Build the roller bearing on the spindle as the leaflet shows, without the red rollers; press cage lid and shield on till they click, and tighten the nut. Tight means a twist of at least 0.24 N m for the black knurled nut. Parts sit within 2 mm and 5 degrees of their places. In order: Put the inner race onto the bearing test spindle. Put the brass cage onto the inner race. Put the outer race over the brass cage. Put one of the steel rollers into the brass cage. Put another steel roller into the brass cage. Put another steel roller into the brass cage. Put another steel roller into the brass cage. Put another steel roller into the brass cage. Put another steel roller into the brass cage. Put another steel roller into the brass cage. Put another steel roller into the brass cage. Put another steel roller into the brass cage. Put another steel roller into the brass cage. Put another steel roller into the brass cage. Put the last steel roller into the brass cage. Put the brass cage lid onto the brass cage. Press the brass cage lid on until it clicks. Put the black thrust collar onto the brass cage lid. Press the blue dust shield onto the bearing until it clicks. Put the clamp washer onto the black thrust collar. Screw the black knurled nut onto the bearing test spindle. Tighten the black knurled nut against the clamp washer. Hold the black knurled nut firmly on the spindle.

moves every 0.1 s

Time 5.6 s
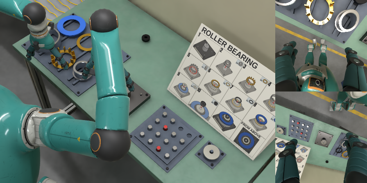C555 R481726422500600501407500537126t500425646i512574647m488574647e487698354 L419769477501600500593499463126t500575645i512426647m488426647e354724512

hold
R500497499e495494497 L500496500
R499489498501500500500e487482493 L500489499501500500500e500494498
R499480498e483470491 L500479499e500487496
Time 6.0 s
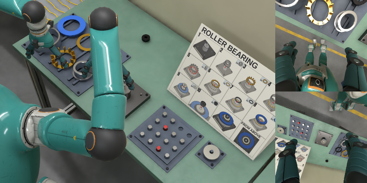C555 R481723422500600501407500537126t500425646i512574647m488574647e485695353 L419766477501600501593500463126t500575645i512426647m488426647e354722511

R499474498501500499500e483464492 L499473499501500499500e498480494
R499471498501500499500e483463493 L499470499e496475492
R499474498e486466494 L500474499501500500500e496476491
R500479499e491469495 L500478500e496477490
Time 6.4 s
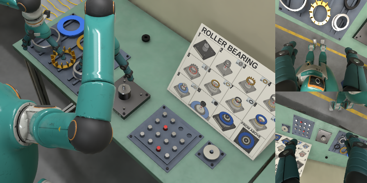C555 R480711421501600502407500537126t500425646i512574647m488574647e477679350 L419753477501600502593499463126t500575645i512426647m488426647e353712508

R501482500e493469496 L500482501e494479490
R501483502e492468497 L500484501499500500500e493480488
R501489503499500501500e492467499 L500491501e493484487
R501498504e494477503 L501501501498500501500e496495492
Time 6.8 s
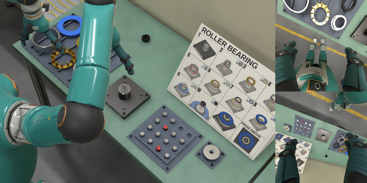C555 R481705421500600501407500537126t500425646i512574647m488574647e474665349 L419747477501600501593499463126t500575645i512426647m488426647e350704503

R502503504499500500500 L501505501
L500505501
R500497500501500500500
hold
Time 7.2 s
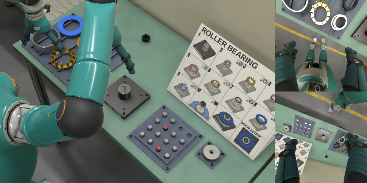C555 R481706423500600501407500537126t500425646i512574647m488574647e474663350 L419749478500600500593500463126t500575645i512426647m488426647e350704502

hold
B499497494
B498491484
B496484471
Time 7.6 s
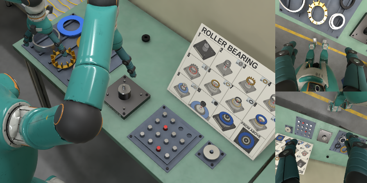C555 R483706418500600500408500540126t500425646i512574647m488574647e474663347 L423749475501600499592499461126t500575645i512426647m488426647e354704502

B495477460
B493472451
B492468445
B491467441
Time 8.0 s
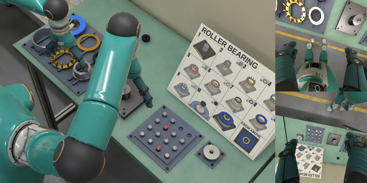C555 R496706393500600501415500553126t500425646i512574647m488574647e475663326 L445749459500600500585500447126t500575645i512426647m488426647e378704497

B491467441
B492469443
B493472449
B494476456
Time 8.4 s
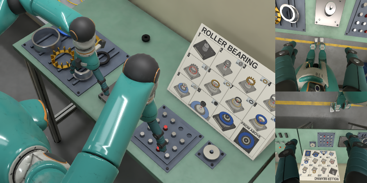C555 R504706368500600501424500565126t500425646i512574647m488574647e473663301 L463749440500600500576500435126t500575645i512426647m488426647e406704486

B495481466
B497487478
B499494490
hold
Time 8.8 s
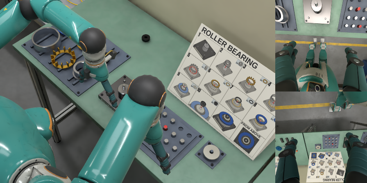C555 R506706354500600501429500571126t500425646i512574647m488574647e471663291 L471749429500600500571500430126t500575645i512426647m488426647e417704480

hold
hold
hold
hold
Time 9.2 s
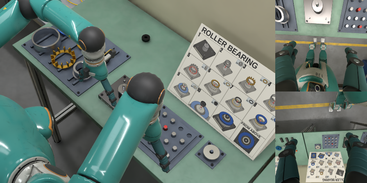C555 R506706355500600501429500571126t500425646i512574647m488574647e471663291 L471748430500600500571500430126t500575645i512426647m488426647e417704480

hold
hold
L497503507500496500500t500497500i500503500m500503500
L494506515500491500500t500488500i500512500m500512500
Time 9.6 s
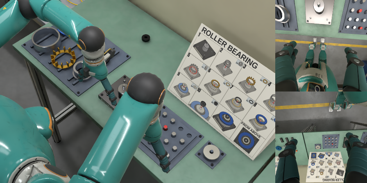C555 R506706355500600501429500571126t500425646i512574647m488574647e471663291 L470749432500600500574500433126t500573646i512428647m488428647e416704481

L489511527500482500500t500488500i500512500m500512500
L485516537500473500500t500490500i500511500m500511500
L483519543500468500500t500493500i500511500m500511500
L482519544500465500500t500494500i500510500m500510500
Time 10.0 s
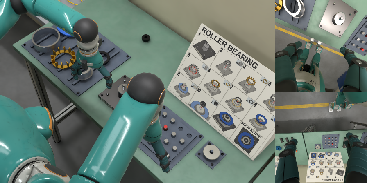C555 R506706355500600501429500571126t500425646i512574647m488574647e471663291 L464756448500600500595499468100t500560646i512443647m488443647e405708490

L483518542500464500500t500494500i500504500m500504500
L483518541501464500500t500494500i500504500m500504500
L483518542501464501500t500501500i500503500m500503500
L483518542500464501500t500488501i500514500m500514500
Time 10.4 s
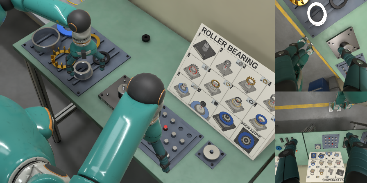C555 R506706355500600501429500571126t500425646i512574647m488574647e471663291 L456764466500600500598500522090t500556646i512449647m488449647e391711497

L483519543500465500500t500498500i500501500m500501500
L482522543501466500500t500492500i500505500m500505500
L484527539501469500500t500502499i500494500m500494500
L487530532500475500500t500502499
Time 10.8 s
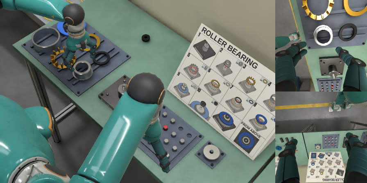C555 R506706355500600501429500571126t500425646i512574647m488574647e471663291 L449775483500600500576500565081t500550646i512452647m488452647e378716501

L492527519500485500500
L497520507
L500511501
hold
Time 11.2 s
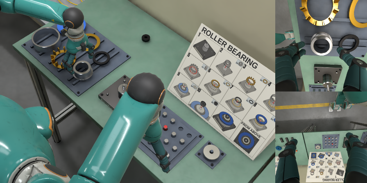C555 R506706355500600501429500571126t500425646i512574647m488574647e471663291 L448782486500600500570500571086t500552646i512449647m488449647e375720502

hold
hold
L501502500
L503504500
L502509500
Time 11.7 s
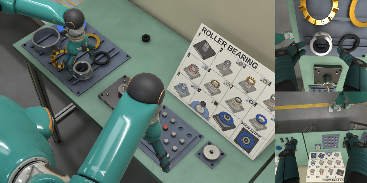C555 R506706355500600501429500571126t500425646i512574647m488574647e471663291 L449783486500600500570500571086t500552646i512449647m488449647e376720502

L501512500
L500512500e501502500
L500508499
L500505500
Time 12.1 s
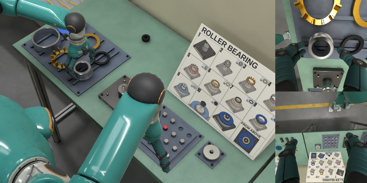C555 R506706355500600501429500571126t500425646i512574647m488574647e471663291 L449788486500600500570500571086t500552646i512449647m488449647e376722502

L500503500
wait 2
Lt500494500i500503500m500503500
Lt500493500i500504500m500504500
hold
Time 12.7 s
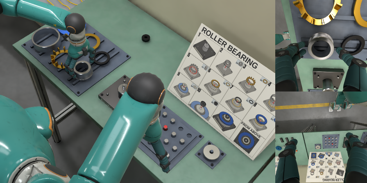C555 R506706355500600501429500571126t500425646i512574647m488574647e471663291 L449788486500600500570500571080t500548646i512451647m488451647e376722502

Lt500498500i500504500m500504500
Li500504500m500504500
Li500504500m500504500
Lt500499500i500504500m500504500
Lt500497500i500504500m500504500
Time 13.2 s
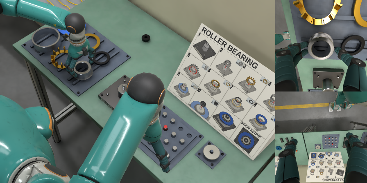C555 R506706355500600501429500571126t500425646i512574647m488574647e471663291 L449788486500600500570500571072t500546646i512457647m488457647e376722502

Li500504500m500504500
Lt500495500i500505500m500505500
Lt500495500
Lt500499500i500500499m500500499
Lt500488499i500509499m500509499
Lt500475495i500519497m500519497
Lt500466491i500527495m500527495
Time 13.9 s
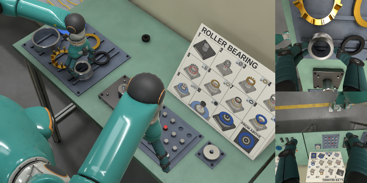C555 R506706355500600501429500571126t500425646i512574647m488574647e471663291 L449788486500600500570500571064t500541645i512460647m488460647e376722502

L500494500
L501485499t500466490i500528494m500528494
L503470499
L505459497
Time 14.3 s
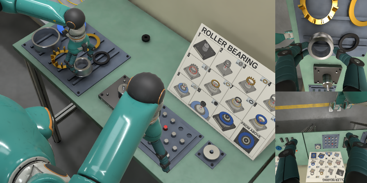C555 R506706355500600501429500571126t500425646i512574647m488574647e471663291 L449780486500600500571500571063t500540645i512460647m488460647e376719502

L516458490
L528465481
L537478474
L541488472
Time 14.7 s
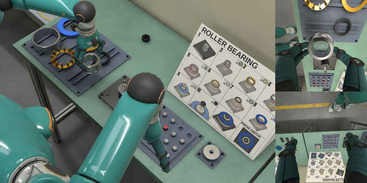C555 R506706355500600501429500571126t500425646i512574647m488574647e471663291 L462768478500600499571501571063t500540645i512460647m488460647e388714499

L542495471501500500500
L542498471
L543499470
L542501471
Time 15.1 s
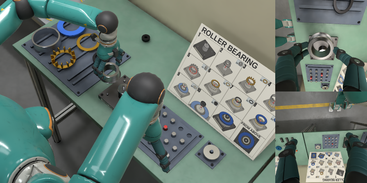C555 R506706355501600501429500571126t500425646i512574647m488574647e471663291 L480767465499600500571501571063t500540645i512460647m488460647e407714489

L537507474
L529513479
L516516488
L505514496
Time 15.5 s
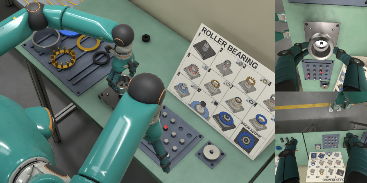C555 R506706355500600501429500571126t500425646i512574647m488574647e471663291 L491774458499600500570501571063t500540645i512460647m488460647e420717480

L500508501
hold
hold
hold
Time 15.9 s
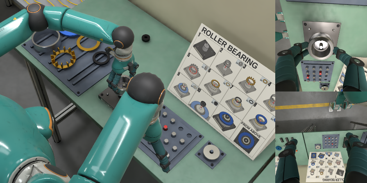C555 R506706355500600501429500571126t500425646i512574647m488574647e471663291 L491775458500600500570500571063t500540645i512460647m488460647e420718480

L501500499
L501501500
L501504500
L500508500
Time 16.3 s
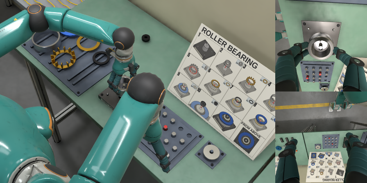C555 R506706355500600501429500571126t500425646i512574647m488574647e471663291 L491777458500600500570500571063t500540645i512460647m488460647e420719480

L500513499
L500516500
L500517500
L499516500
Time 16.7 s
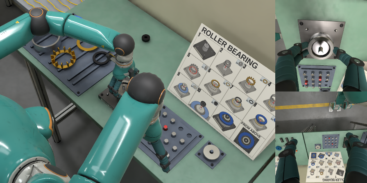C555 R506706355500600501429500571126t500425646i512574647m488574647e471663291 L491785458500600500570500571063t500540645i512460647m488460647e420723480

L499512499
L500507499
L500502500
L500502500
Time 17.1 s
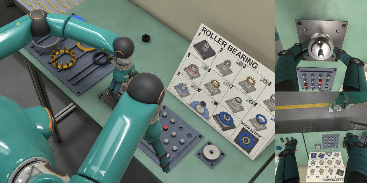C555 R506706355500600501429500571126t500425646i512574647m488574647e471663291 L491787458500600500570500571063t500540645i512460647m488460647e420724479

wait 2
L500503500t500482497i500515498m500515498
Lt500501500i500501500m500501500
Lt500502500i500499500m500499500
L500501500t500502500i500497500m500497500
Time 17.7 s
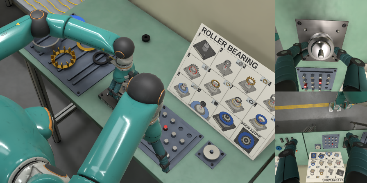C555 R506706355500600501429500571126t500425646i512574647m488574647e471663291 L491788458500600500570501571067t500543645i512458647m488459647e420725479

L500495500t500503500i500497500m500496500
L499485501t500507500i500492500m500492500
L493474505500499500500t500516500i500485500m500485500
L485468511500498500500t500519500i500480500m500481500
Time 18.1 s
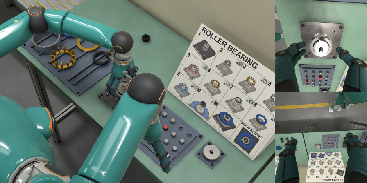C555 R506706355500600501429500571126t500425646i512574647m488574647e471663291 L489780459500600500570500572089t500553646i512448647m488448647e419722481

L473473520500498500500t500516500
L463482527500498500500
L457492531500498500500t500503500
L456497531500497500500
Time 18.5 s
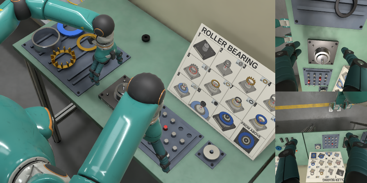C555 R506706355500600501429500571126t500425646i512574647m488574647e471663291 L473773471501600501568499574112t500565646i512436647m488437647e404717492

L456500531499497501500
L457499531499497501500
L457500531e454494515
L456500531500498501500
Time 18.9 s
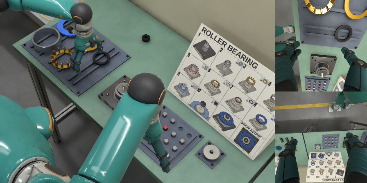C555 R506706355500600501429500571126t500425646i512574647m488574647e471663291 L454773484500600500565500576112t500565645i512436647m488437647e384715500

L456500532500497501500
L456500532500497500500
L456502531500498500500
L457505530500498501500
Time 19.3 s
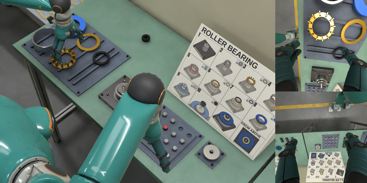C555 R506706355500600501429500571126t500425646i512574647m488574647e471663291 L435774498501600500562499579112t500565645i512436647m488437647e363714502

L465513526500498501500
L473520520
L485521510500499500500
L495518504
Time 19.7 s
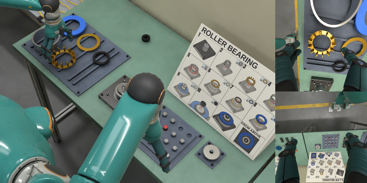C555 R506706355500600501429500571126t500425646i512574647m488574647e471663291 L425781505500600500560500580112t500565645i512436647m488437647e351715502

L500511500
hold
hold
hold
L502502501
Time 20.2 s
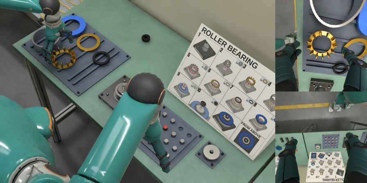C555 R506706355500600501429500571126t500425646i512574647m488574647e471663291 L425783505500600500560500580112t500565645i512436647m488437647e351716502

L504505501
L503514500
L501521500
L500519500
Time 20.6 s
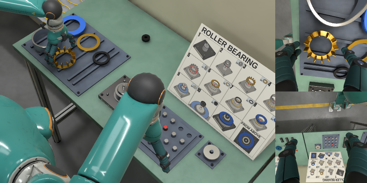C555 R506706355500600501429500571126t500425646i512574647m488574647e471663291 L427790505500600500560500580112t500565645i512436647m488437647e353719502

L499511500
L500505499500500500500
L500503499
L500502500
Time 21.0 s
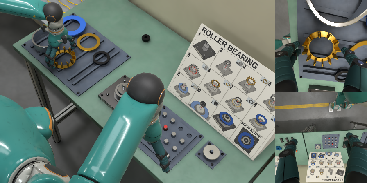C555 R506706355500600501429500571126t500425646i512574647m488574647e471663291 L427792505500600500560500580112t500565645i512436647m488437647e353721502

hold
hold
L500500501
hold
L500500501
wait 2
Lt500494500i500504500m500504500
Lt500493500
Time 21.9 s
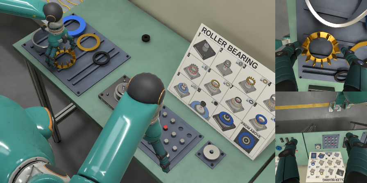C555 R506706355500600501429500571126t500425646i512574647m488574647e471663291 L427792505500600500560500580110t500564645i512437647m488437647e353721502

Li500504500m500505500
Li500504500m500505500
Li500505500m500505500
Lt500499500m500505500
Lt500498500i500505500m500499500
Lt500497500i500505500m500499500
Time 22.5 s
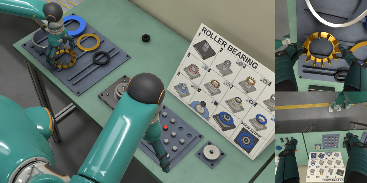C555 R506706355500600501429500571126t500425646i512574647m488574647e471663291 L426792505500600500560500580096t500557645i512445647m488443647e353721502

Lt500497500i500505500
Lt500501500i500501500m500501500
Lt500494501i500505501m500506501
Lt500487501i500510501m500511501
L500499500t500482501i500514501m500514501
L500493500t500483500e500493499
L500484500t500482500i500514500m500514500
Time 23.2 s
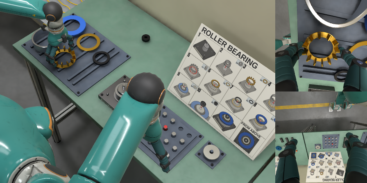C555 R506706355500600501429500571126t500425646i512574647m488574647e471663291 L426790505500600500560500580092t500555646i512448647m488445647e353720502

L503469499
L507460495i500514500
L519460487
L531469478
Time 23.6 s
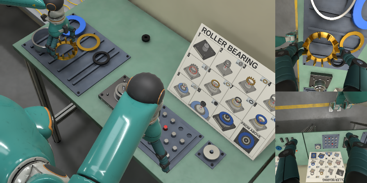C555 R506706355500600501429500571126t500425646i512574647m488574647e471663291 L432775501500600500560500580092t500555646i512448647m488445647e356714502

L539482472
L543490469
L544497467
L543499468e547500493
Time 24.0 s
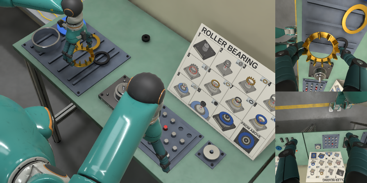C555 R506706355500600501429500571126t500425646i512574647m488574647e471663291 L450772488500600500560500580092t500555646i512448647m488445647e374715502

L543500468
L544499468
L544499468
L544499468
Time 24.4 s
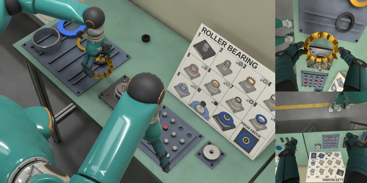C555 R506706355501600501429500571126t500425646i512574647m488574647e471663291 L469772474499600500560501580092t500555646i512448647m488445647e395715496

L543500468
L542502469
L538508472501500499500
L532514476
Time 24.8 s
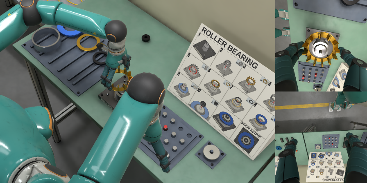C555 R506706355501600501429500571126t500425646i512574647m488574647e471663291 L487774462499600500560500580092t500555646i512448647m488445647e414716485

L519518485
L507516495
L500510500
hold
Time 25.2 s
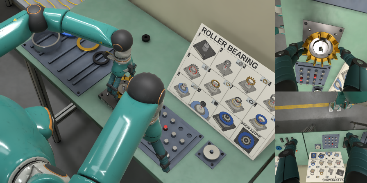C555 R506706355500600501429500571126t500425646i512574647m488574647e471663291 L490780459500600500560500580092t500555646i512448647m488445647e419720481

hold
hold
L499500500
L499502500
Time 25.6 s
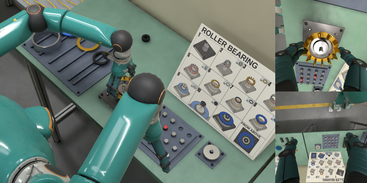C555 R506706355500600501429500571126t500425646i512574647m488574647e471663291 L490780459500600500560500580092t500555646i512448647m488445647e419720481

L499505500
L499509500
L500511500
L500512500
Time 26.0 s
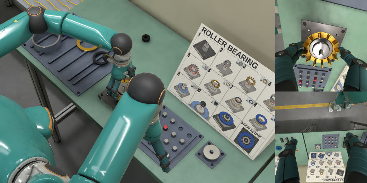C555 R506706355500600501429500571126t500425646i512574647m488574647e471663291 L490784459500600500560500580092t500555646i512448647m488445647e419722481

L500513500
L499512500
L499510500
L499507500
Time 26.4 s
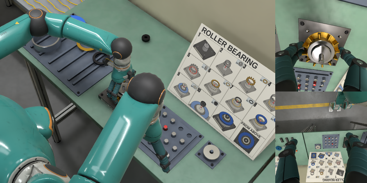C555 R506706355500600501429500571126t500425646i512574647m488574647e471663291 L490789459500600500560500580092t500555646i512448647m488445647e419725481

L500504500
L500501500
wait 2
L500500500t500491500i500507500m500507500
L500499500t500499500i500500501m500500501
Lt500501500i500498500m500498500
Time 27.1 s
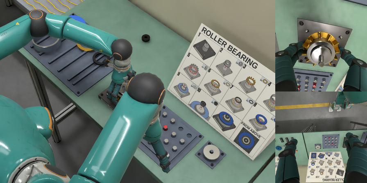C555 R506706355500600501429500571126t500425646i512574647m488574647e471663291 L490790459500600500560500580093t500556646i512447647m488445647e419726481

L500498500t500502500i500497500m500497500
L500492500t500504500i500497500m500497500
L499484501t500508500i500492500m500493500
L494472506t500515500i500484500m500485500
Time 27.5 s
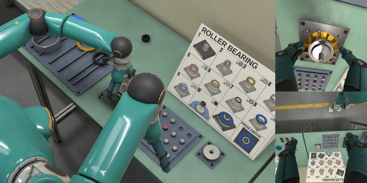C555 R506706355500600501429500571126t500425646i512574647m488574647e471663291 L489787459500600500560500580102t500561646i512443647m488440647e418724481

L486465512t500513500i500483499m500486500
L475468521t500509500
L464480529t500504500
L459490534i500499500
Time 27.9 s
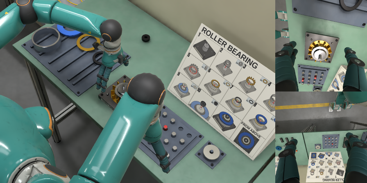C555 R506706355500600501429500571126t500425646i512574647m488574647e471663291 L479774468500600501560499580126t500574646i512426646m488426647e408717489

L458497536
L457500536499500501500
L457500535
L457499535
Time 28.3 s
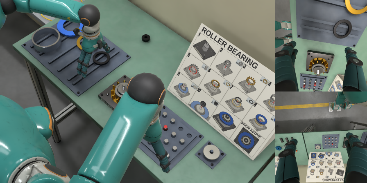C555 R506706355500600501429500571126t500425646i512574647m488574647e471663291 L461773483500600500560500580126t500575646i512426646m488426647e388716499

L458500536
L458500536
L458500536
L457500536e456492502
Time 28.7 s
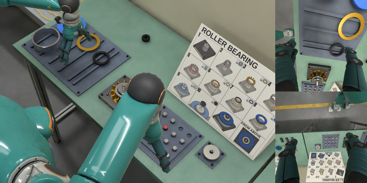C555 R506706355500600501429500571126t500425646i512574647m488574647e471663291 L442773498500600500560500580126t500575646i512426646m488426647e368715502

L457500535
L457500535
L458500536
L458501536
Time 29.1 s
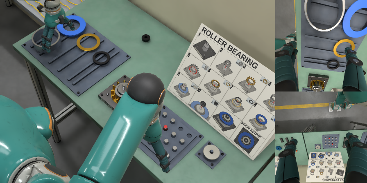C555 R506706355500600501429500571126t500425646i512574647m488574647e471663291 L426773512500600500560500580126t500575646i512426646m488426647e350712501

L458502534
L463507530
L471514524
L483518514
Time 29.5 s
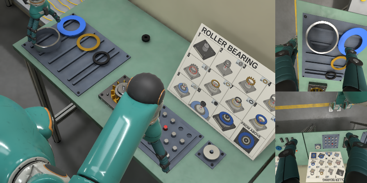C555 R506706355500600501429500571126t500425646i512574647m488574647e471663291 L408777526500600500560500580126t500575646i512426646m488426647e339712498

L494517505
L499510501
L501504500
hold
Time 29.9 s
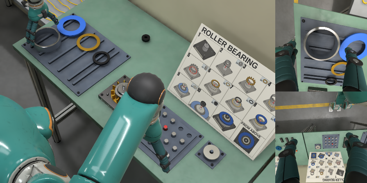C555 R506706355500600501429500571126t500425646i512574647m488574647e471663291 L406781528500600500560500580126t500575646i512426646m488426647e338713498

hold
L502502500
L504505500
L503511500
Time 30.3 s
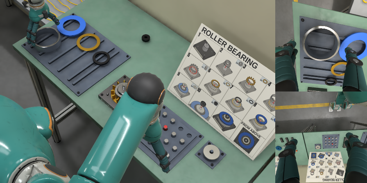C555 R506706355500600501429500571126t500425646i512574647m488574647e471663291 L407782528500600500560500580126t500575646i512426646m488426647e339714499

L501515500
L500514500
L500510500
L500506500
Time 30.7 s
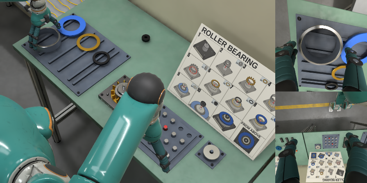C555 R506706355500600501429500571126t500425646i512574647m488574647e471663291 L408788528500600500560500580126t500575646i512426646m488426647e340716499

L500503500
hold
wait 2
Lt500495500i500505500m500505500
hold
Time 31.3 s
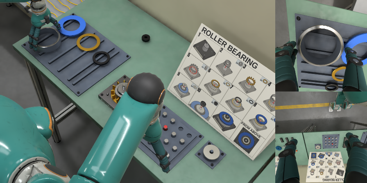C555 R506706355500600501429500571126t500425646i512574647m488574647e471663291 L408789528500600500560500580126t500574646i512427647m488427647e340716499

Li500505500
Lt500497500i500505500m500504500
Lt500497500i500505500m500504500
Li500502500m500504500
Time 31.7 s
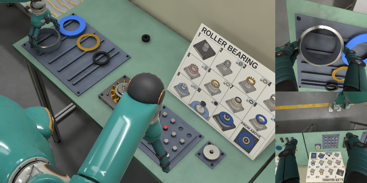C555 R506706355500600501429500571126t500425646i512574647m488574647e471663291 L407789528500600500560500580117t500568646i512434646m488434647e340716499

Lt500497499i500499500m500499499
Lt500497499m500498500
Lt500501500i500502501m500501501
Lt500489503i500513503m500512503
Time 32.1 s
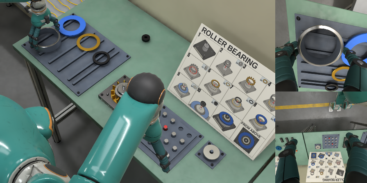C555 R506706355500600501429500571126t500425646i512574647m488574647e471663291 L408789528500600500560500580117t500567645i512433647m488432647e340716499

Lt500474504i500524503m500523503
Lt500463502i500531503m500531503
L500496501m500529502
L500488501t500464501i500529502m500529502
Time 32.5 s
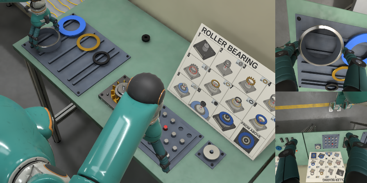C555 R506706355500600501429500571126t500425646i512574647m488574647e471663291 L407788528500600500560500580112t500565647i512436647m488436647e340716499

L503474499
L507458496e501483498
L515454487
L528462477
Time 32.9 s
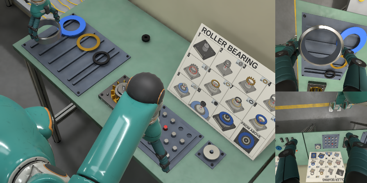C555 R506705355501600501429500571126t500425646i512574647m488574647e471663291 L412772524500600501560499580112t500565647i512436647m488436647e341711499

L538477469
L543488465
L543495463
L543497463
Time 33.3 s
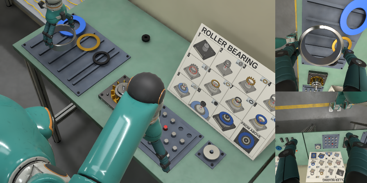C555 R506706355500600501429500571126t500425646i512574647m488574647e471663291 L430768509500600500560500580112t500565647i512436647m488436647e354711502

L543498463e542501502
L544498463e544501500
L544498463e545502497
L544498463e546502494
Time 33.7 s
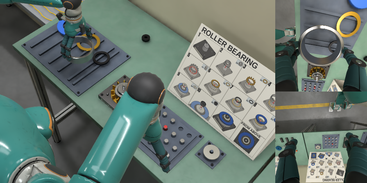C555 R506706355501600501429500571126t500425646i512574647m488574647e471663291 L449768494500600500560500580112t500565647i512436647m488436647e373713502

L543497463e546500491
L543499463e547502488
L543498463e547501484
L543497463e546500480
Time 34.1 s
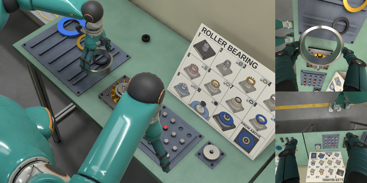C555 R506706355501600501429500571126t500425646i512574647m488574647e471663291 L468768478499600500560501580112t500565647i512436647m488436647e393713497

L543498463e545500477
L543500463e545501474
L541504465e541502472
L537510468
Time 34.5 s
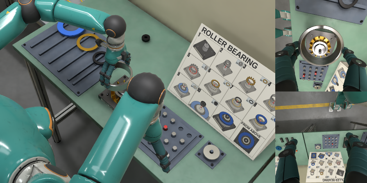C555 R506706355500600501429500571126t500425646i512574647m488574647e471663291 L486770462499600499560501580112t500565647i512436647m488436647e413714485

L526515477
L512518489
L502513498
L499505501
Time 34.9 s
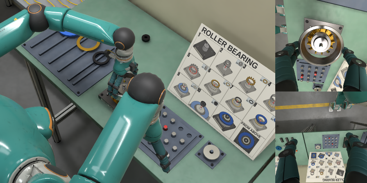C555 R506706355500600501429500571126t500425646i512574647m488574647e471663291 L491777458499600500560501580112t500565647i512436647m488436647e420718480

L500499500
hold
hold
L499499500
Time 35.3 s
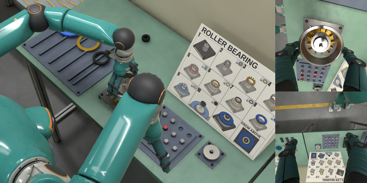C555 R506706355500600501429500571126t500425646i512574647m488574647e471663291 L491777458500600500560501580112t500565647i512436647m488436647e420718480

L499501500
L499504500
L499507499
L499510499
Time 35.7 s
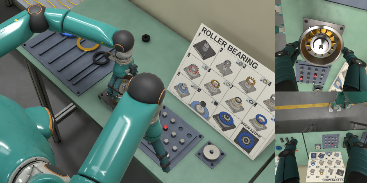C555 R506706355500600501429500571126t500425646i512574647m488574647e471663291 L491780458500600499560501580112t500565647i512436647m488436647e420720480

L500511500
L500512500
L500512500
L499509500
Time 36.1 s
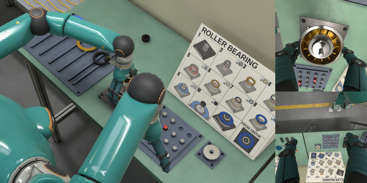C555 R506706355500600501429500571126t500425646i512574647m488574647e471663291 L491786458500600499560501580112t500565647i512436647m488436647e420723480

L499505500
L500502499
L500501499
hold
hold
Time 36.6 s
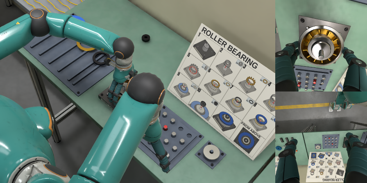C555 R506706355500600501429500571126t500425646i512574647m488574647e471663291 L491787458500600500560500580112t500565647i512436647m488436647e420724480

Rt500508500i500492500m500492500e503502499 L500502500t500482502i500515502m500515502
R500499500t500512500i500488500m500488500e506504498 L500501500t500499500i500500501m500500501
Rt500511500i500489500m500489500e505503498 Lt500501500i500499500m500498500
Rt500509499i500490499m500490499 L500499500t500502500i500497500m500497500
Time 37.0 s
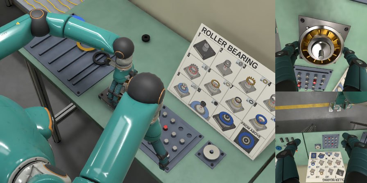C555 R506706355500600501429500571110t500436646i512563647m488563647e472664290 L491788458500600500560501580116t500567646i512434647m488434647e420724480

Rt500507500i500489500m500489500 L499493500t500503500i500497500m500497500
Rt500506500i500489500m500489500 L499485501t500508500i500493500m500494500
Rt500506500i500488500m500488500 L496473509t500508500
Rt500507500i500489500m500489500 L490467519500501500500t500505500m500496500
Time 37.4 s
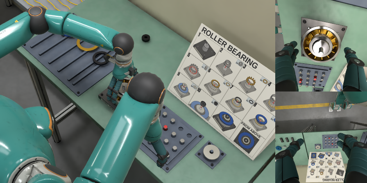C555 R506706355500600501429500571090t500444646i512550647m488550647e473664290 L490781459500600500560501580126t500575646i512427647m488428647e419720481

Rt500507500i500489500m500489500 L482473531500502500500i500499500
Rt500508500i500488500m500488500 L476484542t500499500
Rt500508500i500488500m500488500 L473494548500501500500
Rt500509500i500488500m500488500 L472498548500502500500
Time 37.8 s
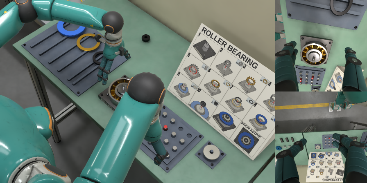C555 R506706355500600501429500571070t500451646i512539647m488539647e473664290 L482773473500600500561500579126t500575646i512426647m488426647e408716489

Rt500509500i500488500m500488500 L472499548500502501500
Rt500509500i500488500m500488500 L473500547500502501500
Rt500512500i500488500m500488500 L473500548
Rt500512500i500494500m500494500 L472500549500501500500
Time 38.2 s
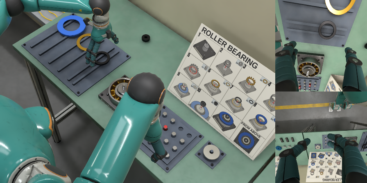C555 R506706355500600501429500571042t500464646i512523647m488523647e473664290 L469773496500600500564500577126t500575646i512426647m488426647e394716496

Rt500512500i500495500m500495500 L472500549500502500500
Rt500513500 L472501548
Rt500505499i500495499m500495499 L473505547500502501500
Rt500514495i500488496m500488496 L474511545
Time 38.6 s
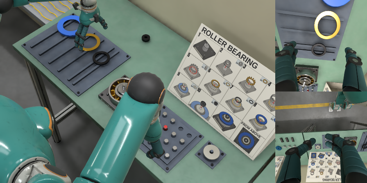C555 R506705355500600501429500571025t500477646i512519647m488519647e473664290 L458774515500600499566500576126t500575646i512426647m488426647e384717500

Rt500504499i500498499m500498499 L480524534501501500500
Rt500502501i500503501m500503501 L486534523501501500500
L493532511
Ri500504501m500504501 L499521503
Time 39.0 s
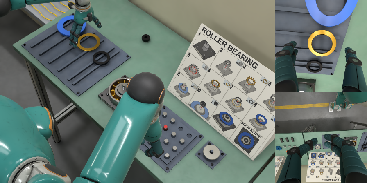C555 R506706355500600501429500571018t500482645i512516646m488516646e473664290 L450786528500600499567501574126t500575646i512426647m488426647e381723501

L501510500
hold
hold
hold
L500500500
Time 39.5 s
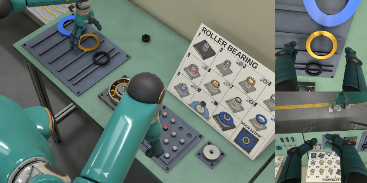C555 R506705355500600501429500571020t500481646i512518647m488518646e472664290 L450789528500600500567500574126t500575646i512426647m488426647e382724501

R502500499501500500500
R506501499502499501500
R510503498504498501500
R515505498505497501500
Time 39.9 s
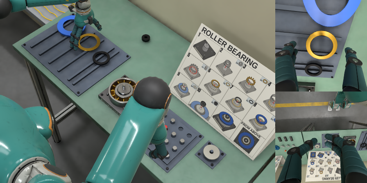C555 R509706355499600505428496569020t500481646i512518647m488518647e474666289 L450789528500600500567500574126t500575646i512426647m488426647e382724501

R518507498507497502500e518517491
R521509499508496503500e522522490
R525513500508495503500e525524491
R528517503509494502500e527527493
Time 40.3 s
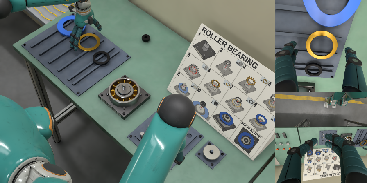C555 R519711355494598517424485563020t500481646i512518647m488518647e483675285 L450789528500600500567500574126t500575646i512426647m488426647e382724501

R528520506509493503500e530529496
R529525511508491503500e533532501
R529528516508490503500e535533506
R528533523507489503500e536534512
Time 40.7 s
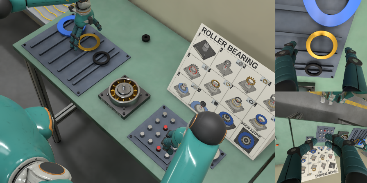C555 R531722361486595527417474549020t500481646i512518647m488518647e498688286 L450789528500600500567500574126t500575646i512426647m488426647e382724501

R525534529506487502500e536533518
R521537536505486501500e536532525
R516537542504485500500e534529531
R512539546502483500500e532526537
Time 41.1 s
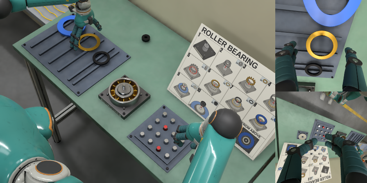C555 R540738377477593530409469528020t500481646i512518647m488518647e513703296 L450789528500600500567500574126t500575646i512426647m488426647e382724501

R507535551501482498500e528521542
R501535554500481496500e525517547
R497532554499481495500e520513549
R493528552498481494500e516509552
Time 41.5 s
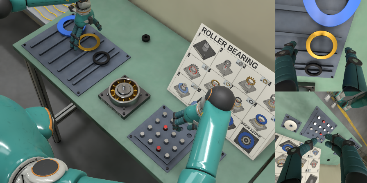C555 R540752400475594521403474501020t500481646i512518646m488518646e524710317 L450789528500600500567500574126t500575646i512426647m488426647e382724501

R490525550497481492500e511505551
R488523548497481491500e507501550
R488518544497482491500e503498548
R487514540496483490500e499496545
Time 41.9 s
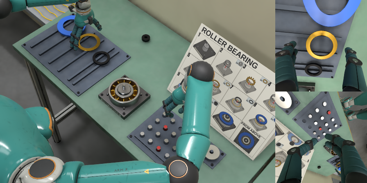C555 R535761420482598510404485475020t500481646i512518647m488518647e528711339 L450789528500600500567500574126t500575646i512426647m488426647e382724501

R488512535496484490500e496495541
R489510530497486491500e495494536
R491508525497488492500e494494530
R492505520497490493500e494495525
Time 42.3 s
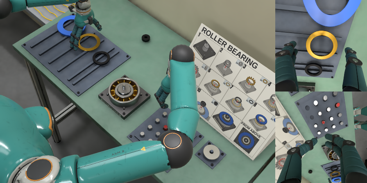C555 R531765432494600502410496456020t500481646i512518647m488518647e525709355 L450789528500600500567500574126t500575646i512426647m488426647e382724501

R494502516498492494500e495495519
R496503511499494495500e496496514
R498502507499496497500
R499499503
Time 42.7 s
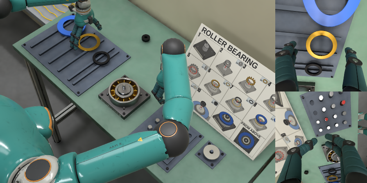C555 R529766436500600500414500449020t500481646i512518647m488518647e523707362 L450788528500600500567500574126t500575646i512426647m488426647e382724501

R499501500500500500500
hold
hold
R500506501
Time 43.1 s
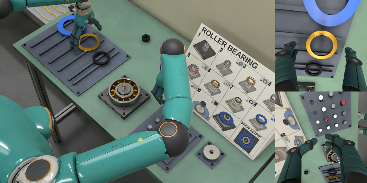C555 R529766436500600500414500450020t500481646i512518647m488518647e523707362 L450789528500600500567500574126t500575646i512426647m488426647e382724501

R501516501
R501531501
R502541501
R501542501
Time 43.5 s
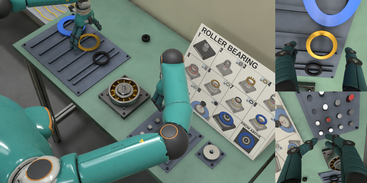C555 R530781437500600500414500450020t500481646i512518647m488518647e524713363 L450789528500600500567500574126t500575646i512426647m488426647e382724501

R501537501
R500529501
R500522500
R500517500
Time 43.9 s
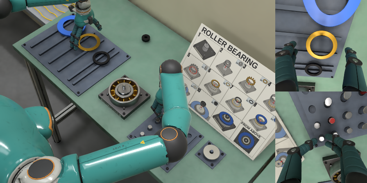C555 R530792437500600500414500450020t500481646i512518647m488518646e524720364 L450789528500600500567500574126t500575646i512426647m488426647e382724501

R500513499
R500507500
hold
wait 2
Rt500501500m500499500
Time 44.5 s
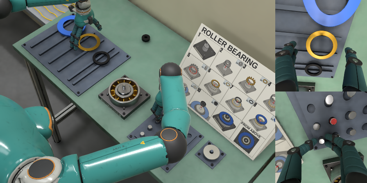C555 R530795437500600500414500450019t500481646i512517646m488518647e524722364 L450789528500600500567500574126t500575646i512426647m488426647e382724501

Rt500506500i500496500m500495500
hold
Rt500501499i500496500m500495500
Rt500500499i500496500m500495500
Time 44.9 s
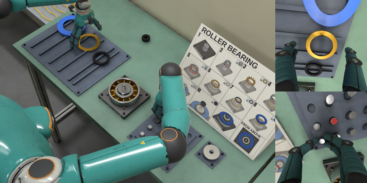C555 R530795437500600500414500450014t500482646i512514646m488513647e524722364 L450789528500600500567500574126t500575646i512426647m488426647e382724501

Ri500496500m500495500
Ri500496500m500495500
Ri500495500m500495500
Ri500495500m500495500
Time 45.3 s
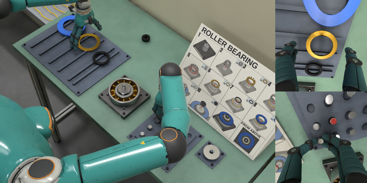C555 R530795437500600500414500450011t500481646i512510647m488508647e524722364 L450789528500600500567500574126t500575646i512426647m488426647e382724501

Rt500503499i500500499m500499500
Rt500507498i500499499m500498499
Rt500510496i500496497m500496497
Rt500510496i500493497m500493496
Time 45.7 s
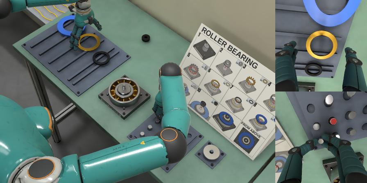C555 R530795437500600500414500450006t500485645i512509646m488507646e524722364 L450789528500600500567500574126t500575646i512426647m488426647e382724501

R500496500t500507497
R500488500t500507497i500492497
R499474501t500507498m500494498
R496461503
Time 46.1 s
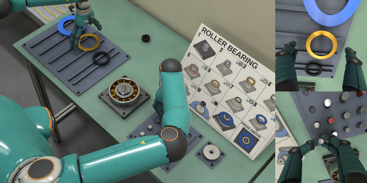C555 R529787437500600500414500450005t500485645i512509646m488506646e524719364 L450789528500600500567500574126t500575646i512426647m488426647e382724501

R486456509
R474460517
R464472524
R458484528
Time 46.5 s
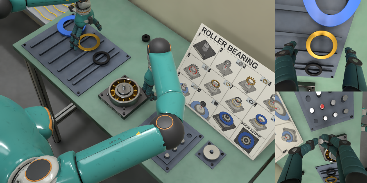C555 R517772445500600500414500450005t500485645i512508646m488506646e521711369 L450789528500600500567500574126t500575646i512426647m488426647e382724501

R455493530e485493532
R454498530
R454501530
R454501530
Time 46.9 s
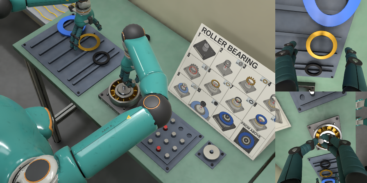C555 R497772458500600500414500450005t500485645i512508646m488506646e514710383 L450789528500600500567500574126t500575646i512426647m488426647e382724501

R457507528
R463515524
R476520516
R490520507
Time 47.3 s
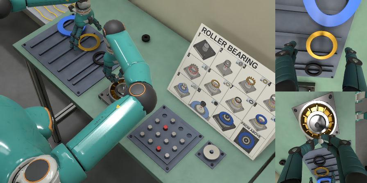C555 R484778467500600499414500450005t500485645i512508646m488506646e505713395 L450789528500600500567500574126t500575646i512426647m488426647e382724501

R498514501
hold
R500501500
hold
hold
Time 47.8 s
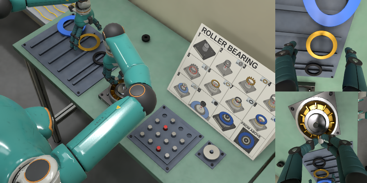C555 R483781467500600500414500450005t500485645i512508646m488506646e504715395 L450789528500600500567500574126t500575646i512426647m488426647e382724501

R500501499
R499501498
R499503498
R499506499
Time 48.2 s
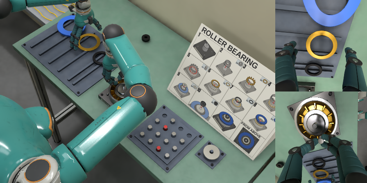C555 R483782466500600500414500450005t500485645i512508646m488506646e505715395 L450789528500600500567500574126t500575646i512426647m488426647e382724501

R499507500
R500505500
hold
hold
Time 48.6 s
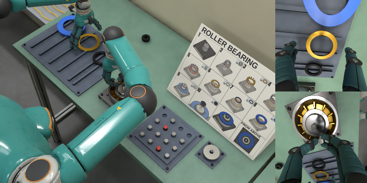C555 R483783466500600500414500450005t500485645i512509646m488506646e505716395 L450789528500600500567500574126t500575646i512426647m488426647e382724501

Rm500496498
Rt500503499i500496499m500498500
R500499500t500499500i500501500m500501500
Rt500498500i500502500m500502500
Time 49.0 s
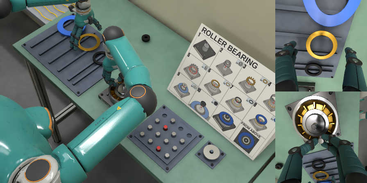C555 R483783466500600500414500450007t500484645i512510646m488507646e505716395 L450789528500600500567500574126t500575646i512426647m488426647e382724501

R500498500t500497500i500503500m500503500
R500493500t500496500i500504500m500504500
R502487498500498500500t500496500i500507500m500510500
R512482489500495500500t500498500
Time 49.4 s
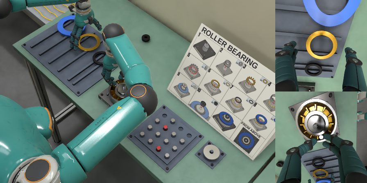C555 R484779465500600500415500448017t500480645i512515646m488513646e505715395 L450789528500600500567500574126t500575646i512426647m488426647e382724501

R523480479500492500500t500501500
R532485471500489500500
R536493467500487501500t500501500
R539498464500486501500
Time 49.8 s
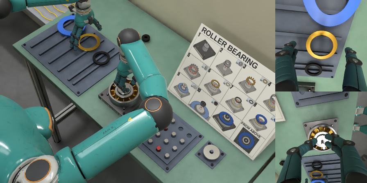C555 R498774453500600500425500434020t500481645i512518646m488518646e515711382 L450789528500600500567500574126t500575646i512426647m488426647e382724501

R539500464500486500500
R539501464500485500500
R538504465499485500500
R536513467499487500500
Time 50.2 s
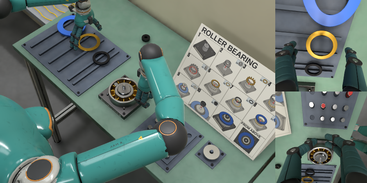C555 R515775437500600500441500419020t500481645i512518646m488518646e523712365 L450789528500600500567500574126t500575646i512426647m488426647e382724501

R531524472500488500500
R520530481500491500500
R509531491500495500500
R502527498e500509501
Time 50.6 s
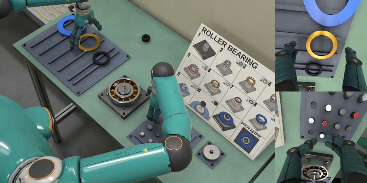C555 R522788431499600500450500413020t500481645i512518646m488518646e526717357 L450789528500600500567500574126t500575646i512426647m488426647e382724501

R500523500500499500500
R500517500
R500514499
R500507500
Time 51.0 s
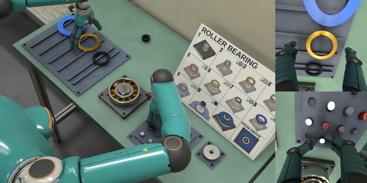C555 R522795430499600500451500413020t500481645i512518646m488518646e526720357 L450789528500600500567500574126t500575646i512426647m488426647e382724501

R500502500
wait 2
Rt500504500i500496500m500496500
hold
Rt500504500i500496500
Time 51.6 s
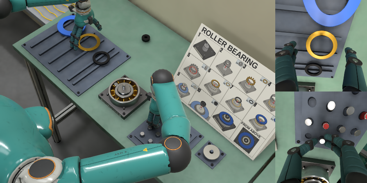C555 R522795431500600500451500413015t500483645i512516646m488515646e526721357 L450789528500600500567500574126t500575646i512426647m488426647e382724501

Rt500504500i500496500m500496500
Rt500504500i500496500m500496500
Rt500504500i500496500
Rt500499500i500498500m500496500
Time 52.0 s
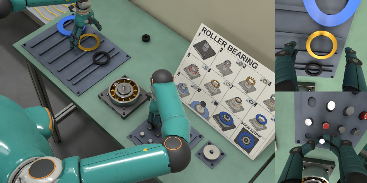C555 R522795431500600500451500413008t500487646i512512647m488512646e526721357 L450789528500600500567500574126t500575646i512426647m488426647e382724501

Rt500502499i500498499m500499499
Rt500506497i500496498m500497498
Rt500510496i500493497m500495498
R500496500
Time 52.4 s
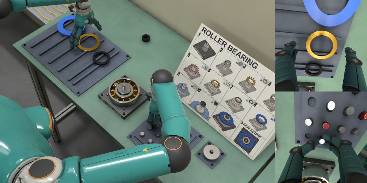C555 R522795430500600500451500413006t500488645i512511646m488511646e526721357 L450789528500600500567500574126t500575646i512426647m488426647e382724501

R500488500m500494498
R499475502
R496462504
R488456510
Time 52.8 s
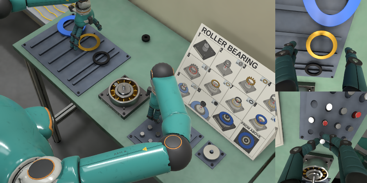C555 R522785431500600501451500413005t500489645i512511646m488511646e526716357 L450789528500600500567500574126t500575646i512426647m488426647e382724501

R476459518499500500500
R465470526
R459484532
R457494534
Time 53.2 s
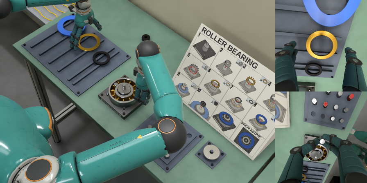C555 R511772439500600500451500413005t500489645i512511646m488511646e522710368 L450789528500600500567500574126t500575646i512426647m488426647e382724501

R455498534
R455500534
R455503534
R461508530
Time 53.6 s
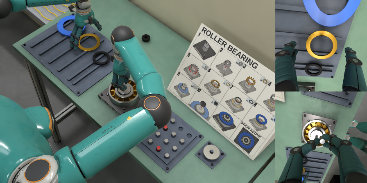C555 R491772454500600499451499413005t500489645i512511646m488511646e512711385 L450789528500600500567500574126t500575646i512426647m488426647e382724501

R472516521
R484521512
R494521504e496507506
R499518500
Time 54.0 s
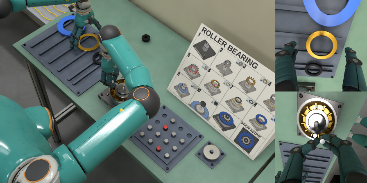C555 R480780462500600499450499413005t500489645i512511646m488511646e507715393 L450789528500600500567500574126t500575646i512426647m488426647e382724501

R500514500
R500510500
hold
hold
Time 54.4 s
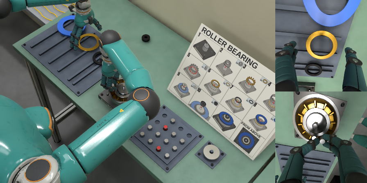C555 R480784462500600500451499413005t500489645i512511646m488511646e507716393 L450789528500600500567500574126t500575646i512426647m488426647e382724501

hold
Rt500504499i500497499m500497499
Rt500499500i500499500m500499500
Rt500498500i500502500m500502500
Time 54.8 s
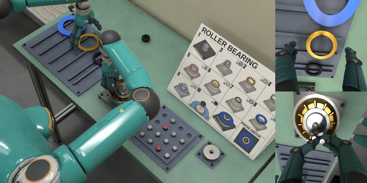C555 R480784462500600500451500413006t500488645i512511646m488511646e507716393 L450789528500600500567500574126t500575646i512426647m488426647e382724501

R500499500t500497500i500503500m500503500
R500493500t500497500i500504500m500504500
R502487498500499499500t500497500i500504500m500504500
R510481489500495499500t500497500i500504500
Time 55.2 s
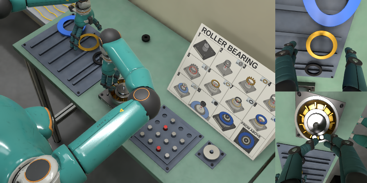C555 R481781462500600500451500413014t500484645i512515646m488515646e507715392 L450789528500600500567500574126t500575646i512426647m488426647e382724501

R519478479500491500500m500503500
R527483469500489501500t500498500
R532492463500487501500
R534498461500486500500
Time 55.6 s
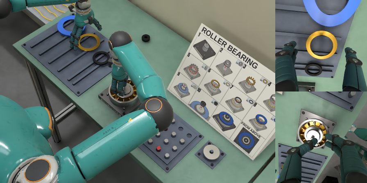C555 R491774450500600500465500406019t500482645i512518646m488518646e516711379 L450789528500600500567500574126t500575646i512426647m488426647e382724501

R535499461500486500500
R534501461499486500500
R534504461499486500500
R531514464499486500500
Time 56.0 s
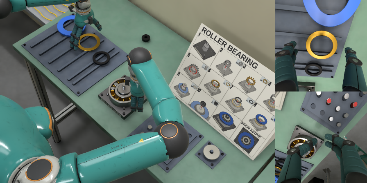C555 R507775433500600500486500401019t500481645i512518646m488518646e524711360 L450789528500600500567500574126t500575646i512426647m488426647e382724501

R527523469500488501500
R517530480500491500500
R509531491500495500500
R502527497499497500500
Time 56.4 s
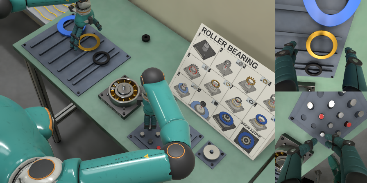C555 R515785424500600500499500400019t500481645i512518646m488518646e527717351 L450789528500600500567500574126t500575646i512426647m488426647e382724501

R500521499
R500517501
R500513500
R500508500
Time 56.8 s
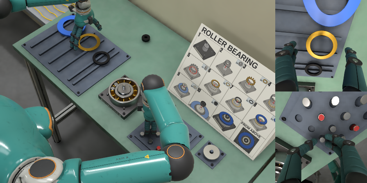C555 R515794423500600499501499400019t500481645i512518646m488518646e527721352 L450789528500600500567500574126t500575646i512426647m488426647e382724501

hold
R500500500
hold
Rt500503500i500496500m500496500
Rt500504500i500495500
Rm500496500
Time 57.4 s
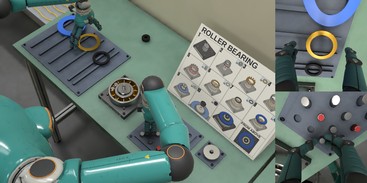C555 R515795423500600500501500400015t500484645i512515646m488516646e527721352 L450789528500600500567500574126t500575646i512426647m488426647e382724501

Rt500504500i500495500m500496500
Rt500504500i500495500m500496500
Ri500495500m500496500
Rt500499500i500501500m500495500
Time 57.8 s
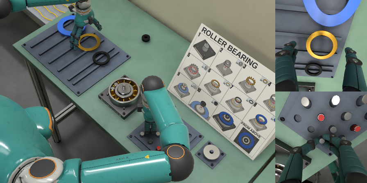C555 R515795423500600500501500400008t500487646i512512647m488511647e527721352 L450789528500600500567500574126t500575646i512426647m488426647e382724501

Rt500501500i500498499m500499500
Rt500504498i500496498m500498499
Rt500509497i500493497m500497498
R500499500t500508497i500493498
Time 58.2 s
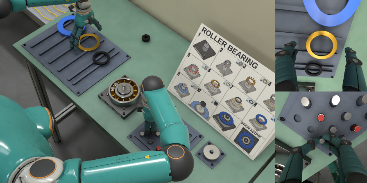C555 R515795423500600500501500400006t500488645i512511646m488510646e527721352 L450789528500600500567500574126t500575646i512426647m488426647e382724501

R500493500i500494498m500496498e500493499
R500485501t500506498
R498473502
R494464506
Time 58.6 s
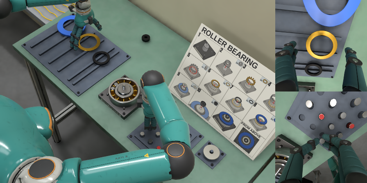C555 R514786424500600500501500400006t500488645i512511647m488510646e527717351 L450789528500600500567500574126t500575646i512426647m488426647e382724501

R486463515
R476469524
R468480530
R465490534
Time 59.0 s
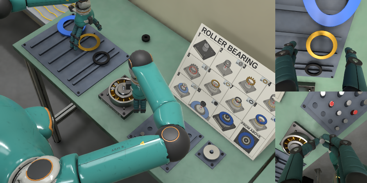C555 R503775434500600499501499400006t500488645i512511647m488510646e524712361 L450789528500600500567500574126t500575646i512426647m488426647e382724501

R463496536
R463499536e483498541
R463500535e480498540
R465502533
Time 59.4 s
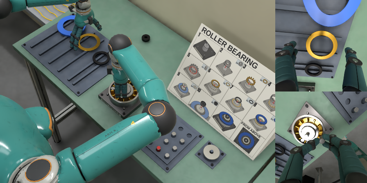C555 R487775450500600499501499400006t500488645i512511647m488510646e517712379 L450789528500600500567500574126t500575646i512426647m488426647e382724501

R472505527
R481511518501500500500
R491514510
R497516503
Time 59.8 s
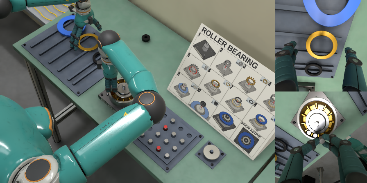C555 R480779457500600500501500400006t500488645i512511647m488510646e510714389 L450789528500600500567500574126t500575646i512426647m488426647e382724501

R500516500
R500514499
R500508500
hold
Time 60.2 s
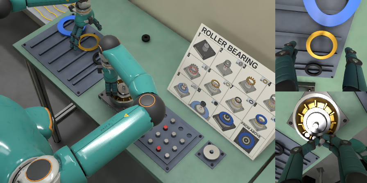C555 R480784457500600500501500400006t500488645i512511647m488510646e511717389 L450789528500600500567500574126t500575646i512426647m488426647e382724501

hold
R500499500t500504498i500495498m500497499
Rt500501500i500498500m500499500
Rt500499500i500501500m500501500
R500498500t500498500i500502500m500502500
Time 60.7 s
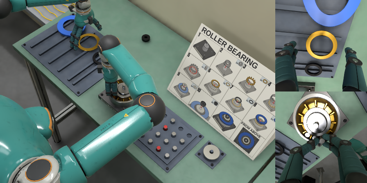C555 R480784457500600500501500400008t500487646i512512647m488511646e511717389 L450789528500600500567500574126t500575646i512426647m488426647e382724501

R501493499t500497500i500504500m500504500
R503489496500499500500t500496500i500505500m500505500
R511489483500495500500t500495500i500505500m500505500
R520492470500490500500t500497500
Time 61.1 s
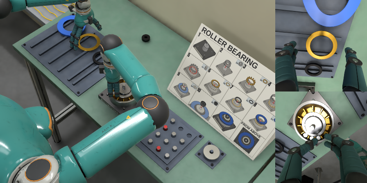C555 R483780452500600500506500400017t500482646i512517647m488516646e513715386 L450789528500600500567500574126t500575646i512426647m488426647e382724501

R527496460500486500500
R529499456500483500500
R530500454499482501500m500501500
R530500455499482501500
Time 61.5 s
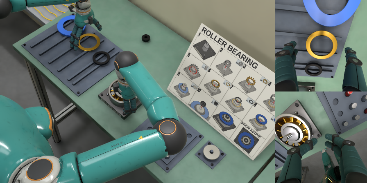C555 R496779433500600500530500405019t500481646i512518647m488518646e523714366 L450789528500600500567500574126t500575646i512426647m488426647e382724501

R530505455500483500500
R529510458500485500500e509498453
R521518469499489500500
R512525482499493500500
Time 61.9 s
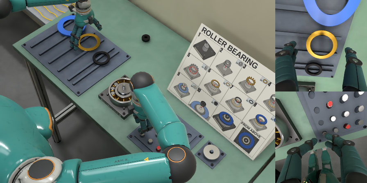C555 R507785417500600500549500413020t500481646i512518647m488518646e527714347 L450789528500600500567500574126t500575646i512426647m488426647e382724501

R505526492
R502521498500499500500
R500517500
R499513500
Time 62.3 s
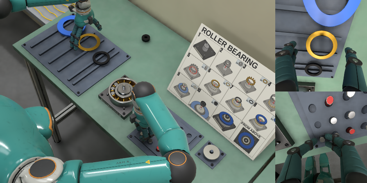C555 R508794416500600500550500414020t500481646i512518647m488518646e528719346 L450789528500600500567500574126t500575646i512426647m488426647e382724501

R499507500
R500502500
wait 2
Rt500505500i500494500m500495500
hold
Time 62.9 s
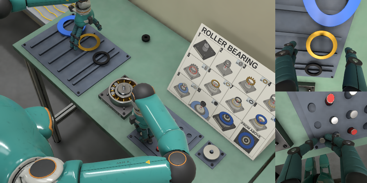C555 R508795416500600500550500414016t500483646i512516647m488516646e528720346 L450789528500600500567500574126t500575646i512426647m488426647e382724501

Rt500505500i500494500
Rt500505500i500494500m500495500
Rt500505500i500497499m500495500
Rt500501500i500499499
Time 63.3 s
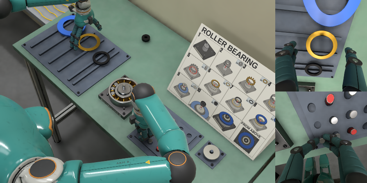C555 R508795416500600500550500414007t500488646i512513647m488511647e528719346 L450789528500600500567500574126t500575646i512426647m488426647e382724501

Rt500502499i500496499m500499500
Rt500506497i500493498m500497498
Rt500510496i500491497m500495497
Rt500511495i500490496m500493497
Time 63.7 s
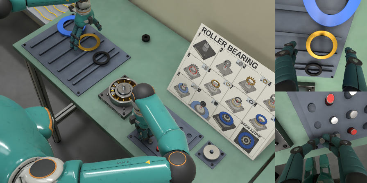C555 R508795416500600500550500414005t500489645i512512647m488510646e528719346 L450789528500600500567500574126t500575646i512426647m488426647e382724501

R500496500m500494498
R500489500
R499476503t500509496
R496463506
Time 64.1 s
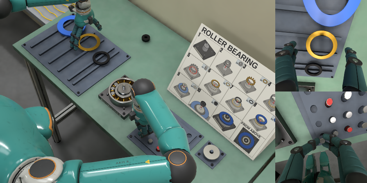C555 R507788417500600500550500414005t500489645i512512647m488510646e528717346 L450789528500600500567500574126t500575646i512426647m488426647e382724501

R489460516
R480467529
R473479539e491490544
R470489544
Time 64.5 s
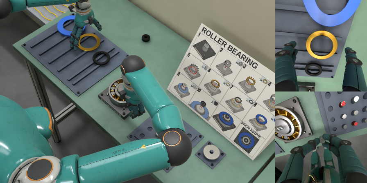C555 R498775430500600500550500414005t500489645i512512647m488510646e525711358 L450789528500600500567500574126t500575646i512426647m488426647e382724501

R469496545
R468499546
R472503541
R478508531
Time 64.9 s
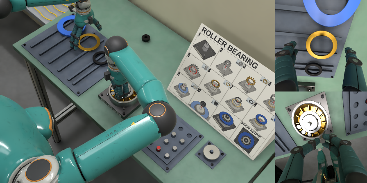C555 R485776448500600499550500414005t500489645i512512647m488510646e517712379 L450789528500600500567500574126t500575646i512426647m488426647e382724501

R487513519
R495516508
R500517501
R500515499
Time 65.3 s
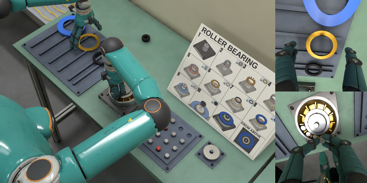C555 R483782451500600500550500413005t500489645i512512647m488510646e514716384 L450789528500600500567500574126t500575646i512426647m488426647e382724501

R500511500
hold
R500500500
hold
hold
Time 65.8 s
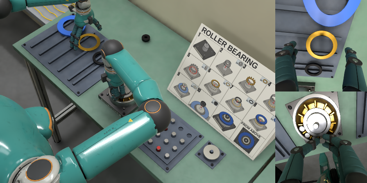C555 R483784452500600500550500414005t500489645i512511647m488510646e514718384 L450789528500600500567500574126t500575646i512426647m488426647e382724501

Rt500504498i500495498m500497499
Rt500501500i500499500m500499500
R500499500t500499500i500502500m500502500
R500498500t500498500i500503500m500503500
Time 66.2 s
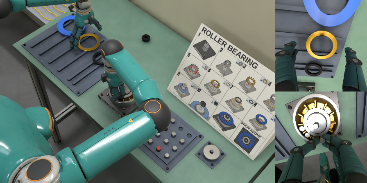C555 R483784452500600500550500414008t500487646i512513647m488511646e514718384 L450789528500600500567500574126t500575646i512426647m488426647e382724501

R501494500t500496500i500504500m500504500
R504489498500499500500t500494500i500505500m500507500
R516489493500495500500i500504499
R530492487500492500500
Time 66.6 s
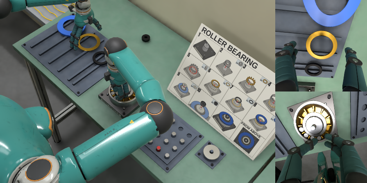C555 R487780450500600500554500416018t500482646i512518647m488517646e515716382 L450789528500600500567500574126t500575646i512426647m488426647e382724501

R542496483500489500500
R547498481500487500500
R549500480500486500500
R548500480500486500500
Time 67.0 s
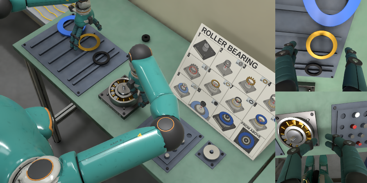C555 R508779441500600500569500428020t500481646i512518646m488518646e522715370 L450789528500600500567500574126t500575646i512426647m488426647e382724501

R548500480500485500500
R548501480500485500500e507498477
R548506481500486500500
R545511482500488499500
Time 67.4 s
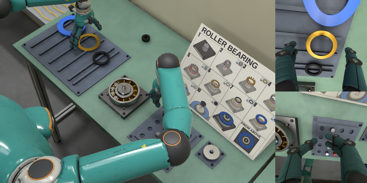C555 R526780434499600500582501442020t500481646i512518646m488518646e525716360 L450789528500600500567500574126t500575646i512426647m488426647e382724501

R532519486500491499500
R519524492500494500500
R507525497
R502521500
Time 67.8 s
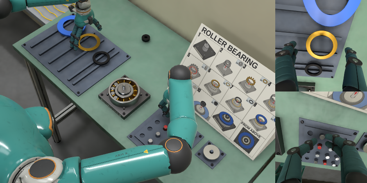C555 R536789430499600500587501450020t500481646i512518646m488518646e526721357 L450789528500600500567500574126t500575646i512426647m488426647e382724501

R500516500
R500513499
R499508500
hold
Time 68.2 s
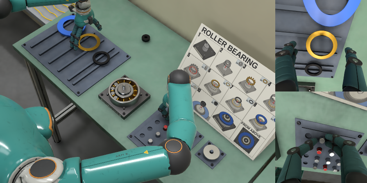C555 R536795430500600500587500450020t500481645i512518646m488518646e526723357 L450789528500600500567500574126t500575646i512426647m488426647e382724501

hold
hold
Rt500505500i500496500m500496500
hold
Rt500505500i500496500m500496500
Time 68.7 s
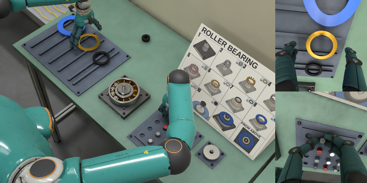C555 R536795430500600500587500450013t500485645i512516646m488515646e526723357 L450789528500600500567500574126t500575646i512426647m488426647e382724501

Rt500505500i500496500m500496500
Rt500505500i500496500m500496500
Rt500505500i500496500m500496500
Rt500500499i500501500m500498500
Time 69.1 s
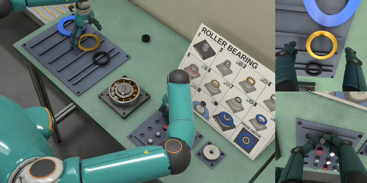C555 R536795430500600500587500450008t500488646i512514647m488513647e526723357 L450789528500600500567500574126t500575646i512426647m488426647e382724501

Rt500504498i500497499m500498499
Rt500507497i500494498m500495498
Rt500511496i500492497m500494497
R500496500t500510496
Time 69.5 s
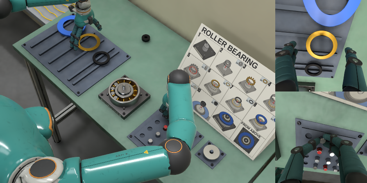C555 R536795430500600500587500450006t500490645i512513647m488512646e526723357 L450789528500600500567500574126t500575646i512426647m488426647e382724501

R500489500i500492497m500494498
R499478501
R495466503
R485461506
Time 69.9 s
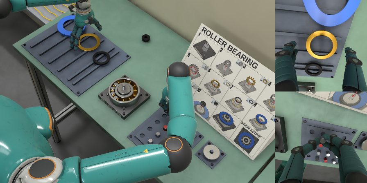C555 R534784431500600500587500450005t500490645i512513647m488511646e526719357 L450789528500600500567500574126t500575646i512426647m488426647e382724501

R471465511
R459476516
R453488519
R451495519e492493523
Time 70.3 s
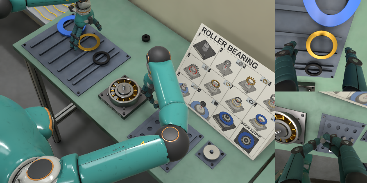C555 R516775438500600500587500450005t500490645i512513647m488511646e524714362 L450789528500600500567500574126t500575646i512426647m488426647e382724501

R450498519
R451499519500500500500
R450501519
R457503517
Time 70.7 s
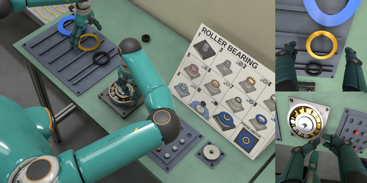C555 R495775446500600500587500450005t500490645i512513647m488511646e519713374 L450789528500600500567500574126t500575646i512426647m488426647e382724501

R467508513
R480513508
R492516503
R498517501
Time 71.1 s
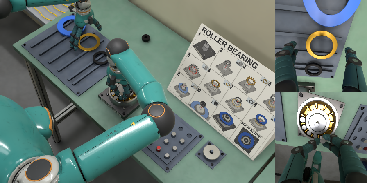C555 R487781449500600500587500450005t500490645i512513647m488511646e516715380 L450789528500600500567500574126t500575646i512426647m488426647e382724501

R500515500
R500510500
R500505499
hold
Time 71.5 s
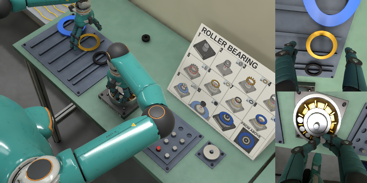C555 R487784448500600500587500450005t500490645i512513646m488511646e516718380 L450789528500600500567500574126t500575646i512426647m488426647e382724501

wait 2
Rt500504498i500495498m500497499
R500499500t500501500i500500501m500499500
Rt500498500i500502500m500502500
R501498500t500497500i500503500m500503500
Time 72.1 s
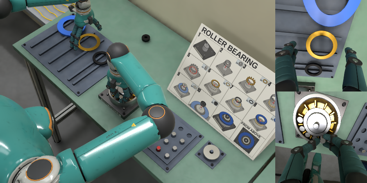C555 R487784448500600500587500450007t500489646i512514647m488512646e517718380 L450789528500600500567500574126t500575646i512426647m488426647e382724501

R501494500t500496500i500504500m500504500
R503489498500498500500t500493500i500505500m500506500
R513489487500494500500i500503500m500504500
R525492475500490500500i500501500
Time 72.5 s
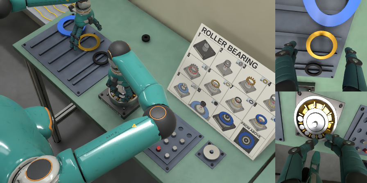C555 R489781448500600500588500453016t500484646i512518647m488516646e518716377 L450789528500600500567500574126t500575646i512426647m488426647e382724501

R534495467500486500500
R537498463500484500500
R538500462500483500500
R538501462499482500500
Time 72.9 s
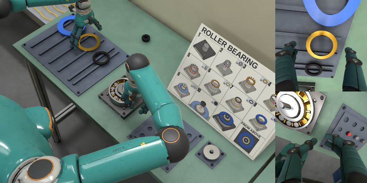C555 R505779431500600501597500475020t500481646i512519647m488518646e525715359 L450789528500600500567500574126t500575646i512426647m488426647e382724501

R538505463499482500500e508497459
R535510466500484500500e505499462
R526519475500489500500e503505473
R515524485500493500500
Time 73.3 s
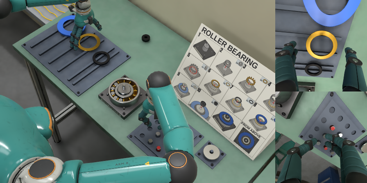C555 R520783417500600501600500497020t500481646i512518647m488518646e528715343 L450788528500600500567500574126t500575646i512426647m488426647e381724501

R506526493
R502521499500499500500
R500516501
R500513500
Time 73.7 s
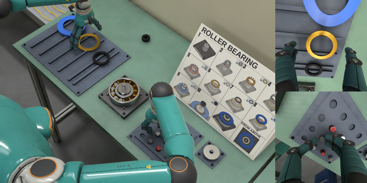C555 R521793416500600500600500501020t500481646i512518647m488518646e528719343 L450789528500600500567500574126t500575646i512426647m488426647e382724501

R500508500
hold
hold
Rt500504500i500495500m500497500
Rt500505500i500494500m500496500
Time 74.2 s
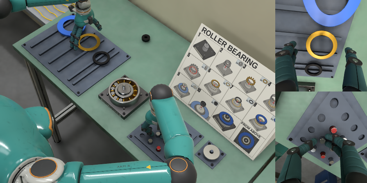C555 R522795416500600500600500500019t500481645i512518647m488517646e528720343 L450789528500600500567500574126t500575646i512426647m488426647e382724501

Rt500505500
Rt500505500i500494500m500496500
Rt500505500i500494500m500496500
Rt500505500i500494500m500496500
Rt500502499i500498499m500499500
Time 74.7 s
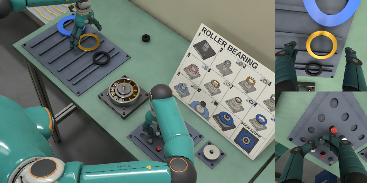C555 R522795416500600501600500500007t500488646i512511648m488513647e528720343 L450789528500600500567500574126t500575646i512426647m488426647e382724501

Rt500505497i500496497m500497498
Rt500509495i500493496m500494497
Rt500510496i500492497m500493497
R500498500
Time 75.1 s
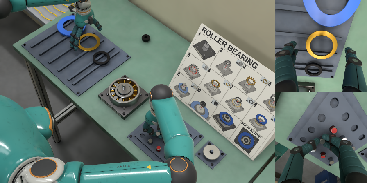C555 R521795416500600500600500500005t500489645i512511646m488512646e528721343 L450789528500600500567500574126t500575646i512426647m488426647e382724501

R500492500
R500483501
R497469504
R492459510
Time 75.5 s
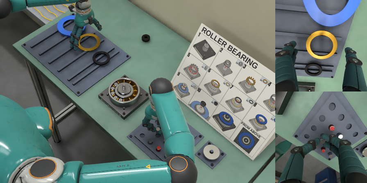C555 R521785417500600501600500500005t500489645i512510647m488512646e528717343 L450789528500600500567500574126t500575646i512426647m488426647e382724501

R482462521
R473472532
R467484539e493493544
R464493541e489496547
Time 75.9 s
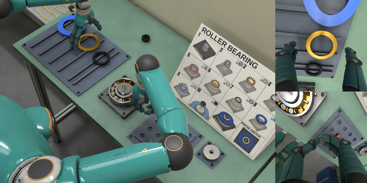C555 R508775431500600500600500500005t500489645i512510647m488512646e526712355 L450789528500600500567500574126t500575646i512426647m488426647e382724501

R463499542
R465500540
R471507532
R480511524
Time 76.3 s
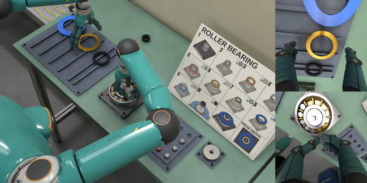C555 R494776446500600500600500500005t500489645i512510647m488512646e519714374 L450789528500600500567500574126t500575646i512426647m488426647e382724501

R490515513
R497517503500500500500
R500516499
R500512500
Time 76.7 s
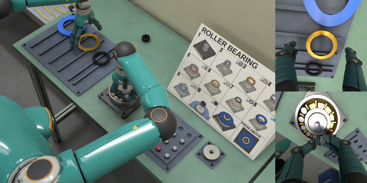C555 R493783448500600500600500500005t500489645i512510647m488512646e518718378 L450789528500600500567500574126t500575646i512426647m488426647e382724501

R500507500
hold
hold
hold
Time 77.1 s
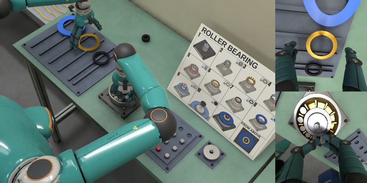C555 R493784448500600500600500500005t500489645i512510647m488512646e518719378 L450789528500600500567500574126t500575646i512426647m488426647e382724501

Rt500504499i500496499m500497499
R500499500t500501500i500499500m500499500
Rt500499500i500502500m500502500
R500499500t500498500i500503500m500503500
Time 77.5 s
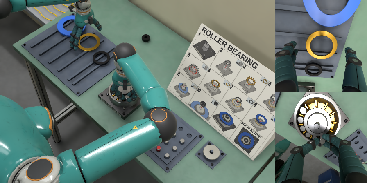C555 R493784448500600500600500500008t500488646i512512647m488513646e518718378 L450789528500600500567500574126t500575646i512426647m488426647e382724501

R500494499t500496500i500504500m500504500
R502489496500498500500t500494500i500506500m500506500
R508488485500494500500m500504500
R515491471500490500500m500502500
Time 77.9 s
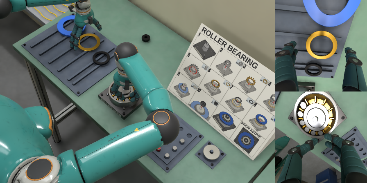C555 R495780444500600500600500506019t500482646i512517647m488518646e519716375 L450789528500600500567500574126t500575646i512426647m488426647e382724501

R521495461500487500500
R524499456500484500500
R525500454500482501500
R525501454499482501500e510494451
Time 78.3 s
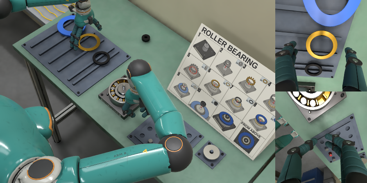C555 R506779425500600501595500530020t500481646i512518647m488518646e526715356 L450789528500600500567500574126t500575646i512426647m488426647e382724501

R525505454499482500500e506494452
R522511458500484500500
R516518470500489500500
R510525482499493500500
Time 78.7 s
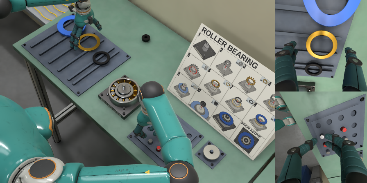C555 R514785409500600500587500549020t500481646i512518647m488518646e528714337 L450789528500600500567500574126t500575646i512426647m488426647e382724501

R504525492
R501521498
R500517500500500500500
R500513500
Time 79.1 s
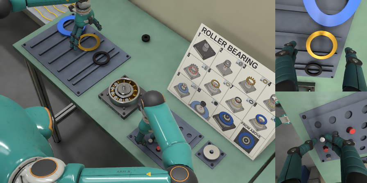C555 R515794408500600500586500551020t500481646i512518647m488518646e528719336 L450789528500600500567500574126t500575646i512426647m488426647e382724501

R500507500
hold
hold
Rt500505500i500495500m500496501
Rt500506500i500494500
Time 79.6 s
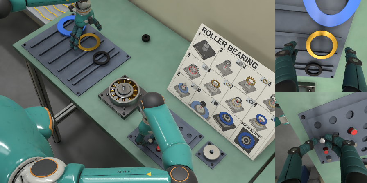C555 R515795408500600500586500551016t500483646i512516647m488517647e528720337 L450789528500600500567500574126t500575646i512426647m488426647e382724501

Rt500506500m500495500
Rt500506500i500494500m500494500
Rt500506500i500494500m500494500
Rt500500499i500499500m500494500
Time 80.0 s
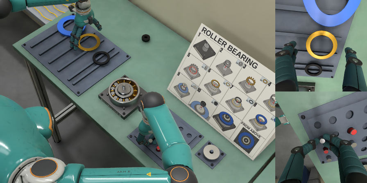C555 R515795408500600500586500550007t500488647i512513648m488512648e528720336 L450789528500600500567500574126t500575646i512426647m488426647e382724501

Rt500503499i500496499m500498499
Rt500507497i500494497m500496498
Rt500512495i500491496m500495497
Rt500512495i500491496m500493497
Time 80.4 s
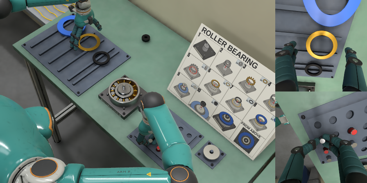C555 R515795408500600500586500550005t500489646i512512647m488511647e528720336 L450789528500600500567500574126t500575646i512426647m488426647e382724501

R500499500
R500494501i500490496
R500485501
R500472502
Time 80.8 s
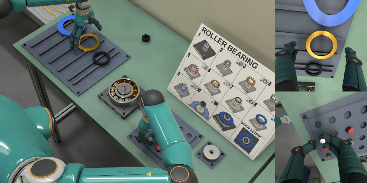C555 R515792408500600500586500551005t500490645i512512647m488510647e528718336 L450789528500600500567500574126t500575646i512426647m488426647e382724501

R498462506
R494459515
R489462526e498484526
R484473537e497488538
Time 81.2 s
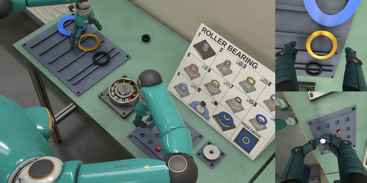C555 R511774416500600500586500551005t500490645i512512647m488510647e527712341 L450789528500600500567500574126t500575646i512426647m488426647e382724501

R481484543
R479494546
R479498547
R479500547
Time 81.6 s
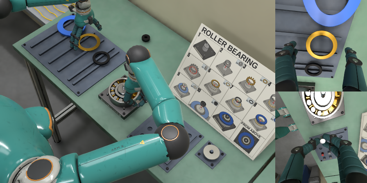C555 R502771436500600499586500551004t500490645i512512647m488510647e524711362 L450789528500600500567500574126t500575646i512426647m488426647e382724501

R480500547
R479501547
R479501547
R479502547
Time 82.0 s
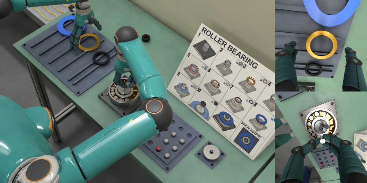C555 R493772456500600499586501551004t500490645i512512647m488510647e515713382 L450789528500600500567500574126t500575646i512426647m488426647e382724501

R480505544
R485513533
R491519521
R497520510
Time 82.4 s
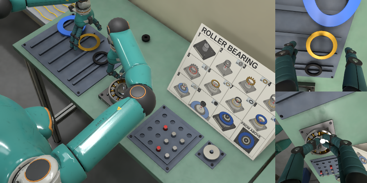C555 R487778469500600499586501550004t500490645i512512647m488510647e504717396 L450789528500600500567500574126t500575646i512426647m488426647e382724501

R499518503
R500516499
R500513499
R500507500
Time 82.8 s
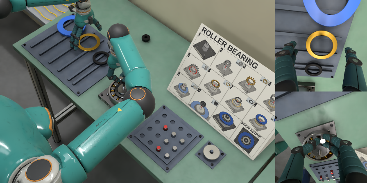C555 R487784469500600500586500550004t500490645i512512647m488510647e504720396 L450789528500600500567500574126t500575646i512426647m488426647e382724501

R500503500
hold
hold
Rt500505498i500495498m500497499
R500500500t500501500i500499500m500499500
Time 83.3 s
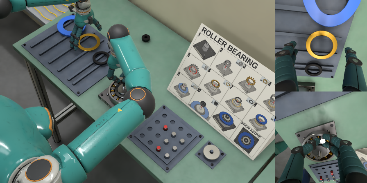C555 R487784469500600500586500550005t500489646i512512647m488510647e504721396 L450789528500600500567500574126t500575646i512426647m488426647e382724501

Rt500498500i500502500m500502500
R500499500t500497500i500503500m500503500
R500494500t500497500i500504500m500504500
R502487499500501500500t500493500i500506500m500507500
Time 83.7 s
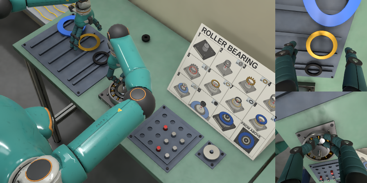C555 R487783469500600500586500551011t500486646i512515647m488513647e504720396 L450789528500600500567500574126t500575646i512426647m488426647e382724501

R509480490500503500500
R518478480500506500500i500502500m500504500
R527484470500508500500t500499500m500501500
R532492464500509500500e526490464
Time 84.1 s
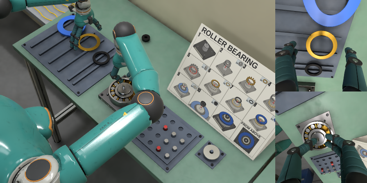C555 R494775461500600500590500544021t500480646i512519647m488518647e511715388 L450789528500600500567500574126t500575646i512426647m488426647e382724501

R534497462500510500500
R535498462499510500500
R535500462499510500500
R534500462500511500500
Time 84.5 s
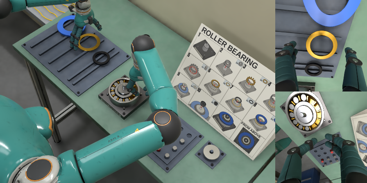C555 R509774445500600500595500530020t500481646i512518647m488518647e521713371 L450789528500600500567500574126t500575646i512426647m488426647e382724501

R534500462500511500500
R535501461499511500500
R534501462499510500500
R533504463500510500500
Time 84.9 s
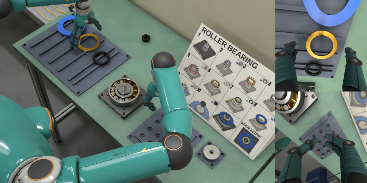C555 R524774428500600500599499514020t500481646i512518647m488518647e526713354 L450789528500600500567500574126t500575646i512426647m488426647e382724501

R530514466500509500500
R527524470499508500500
R518530481499506500500
R508530491500504500500e501509495
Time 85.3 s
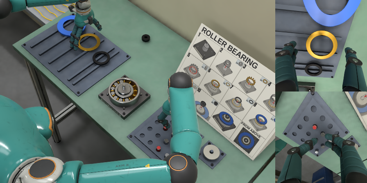C555 R535783416500600500600500502020t500481646i512518647m488518647e528716343 L450789528500600500567500574126t500575646i512426647m488426647e382724501

R502527497
R500521500
R500517500
R500514500
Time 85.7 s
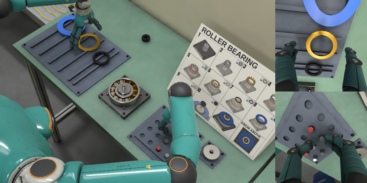C555 R536793415500600500600500500020t500481646i512518647m488518647e528720343 L450789528500600500567500574126t500575646i512426647m488426647e382724501

hold
R500502500
hold
hold
Rt500506500i500494500m500495500
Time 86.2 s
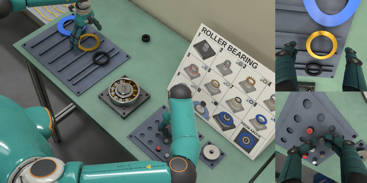C555 R536795416500600500600500501020t500481646i512518647m488518647e528721343 L450789528500600500567500574126t500575646i512426647m488426647e382724501

hold
Rt500506500i500494500m500495500
R500501500t500506500i500494500m500495500
Rt500502500i500497500m500495500
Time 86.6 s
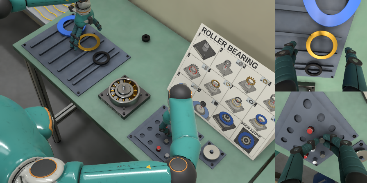C555 R536795416500600500600500500009t500486646i512513647m488513647e528721343 L450789528500600500567500574126t500575646i512426647m488426647e382724501

Rt500501499i500499499m500495500
Rt500504498i500496498m500499499
Rt500508497i500494498m500497498
Rt500512496i500491497m500495497
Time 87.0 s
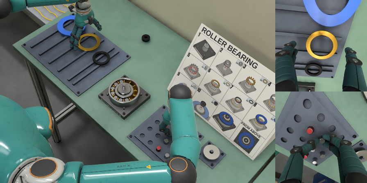C555 R536795416500600500600500500007t500487646i512512647m488511647e528721343 L450789528500600500567500574126t500575646i512426647m488426647e382724501

Rt500512495i500491497m500493497
R500497500
R500489500t500510496i500490497
R499475503i500490496
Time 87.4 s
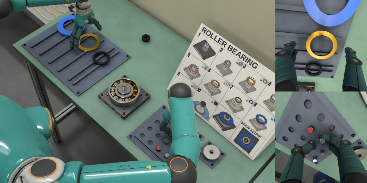C555 R536792415500600500600500500005t500489645i512512647m488510646e528720343 L450789528500600500567500574126t500575646i512426647m488426647e382724501

R495461507
R487459516
R478466529
R470479539
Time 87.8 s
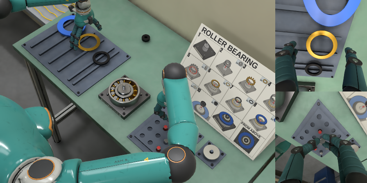C555 R529776424500600500600500501005t500489646i512511647m488510646e527714348 L450789528500600500567500574126t500575646i512426647m488426647e382724501

R466490544
R465497545e489498545
R465499545
R465499544
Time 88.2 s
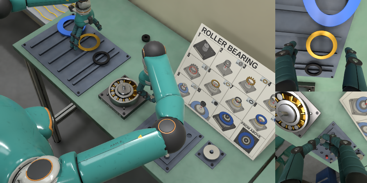C555 R516775441500600500600500501005t500489646i512511647m488510646e522713367 L450789528500600500567500574126t500575646i512426647m488426647e382724501

R464501544
R464501545
R465500545
R469503539
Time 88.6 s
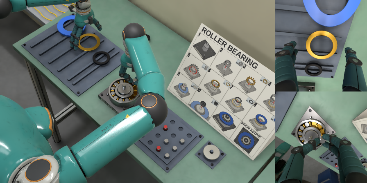C555 R498775463500600499600500501005t500489646i512511647m488510646e512715387 L450789528500600500567500574126t500575646i512426647m488426647e382724501

R476508530
R485513519
R494516508
R500517501
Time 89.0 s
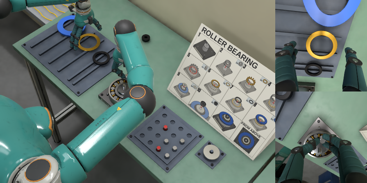C555 R493781469500600500600500500005t500489646i512511647m488510646e504718396 L450789528500600500567500574126t500575646i512426647m488426647e382724501

R500515499
R500510499
hold
hold
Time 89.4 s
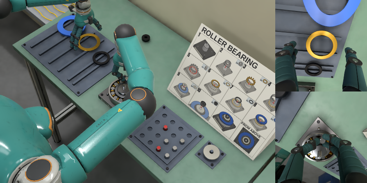C555 R493784469500600500600500501005t500489646i512511647m488510646e504720396 L450789528500600500567500574126t500575646i512426647m488426647e382724501

Rt500507497i500493497m500495498
R500500500t500502499i500497499m500498499
Rt500499500i500501500m500501500
R500498500t500498500i500502500m500502500
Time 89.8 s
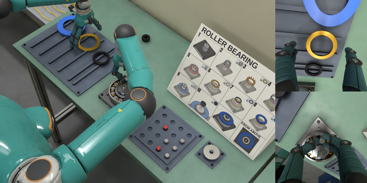C555 R493784469500600500600500501007t500487646i512512647m488511646e505720396 L450789528500600500567500574126t500575646i512426647m488426647e382724501

R501492500t500497500i500504500m500504500
R502485497500501500500t500496500i500504500m500505500
R509480484500504500500t500494499i500506499m500507500
R518479470500507500500i500504500m500504501
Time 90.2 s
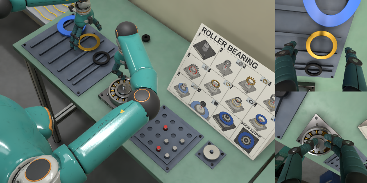C555 R495777465500600500600500497017t500482645i512517647m488517646e507717393 L450789528500600500567500574126t500575646i512426647m488426647e382724501

R525485459500510500500t500497500i500502500m500503500
R527493453500511501500m500501500
R528498451499511501500
R528500451499512500500e522493452
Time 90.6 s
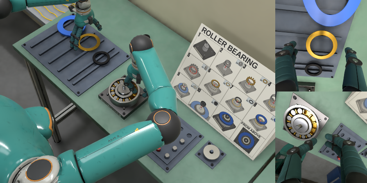C555 R507774445500600500598500480021t500480646i512518647m488518646e520714374 L450789528500600500567500574126t500575646i512426647m488426647e382724501

R528500451499512500500
R528500452499512500500
R529500451500512500500
R528503452500511500500
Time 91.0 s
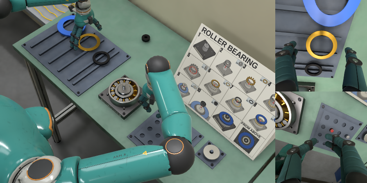C555 R520775424501600501593500463021t500480646i512518647m488518646e526711352 L450789528500600500567500574126t500575646i512426647m488426647e381724501

R526512454499511501500
R523521460499510501500
R516530473500507500500
R508533486500504500500
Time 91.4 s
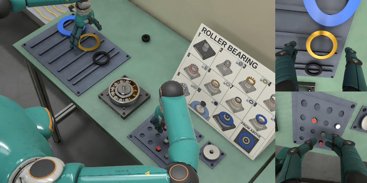C555 R528785409500600500588500452021t500480646i512518647m488518646e528714336 L450789528500600500567500574126t500575646i512426647m488426647e382724501

R502529495e501509500
R501522500
R500516501
R499513500
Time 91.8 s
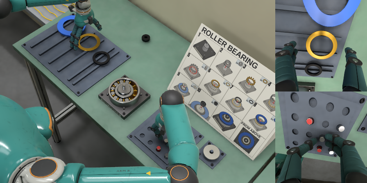C555 R529794409500600500587500451021t500480646i512518647m488518646e528717336 L450789528500600500567500574126t500575646i512426647m488426647e381724501

R500508500
hold
hold
R500501500500501500500
Rt500501500
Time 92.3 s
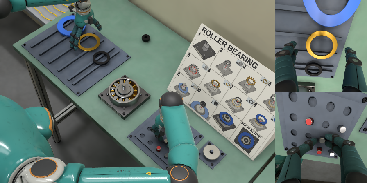C555 R529795409500600500587500450021t500480646i512518647m488518646e528718336 L450789528500600500567500574126t500575646i512426647m488426647e382724501

hold
Rt500505500i500496500m500496500
Rt500505500i500495500
Rt500505500m500495500
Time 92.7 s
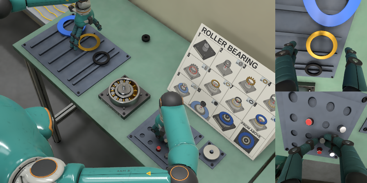C555 R529795409500600500587500450014t500484646i512515647m488515646e528718336 L450789528500600500567500574126t500575646i512426647m488426647e382724501

Rt500505500i500495500m500495500
Rt500505500i500495500m500495500
Rt500505500i500495500m500495500
R500501499t500501500i500499500m500499500
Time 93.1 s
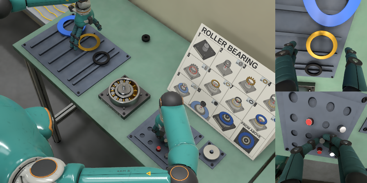C555 R529795409500600501587500450008t500487646i512512647m488512647e528718336 L450789528500600500567500574126t500575646i512426647m488426647e382724501

Rt500505498i500497499m500498499
Rt500508496i500494497m500495497
Rt500511495i500492496m500493497
R500500499
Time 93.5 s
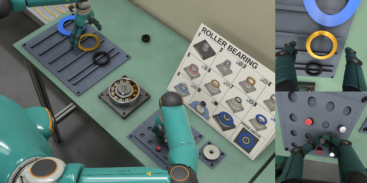C555 R529795409500600500587500450005t500489645i512512646m488510646e528718336 L450789528500600500567500574126t500575646i512426647m488426647e382724501

R500493500i500492497
R500483501
R498469505i500491497
R495460511
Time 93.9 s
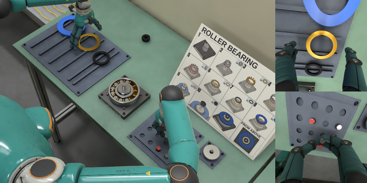C555 R528786410500600500587500450005t500489645i512512647m488510646e528715336 L450789528500600500567500574126t500575646i512426647m488426647e381724501

R488463524
R481472536
R477484544e496495545
R475493548e493498549
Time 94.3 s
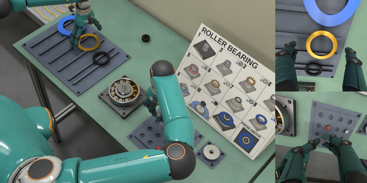C555 R520775426500600500587500450005t500489645i512512647m488510646e527711349 L450789528500600500567500574126t500575646i512426647m488426647e382724501

R475498549e490501551
R474500549500500499500
R474500548
R475500548
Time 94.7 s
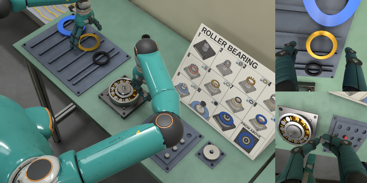C555 R508775447500600500587500450005t500489645i512512647m488510646e521712371 L450789528500600500567500574126t500575646i512426647m488426647e382724501

R475500548
R476502547
R480506538
R486511527
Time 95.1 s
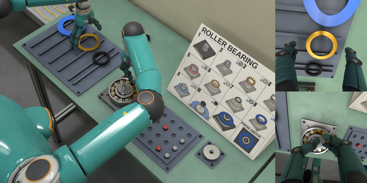C555 R499777465500600499587500450005t500489645i512512647m488510646e510715390 L450789528500600500567500574126t500575646i512426647m488426647e382724501

R493515514
R498517504
R500516499
R500513499
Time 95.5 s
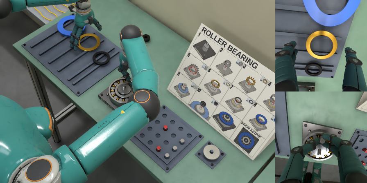C555 R498783467500600500587500450005t500489645i512512647m488510646e507719393 L450789528500600500567500574126t500575646i512426647m488426647e382724501

R500507500
hold
hold
Rt500505498i500495498m500497499
R500500500t500500501i500499500m500499500
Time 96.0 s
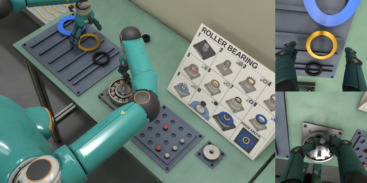C555 R498784467500600500587500450005t500489645i512512646m488510646e507719393 L450789528500600500567500574126t500575646i512426647m488426647e382724501

Rt500498500i500502500m500502500
R500499500t500497500i500503500m500503500
R501494499t500497499i500505500m500505500
R503489496500501500500t500495499i500506500m500506500
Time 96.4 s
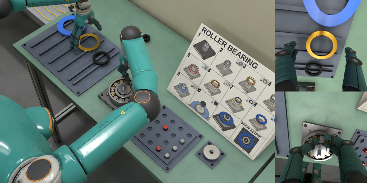C555 R498783466500600500587500450012t500485645i512515647m488513646e507719393 L450789528500600500567500574126t500575646i512426647m488426647e382724501

R512488484500504500500t500495500i500504500m500505500
R523491470500506500500i500502500
R531496461500509500500
R533499457500511501500
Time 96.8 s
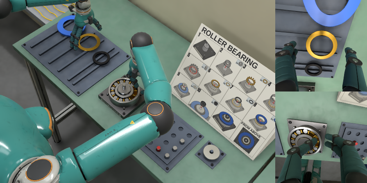C555 R508780453501600500581500441020t500481646i512518647m488517646e516716382 L450789528500600500567500574126t500575646i512426647m488426647e381724501

R533500457500511501500
R534500457499512500500
R534500456499512500500
R534500455499512500500e512493457
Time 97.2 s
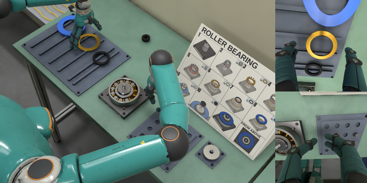C555 R523779435500600500569500428020t500481646i512518647m488517646e524715362 L450789528500600500567500574126t500575646i512426647m488426647e381724501

R534500456500512500500
R534500457500512500500
R533504457499511500500
R531510459499510500500
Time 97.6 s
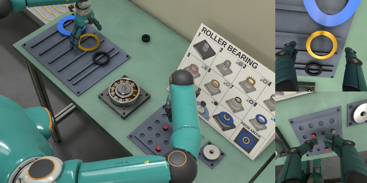C555 R538781416500600500556500417020t500481646i512518647m488517646e527713344 L450789528500600500567500574126t500575646i512426647m488426647e381724501

R523518470500507500500
R514525482500505500500
R506525492
R502521497
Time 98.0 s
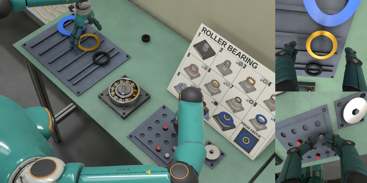C555 R543790409500600500550500414020t500481646i512518647m488517646e528717337 L450789528500600500567500574126t500575646i512426647m488426647e381724501

R500517500
R500514500
R500508500
hold
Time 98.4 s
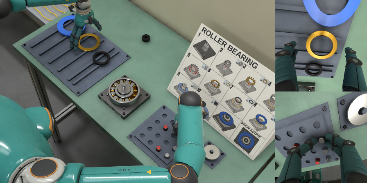C555 R543795409500600500550500414020t500481645i512518647m488517646e528719338 L450789528500600500567500574126t500575646i512426647m488426647e381724501

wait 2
Rt500505500i500495500m500496500
hold
Ri500495500
Rt500505500i500495500m500496501
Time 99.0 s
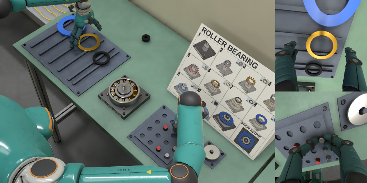C555 R543795409500600500550500414012t500485645i512514647m488514646e528719338 L450789528500600500567500574126t500575646i512426647m488426647e382724501

Rt500505500i500495500m500496501
Rt500499500i500499500m500496500
R500501500t500499500m500494500
Rm500494499
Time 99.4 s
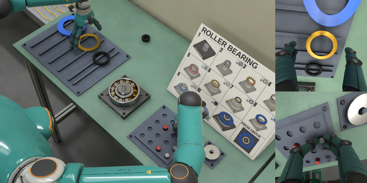C555 R543795409500600500550500414008t500486646i512513647m488511647e528719338 L450789528500600500567500574126t500575646i512426647m488426647e382724501

Rm500494500
Rt500503499i500497499m500499499
Rt500507497i500494498m500497498
Rt500510496i500491497m500495497 L500500500
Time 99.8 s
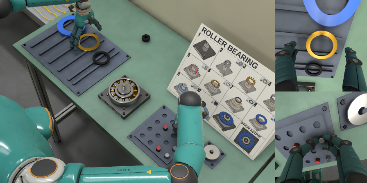C555 R543795409500600500550500414006t500486645i512512647m488508647e528719338 L450789528500600500567500574126t500575646i512426647m488426647e382724501

R500496500t500509497i500493498
R500488500t500508497i500492497
R498475503
R495463507e498481503
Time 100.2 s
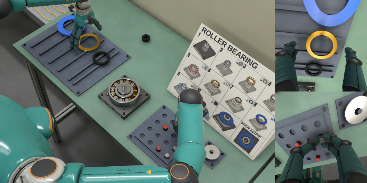C555 R543790409500600500550500414005t500488645i512512647m488507646e528717337 L450789528500600500567500574126t500575646i512426647m488426647e381724501

R488460517
R479467529t500508497
R471480538
R468489543
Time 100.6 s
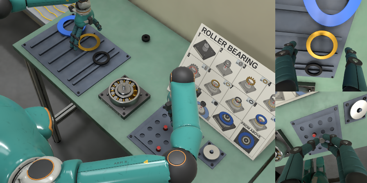C555 R534776420500600500551500414004t500488645i512512647m488507646e527711346 L450789528500600500567500574126t500575646i512426647m488426647e382724501

R466496544
R466499544
R466500545
R466500545
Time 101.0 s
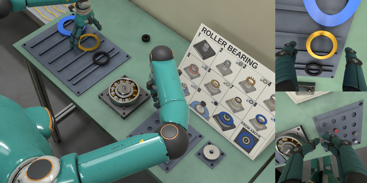C555 R519775439500600500550500414004t500488645i512512647m488507646e523712365 L450789528500600500567500574126t500575646i512426647m488426647e382724501

R465501545e481500545
R466501544
R470503539
R477507530
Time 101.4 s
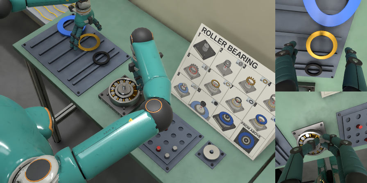C555 R505775458500600499550499414004t500488645i512512647m488507646e514713384 L450789528500600500567500574126t500575646i512426647m488426647e382724501

R486513518
R494517507
R499517501
R500515500
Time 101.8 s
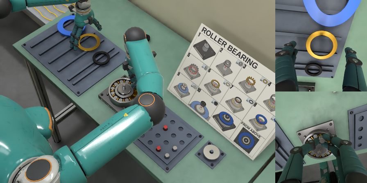C555 R501782463500600499550500414004t500488645i512512647m488507646e510717389 L450789528500600500567500574126t500575646i512426647m488426647e382724501

R500510500
hold
hold
Ri500491496
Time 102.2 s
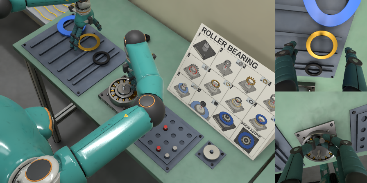C555 R501784462500600500550500414004t500488645i512512647m488507646e510718389 L450789528500600500567500574126t500575646i512426647m488426647e382724501

hold
Rt500504498i500495498m500498499
Rt500501500i500500501m500500501
R500500500t500498500i500502500m500502500
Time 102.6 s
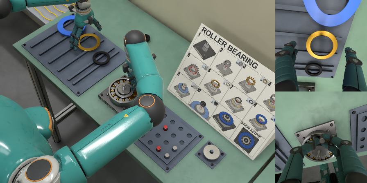C555 R501784463500600500550500414006t500487645i512512647m488508647e510718389 L450789528500600500567500574126t500575646i512426647m488426647e382724501

Rt500497500i500503500m500503500
R501497500t500496500i500504500m500504500
R501491499t500495500i500506500m500509500
R505488491500502500500t500496500m500509500
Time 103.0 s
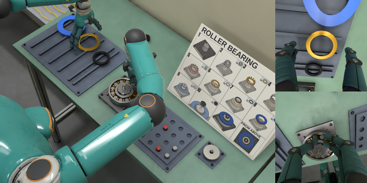C555 R501782462500600500550500414016t500483645i512517647m488514646e511717389 L450789528500600500567500574126t500575646i512426647m488426647e381724501

R513490476500505500500i500502500m500506500
R521493464500508500500
R525497457500510500500
R526499454500511501500
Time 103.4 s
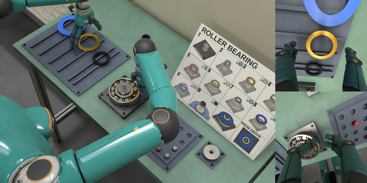C555 R511779446500600500539500408020t500481645i512518647m488518646e519714375 L450789528500600500567500574126t500575646i512426647m488426647e381724501

R526500454499512501500
R526500454499512500500
R526500454500512500500
R527500454500513500500e507492454
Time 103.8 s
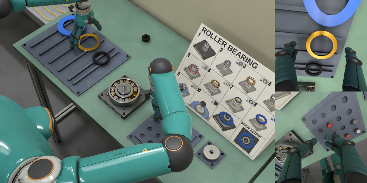C555 R521779429500600501524500403020t500481645i512518647m488518646e526713354 L450789528500600500567500574126t500575646i512426647m488426647e381724501

R527500454499512500500
R526502454499511500500
R525508455499511501500
R521514462500509500500
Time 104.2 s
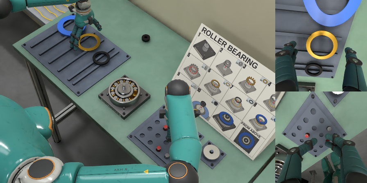C555 R533781407500600500505500400020t500481645i512518647m488518646e527711335 L450789528500600500567500574126t500575646i512426647m488426647e382724501

R514522475500506500500
R507525487
R503523496
R500519500
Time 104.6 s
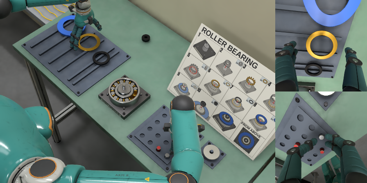C555 R536791402500600500501500400020t500481645i512518647m488518646e527714330 L450789528500600500567500574126t500575646i512426647m488426647e382724501

R499516500
R500510500
R500505500500501500500
hold
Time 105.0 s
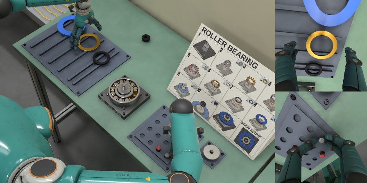C555 R536795402500600500500500400020t500481645i512518647m488518646e527716331 L450789528500600500567500574126t500575646i512426647m488426647e382724501

hold
Rt500504500i500496500m500496500
Ri500495500m500495500
Rt500504500i500495500
Rt500504500i500495500m500495500
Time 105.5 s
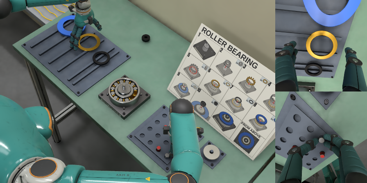C555 R536795402500600500500500400012t500485645i512514647m488513647e527716331 L450789528500600500567500574126t500575646i512426647m488426647e382724501

Rt500504500i500495500m500495500
Rt500502500i500498500m500495500
Rt500499500i500500499m500495500
Ri500500499m500495500
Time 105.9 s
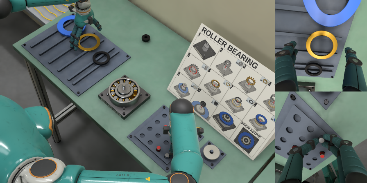C555 R536795402500600500500500400008t500486646i512514647m488508647e527716331 L450789528500600500567500574126t500575646i512426647m488426647e382724501

Rt500502499i500497499m500499499
Rt500506498i500494498m500498498
Rt500508497i500493498m500497498
R500500500
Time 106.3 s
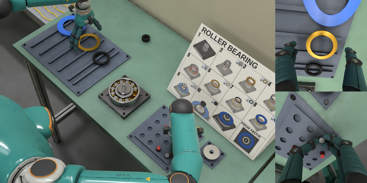C555 R536795402500600500500500400005t500487645i512513647m488506645e527716331 L450789528500600500567500574126t500575646i512426647m488426647e382724501

R500499500t500506498i500493498
R500492500
R500483501i500492497
R498470504m500499500
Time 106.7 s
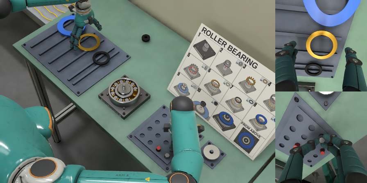C555 R536790402500600500500500400004t500488645i512513647m488505645e527715330 L450789528500600500567500574126t500575646i512426647m488426647e382724501

R494462509e499482505
R487463522
R480472534
R475481543
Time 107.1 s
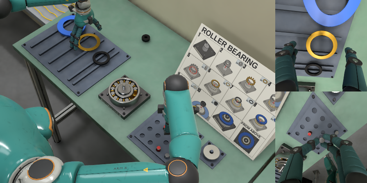C555 R529776413500600500500500400004t500488645i512513647m488505646e527709337 L450789528500600500567500574126t500575646i512426647m488426647e381724501

R472492545t500507497
R471499545i500491497
R471500546
R471500547e489500548
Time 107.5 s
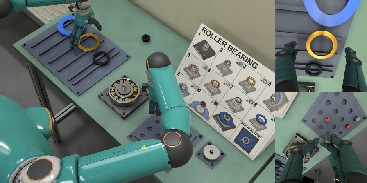C555 R517775433500600500500500400004t500488645i512513647m488505646e525711356 L450789528500600500567500574126t500575646i512426647m488426647e381724501

R471500546m500498499
R472500545
R473502543t500507497i500490496
R478505536
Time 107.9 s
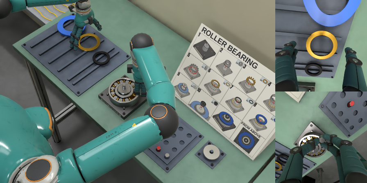C555 R504775452499600499500499400004t500488645i512513647m488505645e518711376 L450789528500600500567500574126t500575646i512426647m488426647e381724501

R484510526
R492515513t500508497
R498517504
R500516500i500489496
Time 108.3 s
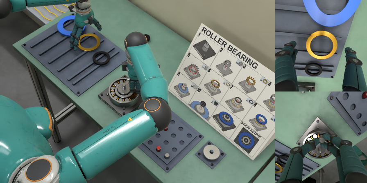C555 R502782457500600500500500400004t500488645i512513647m488505645e514715384 L450789528500600500567500574126t500575646i512426647m488426647e381724501

R500513499
R500508499
hold
hold
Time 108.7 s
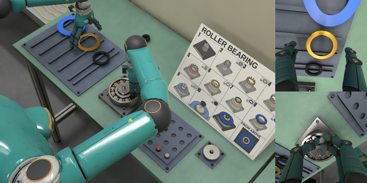C555 R501784457500600500500500400003t500488645i512513647m488505645e514717384 L450789528500600500567500574126t500575646i512426647m488426647e381724501

R500500500t500504499i500494498m500499500
Rt500501500i500500501m500500501
Rt500499500i500502500m500502500
R501499500t500497500i500503500m500503500
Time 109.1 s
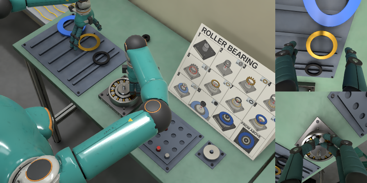C555 R501784457500600500500500400006t500487645i512514647m488505646e514717384 L450789528500600500567500574126t500575646i512426647m488426647e381724501

R501495499t500496499i500504499m500505499
R502489497t500494500i500505500m500511501
R507488484500503500500t500496500i500503500m500510501
R513492470500507500500i500501500m500508501
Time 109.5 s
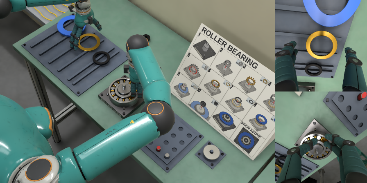C555 R503781454500600500499500400017t500482645i512518647m488514646e516715381 L450789528500600500567500574126t500575646i512426647m488426647e381724501

R518496459500509500500
R520498455500510500500
R521499453500512500500
R521499452499512500500
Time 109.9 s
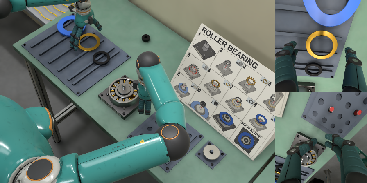C555 R513779433500600501481501402020t500481645i512518647m488517646e524712362 L450789528500600500567500574126t500575646i512426647m488426647e381724501

R521500452499512501500e509492453
R521500453499513501500
R521500453499513500500
R521501453500512500500
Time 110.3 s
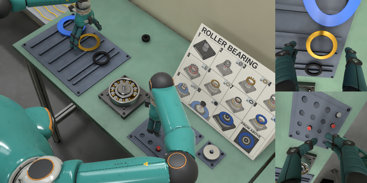C555 R522779412500600500463500407020t500481645i512518647m488518646e527709341 L450789528500600500567500574126t500575646i512426647m488426647e381724501

R521506454500511500500
R520511457499510500500
R514519468499507500500
R508524482500504500500
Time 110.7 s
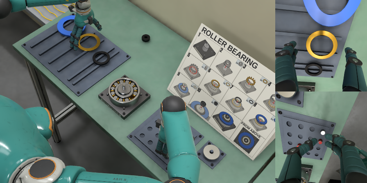C555 R529786396500600500452500412020t500481645i512518647m488518646e526709324 L450789528500600500567500574126t500575646i512426647m488426647e381724501

R503525492
R501521498
R500517500
R500513500
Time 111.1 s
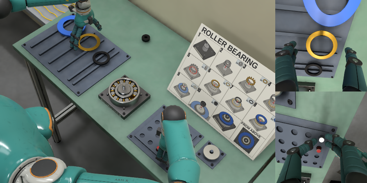C555 R530794395500600500451500413020t500481645i512518647m488518646e526713324 L450789528500600500567500574126t500575646i512426647m488426647e381724501

R500507500
hold
R500501500
hold
Rt500503500i500496500m500497500
Rt500504500i500495500m500496500
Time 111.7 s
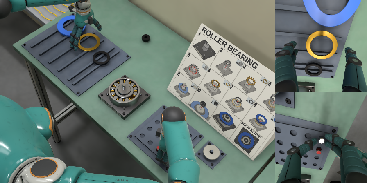C555 R530795395500600500451500413017t500482645i512517647m488516646e526714324 L450789528500600500567500574126t500575646i512426647m488426647e381724501

hold
Rt500504500i500495500m500496500
Rt500504500i500495500m500496500
Rt500504500i500495500m500496500
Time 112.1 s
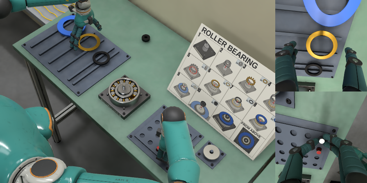C555 R530795395500600500451500413009t500486645i512512647m488512646e527714324 L450789528500600500567500574126t500575646i512426647m488426647e381724501

Rt500499500i500500499m500496500
Ri500501500m500495500
Rt500503499i500497499m500499499
Rt500507498i500494499m500498499
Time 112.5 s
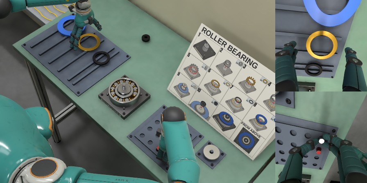C555 R530795395500600500451500413008t500486645i512512647m488510646e526714324 L450789528500600500567500574126t500575646i512426647m488426647e381724501

Rt500511496i500491497m500496497
Rm500494497
R500500500
R500493500e499494501
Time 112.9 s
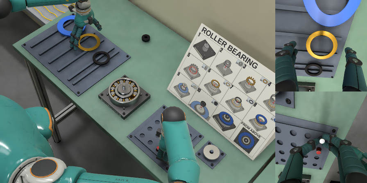C555 R530795395500600500451500413005t500488645i512511647m488509645e527714324 L450789528500600500567500574126t500575646i512426647m488426647e381724501

R500484501i500492497m500496499
R498470504
R495462509
R489462523
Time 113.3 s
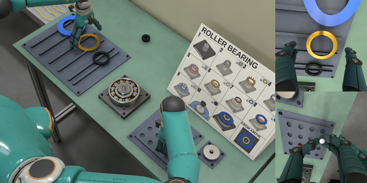C555 R528781398500600500451501413005t500488645i512511647m488509646e526709324 L450789528500600500567500574126t500575646i512426647m488426647e382724501

R482471535
R477483543
R475492547e502499547
R475498548e499500551
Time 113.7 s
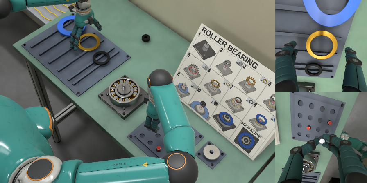C555 R518775417500600500451500413005t500488645i512511647m488509646e527708340 L450789528500600500567500574126t500575646i512426647m488426647e382724501

R475499548e495502551
R474500548e492503550
R474500548
R474502547
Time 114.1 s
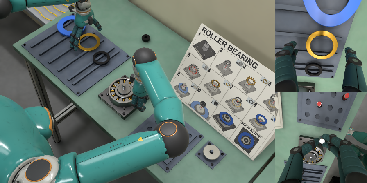C555 R507775437500600499451499413005t500488645i512511647m488509646e523709362 L450789528500600500567501574126t500575646i512426647m488426647e382724501

R476501546
R480505537
R486510525
R493515513
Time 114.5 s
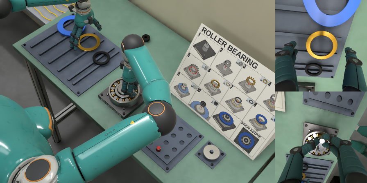C555 R499777451500600500451500413005t500488645i512511647m488509646e517711378 L450789528500600500567500574126t500575646i512426647m488426647e382724501

R498517504
R500516500
R500513499
R500508500
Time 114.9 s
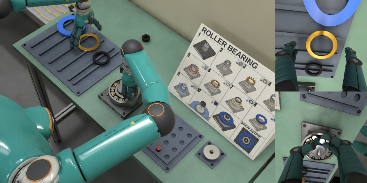C555 R499784452500600500451500413005t500488645i512511646m488509646e516715380 L450789528500600500567500574126t500575646i512426647m488426647e382724501

R500503500i500491496
hold
hold
R500500500t500504499i500495499m500498500 L502502500500505500500
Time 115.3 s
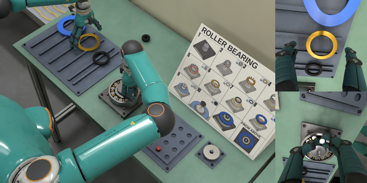C555 R499784452500600500451500413005t500488645i512511646m488509646e516715380 L450789528500600500567500574126t500575646i512426647m488426647e382724501

Rt500501500i500500501m500500501 L504505499500509500500
Rt500499500i500502500m500502500 L503510499500507500500
R500499500t500497500i500503500m500503500 L501513500
R500496500t500496499i500504499m500505499 L500513500
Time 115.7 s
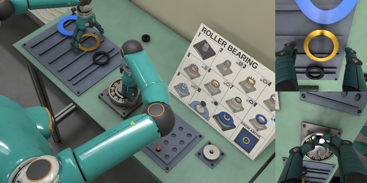C555 R499784452500600500451500413010t500486645i512513647m488511646e516715380 L451793528500600500573500568126t500575646i512426647m488426647e383726500

R500490500t500492500i500509500m500510500 L500510500
R500482500t500492500m500510500 L500506500
R500476500 L500503500
R500478500
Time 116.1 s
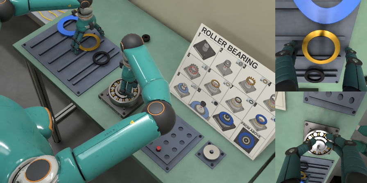C555 R499776452500600500451500413026t500478645i512521646m488521646e516712379 L451796528500600500573500568126t500575646i512426647m488426647e383727500

R500486500
R500493500
hold
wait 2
Rt500491500i500509500m500509500 Lt500495500i500505500m500505500
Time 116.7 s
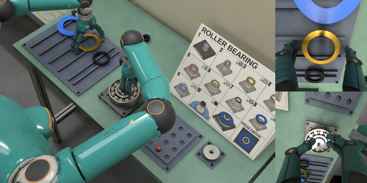C555 R499773452500600500451500413027t500477645i512522647m488522646e516710379 L451796528500600500573500568126t500575646i512426647m488426647e383728500

Rt500483500i500518500m500518500
Rt500483500i500517500m500518500
Ri500512500m500512500 Lt500497499i500503499m500503499
Lt500497499i500504499m500503499
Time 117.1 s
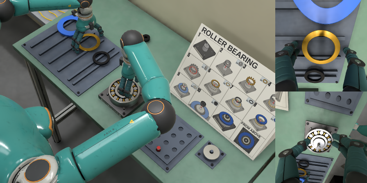C555 R499773452500600500451500413061t500461645i512538647m488538646e516710379 L451796528500600500573500568121t500570646i512432647m488432647e383727500

Lt500497499m500503499
Lt500496500i500505500m500504500
Lt500496500i500505500m500505500
Lt500496500i500506500m500505500
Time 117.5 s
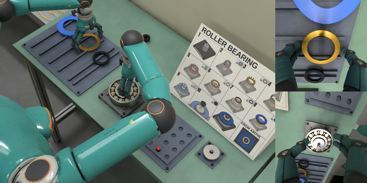C555 R499773452500600500451500413064t500459645i512540647m488540646e516710379 L451796528500600500573500568111t500565645i512438646m488437647e383727500

Lt500497500i500505500m500505500
Lt500497500i500506500m500505500
Lt500497500i500506500m500505500
Lt500497500i500506500m500505500
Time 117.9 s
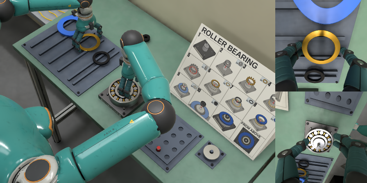C555 R499773452500600500451500413064t500459645i512540647m488540646e516710379 L451796528500600500573500568099t500561646i512445646m488444647e383727500

Lt500497500i500501500m500505500
Lt500496500m500505500
Lt500501500i500501500m500501500
Lt500495501i500507501m500504501
Lt500489501i500510501m500508501
Lt500484501i500512501m500512501
hold
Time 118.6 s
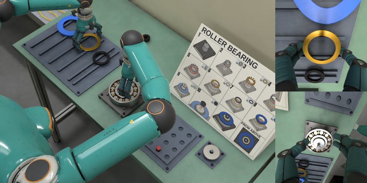C555 R499773452500600500451500413064t500459645i512540647m488540646e516710379 L451796528500600500573500568094t500558646i512447647m488447647e383727500

R504500498500501500500 L500496500t500484501i500513500m500512500
R509500494 L500489500
R518501486500502500500 L502477498
R528501478499503500500 L504464493i500512500
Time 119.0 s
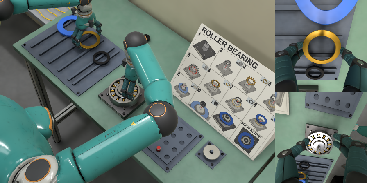C555 R503773449500600500449500414064t500459645i512540647m488540646e518710376 L452791528500600500573500568093t500558646i512448646m488448647e383725500

R536500471499503500500 L510460483
R540501468500504500500 L517465471
R542501467500504500500 L522477461
R543501467499504501500e509497468 L525487456
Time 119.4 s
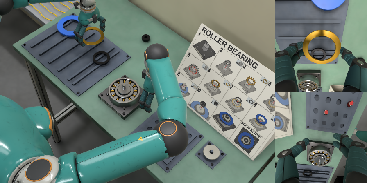C555 R520774436500600500445500417064t500459645i512540647m488540646e524710362 L458776516500600500573500568093t500558646i512448646m488448647e385718500

R542501468499505501500 L526495454
R543500468500505500500 L526498453
R542500467500505500500 L526499453
R542501466499505500500 L527500452
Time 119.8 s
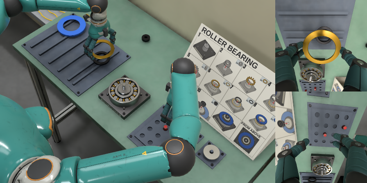C555 R538774422499600499439499421064t500459645i512540647m488540646e527709349 L469775496499600500573500568093t500558646i512448646m488448647e395718496

R542501467499505500500 L527500453499500499500e527497486
R543501468500505500500 L526500453
R542503468500505499500 L526499453
R540509468499504499500 L526501453500500500500
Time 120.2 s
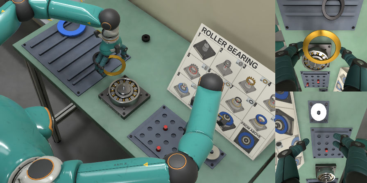C555 R556775408498600499433498426064t500459645i512540647m488540646e527711340 L481775476500600499573500568093t500558646i512448646m488448647e408717489

R535518473499503500500 L525502456
R525530481500503500500 L522507460
R514532489 L516511470
R506525496500501499500 L508514486
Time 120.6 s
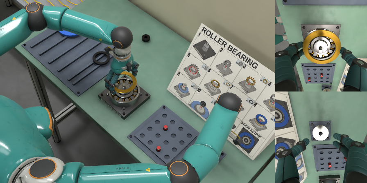C555 R568785399498600498430497429064t500459645i512540647m488540646e528716338 L490778459499600500573501568093t500559646i512448646m488448647e419719480

R501515500 L502512497
hold
L500501500
hold
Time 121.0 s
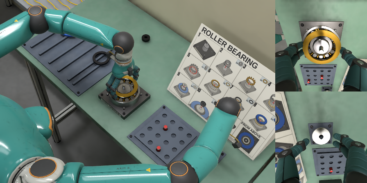C555 R568789399499600498430498429064t500459645i512540647m488540646e528718339 L491781458500600500573500568093t500559646i512448646m488448647e420721480

hold
L499501500
L499502499
L499503499
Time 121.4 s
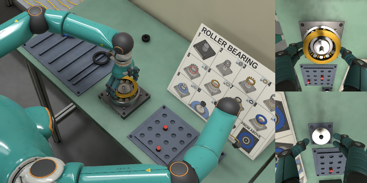C555 R568789399499600498430498429064t500459645i512540647m488540646e528718339 L491782458500600500573500568093t500559646i512448646m488448647e420721480

L499503499
L500502500
L500501500
hold
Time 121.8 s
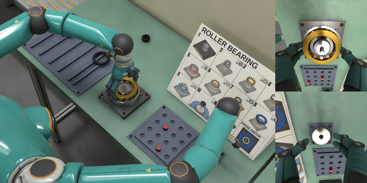C555 R568789399499600498430498429064t500459645i512540647m488540646e528718339 L491783458500600500573500568093t500558646i512448646m488448647e420722480

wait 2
Lt500492500i500506500m500505500
Lt500499500i500500501m500500501
L500499500t500502500i500499500m500499500
Lt500503500i500497500m500497500
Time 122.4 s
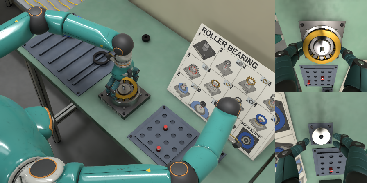C555 R568789399499600498430498429064t500459645i512540647m488540646e528718339 L491783458500600500573500568097t500561645i512446647m488446647e420722480

L500497500t500504500i500497500m500497500
L500496500t500506500i500491500m500491500
Lt500503500
hold
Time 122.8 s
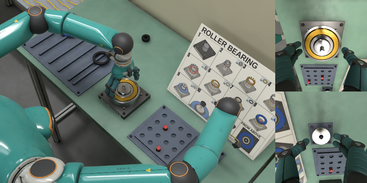C555 R568789399499600498430498429064t500459645i512540647m488540646e528718339 L491782458500600500573500568110t500565645i512438647m488438647e420721480

Lt500499500
Lt500499500
Lt500492500i500504500m500503500
Lt500486500i500512500m500511500
Lt500488500
Lt500492500i500512500m500511500
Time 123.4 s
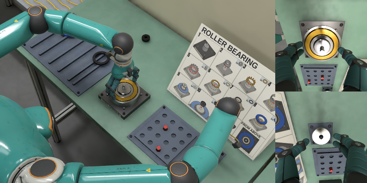C555 R568789399499600498430498429064t500459645i512540647m488540646e528718339 L491782458500600500573500568090t500553645i512446647m488446647e420721480

Lt500496500i500510500m500511500
Lt500497500i500505500m500504500
Lt500495500i500504500m500504500
Lt500503500
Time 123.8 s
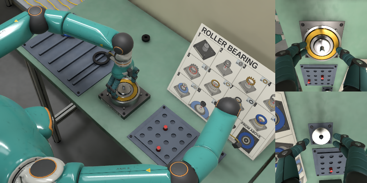C555 R568789399499600498430498429064t500459645i512540647m488540646e528718339 L491782458500600500573500568078t500549645i512454647m488454647e420721480

Lt500498501i500506500m500506500
Lt500497500i500501500m500502500
Lt500498500i500501500
Lt500493500i500504500m500504500
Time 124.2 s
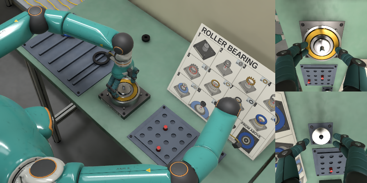C555 R568789399499600498430498429064t500459645i512540647m488540646e528718339 L491782458500600500573500568073t500547646i512458647m488457647e420721480

Lt500498500i500499500m500499500
L501503501t500496500i500502500m500503500
L502506502499500501500t500501500i500497500m500498500
L501508501i500498500
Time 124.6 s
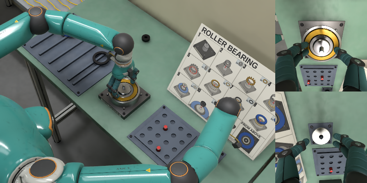C555 R568789399499600498430498429064t500459645i512540647m488540646e528718339 L491783458499600499573501568068t500544646i512459647m488458647e420722480

L500507501t500501500
L500509500
R500501500 L500511500m500498500
L500512500t500502500
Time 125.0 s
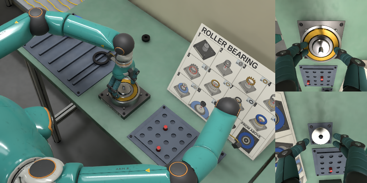C555 R568789399499600498430498429064t500459645i512540647m488540646e528718339 L491784458500600499573501568069t500543646i512457647m488457647e420722479

L499514500m500498500
hold
Lt500503500
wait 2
L500506500500501501500t500506501i500497501m500494501
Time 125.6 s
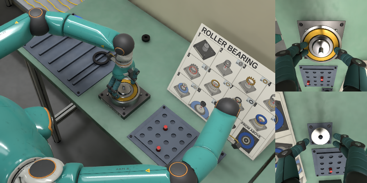C555 R568790398499600498430498429064t500459645i512540647m488540646e528718339 L491784458500600499573501568070t500544645i512457646m488457646e420722479

L499498502500503501500t500511501i500492501m500489501
L495485509500508501500t500512501i500490501m500488501
L490472519500512500500t500508500i500495500m500494500
L484472531500516500500t500501500m500501500
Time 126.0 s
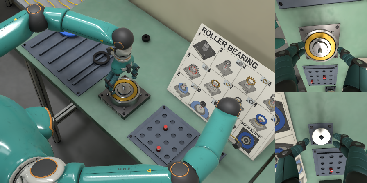C555 R569789399499600499430498429064t500459645i512540647m488540646e528718338 L489778462499600499580502560089t500554646i512449647m488447647e418719482

L479483540500518500500t500497500i500501500
L476493544500520500500i500501500
L476498545500521500500
L476500545500520500500
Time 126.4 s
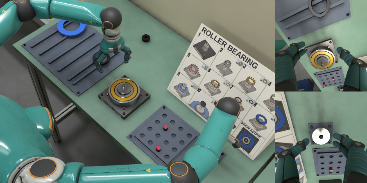C555 R568789399499600499430498429064t500459645i512540647m488540646e528718338 L479773480499600500594501534085t500552646i512449647m488449647e406717491

L475502546500520500500
L476507544500520500500
L477513542500518500500
L483523532500514500500
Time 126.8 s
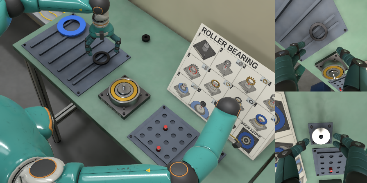C555 R568789399499600499430498429064t500459645i512540647m488540646e528718338 L469776499500600500600500506085t500551646i512450647m488449647e394718496

L489531520500511500500
L495529509
L499520503
L500510500
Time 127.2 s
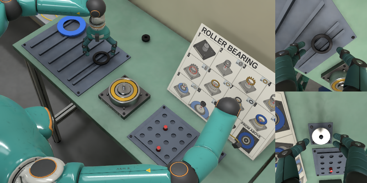C555 R568789399499600498430498429064t500459645i512540647m488540646e528718338 L466787505500600500600500497085t500551646i512450647m488449647e392724498

L500503499500500500500
hold
hold
L502503500500505500500
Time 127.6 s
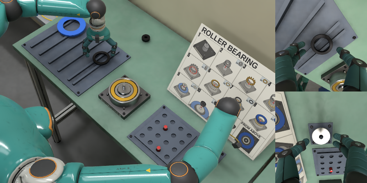C555 R568789399499600498430498429064t500459645i512540647m488540646e528718338 L466787505500600500600500496085t500551646i512450647m488449647e392724498

L503505499500509500500
L501510499500507501500
L500514500
L500513500
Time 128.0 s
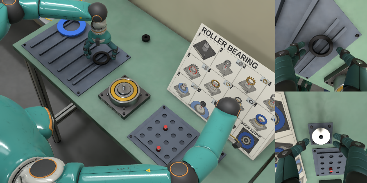C555 R568789399499600498430498429064t500459645i512540647m488540646e528718338 L467792504499600500599500488085t500551646i512450647m488449647e393726497

L500509500
L500506500
L500504500
hold
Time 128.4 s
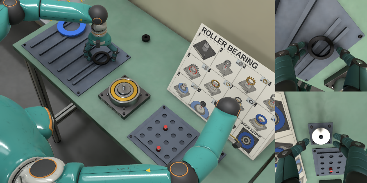C555 R568789399499600498430498429064t500459645i512540647m488540646e528718338 L467794504500600500599500488085t500551646i512450647m488449647e393727497

hold
Lt500498500i500503500m500503500
Lt500497500i500504500m500504500
Lt500497500
Lt500497500i500504500m500504500
Lt500497500i500504500m500504500
Li500504500m500504500
Lt500497500i500504500m500504500
Li500504500m500504500
Lt500497500i500505500m500505500
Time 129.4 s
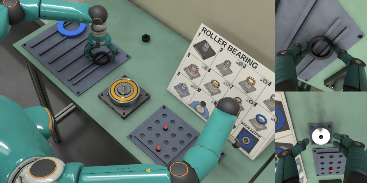C555 R568789399499600498430498429064t500459645i512540647m488540646e528718338 L467794504500600500599500488070t500545646i512458647m488458647e393727497

Lt500496500m500505500
Lt500496500i500505500m500505500
Lt500497500i500502500m500502500
Lt500491499i500507499m500507499
Lt500484498i500512498m500511498
L500499500t500482498i500513498m500513498
L500493500t500481497i500514498m500514498
L500485500i500514498
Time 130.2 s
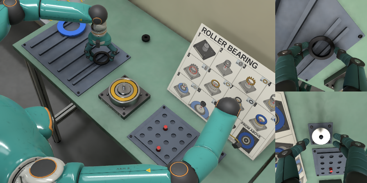C555 R568789399499600498430498429064t500459645i512540647m488540646e528718339 L467793504499600500599501488065t500542646i512461647m488461647e393727497

L502472497m500514498
L505462492
L511462481
L516469469
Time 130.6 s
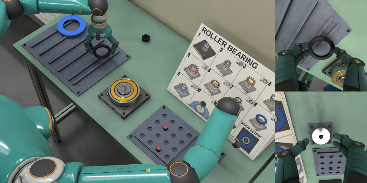C555 R568789399499600498430498429064t500459645i512540647m488540646e528718338 L469779501500600500599500488064t500542645i512461647m488461647e395720496

L521481460500500500500
L523490456
L524497454
L524498454
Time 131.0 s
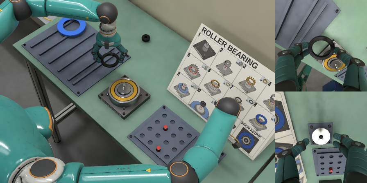C555 R568789399499600498430498429064t500459645i512540647m488540646e528718339 L478774482500600500599500488064t500542645i512461647m488461647e405718491

L524500453
L524501454
L521506459500500499500
L517511467
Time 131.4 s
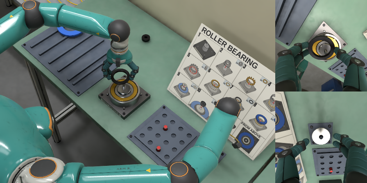C555 R568789399499600498430498429064t500459645i512540647m488540646e528718339 L488775463500600500599500488064t500542645i512461647m488461647e417718483

L510514480
L503514493
L500509500
hold
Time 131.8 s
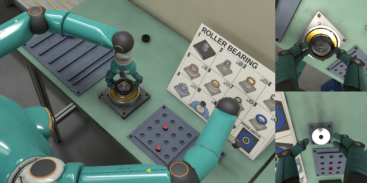C555 R568789399499600498430498429064t500459645i512540647m488540646e528718339 L491780458500600500599500488064t500542645i512461647m488461647e420721480

hold
hold
L500501500499500501500
L500502500499500502500
L500505500
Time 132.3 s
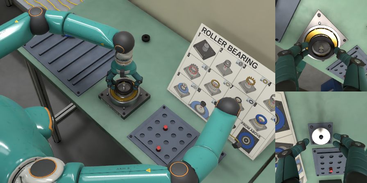C555 R568789399499600498430498429064t500459645i512540647m488540646e528718338 L491781458499600499599501488064t500542645i512461647m488461647e420722479

L500507500
L500506500
L500503500
hold
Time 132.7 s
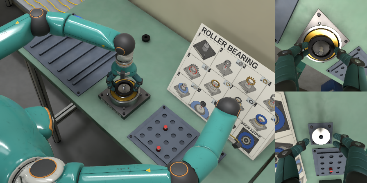C555 R568789399499600498430498429064t500459645i512540647m488540646e528718338 L491783458498600499599501488064t500542645i512461647m488461647e420723479

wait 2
Lt500491499i500507499m500507499
Lt500501500i500501500m500501500
Lt500502500i500498500m500498500
L500498500t500502500i500497500m500497500
L500494500t500503500i500496500m500496500
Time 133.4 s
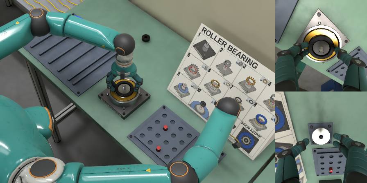C555 R568789399499600498430498429064t500459645i512540647m488540646e528718338 L491783458498600499599501488069t500545645i512459647m488459647e420723479

L500491500t500506500i500492500m500492500
L500493500t500504500
hold
Li500498500
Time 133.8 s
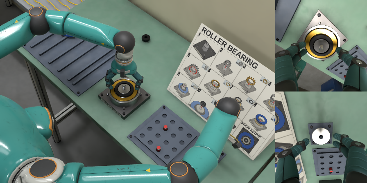C555 R568789399499600498430498429064t500459645i512540647m488540646e528718339 L491781458498600499599501488080t500549645i512451647m488452647e420721479

hold
L500499501t500504500i500497500m500496500
R500502500 L499493502t500512500i500488500m500488500
R500504500 L496486506t500518500i500480500m500480500
R500508500 L488483518t500522500i500478500m500479500
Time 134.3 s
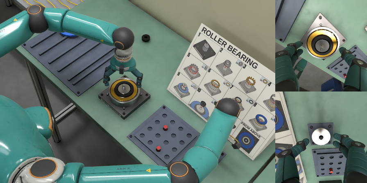C555 R568791399499600499430498429064t500459645i512540647m488540646e528718339 L490777460499600499599501488109t500563646i512437647m488437647e420720480

R500511500 L480486532i500485499m500485499
R500511500 L474492541t500508500
R500509500 L471497545t500503500m500498500
R500506500 L470499547t500501500
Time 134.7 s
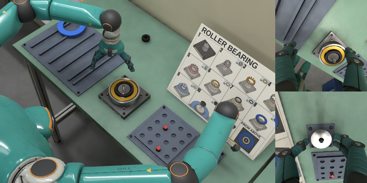C555 R568795399499600498430498429064t500459645i512540647m488540646e528720339 L478774478499600499599501488126t500575646i512426646m488426646e407718490

R500503500 L469500547
L470499546
L470500546
L470500547
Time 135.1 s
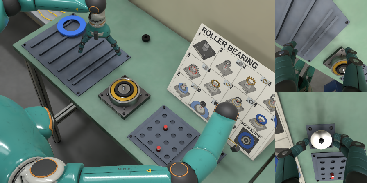C555 R568795399499600498430498429064t500459645i512540647m488540646e528721339 L465773498499600499599501488126t500576646i512426646m488426647e393717497

L470501546
L471500546
L471500546
L471500546
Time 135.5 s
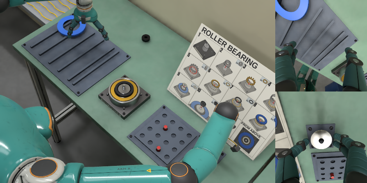C555 R568795399499600498430498429064t500459645i512540647m488540646e528721339 L452773518499600499599501488126t500576646i512426646m488426647e381717501

L470500546
L470500546
L470500546
L470504546
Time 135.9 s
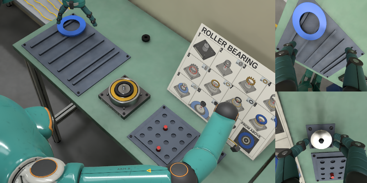C555 R568795399499600498430498429064t500459645i512540647m488540646e528721339 L439774538499600499599500488126t500576646i512426646m488426647e375718502

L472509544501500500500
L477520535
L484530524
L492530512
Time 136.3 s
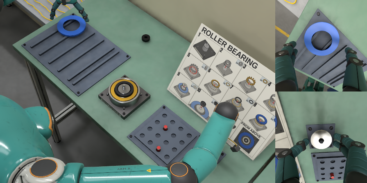C555 R568795399499600498430498429064t500459645i512540647m488540646e528721339 L430783551500600500599500488126t500576646i512426646m488426647e374722502

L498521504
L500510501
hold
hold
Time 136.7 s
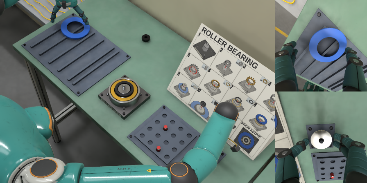C555 R568795399499600498430498429064t500459645i512540647m488540646e528721339 L430787552500600500599500488126t500576646i512426646m488426647e375725502

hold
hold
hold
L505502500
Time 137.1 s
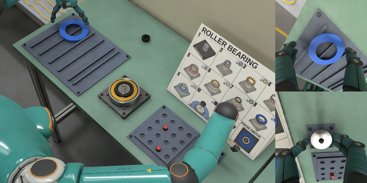C555 R568795399499600498430498429064t500459645i512540647m488540646e528721339 L430787552500600500599500488126t500576646i512426646m488426647e375725502

L508505500
L507510500
L502513500
L500513500
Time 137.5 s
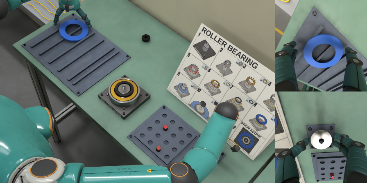C555 R568795399499600498430498429064t500459645i512540647m488540646e528721339 L433792552500600500599500488126t500576646i512426646m488426647e378727501

L499510500
L500506500
L500503500
hold
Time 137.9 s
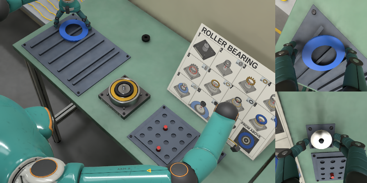C555 R568795399499600498430498429064t500459645i512540647m488540646e528721339 L433794552500600500599500488126t500576646i512426646m488426647e378728501

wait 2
L500495500t500499500
L500488500
L501479498501496501500
L503475494502492503500
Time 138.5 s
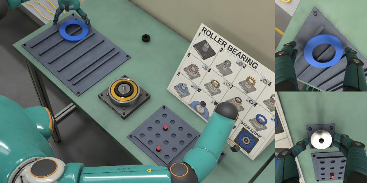C555 R568795399499600498430498429064t500459645i512540647m488540646e528721339 L432789551499600501600501490126t500575646i512426646m488426647e377726501

L507482486503489506500
L509495480503488507500
L507505485501492505500
L502509494
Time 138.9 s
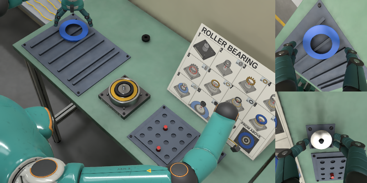C555 R568795399499600498430498429064t500459645i512540647m488540646e528721339 L435786545491600503599509505126t500575646i512426646m488426647e379723501

L500508499
hold
hold
hold
L499502501
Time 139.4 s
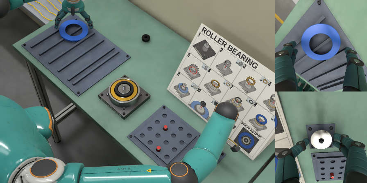C555 R568795399499600498430498429064t500459645i512540647m488540646e528721339 L435788545490599503599510505126t500575646i512426646m488426647e380724501

L499505501499500499500
L499510501
L499514501
L498514500
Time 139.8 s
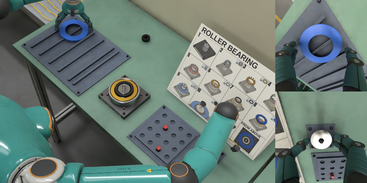C555 R568795399499600498430498429064t500459645i512540647m488540646e528721339 L435792545491600502599509505126t500575646i512426646m488426647e380726501

L499510500
L499506500
L500503500
hold
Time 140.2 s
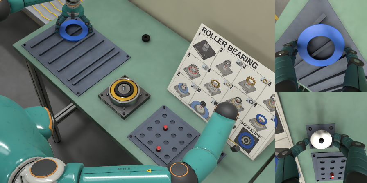C555 R568795399499600498430498429064t500459645i512540647m488540646e528721339 L435795545492600502600508505126t500575645i512426646m488426647e379728501

hold
Lt500495500i500505500m500505500
L500501500
Lt500495500i500505500m500504500
R500500500 Lt500494501i500499500m500504500
Lt500494501i500499500m500505500
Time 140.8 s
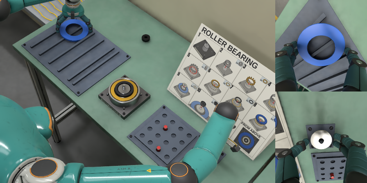C555 R568795399499600498430498429064t500459645i512540647m488540646e528721339 L435795545492600502600508505123t500571645i512429646m488432647e379728501

Lm500499500
Lt500494503i500506502m500504502
Lt500481505i500517504m500515504
Lt500468504i500526504m500527504
Lt500464504i500527504m500528504
L500498500t500464503i500526503m500527503
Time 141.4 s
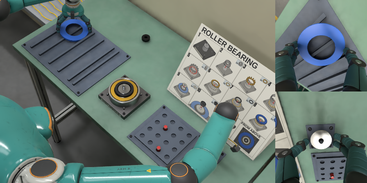C555 R568795398499600498430498429064t500459645i512540647m488540646e528721339 L435794545492600502600508505119t500569646i512433647m488434648e379728501

L500490500
L501477498
L504462495
L509459487t500467501i500526502m500525502
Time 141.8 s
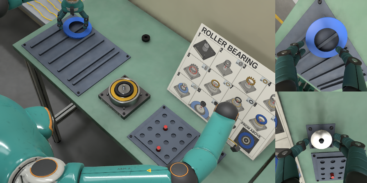C555 R568795399499600498430498429064t500459645i512540647m488540646e528721339 L435785544491600502600508505072t500542649i512452650m488453650e378723501

L517464474499500499500t500485496i500514498m500513498e500479500
L523476465t500526496i500488496m500488496
L516489475500499499500t500525497i500493497m500493497
L507497490t500517498i500501498m500501498
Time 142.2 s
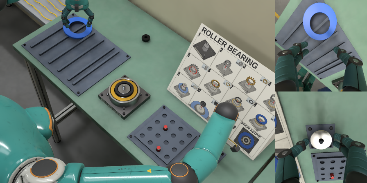C555 R568795398499600498430498429064t500459645i512540647m488540646e528721339 L443774533493600502600507505079t500550647i512454648m488454648e379717501

Lt500498498i500503499m500502499
L500500500500500500500t500492500i500504500m500504500
Lt500492500i500505500m500505500
Lm500505500
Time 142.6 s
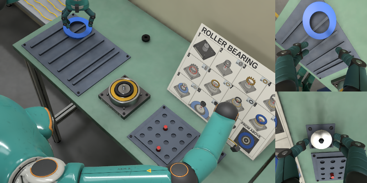C555 R568795399499600498430498429064t500459645i512540647m488540646e528721339 L443774532493600502600507506073t500548646i512458647m488458647e379717501

Lt500496500i500505500m500505500
Lt500496500i500505500m500505500
Lt500495500i500505500m500505500
Lt500495500i500505500m500505500
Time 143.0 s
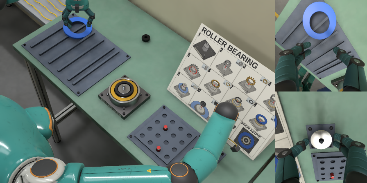C555 R568795399499600498430498429064t500459645i512540647m488540646e528721339 L443774532493600502600507506060t500542646i512465647m488465647e379717501

Lt500495500i500505500m500505500
Lt500495500i500505500m500506500
Lt500495500i500505500m500506500
Lt500495500i500506500m500506500
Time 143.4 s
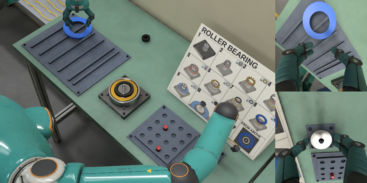C555 R568795399499600498430498429064t500459645i512540647m488540646e528721339 L443774532493600502600507506047t500535646i512471647m488472647e379717501

Lt500495500i500506500m500506500
Lt500495500i500506500m500506500
Lt500495500i500506500m500506500
Lt500495500i500506500m500506500
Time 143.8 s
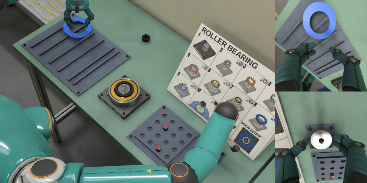C555 R568795399499600498430498429064t500459645i512540647m488540646e528721339 L443774532493600502600507506034t500530646i512478647m488479647e379717501

Lt500495500i500506500m500506500
Lt500494500i500506500m500506500
Lt500494500i500506500m500506500
Lt500495500i500506500m500506500
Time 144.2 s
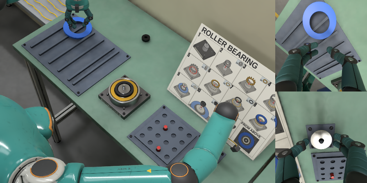C555 R568795399499600498430498429064t500459645i512540647m488540646e528721339 L443774532493600502600507506021t500523646i512485647m488486647e379717501

Lt500495500i500506500m500506500
Lt500495500i500506500m500506500
Lt500495500i500506500m500506500
Lt500494500i500506500m500506500
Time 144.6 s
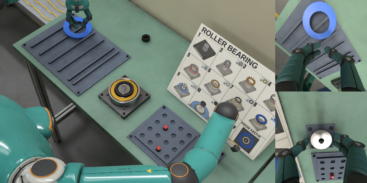C555 R568795399499600498430498429064t500459645i512540647m488540646e528721339 L443774532493600502600507506008t500517646i512491647m488492647e379717501

Lt500494500i500505500
Lt500494499m500503499
L499500502t500502500i500491499m500490499
L498498507501498500500t500512500i500481499m500481499
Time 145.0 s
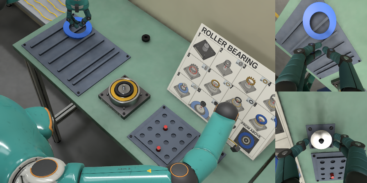C555 R568795399499600498430498429064t500459645i512540647m488540646e528721339 L443774533493600502600507506005t500514645i512491647m488492646e379717501

L496499516503495500500t500521500i500474500m500473500
L493504528506489500500t500526500i500471500m500471500
L492513534508485501500t500528500i500471500m500471500
L493526528507485501500t500528500i500471500m500471500
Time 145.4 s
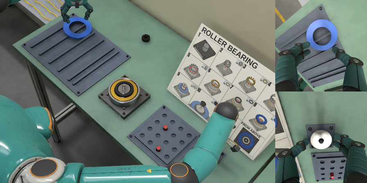C555 R568795399499600498430498429064t500459645i512540647m488540646e528721339 L440777545491599509597507524068t500544646i512458647m488458647e381718501

L496534517506488501500t500528500i500471500m500471500
L498529507504494501500t500525500i500476500m500472499
L500518501t500516500i500483499m500481499
L500509500i500489499
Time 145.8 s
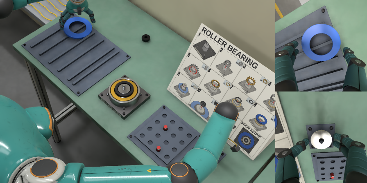C555 R568795399499600498430498429064t500459645i512540647m488540646e528721339 L439788548489599512595507532126t500572646i512430647m488427646e383723501

Lt500505499
Lt500503499
hold
L500500501498499500500
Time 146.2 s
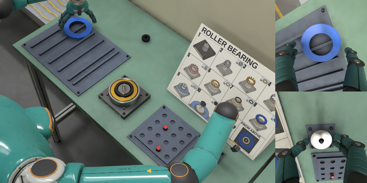C555 R568795399499600498430498429064t500459645i512540647m488540646e528721339 L439789548489599512595507532126t500575645i512426646m488426646e383724501

L499502504493499499500
L499505505490499499500
L499510503
L500513501
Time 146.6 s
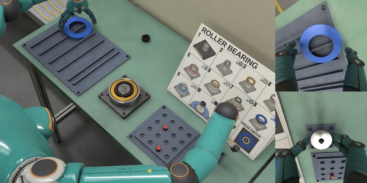C555 R568795399499600498430498429064t500459645i512540647m488540646e528721339 L439792549490599502594509532126t500575645i512426646m488426646e389726499

L499512500500500500500
L499508500
L499505501
hold
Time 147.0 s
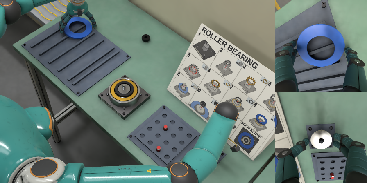C555 R568795399499600498430498429064t500459645i512540647m488540646e528721339 L438795549490600502594509532126t500575645i512426646m488426646e389728499

L500501500
hold
hold
L500501500
L500502499
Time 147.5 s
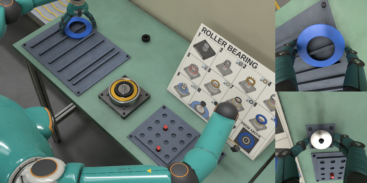C555 R568795399499600498430498429064t500459645i512540647m488540646e528721339 L438795549490599502594509532126t500575645i512426646m488426646e389729499

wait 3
Lt500494500i500505500m500506500
hold
Lt500495500i500505500m500505500
Lt500501500i500504500
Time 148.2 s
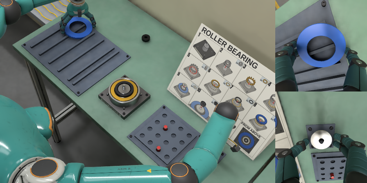C555 R568795399499600498430498429064t500459645i512540647m488540646e528721339 L438796549490600502594509532123t500571645i512430647m488431646e389729499

Lt500499501i500501500
Lt500486504i500509503m500510503
Lt500471505i500518504m500521504
Lt500463504i500526504m500528504
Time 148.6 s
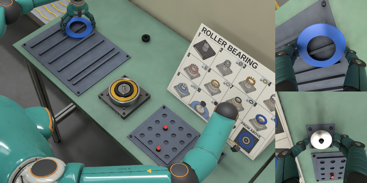C555 R568795399499600498430498429064t500459645i512540647m488540646e528721339 L439796549490600502594508532120t500569646i512433647m488433647e389729499

L500496500i500526504
L499489500t500464503i500527504m500528503
L501476498
L504463495
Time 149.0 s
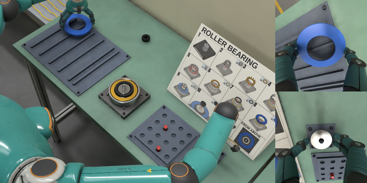C555 R568795399499600498430498429064t500459645i512540647m488540646e528721339 L438791549490599502594509532119t500569646i512433647m488433647e388726499

L509459485500500499500
L516464472
L522475462499500499500
L527487456499500498500
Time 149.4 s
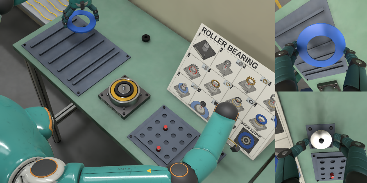C555 R568795399499600498430498429064t500459645i512540647m488540646e528721339 L446775536492600502594507532119t500569646i512433647m488433647e385718500

L528495453
L528499452499500498500
L527500452
L527500452499500498500
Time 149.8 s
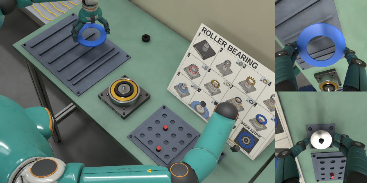C555 R568795399499600498430498429064t500459645i512540647m488540646e528721339 L458774515494600502595505532119t500569646i512433647m488433647e388718499

L528500452499500498500
L528500452499500498500
L528500452
L527500453499500498500
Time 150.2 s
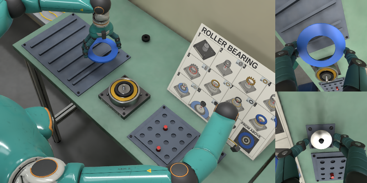C555 R568795399499600498430498429064t500459645i512540647m488540646e528721339 L470774494496600501595503532119t500569646i512433647m488433647e397718496

L527500452
L527499453499500498500
L528500452
L528501453499500498500
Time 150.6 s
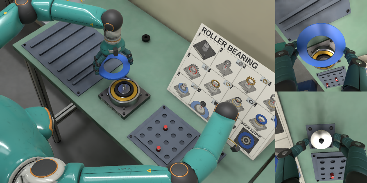C555 R568795399499600498430498429064t500459645i512540647m488540646e528721339 L482774474498600500595501532119t500569646i512433647m488433647e408719489

L526504455
L523510459500500499500
L517515470500500499500
L508517486
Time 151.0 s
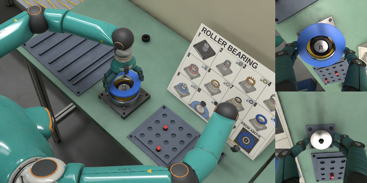C555 R568795398499600498430498429064t500459645i512540647m488540646e528721339 L491779459500600500595500532119t500569646i512433647m488433647e419721480

L502514496
hold
hold
hold
L499502500
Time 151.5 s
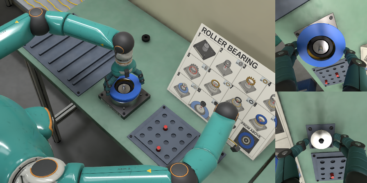C555 R568795399499600498430498429064t500459645i512540647m488540646e528721339 L491782458500600500595500532119t500569646i512433647m488433647e420723480

L499503499
L499506499
L500508499
L500509500
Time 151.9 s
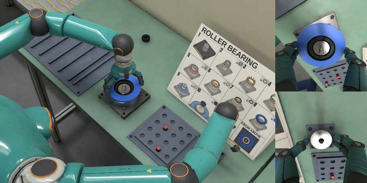C555 R568795399499600498430498429064t500459645i512540647m488540646e528721339 L491784458500600500595500532119t500569646i512433647m488433647e420724480

L500506500
L499504500
hold
L500501500
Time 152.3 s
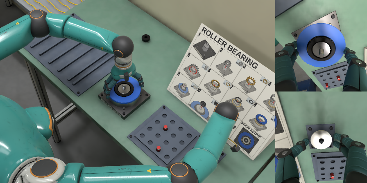C555 R568795399499600498430498429064t500459645i512540647m488540646e528721339 L491786458500600500595500532119t500569646i512433647m488433647e420725480

Lt500466503i500528504
hold
hold
L500504500
L500507500
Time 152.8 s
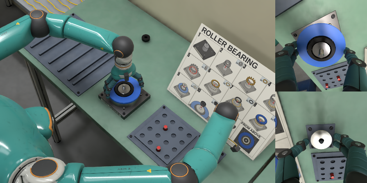C555 R568795399499600498430498429064t500459645i512540647m488540646e528721339 L491786458500600500595500532119t500569646i512433647m488433647e420726480

L500508500
L500511500
L500513500
L499514500t500464503i500527504
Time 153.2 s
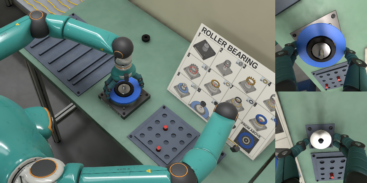C555 R568795398499600498430498429064t500459645i512540647m488540646e528721339 L491787458501600500595499532119t500569646i512432647m488433647e420726480

hold
hold
L499508500
L499504500
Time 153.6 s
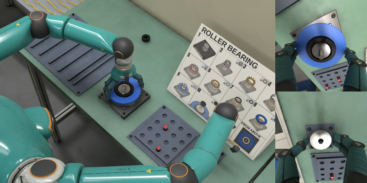C555 R568796398499600498430498429064t500459645i512540647m488540646e528721339 L491787458500600500595500532119t500568646i512432647m488433647e420726480

L499502500
L499501500
hold
L499501500
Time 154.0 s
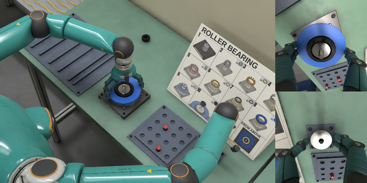C555 R568795399499600498430498429064t500459645i512540647m488540646e528721339 L491787458500600500595500532119t500568646i512432647m488433647e420726480

hold
hold
Rt500504500i500496500m500496500 Lt500473504i500520504m500521504
Rt500505500i500495500m500495500 Lt500491502i500507502m500507502
Ri500495500 Lt500501500i500499500m500499500
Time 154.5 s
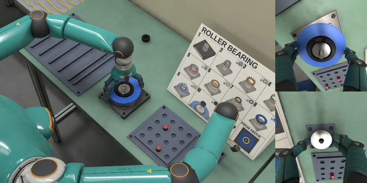C555 R568795399499600499430498429058t500462645i512537647m488537646e528721339 L491787458500600500595500532120t500570646i512432647m488432647e420726480

Rt500505500i500495500m500495500 Lt500502500i500498500m500498500
Rt500505500i500495500m500495500 L500501500t500502500i500497500m500497500
Ri500495500m500495500 Lt500503500i500497500m500496500
Rt500502500i500498500m500499500 Lt500504500i500497500m500496500
Rt500505499i500496499m500497499 Lt500503500i500498500m500497500
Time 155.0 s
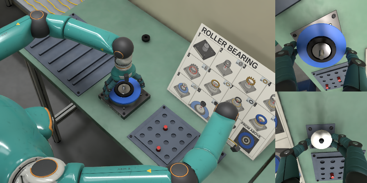C555 R568795399499600498430498429052t500465645i512534647m488534647e528721339 L491787458500600500595500532126t500575645i512428647m488427646e420726480

Rt500509498i500493498m500494499 Lt500501500
Li500499500
R500499500t500510498i500492499m500493499 Lt500499500
R500492500
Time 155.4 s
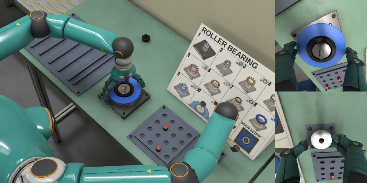C555 R568795399499600498430498429051t500466645i512534646m488533646e528721339 L491787458500600500595500532126t500575645i512426647m488426646e420726480

R499482501t500509499 L500499500
R496468504m500494499
R490459508 L500499500
R479460517 L500494500
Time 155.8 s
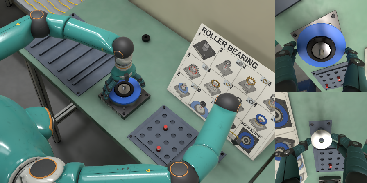C555 R566783400499600499430498429050t500466645i512534647m488533646e528715338 L491787458500600500595500532126t500575645i512426647m488426646e420726480

R468469525 L499486502500499500500
R460482531 L496475510500494500500
R457493534 L491470520500489500500
R455498536 L486476533500484500500
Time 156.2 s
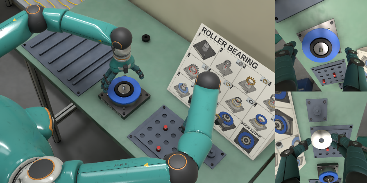C555 R553774411499600499430498429050t500466645i512534647m488533646e527711343 L490779461500600500593500538126t500575645i512426647m488426646e417720482

R455499536 L480486544500480500500
R455500536e496497528 L478494550500478500500
R456500535 L477499550500478500500
R456500535 L477500550500477501500
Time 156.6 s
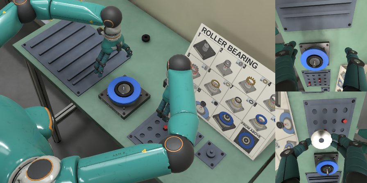C555 R531773428499600498430498429050t500466645i512534647m488533646e526710354 L480773482501600500575499566126t500575645i512426647m488426646e406718491

R456501535 L478501550500477501500
R456500535 L478500550501476500500
R456500535 L478500550501476500500
R455500535 L477500550500477500500
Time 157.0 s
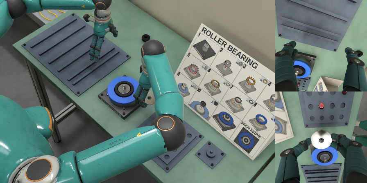C555 R512774443499600498430498429050t500466645i512534647m488533646e521711370 L471773504500600500547500588126t500575645i512426647m488426646e396718496

R456500535 L477501550500477500500
R459501533 L478500550501478500500
R463503529 L478500550501480500500
R476507519 L479501547501482500500
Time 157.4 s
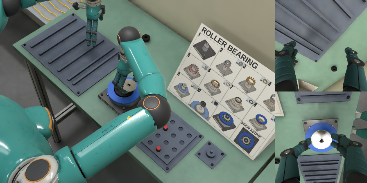C555 R494774457499600498430498429050t500466645i512534647m488533646e512712385 L461773525500600500516500599126t500575645i512426647m488426646e391718498

R489510509 L481502542501484501500
R498508502 L488505527501490501500
L494507513500496500500
L498506505
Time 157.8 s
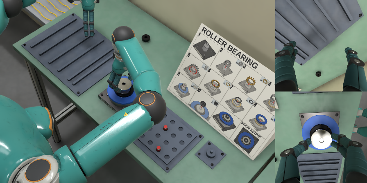C555 R491777459499600498430498429050t500466645i512534647m488533646e511714388 L455775538500600499500501600126t500575645i512426647m488426646e392719497

hold
L500500500501500500500
hold
hold
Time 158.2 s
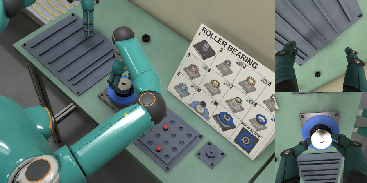C555 R491777459499600498430498429050t500466645i512534647m488533646e511714388 L455776538500600500500500600126t500575645i512426647m488426646e392720497

R499501501498500498500 Lt500495500i500504500m500505500
R499502501497500496500 L500499500t500487500i500512500m500512500
R499504501498500496500 Lm500512500
R500507500 Lt500490500i500511500m500511500
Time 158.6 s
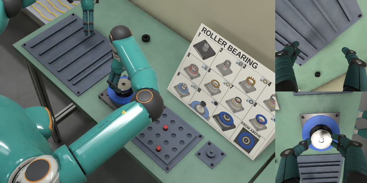C555 R491778459502600496430498429050t500466645i512534647m488533646e509714390 L455776538500600500500500600116t500567646i512434647m488434647e392720497

R500508500 Lt500493500i500511500m500511500
R500508500 L501500500t500495500i500511500m500511500
R500505500 Lt500495500i500511500m500511500
R500503500 Lt500494500i500511500m500511500
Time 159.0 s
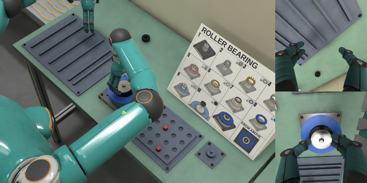C555 R491782459503600496430499429050t500466645i512534647m488533646e509715390 L455776538500600500500500600092t500557646i512448647m488449647e392720497

Lt500493500i500511500m500512500
R500501500 Lt500492500i500511500m500512500
Lt500491500i500511500m500511500
Lt500491500i500505500m500505500
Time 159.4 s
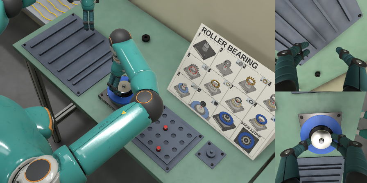C555 R491782459503600496430499429050t500466645i512534647m488533646e509715390 L455776538500600500500500600070t500548646i512461647m488462647e392720497

Lt500491500i500505500m500504500
Lt500491500
Lt500500499m500502500
Rt500506499i500495500m500496500 Lt500497499i500506499m500505499
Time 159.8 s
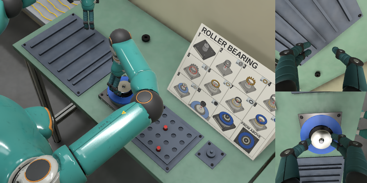C555 R491782459503600496430499429050t500466645i512534647m488533646e509715390 L455776538500600500500500600057t500539646i512465647m488466647e392720497

R500499500t500501500i500499500m500499500 Lt500496500i500501500m500501500
Rt500499500i500501500m500501500 Lt500495500i500502500m500502500
Rt500497500i500502500m500502500 Li500498500m500498500
R500497500t500497500i500504500m500504500
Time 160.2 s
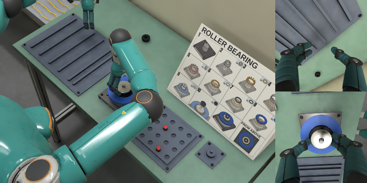C555 R491782459503600496430499429053t500464646i512535647m488534646e509715390 L455776538500600500500500600051t500536645i512467647m488468647e392720497

R500491500t500494500i500506500m500506500
R501484498t500487500i500514500m500514500
R503476493t500480500i500520500m500521500
R508473484t500483500e510481484
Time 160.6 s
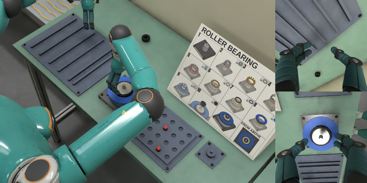C555 R491775458503600496430499429078t500452646i512547647m488547647e510712389 L455776538500600500500500600052t500535645i512466647m488466646e392720497

R518479470
R524488458i500504499
R527494453m500502500
R526498453
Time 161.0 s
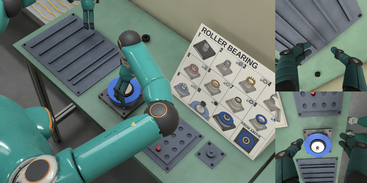C555 R501769442503600496430500429099t500442646i512557647m488557647e519706373 L455776538500600500500500600052t500535645i512466647m488466646e392720498

R526500453
R526500453
R527500453
R527500453
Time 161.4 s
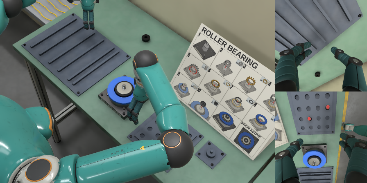C555 R512769422503600496430500429099t500441646i512558647m488558647e526706351 L455776538500600500500500600052t500535645i512466647m488466646e392720498

R526500454
R525500455e499494453
R524500457
R522499462
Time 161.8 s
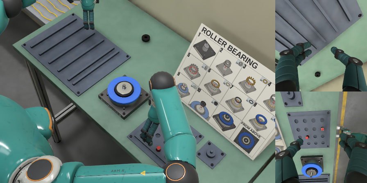C555 R523769402503600496430500429099t500441646i512558647m488558647e526704330 L455776538500600500500500600052t500535645i512466647m488466646e392720498

R516500472
R510500483
R504500493
R501500498
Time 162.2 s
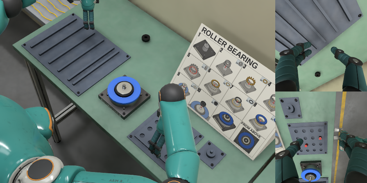C555 R528769394503600496430499429099t500441646i512558647m488558647e524704322 L455776538500600500500500600052t500535645i512466647m488466646e392720498

hold
hold
B502500498
B509501487
B521502469
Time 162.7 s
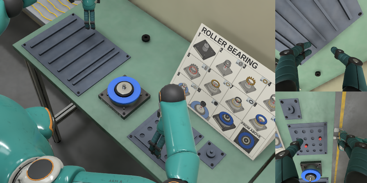C555 R529769393503600496429500430099t500441646i512558647m488558647e524704321 L457775538500600500501500600052t500535645i512466647m488466646e395720499

B532502452
B540502443
B542502441
R501500499500500501500 B538502445
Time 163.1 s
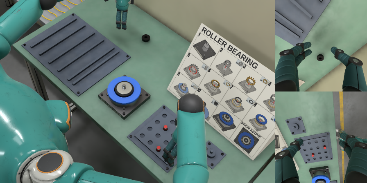C555 R542769384503600495418499442099t500441646i512558647m488558647e525704313 L495776539500600500517500599052t500535645i512466647m488466646e426720509

R499499499 B529502457
B516502475
hold
hold
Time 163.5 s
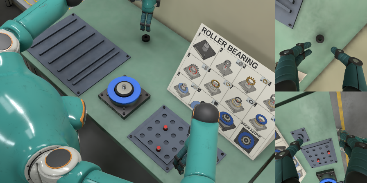C555 R548769378501600495414498450099t500441646i512558647m488558647e525704309 L514776536500600500525500597052t500535645i512466647m488466646e443720513

hold
hold
hold
hold
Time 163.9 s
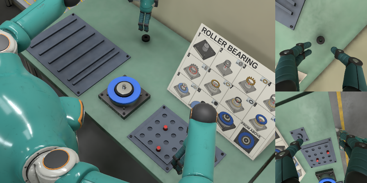C555 R547769378501600495414499449099t500441646i512558647m488558647e525704309 L513776536500600500525500597052t500535645i512466647m488466646e442720513

hold
hold
hold
hold
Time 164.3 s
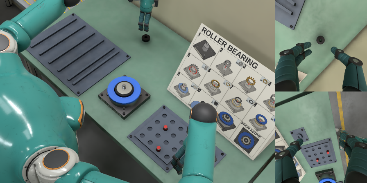C555 R547769378501600495414499449099t500441646i512558647m488558647e525704309 L513776536500600500525500597052t500535645i512466647m488466646e442720513

L500502499
L500505498
L500514499
L500523500
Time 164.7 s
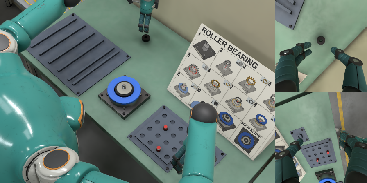C555 R547769378501600495414499449099t500441646i512558647m488558647e525704309 L513778536500600500525500597052t500535645i512466647m488466646e442721513

L500527500
L500527500
L500527500
L500526500
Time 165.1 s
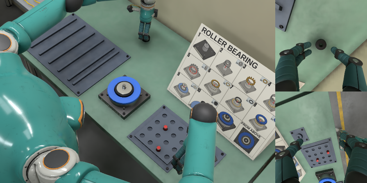C555 R547769378501600495414499449099t500441646i512558647m488558647e525704309 L513790536500600500525500597052t500535645i512466647m488466646e443727512

L500519499
L500511499
L500505500
L500503501
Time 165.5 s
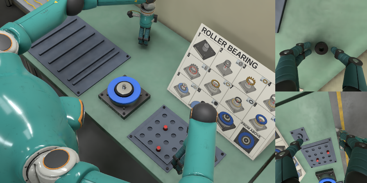C555 R547769378501600495414499449099t500441646i512558647m488558647e525704309 L513796535500600500525500597052t500535645i512466647m488466646e443730512

hold
hold
hold
Lt500495500i500505500m500505500
hold
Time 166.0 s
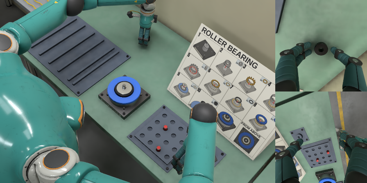C555 R547769378501600495414499449099t500441646i512558647m488558647e525704309 L513796536500600500525500597049t500533645i512468647m488468646e443730512

Li500505500
Lt500495500i500505500m500505500
Lt500495500i500505500m500505500
Li500505500m500505500
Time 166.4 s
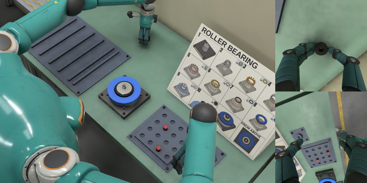C555 R547769378501600495414499449099t500441646i512558647m488558647e525704309 L513796536500600500525500597039t500528645i512473647m488473646e443730512

Lt500496500i500505500m500505500
Lt500496500i500505500m500505500
Lt500496500i500505500m500505500
Lt500501500i500505500m500505500
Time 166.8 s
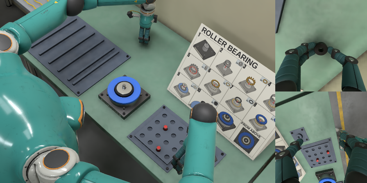C555 R547769378501600495414499449099t500441646i512558647m488558647e525704309 L513796536500600500525500597030t500525646i512478647m488478647e443730512

Lt500497499i500503499m500502499
Lt500490497i500507498m500506498
Lt500483494i500510496m500510496
Lt500483494i500511496m500511496
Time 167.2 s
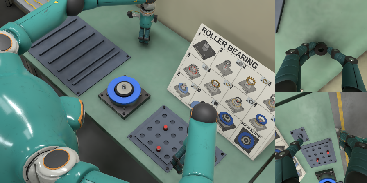C555 R547769378501600495414499449099t500441646i512558647m488558647e525704309 L513796536500600500525500597028t500524645i512479647m488479646e443730512

L500496499t500483494i500512496m500512496
L500488499t500484495
L500474499
L500460498
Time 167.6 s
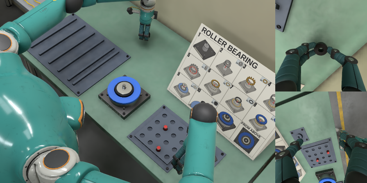C555 R547769378501600495414499449099t500441646i512558647m488558647e525704309 L513789535500600500525500597027t500523645i512479646m488479646e442727513

L497453489
L494454477
L490465465
L487478455499500500500
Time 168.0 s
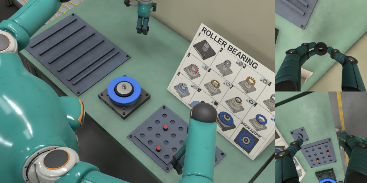C555 R547769378501600495414499449099t500441646i512558647m488558647e525704309 L510772524500600501525499597027t500523645i512479646m488479646e437718516

L485490448
L484496445
L484499445
L485500445
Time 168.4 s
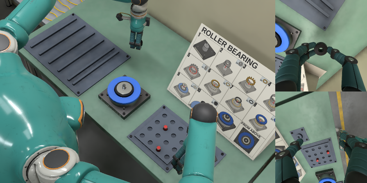C555 R547769378501600495414499449099t500441646i512558647m488558647e525704309 L503770501500600501525499597027t500523645i512479646m488479646e431716519

L485501445
L485500444
L485499445
L485499445
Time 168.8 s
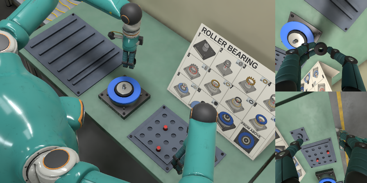C555 R547769378501600495414499449099t500441646i512558647m488558647e525704309 L497770477500600501525499597027t500523645i512479646m488479646e434716518

L485500447
L486501451
L489505462e514499491
L494510479499500500500
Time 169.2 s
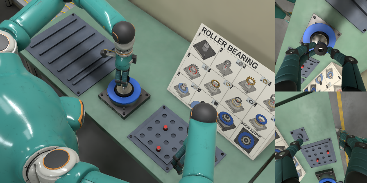C555 R547769378501600495414499449099t500441646i512558647m488558647e525704309 L491771458500600501525499597027t500523645i512479646m488479646e441715513

L498509493
L499505499
L500501500
hold
hold
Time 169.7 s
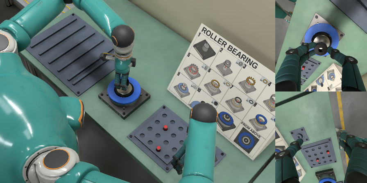C555 R547769378501600495414499449099t500441646i512558647m488558647e525704309 L491773458500600500525500597027t500523645i512479646m488479646e441717513

L499501502
L499503503
L499506503
L499509501
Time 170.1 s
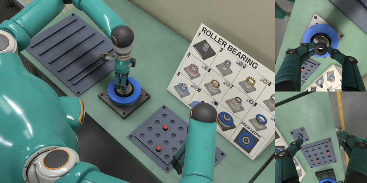C555 R547769378501600495414499449099t500441646i512558647m488558647e525704309 L491775459500600500525500597027t500523645i512479646m488479646e441717514

L500509500
L500508500
L500505500
L500503500500504500500
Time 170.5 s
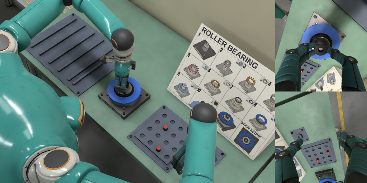C555 R547769378501600495414499449099t500441646i512558647m488558647e525704309 L491778458500600500526500597027t500523645i512479646m488479646e441719514

L499502500500522500500
L499501500500542500500
L499501500500552501500
L499501500500553501500
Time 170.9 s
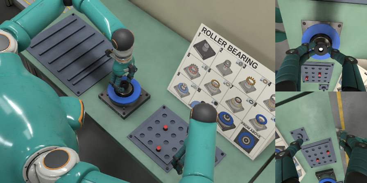C555 R547769378501600495414499449099t500441646i512558647m488558647e525704309 L491778458500600500576500565027t500523645i512479646m488479646e441720514

L499501500500554500500
L499501500500554500500
L499501500500553500500
L499501500500553501500
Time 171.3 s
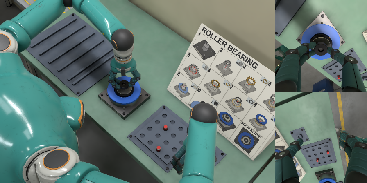C555 R547769378501600495414499449099t500441646i512558647m488558647e525704309 L491778458500600500600500492027t500523645i512479646m488479646e441721514

L498501500500554501500
L498501501500554500500e499499501
L498501501500553500500
L499501501500553501500
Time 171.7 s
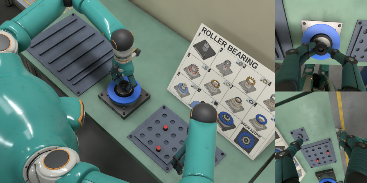C555 R547769377501600495414499449099t500441646i512558647m488558647e525704309 L491778458500600500565500424027t500523645i512479646m488479646e441721514

L499501501500554501500
L499501501500554500500
L499501501500553500500
L499501502500553501500
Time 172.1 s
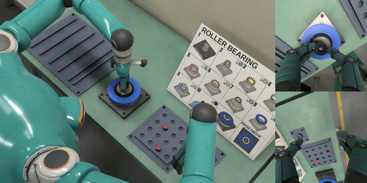C555 R547769378501600495414499449099t500441646i512558647m488558647e525704309 L491778458500600500491500400027t500523645i512479646m488479646e441722514

L499501502500553501500
L499501501500553500500
L499501501500553500500
L500501502500553500500e499498500
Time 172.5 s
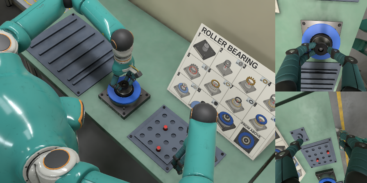C555 R547769378501600495414499449099t500441646i512558647m488558647e525704309 L491779458500600500423500437027t500523645i512479646m488479646e441722514

L500501502500553501500
L500500501500553501500
L500501501500553500500
L500500501500554500500
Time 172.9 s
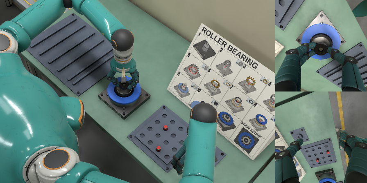C555 R547769378501600495414499449099t500441646i512558647m488558647e525704309 L491779458500600500401500510027t500523645i512479646m488479646e441722514

L500500501500553500500
L500500501500549500500
L500500501500531500500
L500500501500512500500
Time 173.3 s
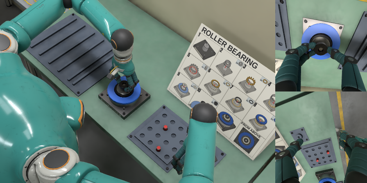C555 R547769378501600495414499449099t500441646i512558647m488558647e525704309 L491779459500600500422500562027t500523645i512479646m488479646e441723514

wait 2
L500501500t500488496i500510497m500509498
Lt500496499i500503499m500503499
Lt500501500i500499500m500499500
Lt500502500i500498500m500498500
Lt500503500i500497500m500497500
Lt500504500i500496500m500496500
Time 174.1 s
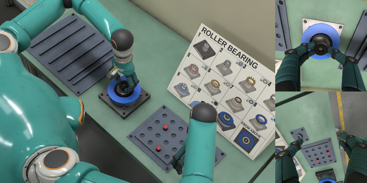C555 R547769378501600495414499449099t500441646i512558647m488558647e525704309 L491779459500600500422500563032t500526645i512476647m488477646e441723514

hold
Li500497500m500497500
L500500500
hold
L500500500500496500500i500499500m500499500
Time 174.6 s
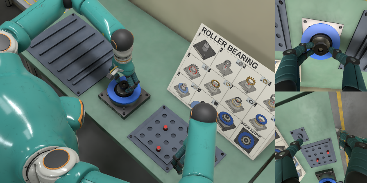C555 R547769378501600495414499449099t500441646i512558647m488558647e525704309 L491779459500600500422500563039t500529645i512473647m488473646e441723514

L500500500500477500500
L500500500500456500500
L500500500500446500500e500497500
L500500500500445500500
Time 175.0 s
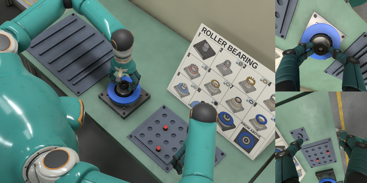C555 R547769378501600495414499449099t500441646i512558647m488558647e525704309 L491779459500600500401500514040t500529645i512472647m488472646e441722514

L500500500500445500500
L500500500500445500500
L500500500500445500500
L500500500500445500500e500497500
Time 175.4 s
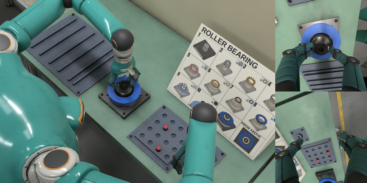C555 R547769378501600495414499449099t500441646i512558647m488558647e525704309 L491779459500600500422500437040t500529645i512472647m488472646e441722514

L500500500501444500500
L500500500501444500500
L500500500500444500500
L500500500500445499500
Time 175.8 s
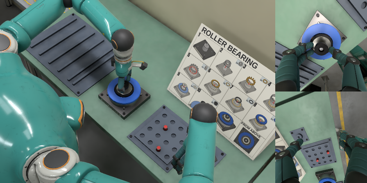C555 R547769378501600495414499449099t500441646i512558647m488558647e525704309 L491779459500600500493500400040t500529645i512472647m488472646e441722514

L500500500501445499500
L500500500501444500500e500497500
L500500500500444500500
L500500500500444500500
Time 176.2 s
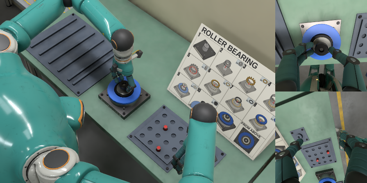C555 R547769378501600495414499449099t500441646i512558647m488558647e525704309 L491779459500600500569500428040t500529645i512472647m488472646e441721514

L500501500500445500500
L500500500500445500500
L500500500500444500500e500496500
L500500500501444500500
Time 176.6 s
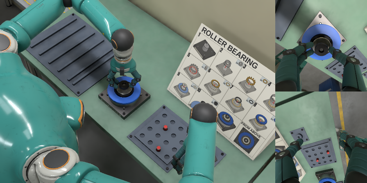C555 R547769378501600495414499449099t500441646i512558647m488558647e525704309 L491779459500600500600500502040t500529645i512472647m488472646e441721514

L500500500501445500500
L500500500500445500500
L500500500500445499500
L500500500500444499500
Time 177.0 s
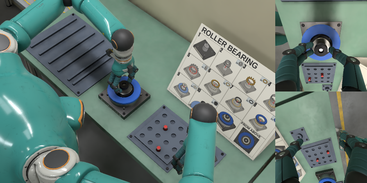C555 R547769378501600495414499449099t500441646i512558647m488558647e525704309 L491779459500600500567500575040t500529645i512472647m488472646e441720514

L500500500500445500500
L500500500500444500500e501496499
L500500500500444500500
L500499500500449500500
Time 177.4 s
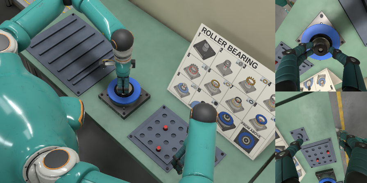C555 R547769378501600495414499449099t500441646i512558647m488558647e525704309 L491779459500600500490500600040t500529645i512472647m488472646e441719514

L500500500500468500500
L500500500500488500500
hold
hold
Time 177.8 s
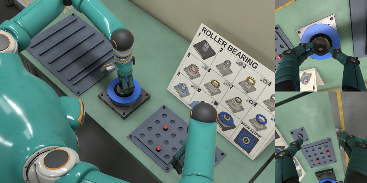C555 R547769378501600495414499449099t500441646i512558647m488558647e525704309 L491779459500600500462500593040t500529645i512472647m488472646e441720514

Lt500496500i500504500m500504500
Li500505500m500505500
Lt500496500i500505500
Lt500496500i500505500m500505500
Lt500496500i500505500m500505500
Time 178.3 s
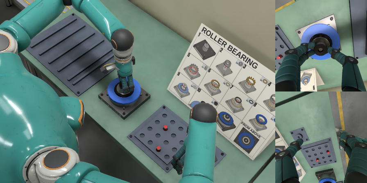C555 R547769378501600495414499449099t500441646i512558647m488558647e525704309 L491779459500600500462500593030t500524646i512477647m488477647e440720514

Lt500501500i500501500m500501500
Lt500496499i500504499m500503499
Lt500490497i500507498m500507498
L500501500500504500500t500486496i500510497m500510497
L500500500500523500500t500488496
L500500500500543500500t500487496i500511497m500511497
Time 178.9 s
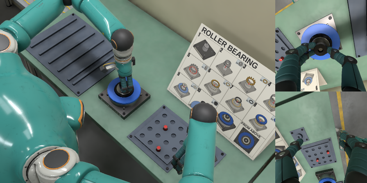C555 R547769378501600495414499449099t500441646i512558647m488558647e525704309 L491779459500600500476500597028t500523645i512478647m488478647e440720514

L500500500500553500500
L500500500500556500500
L500500500500556500500
L500500500500556500500
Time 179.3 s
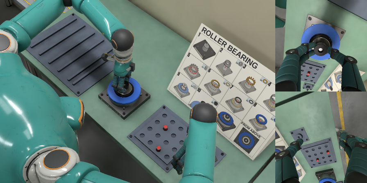C555 R547769378501600495414499449099t500441646i512558647m488558647e525704309 L491779459500600500553500585027t500523645i512479647m488478647e441721514

L499500500500556501500
L499500500500556501500e500497500
L499500500500555500500
L499500500500556500500
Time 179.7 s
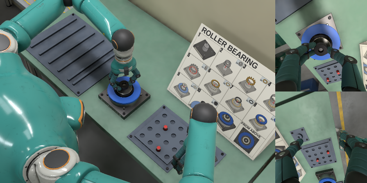C555 R547769378501600495414499449099t500441646i512558647m488558647e525704309 L491779458500600500598500519027t500523645i512479647m488478646e441720514

L499500500500555500500
L499500501500555500500
L499500501500556501500
L499500501500556501500
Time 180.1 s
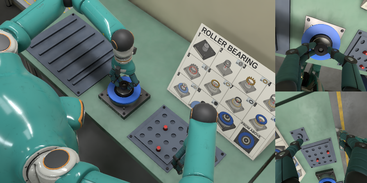C555 R547769378501600495414499449099t500441646i512558647m488558647e525704309 L491779458500600500586500449027t500523646i512479647m488479646e441721514

L499500501500555500500
L499500501500555500500
L499499501500555500500
L499499501500556501500
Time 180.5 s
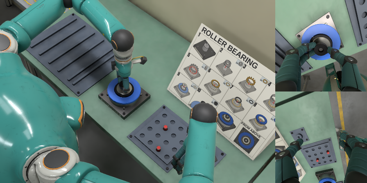C555 R547769378501600495414499449099t500441646i512558647m488558647e525704309 L491779458500600500511500401027t500523646i512479647m488479646e441722514

L499500502500556501500
L499500502500555500500
L499499502500555500500e499497501
L500499502500555500500
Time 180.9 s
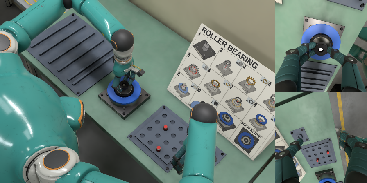C555 R547769378501600495414499449099t500441646i512558647m488558647e525704309 L491779458500600500434500424027t500523646i512479647m488479646e441722514

L500499501500555500500
L500499501500556500500
L500499501500556500500
L500499501500556500500
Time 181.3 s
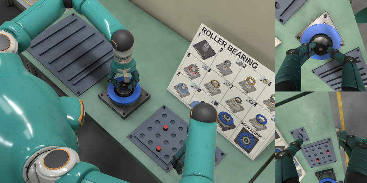C555 R547769378501600495414499449099t500441646i512558647m488558647e525704309 L491779458500600500400500497027t500523645i512479647m488479646e441723514

L500499501500555500500
L500499501500551500500
L500499501500533500500
hold
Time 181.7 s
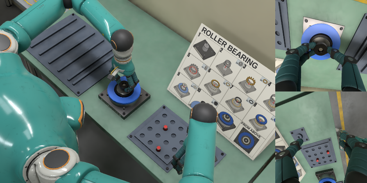C555 R547769378501600495414499449099t500441646i512558647m488558647e525704309 L491779458500600500419500558027t500523645i512479647m488479647e441723514

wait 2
L500500500t500493498i500505499m500505499
Lt500501500i500501500m500501500
Lt500502500i500498500m500499500
L500500500500497501500t500503500i500497500m500497500
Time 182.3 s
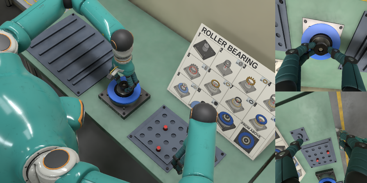C555 R547769378501600495414499449099t500441646i512558647m488558647e525704309 L491779458500600500421500561031t500525646i512477647m488477647e441723514

L500501500500478501500t500503500i500496500m500496500
L500501500500457500500t500504500i500494500m500495500e499497500
L500500500500447499500i500496500
L500499500500444499500
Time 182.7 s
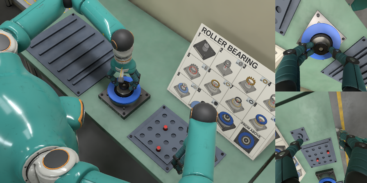C555 R547769378501600495414499449099t500441646i512558647m488558647e525703309 L491779459500600500400500504040t500529646i512472647m488472647e441722514

L500501500500444500500
L500500500500445500500
L500500500500445500500
L500500500500445500500e500497500
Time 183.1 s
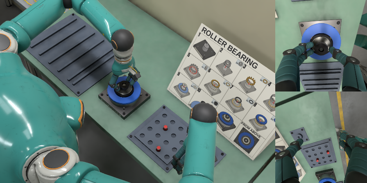C555 R547769378501600495414499449099t500441646i512558647m488558647e525704309 L491779459500600500429500429040t500529646i512472647m488472647e441723514

L500500500500445500500
L500499500501444500500
L500500500501444500500
L500500500500445499500
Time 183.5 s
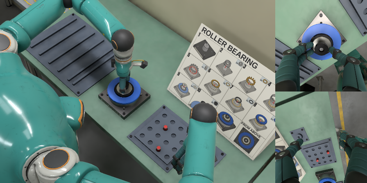C555 R547769378501600495414499449099t500441646i512558647m488558647e525704309 L491779459500600500504500400040t500529646i512472647m488472647e441722514

L500500500500445499500
L500500500500445500500e501496500
L500500500500445500500
L500500500501445500500
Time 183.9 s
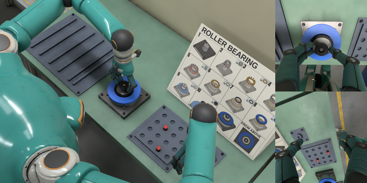C555 R547769378501600495414499449099t500441646i512558647m488558647e525704309 L491779459500600500576500435040t500529646i512472647m488472647e441721514

L500499500500444500500
L500500500500444500500
L500500500500445500500
L500500500500445500500
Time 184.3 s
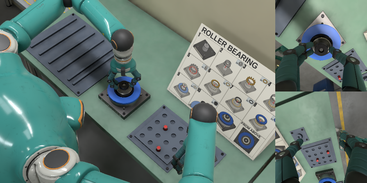C555 R547769378501600495414499449099t500441646i512558647m488558647e525704309 L491779459500600500600500501040t500529646i512472647m488472647e441721514

L500500500500445500500e500497499
L500500500501444500500
L500500500501444500500
L500501500500445500500
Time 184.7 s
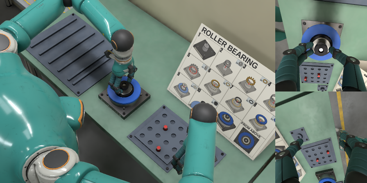C555 R547769378501600495414499449099t500441646i512558647m488558647e525704309 L491779458500600500559500581040t500529646i512472647m488472647e441721514

L500500500500445500500
L500500500500445500500e500496500
L500500500500445500500
L500499500500448499500
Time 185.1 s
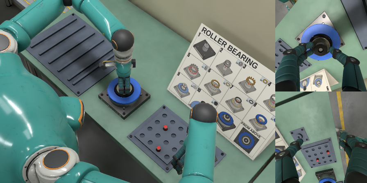C555 R547769378501600495414499449099t500441646i512558647m488558647e525704309 L491779459500600500492500600040t500529646i512472647m488472647e441720514

L500500500500467500500
hold
hold
hold
Lt500494500i500507500m500506500
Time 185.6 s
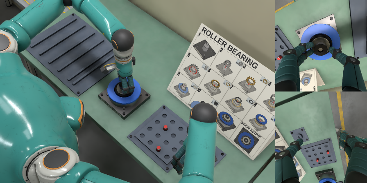C555 R547769378501600495414499449099t500441646i512558647m488558647e525704309 L491779459500600500464500593040t500529646i512472647m488472647e441720514

hold
Lt500494500m500506500
Lt500494499i500507499m500506499
Lt500497499i500504499m500503499
Lt500492498i500507498m500506498
Lt500487496i500510497m500509497
Lt500486495i500511496m500510497
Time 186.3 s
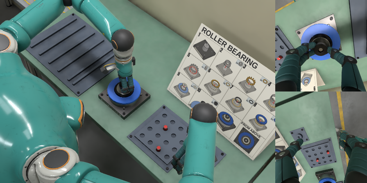C555 R547769378501600495414499449099t500441646i512558647m488558647e525704309 L491779459500600500464500593028t500523646i512478647m488478647e441720514

L500500500500512500500t500486495i500512496m500511497
L500499500500534500500
L500499500500549500500
L500499500500555500500
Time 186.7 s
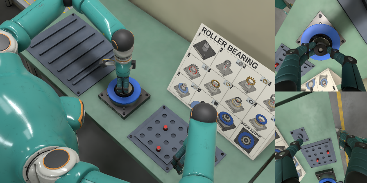C555 R547769378501600495414499449099t500441646i512558647m488558647e525704309 L491779459500600500515500599027t500523645i512479647m488478647e441721514

L500499500500555500500
L499499500500555500500
L499499500500555500500
L499499500500555500500
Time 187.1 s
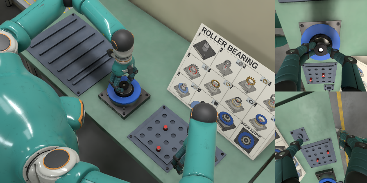C555 R547769378501600495414499449099t500441646i512558647m488558647e525704309 L491779459500600500583500556027t500523645i512479647m488478647e441721514

L499499500500556501500
L499499500500556501500
L499499500499555500500e499497501
L499499501499555500500
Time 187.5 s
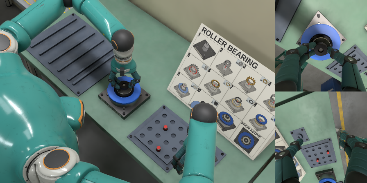C555 R547769378501600495414499449099t500441646i512558647m488558647e525704309 L491779458500600499597500478027t500523646i512479647m488479647e441721514

L499499501500556500500
L499499501500556500500
L499499501500555500500
L499499501500555500500
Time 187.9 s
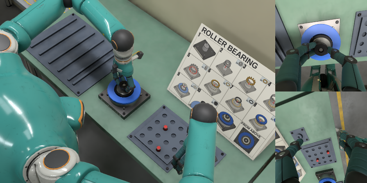C555 R547769378501600495414499449099t500441646i512558647m488558647e525704309 L491779458500600499550499413027t500523646i512479647m488479647e441722514

L499499501500555500500
L499499501501555500500
L499499501501555500500
L499499501500556501500
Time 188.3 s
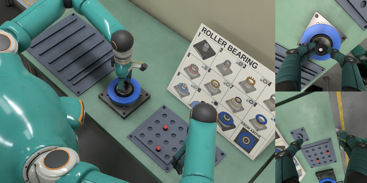C555 R547769378501600495414499449099t500441646i512558647m488558647e525704309 L491780458500600500470500405027t500523646i512479647m488479647e441722514

L500499501500556501500
L500498501500555500500
L500498501500555500500
L500499501500555500500e499496500
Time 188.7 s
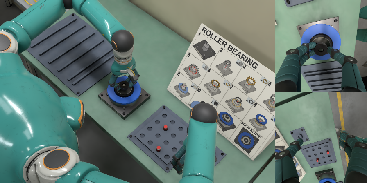C555 R547769378501600495414499449099t500441646i512558647m488558647e525704309 L491780458500600500410500457027t500523646i512479647m488479647e441723514

L500499501500555500500
L500498501500555500500
L500498501500555501500
L500498501500555501500
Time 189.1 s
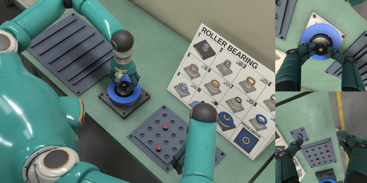C555 R547769378501600495414499449099t500441646i512558647m488558647e525704309 L491780458500600500407500537027t500523646i512479647m488479647e441722514

L500498501499543500500
L500498501499521500500
L500498500500506500500
hold
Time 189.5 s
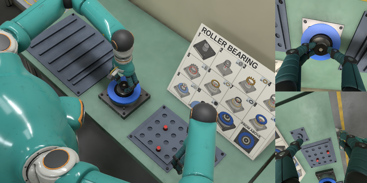C555 R547769378501600495414499449099t500441646i512558647m488558647e525704309 L491780458500600500422500562027t500523645i512479647m488479647e441723514

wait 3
L500497500
hold
hold
Lt500489497i500508498m500507498
Lt500496499i500503499m500503499
L500498500t500501500i500499500m500499500
L500498500500496500500t500502500i500498500m500498500
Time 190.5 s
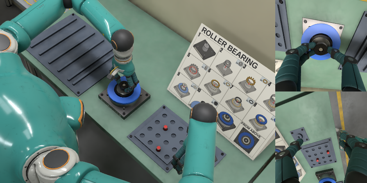C555 R547769378501600495414499449099t500441646i512558647m488558647e525704309 L491779458500600500421500561030t500525646i512478647m488477647e441723514

L500499500500477500500t500503500i500497500m500497500
L500500500500457500500t500504500i500496500m500496500
L500501500500447500500t500504500i500495500m500495500
L500501500500445500500i500496499
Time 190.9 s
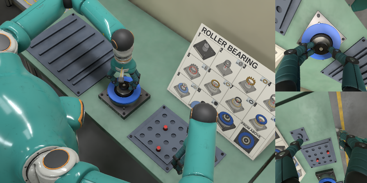C555 R547769378501600495414499449099t500441646i512558647m488558647e525704309 L491779458500600500400500503039t500529646i512473647m488473647e441723514

L499501500500444500500e500497500
L499500500501445500500
L500499500501445500500
L500500500500444500500
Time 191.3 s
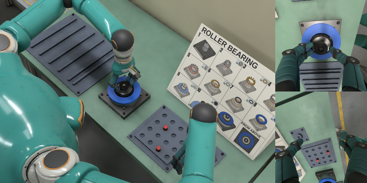C555 R547769378501600495414499449099t500441646i512558647m488558647e525704309 L491779458500600500430500429041t500530646i512472646m488472647e441722514

L500500500500444500500
L500500500500445500500
L500500500500445499500e500496500
L500500500501445499500
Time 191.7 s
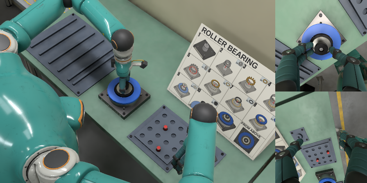C555 R547769378501600495414499449099t500441646i512558647m488558647e525704309 L491779458500600500504500400041t500530646i512472646m488472647e441722514

L500499500501444500500
L500500500500445500500
L500500500500444500500
L500500500500445500500
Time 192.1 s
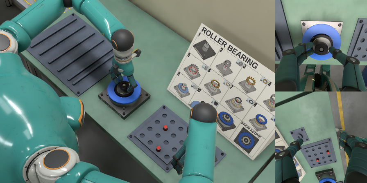C555 R547769378501600495414499449099t500441646i512558647m488558647e525704309 L491779458500600500576500436041t500530646i512472646m488472647e441722514

L500500500500445500500
L500500500501445500500e500496500
L500500500501444500500
L500500500500445500500
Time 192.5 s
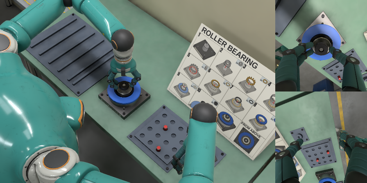C555 R547769378501600495414499449099t500441646i512558647m488558647e525704309 L491779458500600500599500512041t500530646i512472646m488472647e441721514

L500500500500445500500
L500499501500444500500
L500500500501444499500
L500500500501445500500e500496500
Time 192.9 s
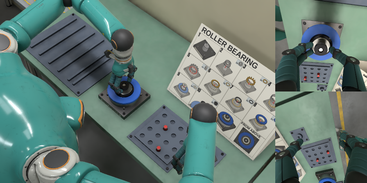C555 R547769378501600495414499449099t500441646i512558647m488558647e525704309 L491779459500600500567500575041t500530646i512472646m488472647e441721514

L500500500500445500500
L501499500500445500500
L500500500500444500500
L500500500500448500500
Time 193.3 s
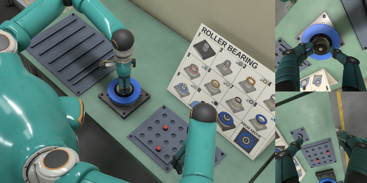C555 R547769378501600495414499449099t500441646i512558647m488558647e525704309 L491779459500600500481500598041t500530646i512472646m488472647e441720514

L500500500500468500500
L500500499500488500500
hold
L500500500
hold
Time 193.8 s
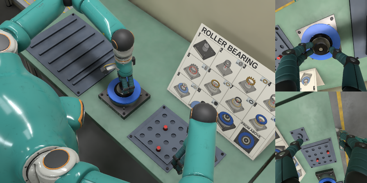C555 R547769378501600495414499449099t500441646i512558647m488558647e525704309 L491779459500600500463500593041t500530646i512472646m488472647e441720514

hold
L500501500
L500502500
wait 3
Lt500494499i500505500m500506499
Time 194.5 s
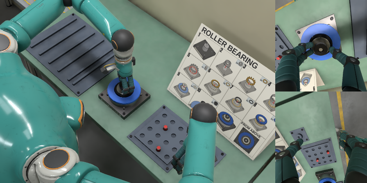C555 R547769378501600495414499449099t500441646i512558647m488558647e525704309 L491779459500600500463500593041t500530646i512472646m488472647e441720514

hold
Lt500494499
Lt500495500i500505500m500505500
Lt500501500i500505500
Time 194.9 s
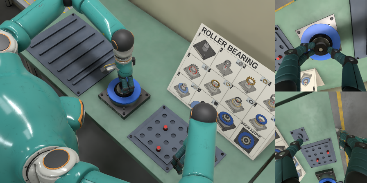C555 R547769378501600495414499449099t500441646i512558647m488558647e525704309 L491779459500600500463500593030t500524646i512477647m488477647e441720514

Lt500501500m500499500
Lt500496499i500501499m500502499
Lt500490497i500504498m500505498
Lt500487496i500507498m500509498
Lt500490497i500506498m500507498
L500500500500512500500
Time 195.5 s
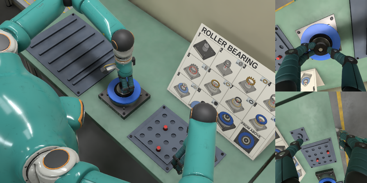C555 R547769378501600495414499449099t500441646i512558647m488558647e525704309 L491780459500600500464500593028t500523645i512478646m488478646e441721514

L500500500500534500500i500507498
L500500500500550500500
L500500500500555500500m500507498
L499500500500555500500t500490497e500497500
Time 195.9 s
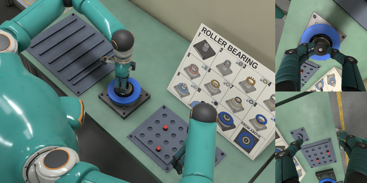C555 R547769378501600495414499449099t500441646i512558647m488558647e525704309 L491780459500600500535500594028t500523645i512478646m488478646e441721514

L499499500500555500500t500489497i500508498m500508498
L499499500500555500500
L499500500500555500500t500487496i500509498m500509498
L499500500500556501500
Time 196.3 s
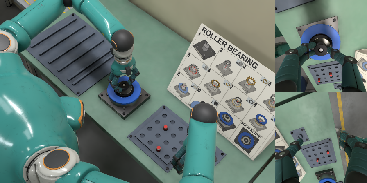C555 R547769378501600495414499449099t500441646i512558647m488558647e525704309 L491780458500600500592500538027t500523645i512479646m488478646e441721514

L499499500500556501500
L499500501500555500500
L499500501500555500500
L499499501500555501500
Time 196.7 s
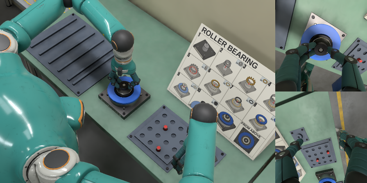C555 R547769378501600495414499449099t500441646i512558647m488558647e525704309 L491780458500600500591500458027t500523645i512479646m488479646e441722514

L499500501500555501500
L499500501500556500500
L499499501500556500500
L499499502500555500500
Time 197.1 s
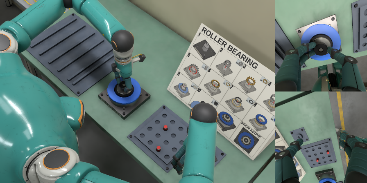C555 R547769378501600495414499449099t500441646i512558647m488558647e525704309 L491780458500600500531500405027t500523645i512479646m488479647e441722514

L499499502500555501500e499497501
L499499502500555501500
L499499502500555500500
L500499502500555500500
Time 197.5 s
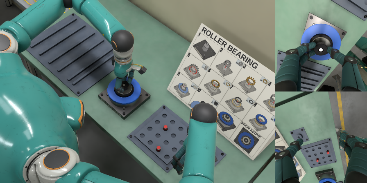C555 R547769378501600495414499449099t500441646i512558647m488558647e525704309 L491780458500600500452500412027t500523645i512479647m488479647e441722514

L500499502500555500500
L500499502500556500500
L500499502500555500500
L500499501500555501500
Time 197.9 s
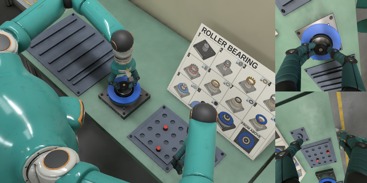C555 R547769378501600495414499449099t500441646i512558647m488558647e525704309 L491780458500600500403500476027t500523645i512479647m488479647e441723514

L500499501500555501500
L500499501500556500500
L500499501500555500500e499497501
L500499501500543500500
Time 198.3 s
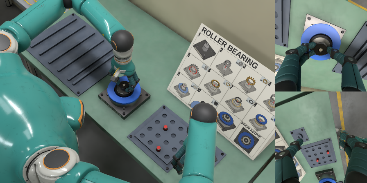C555 R547769378501600495414499449099t500441646i512558647m488558647e525704309 L491780458500600500415500553027t500523645i512479647m488478647e441723514

L500499501500521500500
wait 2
L500500500t500491497i500507498m500507498
Lt500497499i500502499m500502499
Lt500501500i500499500m500499500
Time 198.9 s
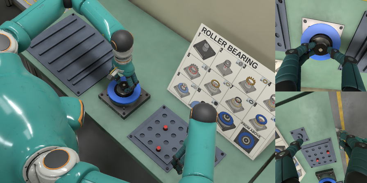C555 R547769378501600495414499449099t500441646i512558647m488558647e525704309 L491780459500600500421500561029t500523645i512478647m488478647e441723514

L500500500500497500500t500502500i500498500m500498500
L500500500500478500500t500503500i500497500m500497500
L500500500500457500500t500504500i500496500m500496500
L500500500500447500500t500504500i500496500m500496500
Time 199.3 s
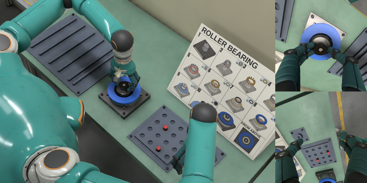C555 R547769378501600495414499449099t500441646i512558647m488558647e525704309 L491780459500600500403500524036t500527646i512474647m488474647e441723514

L500500500500445500500
L500500500500445500500e500497500
L500500500500445500500
L500500500500445500500
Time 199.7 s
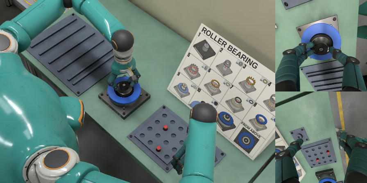C555 R547769378501600495414499449099t500441646i512558647m488558647e525704309 L491780459500600500416500445040t500529646i512472647m488472647e441722514

L500501500500445500500
L500500500501445500500
L500500500501444500500
L500500500500445499500
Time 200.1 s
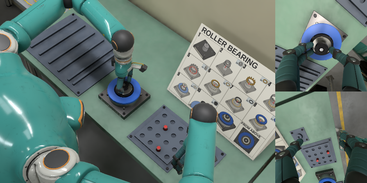C555 R547769378501600495414499449099t500441646i512558647m488558647e525704309 L491780459500600500483500401040t500529646i512472647m488472647e441723514

L500500500500445499500e499497500
L500499500500445500500
L500499500500445500500
L500501500500445500500
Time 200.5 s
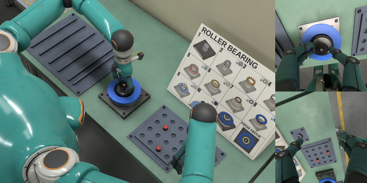C555 R547769378501600495414499449099t500441646i512558647m488558647e525704309 L491780459500600499561499421040t500529646i512472647m488472647e440722514

L500500500501445500500
L500500500501445500500e501497500
L500500500500445500500
L500500500500445500500
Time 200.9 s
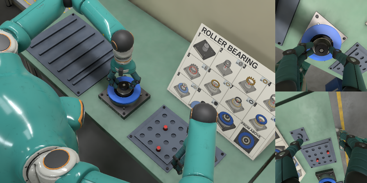C555 R547769378501600495414499449099t500441646i512558647m488558647e525704309 L491780459500600500598500480040t500529646i512472647m488472647e441722514

L500500500500445500500
L500500500500445500500
L500500500500445500500e500497500
L500500500501444500500
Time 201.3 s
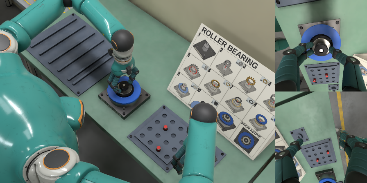C555 R547769378501600495414499449099t500441646i512558647m488558647e525704309 L491780459500600499582500558040t500529646i512472647m488472647e441721514

L500500500501445500500
L500500500500445500500
L500500500500449499500
L500500500500467500500
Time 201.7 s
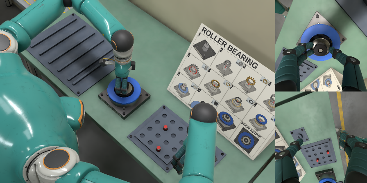C555 R547769378501600495414499449099t500441646i512558647m488558647e525704309 L491780459500600500509500600040t500529646i512472647m488472647e441721514

L500500500500488500500
hold
hold
Lt500495500i500506500m500506500
hold
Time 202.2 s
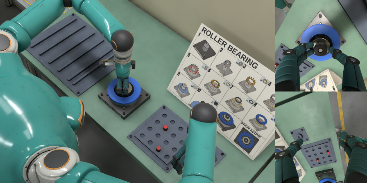C555 R547769378501600495414499449099t500441646i512558647m488558647e525704309 L491780459500600500505500600038t500528646i512473647m488473647e441721514

Lt500495500
Lt500495500i500506500m500506500
Lt500495500i500506500m500501500
Lt500499499i500501499m500502499
L500500500t500488496i500509497m500510497
Lt500478490i500517493m500519493
Lt500479491m500518494
Lt500479492
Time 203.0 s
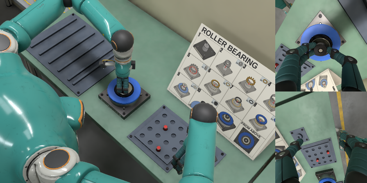C555 R547769378501600495414499449099t500441646i512558647m488558647e525704309 L491780459500600500505500600026t500522645i512480646m488478647e441721514

L500499500500511500500
L500499500500532500500
L500499500500546500500
L500499499500551500500
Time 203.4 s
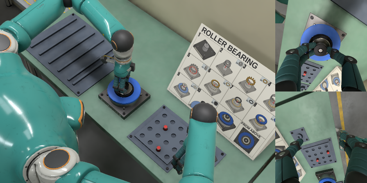C555 R547769378501600495414499449099t500441646i512558647m488558647e525704309 L491780459500600500543500590026t500522645i512480646m488478647e441722514

L500499499500552500500e500497499
L499499500500552501500t500478491i500517494m500518494
L499499500500552501500t500475489i500519493m500520493
L499499500500552500500t500472487i500521492m500522491
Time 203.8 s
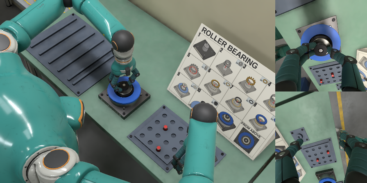C555 R547769378501600495414499449099t500441646i512558647m488558647e525704309 L491780459500600500594500535026t500522645i512480646m488479647e441721514

L499499500500552500500t500471486i500522491m500523491
L499499500500552500500
L498499500500552501500
L498499500500551501500
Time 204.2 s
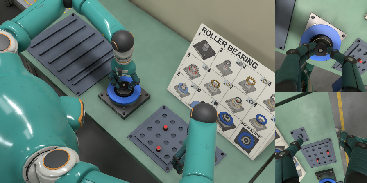C555 R547769378501600495414499449099t500441646i512558647m488558647e525704309 L491780458500600500591500459025t500522645i512480646m488479646e441722514

L498499500500552501500
L498499501500552500500
L498499501500547500500
L498499501500540501500
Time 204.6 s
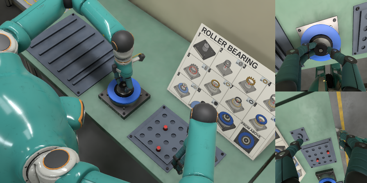C555 R547769378501600495414499449099t500441646i512558647m488558647e525704309 L491780458501600500540500408025t500522645i512480646m488479646e441723514

L498499501500535501500
L498499502500533500500
L498499502500532500500
L498498502500532500500
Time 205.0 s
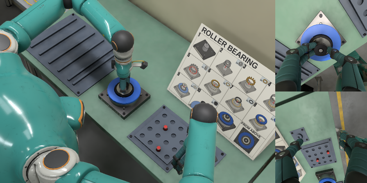C555 R547769378501600495414499449099t500441646i512558647m488558647e525704309 L491780458500600499490499400025t500522645i512480646m488479646e441723514

L499498502501532501500
L499499502501532500500e500495500
L499499502500533500500
L499498502500533500500
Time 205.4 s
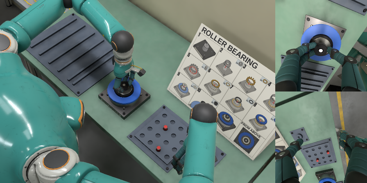C555 R547769378501600495414499449099t500441646i512558647m488558647e525704309 L491780458500600500445500416025t500522645i512480646m488479646e441722514

L499498502500532500500
L499498502500533500500
L499498502500528500500
L500500500500492500500
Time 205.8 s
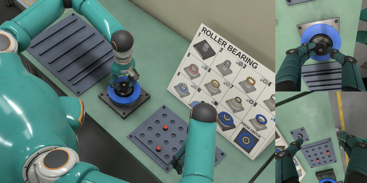C555 R547769378501600495414499449099t500441646i512558647m488558647e525704309 L491780458500600499415500448026t500522645i512479647m488480646e440723514

hold
hold
hold
hold
L500499500500499500500t500481492i500515495m500515495
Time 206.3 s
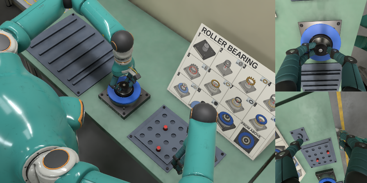C555 R547769378501600495414499449099t500441646i512558647m488558647e525704309 L491780458500600499424500435026t500522645i512479646m488479647e441723514

Lt500495499i500504499m500504499
Lt500501500i500499500m500499500
L500498500t500502500i500498500m500498500
L500493500t500503500i500497500m500497500
L500485500500498500500t500505500i500494500m500495500
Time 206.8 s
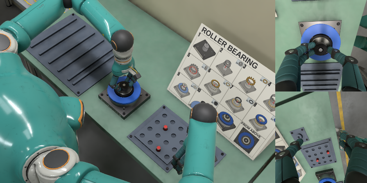C555 R547769378501600495414499449099t500441646i512558647m488558647e525704309 L491780458500600499424500435031t500525645i512477647m488477647e441722514

L498472502500492500500t500514500i500486500m500486500
L495462504500484500500t500521500i500479500m500479500
L486461510500474500500t500526500i500474500m500474500
L476468517500468500500t500523500i500476500m500477500
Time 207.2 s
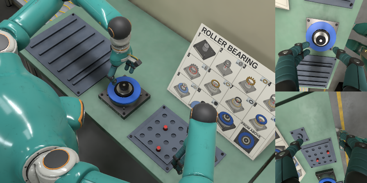C555 R547769378501600495414499449099t500441646i512558647m488558647e525704309 L488765460501600499441500419070t500545646i512458647m488457647e437714515

L468478522500466500500m500485499e464481517
L465487524500465500500e459484517
L464495525500465501500e455489516
L464499525500466501500
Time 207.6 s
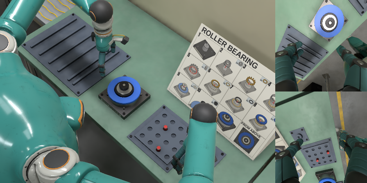C555 R547769378501600495414499449099t500441646i512558647m488558647e525704309 L473759470501600500489500401100t500559646i512442647m488443647e420708523

L464499525500468500500
L465500524500471500500
L473500518500479501500
L482500511500487501500
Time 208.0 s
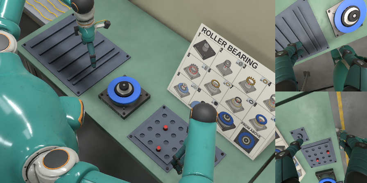C555 R547769378501600495414499449099t500441646i512558647m488558647e525704309 L459758480501600500530500405100t500559646i512442647m488442647e400705526

L492500506500494500500
hold
hold
L500500500500500501500
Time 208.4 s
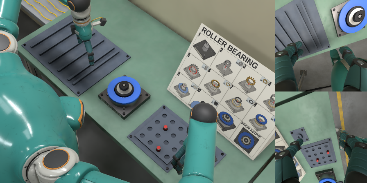C555 R547769378501600495414499449099t500441646i512558647m488558647e525704309 L457758481501600500535500406100t500559646i512442647m488442647e396704526

hold
L502500499t500494500i500503500m500504500
L507501495t500486500i500511500m500512500
L514502490m500512500
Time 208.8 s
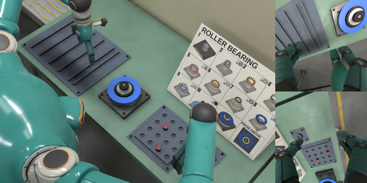C555 R547769378501600495414499449099t500441646i512558647m488558647e525703309 L458759480501600500535500407091t500554646i512445647m488446647e399705526

L526504483t500492500i500511500m500512500
L536505475t500497500i500511500m500512500e551505493
L542507471t500498500i500511500m500512500e557505487
L545508469t500496500i500511500m500505500
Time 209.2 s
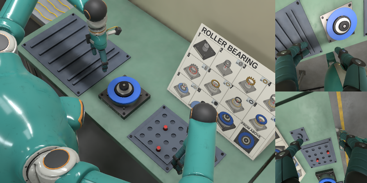C555 R547769378501600495414499449099t500441646i512558647m488558647e525704309 L472761471500600500535500406069t500546646i512459647m488461647e419707523

L545512469t500493500i500505500m500505500
L540521472t500491500i500505500m500504500
L529531480t500498500
L516539488t500488498i500512498m500511498
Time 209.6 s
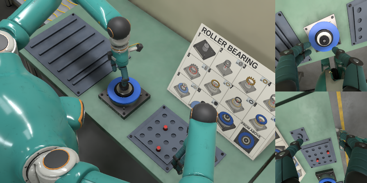C555 R547769378501600495414499449099t500441646i512558647m488558647e525704309 L489769459500600500535500407055t500538646i512465647m488466647e439714514

L506534495t500498500i500502500m500501500
L501522499t500488498i500508498m500508499
L500511500t500501500i500496500m500496501
Lt500501500i500496500
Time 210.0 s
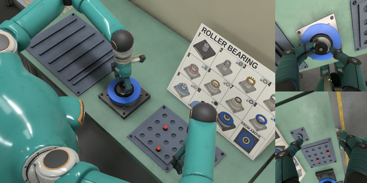C555 R547769378501600495414499449099t500441646i512558647m488558647e525704309 L491780458500600500536500407041t500530645i512472646m488472646e441720514

Lt500504501
hold
Lt500496500i500504500m500504500
Lt500495500m500505500
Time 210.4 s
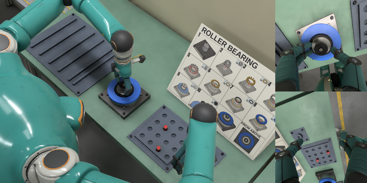C555 R547769378501600495414499449099t500441646i512558647m488558647e525704309 L491780458501600500536499407046t500532645i512469646m488469647e441720514

Lt500495500m500505500
Lt500495500i500505500m500505500
Lt500495500m500505500
Lt500495500i500504500m500505500
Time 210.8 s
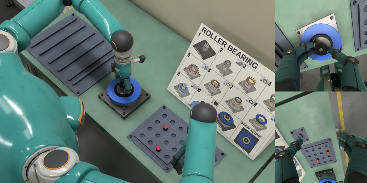C555 R547769378501600495414499449099t500441646i512558647m488558647e525704309 L491780458501600500536499407034t500526645i512474646m488475647e441720514

Lt500495500i500504500m500505500
Lt500500501i500504500m500505500
Lt500501500i500504500m500505500
Lt500499500i500499500m500501500
Lt500487496i500507498m500508497
Lt500475490i500515495m500515494
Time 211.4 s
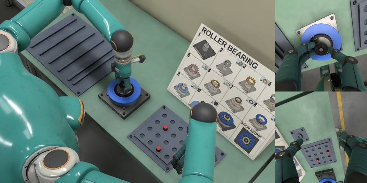C555 R547769378501600495414499449099t500441646i512558647m488558647e525704309 L491780458501600500536499407029t500525646i512477646m488479647e441720514

L500500500501501500500t500469485i500522492m500522491
L500500501501503500500t500471486m500522491
L500500501500505500500i500522492m500523491
L500500501500507500500
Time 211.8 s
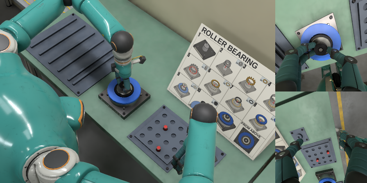C555 R547769378501600495414499449099t500441646i512558647m488558647e525704309 L491780458501600500532500405026t500522645i512479646m488480646e441720513

L500500501500507500500
L500500501500507500500
L500500501500507500500
L500500501500506500500
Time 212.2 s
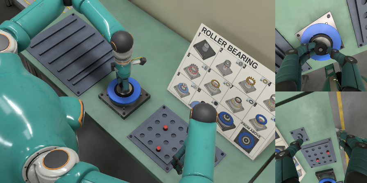C555 R547769378501600495414499449099t500441646i512558647m488558647e525704309 L491780458500600500522500403025t500522645i512479646m488481646e441720514

L501500501500504499500
L501500501500503499500
L501499501500503500500
L500500500500500500500
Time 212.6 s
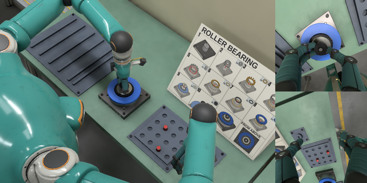C555 R547769378501600495414499449099t500441646i512558647m488558647e525704309 L491780458501600500519500402025t500522645i512479646m488481646e441720514

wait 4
Lt500473488i500521492m500520492
Lt500486495i500510497m500510497
L501499500t500501500i500500501m500500501
Lt500502500i500499500m500498500
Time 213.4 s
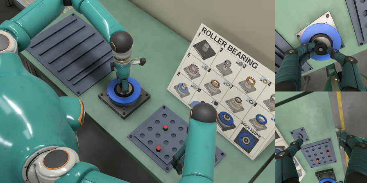C555 R547769378501600495414499449099t500441646i512558647m488558647e525704309 L491780458501600500520500402027t500523645i512478646m488480647e441720514

L501499500t500503500i500498500m500497500
L500494500t500503499i500497499m500497499
L500487500t500508500i500491500m500489500
L499476501t500516500i500483500m500481499
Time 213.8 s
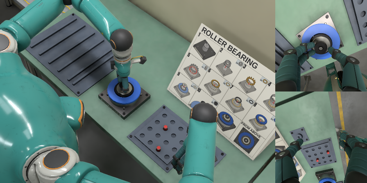C555 R547769378501600495414499449099t500441646i512558647m488558647e525704309 L491777458501600500519500402036t500528645i512474646m488476646e441718514

L496466503t500523501i500477500m500475500
L488462510t500527500i500473500m500473500
L478466517m500480500
L468475523t500511500
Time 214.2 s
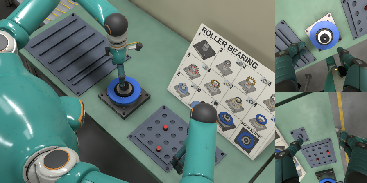C555 R547769378501600495414499449099t500441646i512558647m488558647e525704309 L485762462502600500519500402092t500555646i512446647m488447647e434710517

L463485526
L461494528
L461499529
L463500527
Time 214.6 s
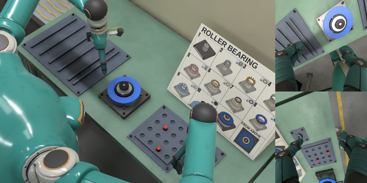C555 R547769378501600495414499449099t500441646i512558647m488558647e525704309 L469759474502600501519500402100t500559646i512443647m488442647e414708524

L467500524e453492506
L475500517
L485500511
L493500505
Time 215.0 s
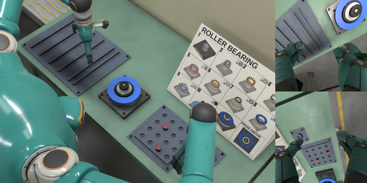C555 R547769378501600495414499449099t500441646i512558647m488558647e525704309 L458759481502600501519500402100t500559646i512442647m488442647e398705526

hold
hold
hold
hold
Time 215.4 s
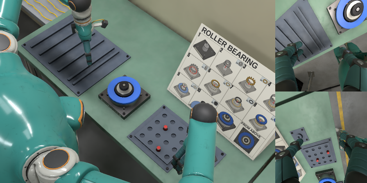C555 R547769378501600495414499449099t500441646i512558647m488558647e525704309 L457759482501600501519500402100t500559646i512442647m488442647e397705526

hold
hold
hold
hold
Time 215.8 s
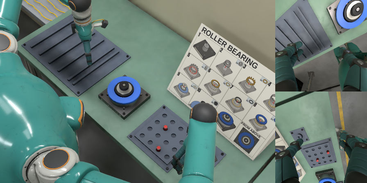C555 R547769378501600495414499449099t500441646i512558647m488558647e525704309 L457759482501600501519501402100t500559646i512442647m488442647e397705526

done
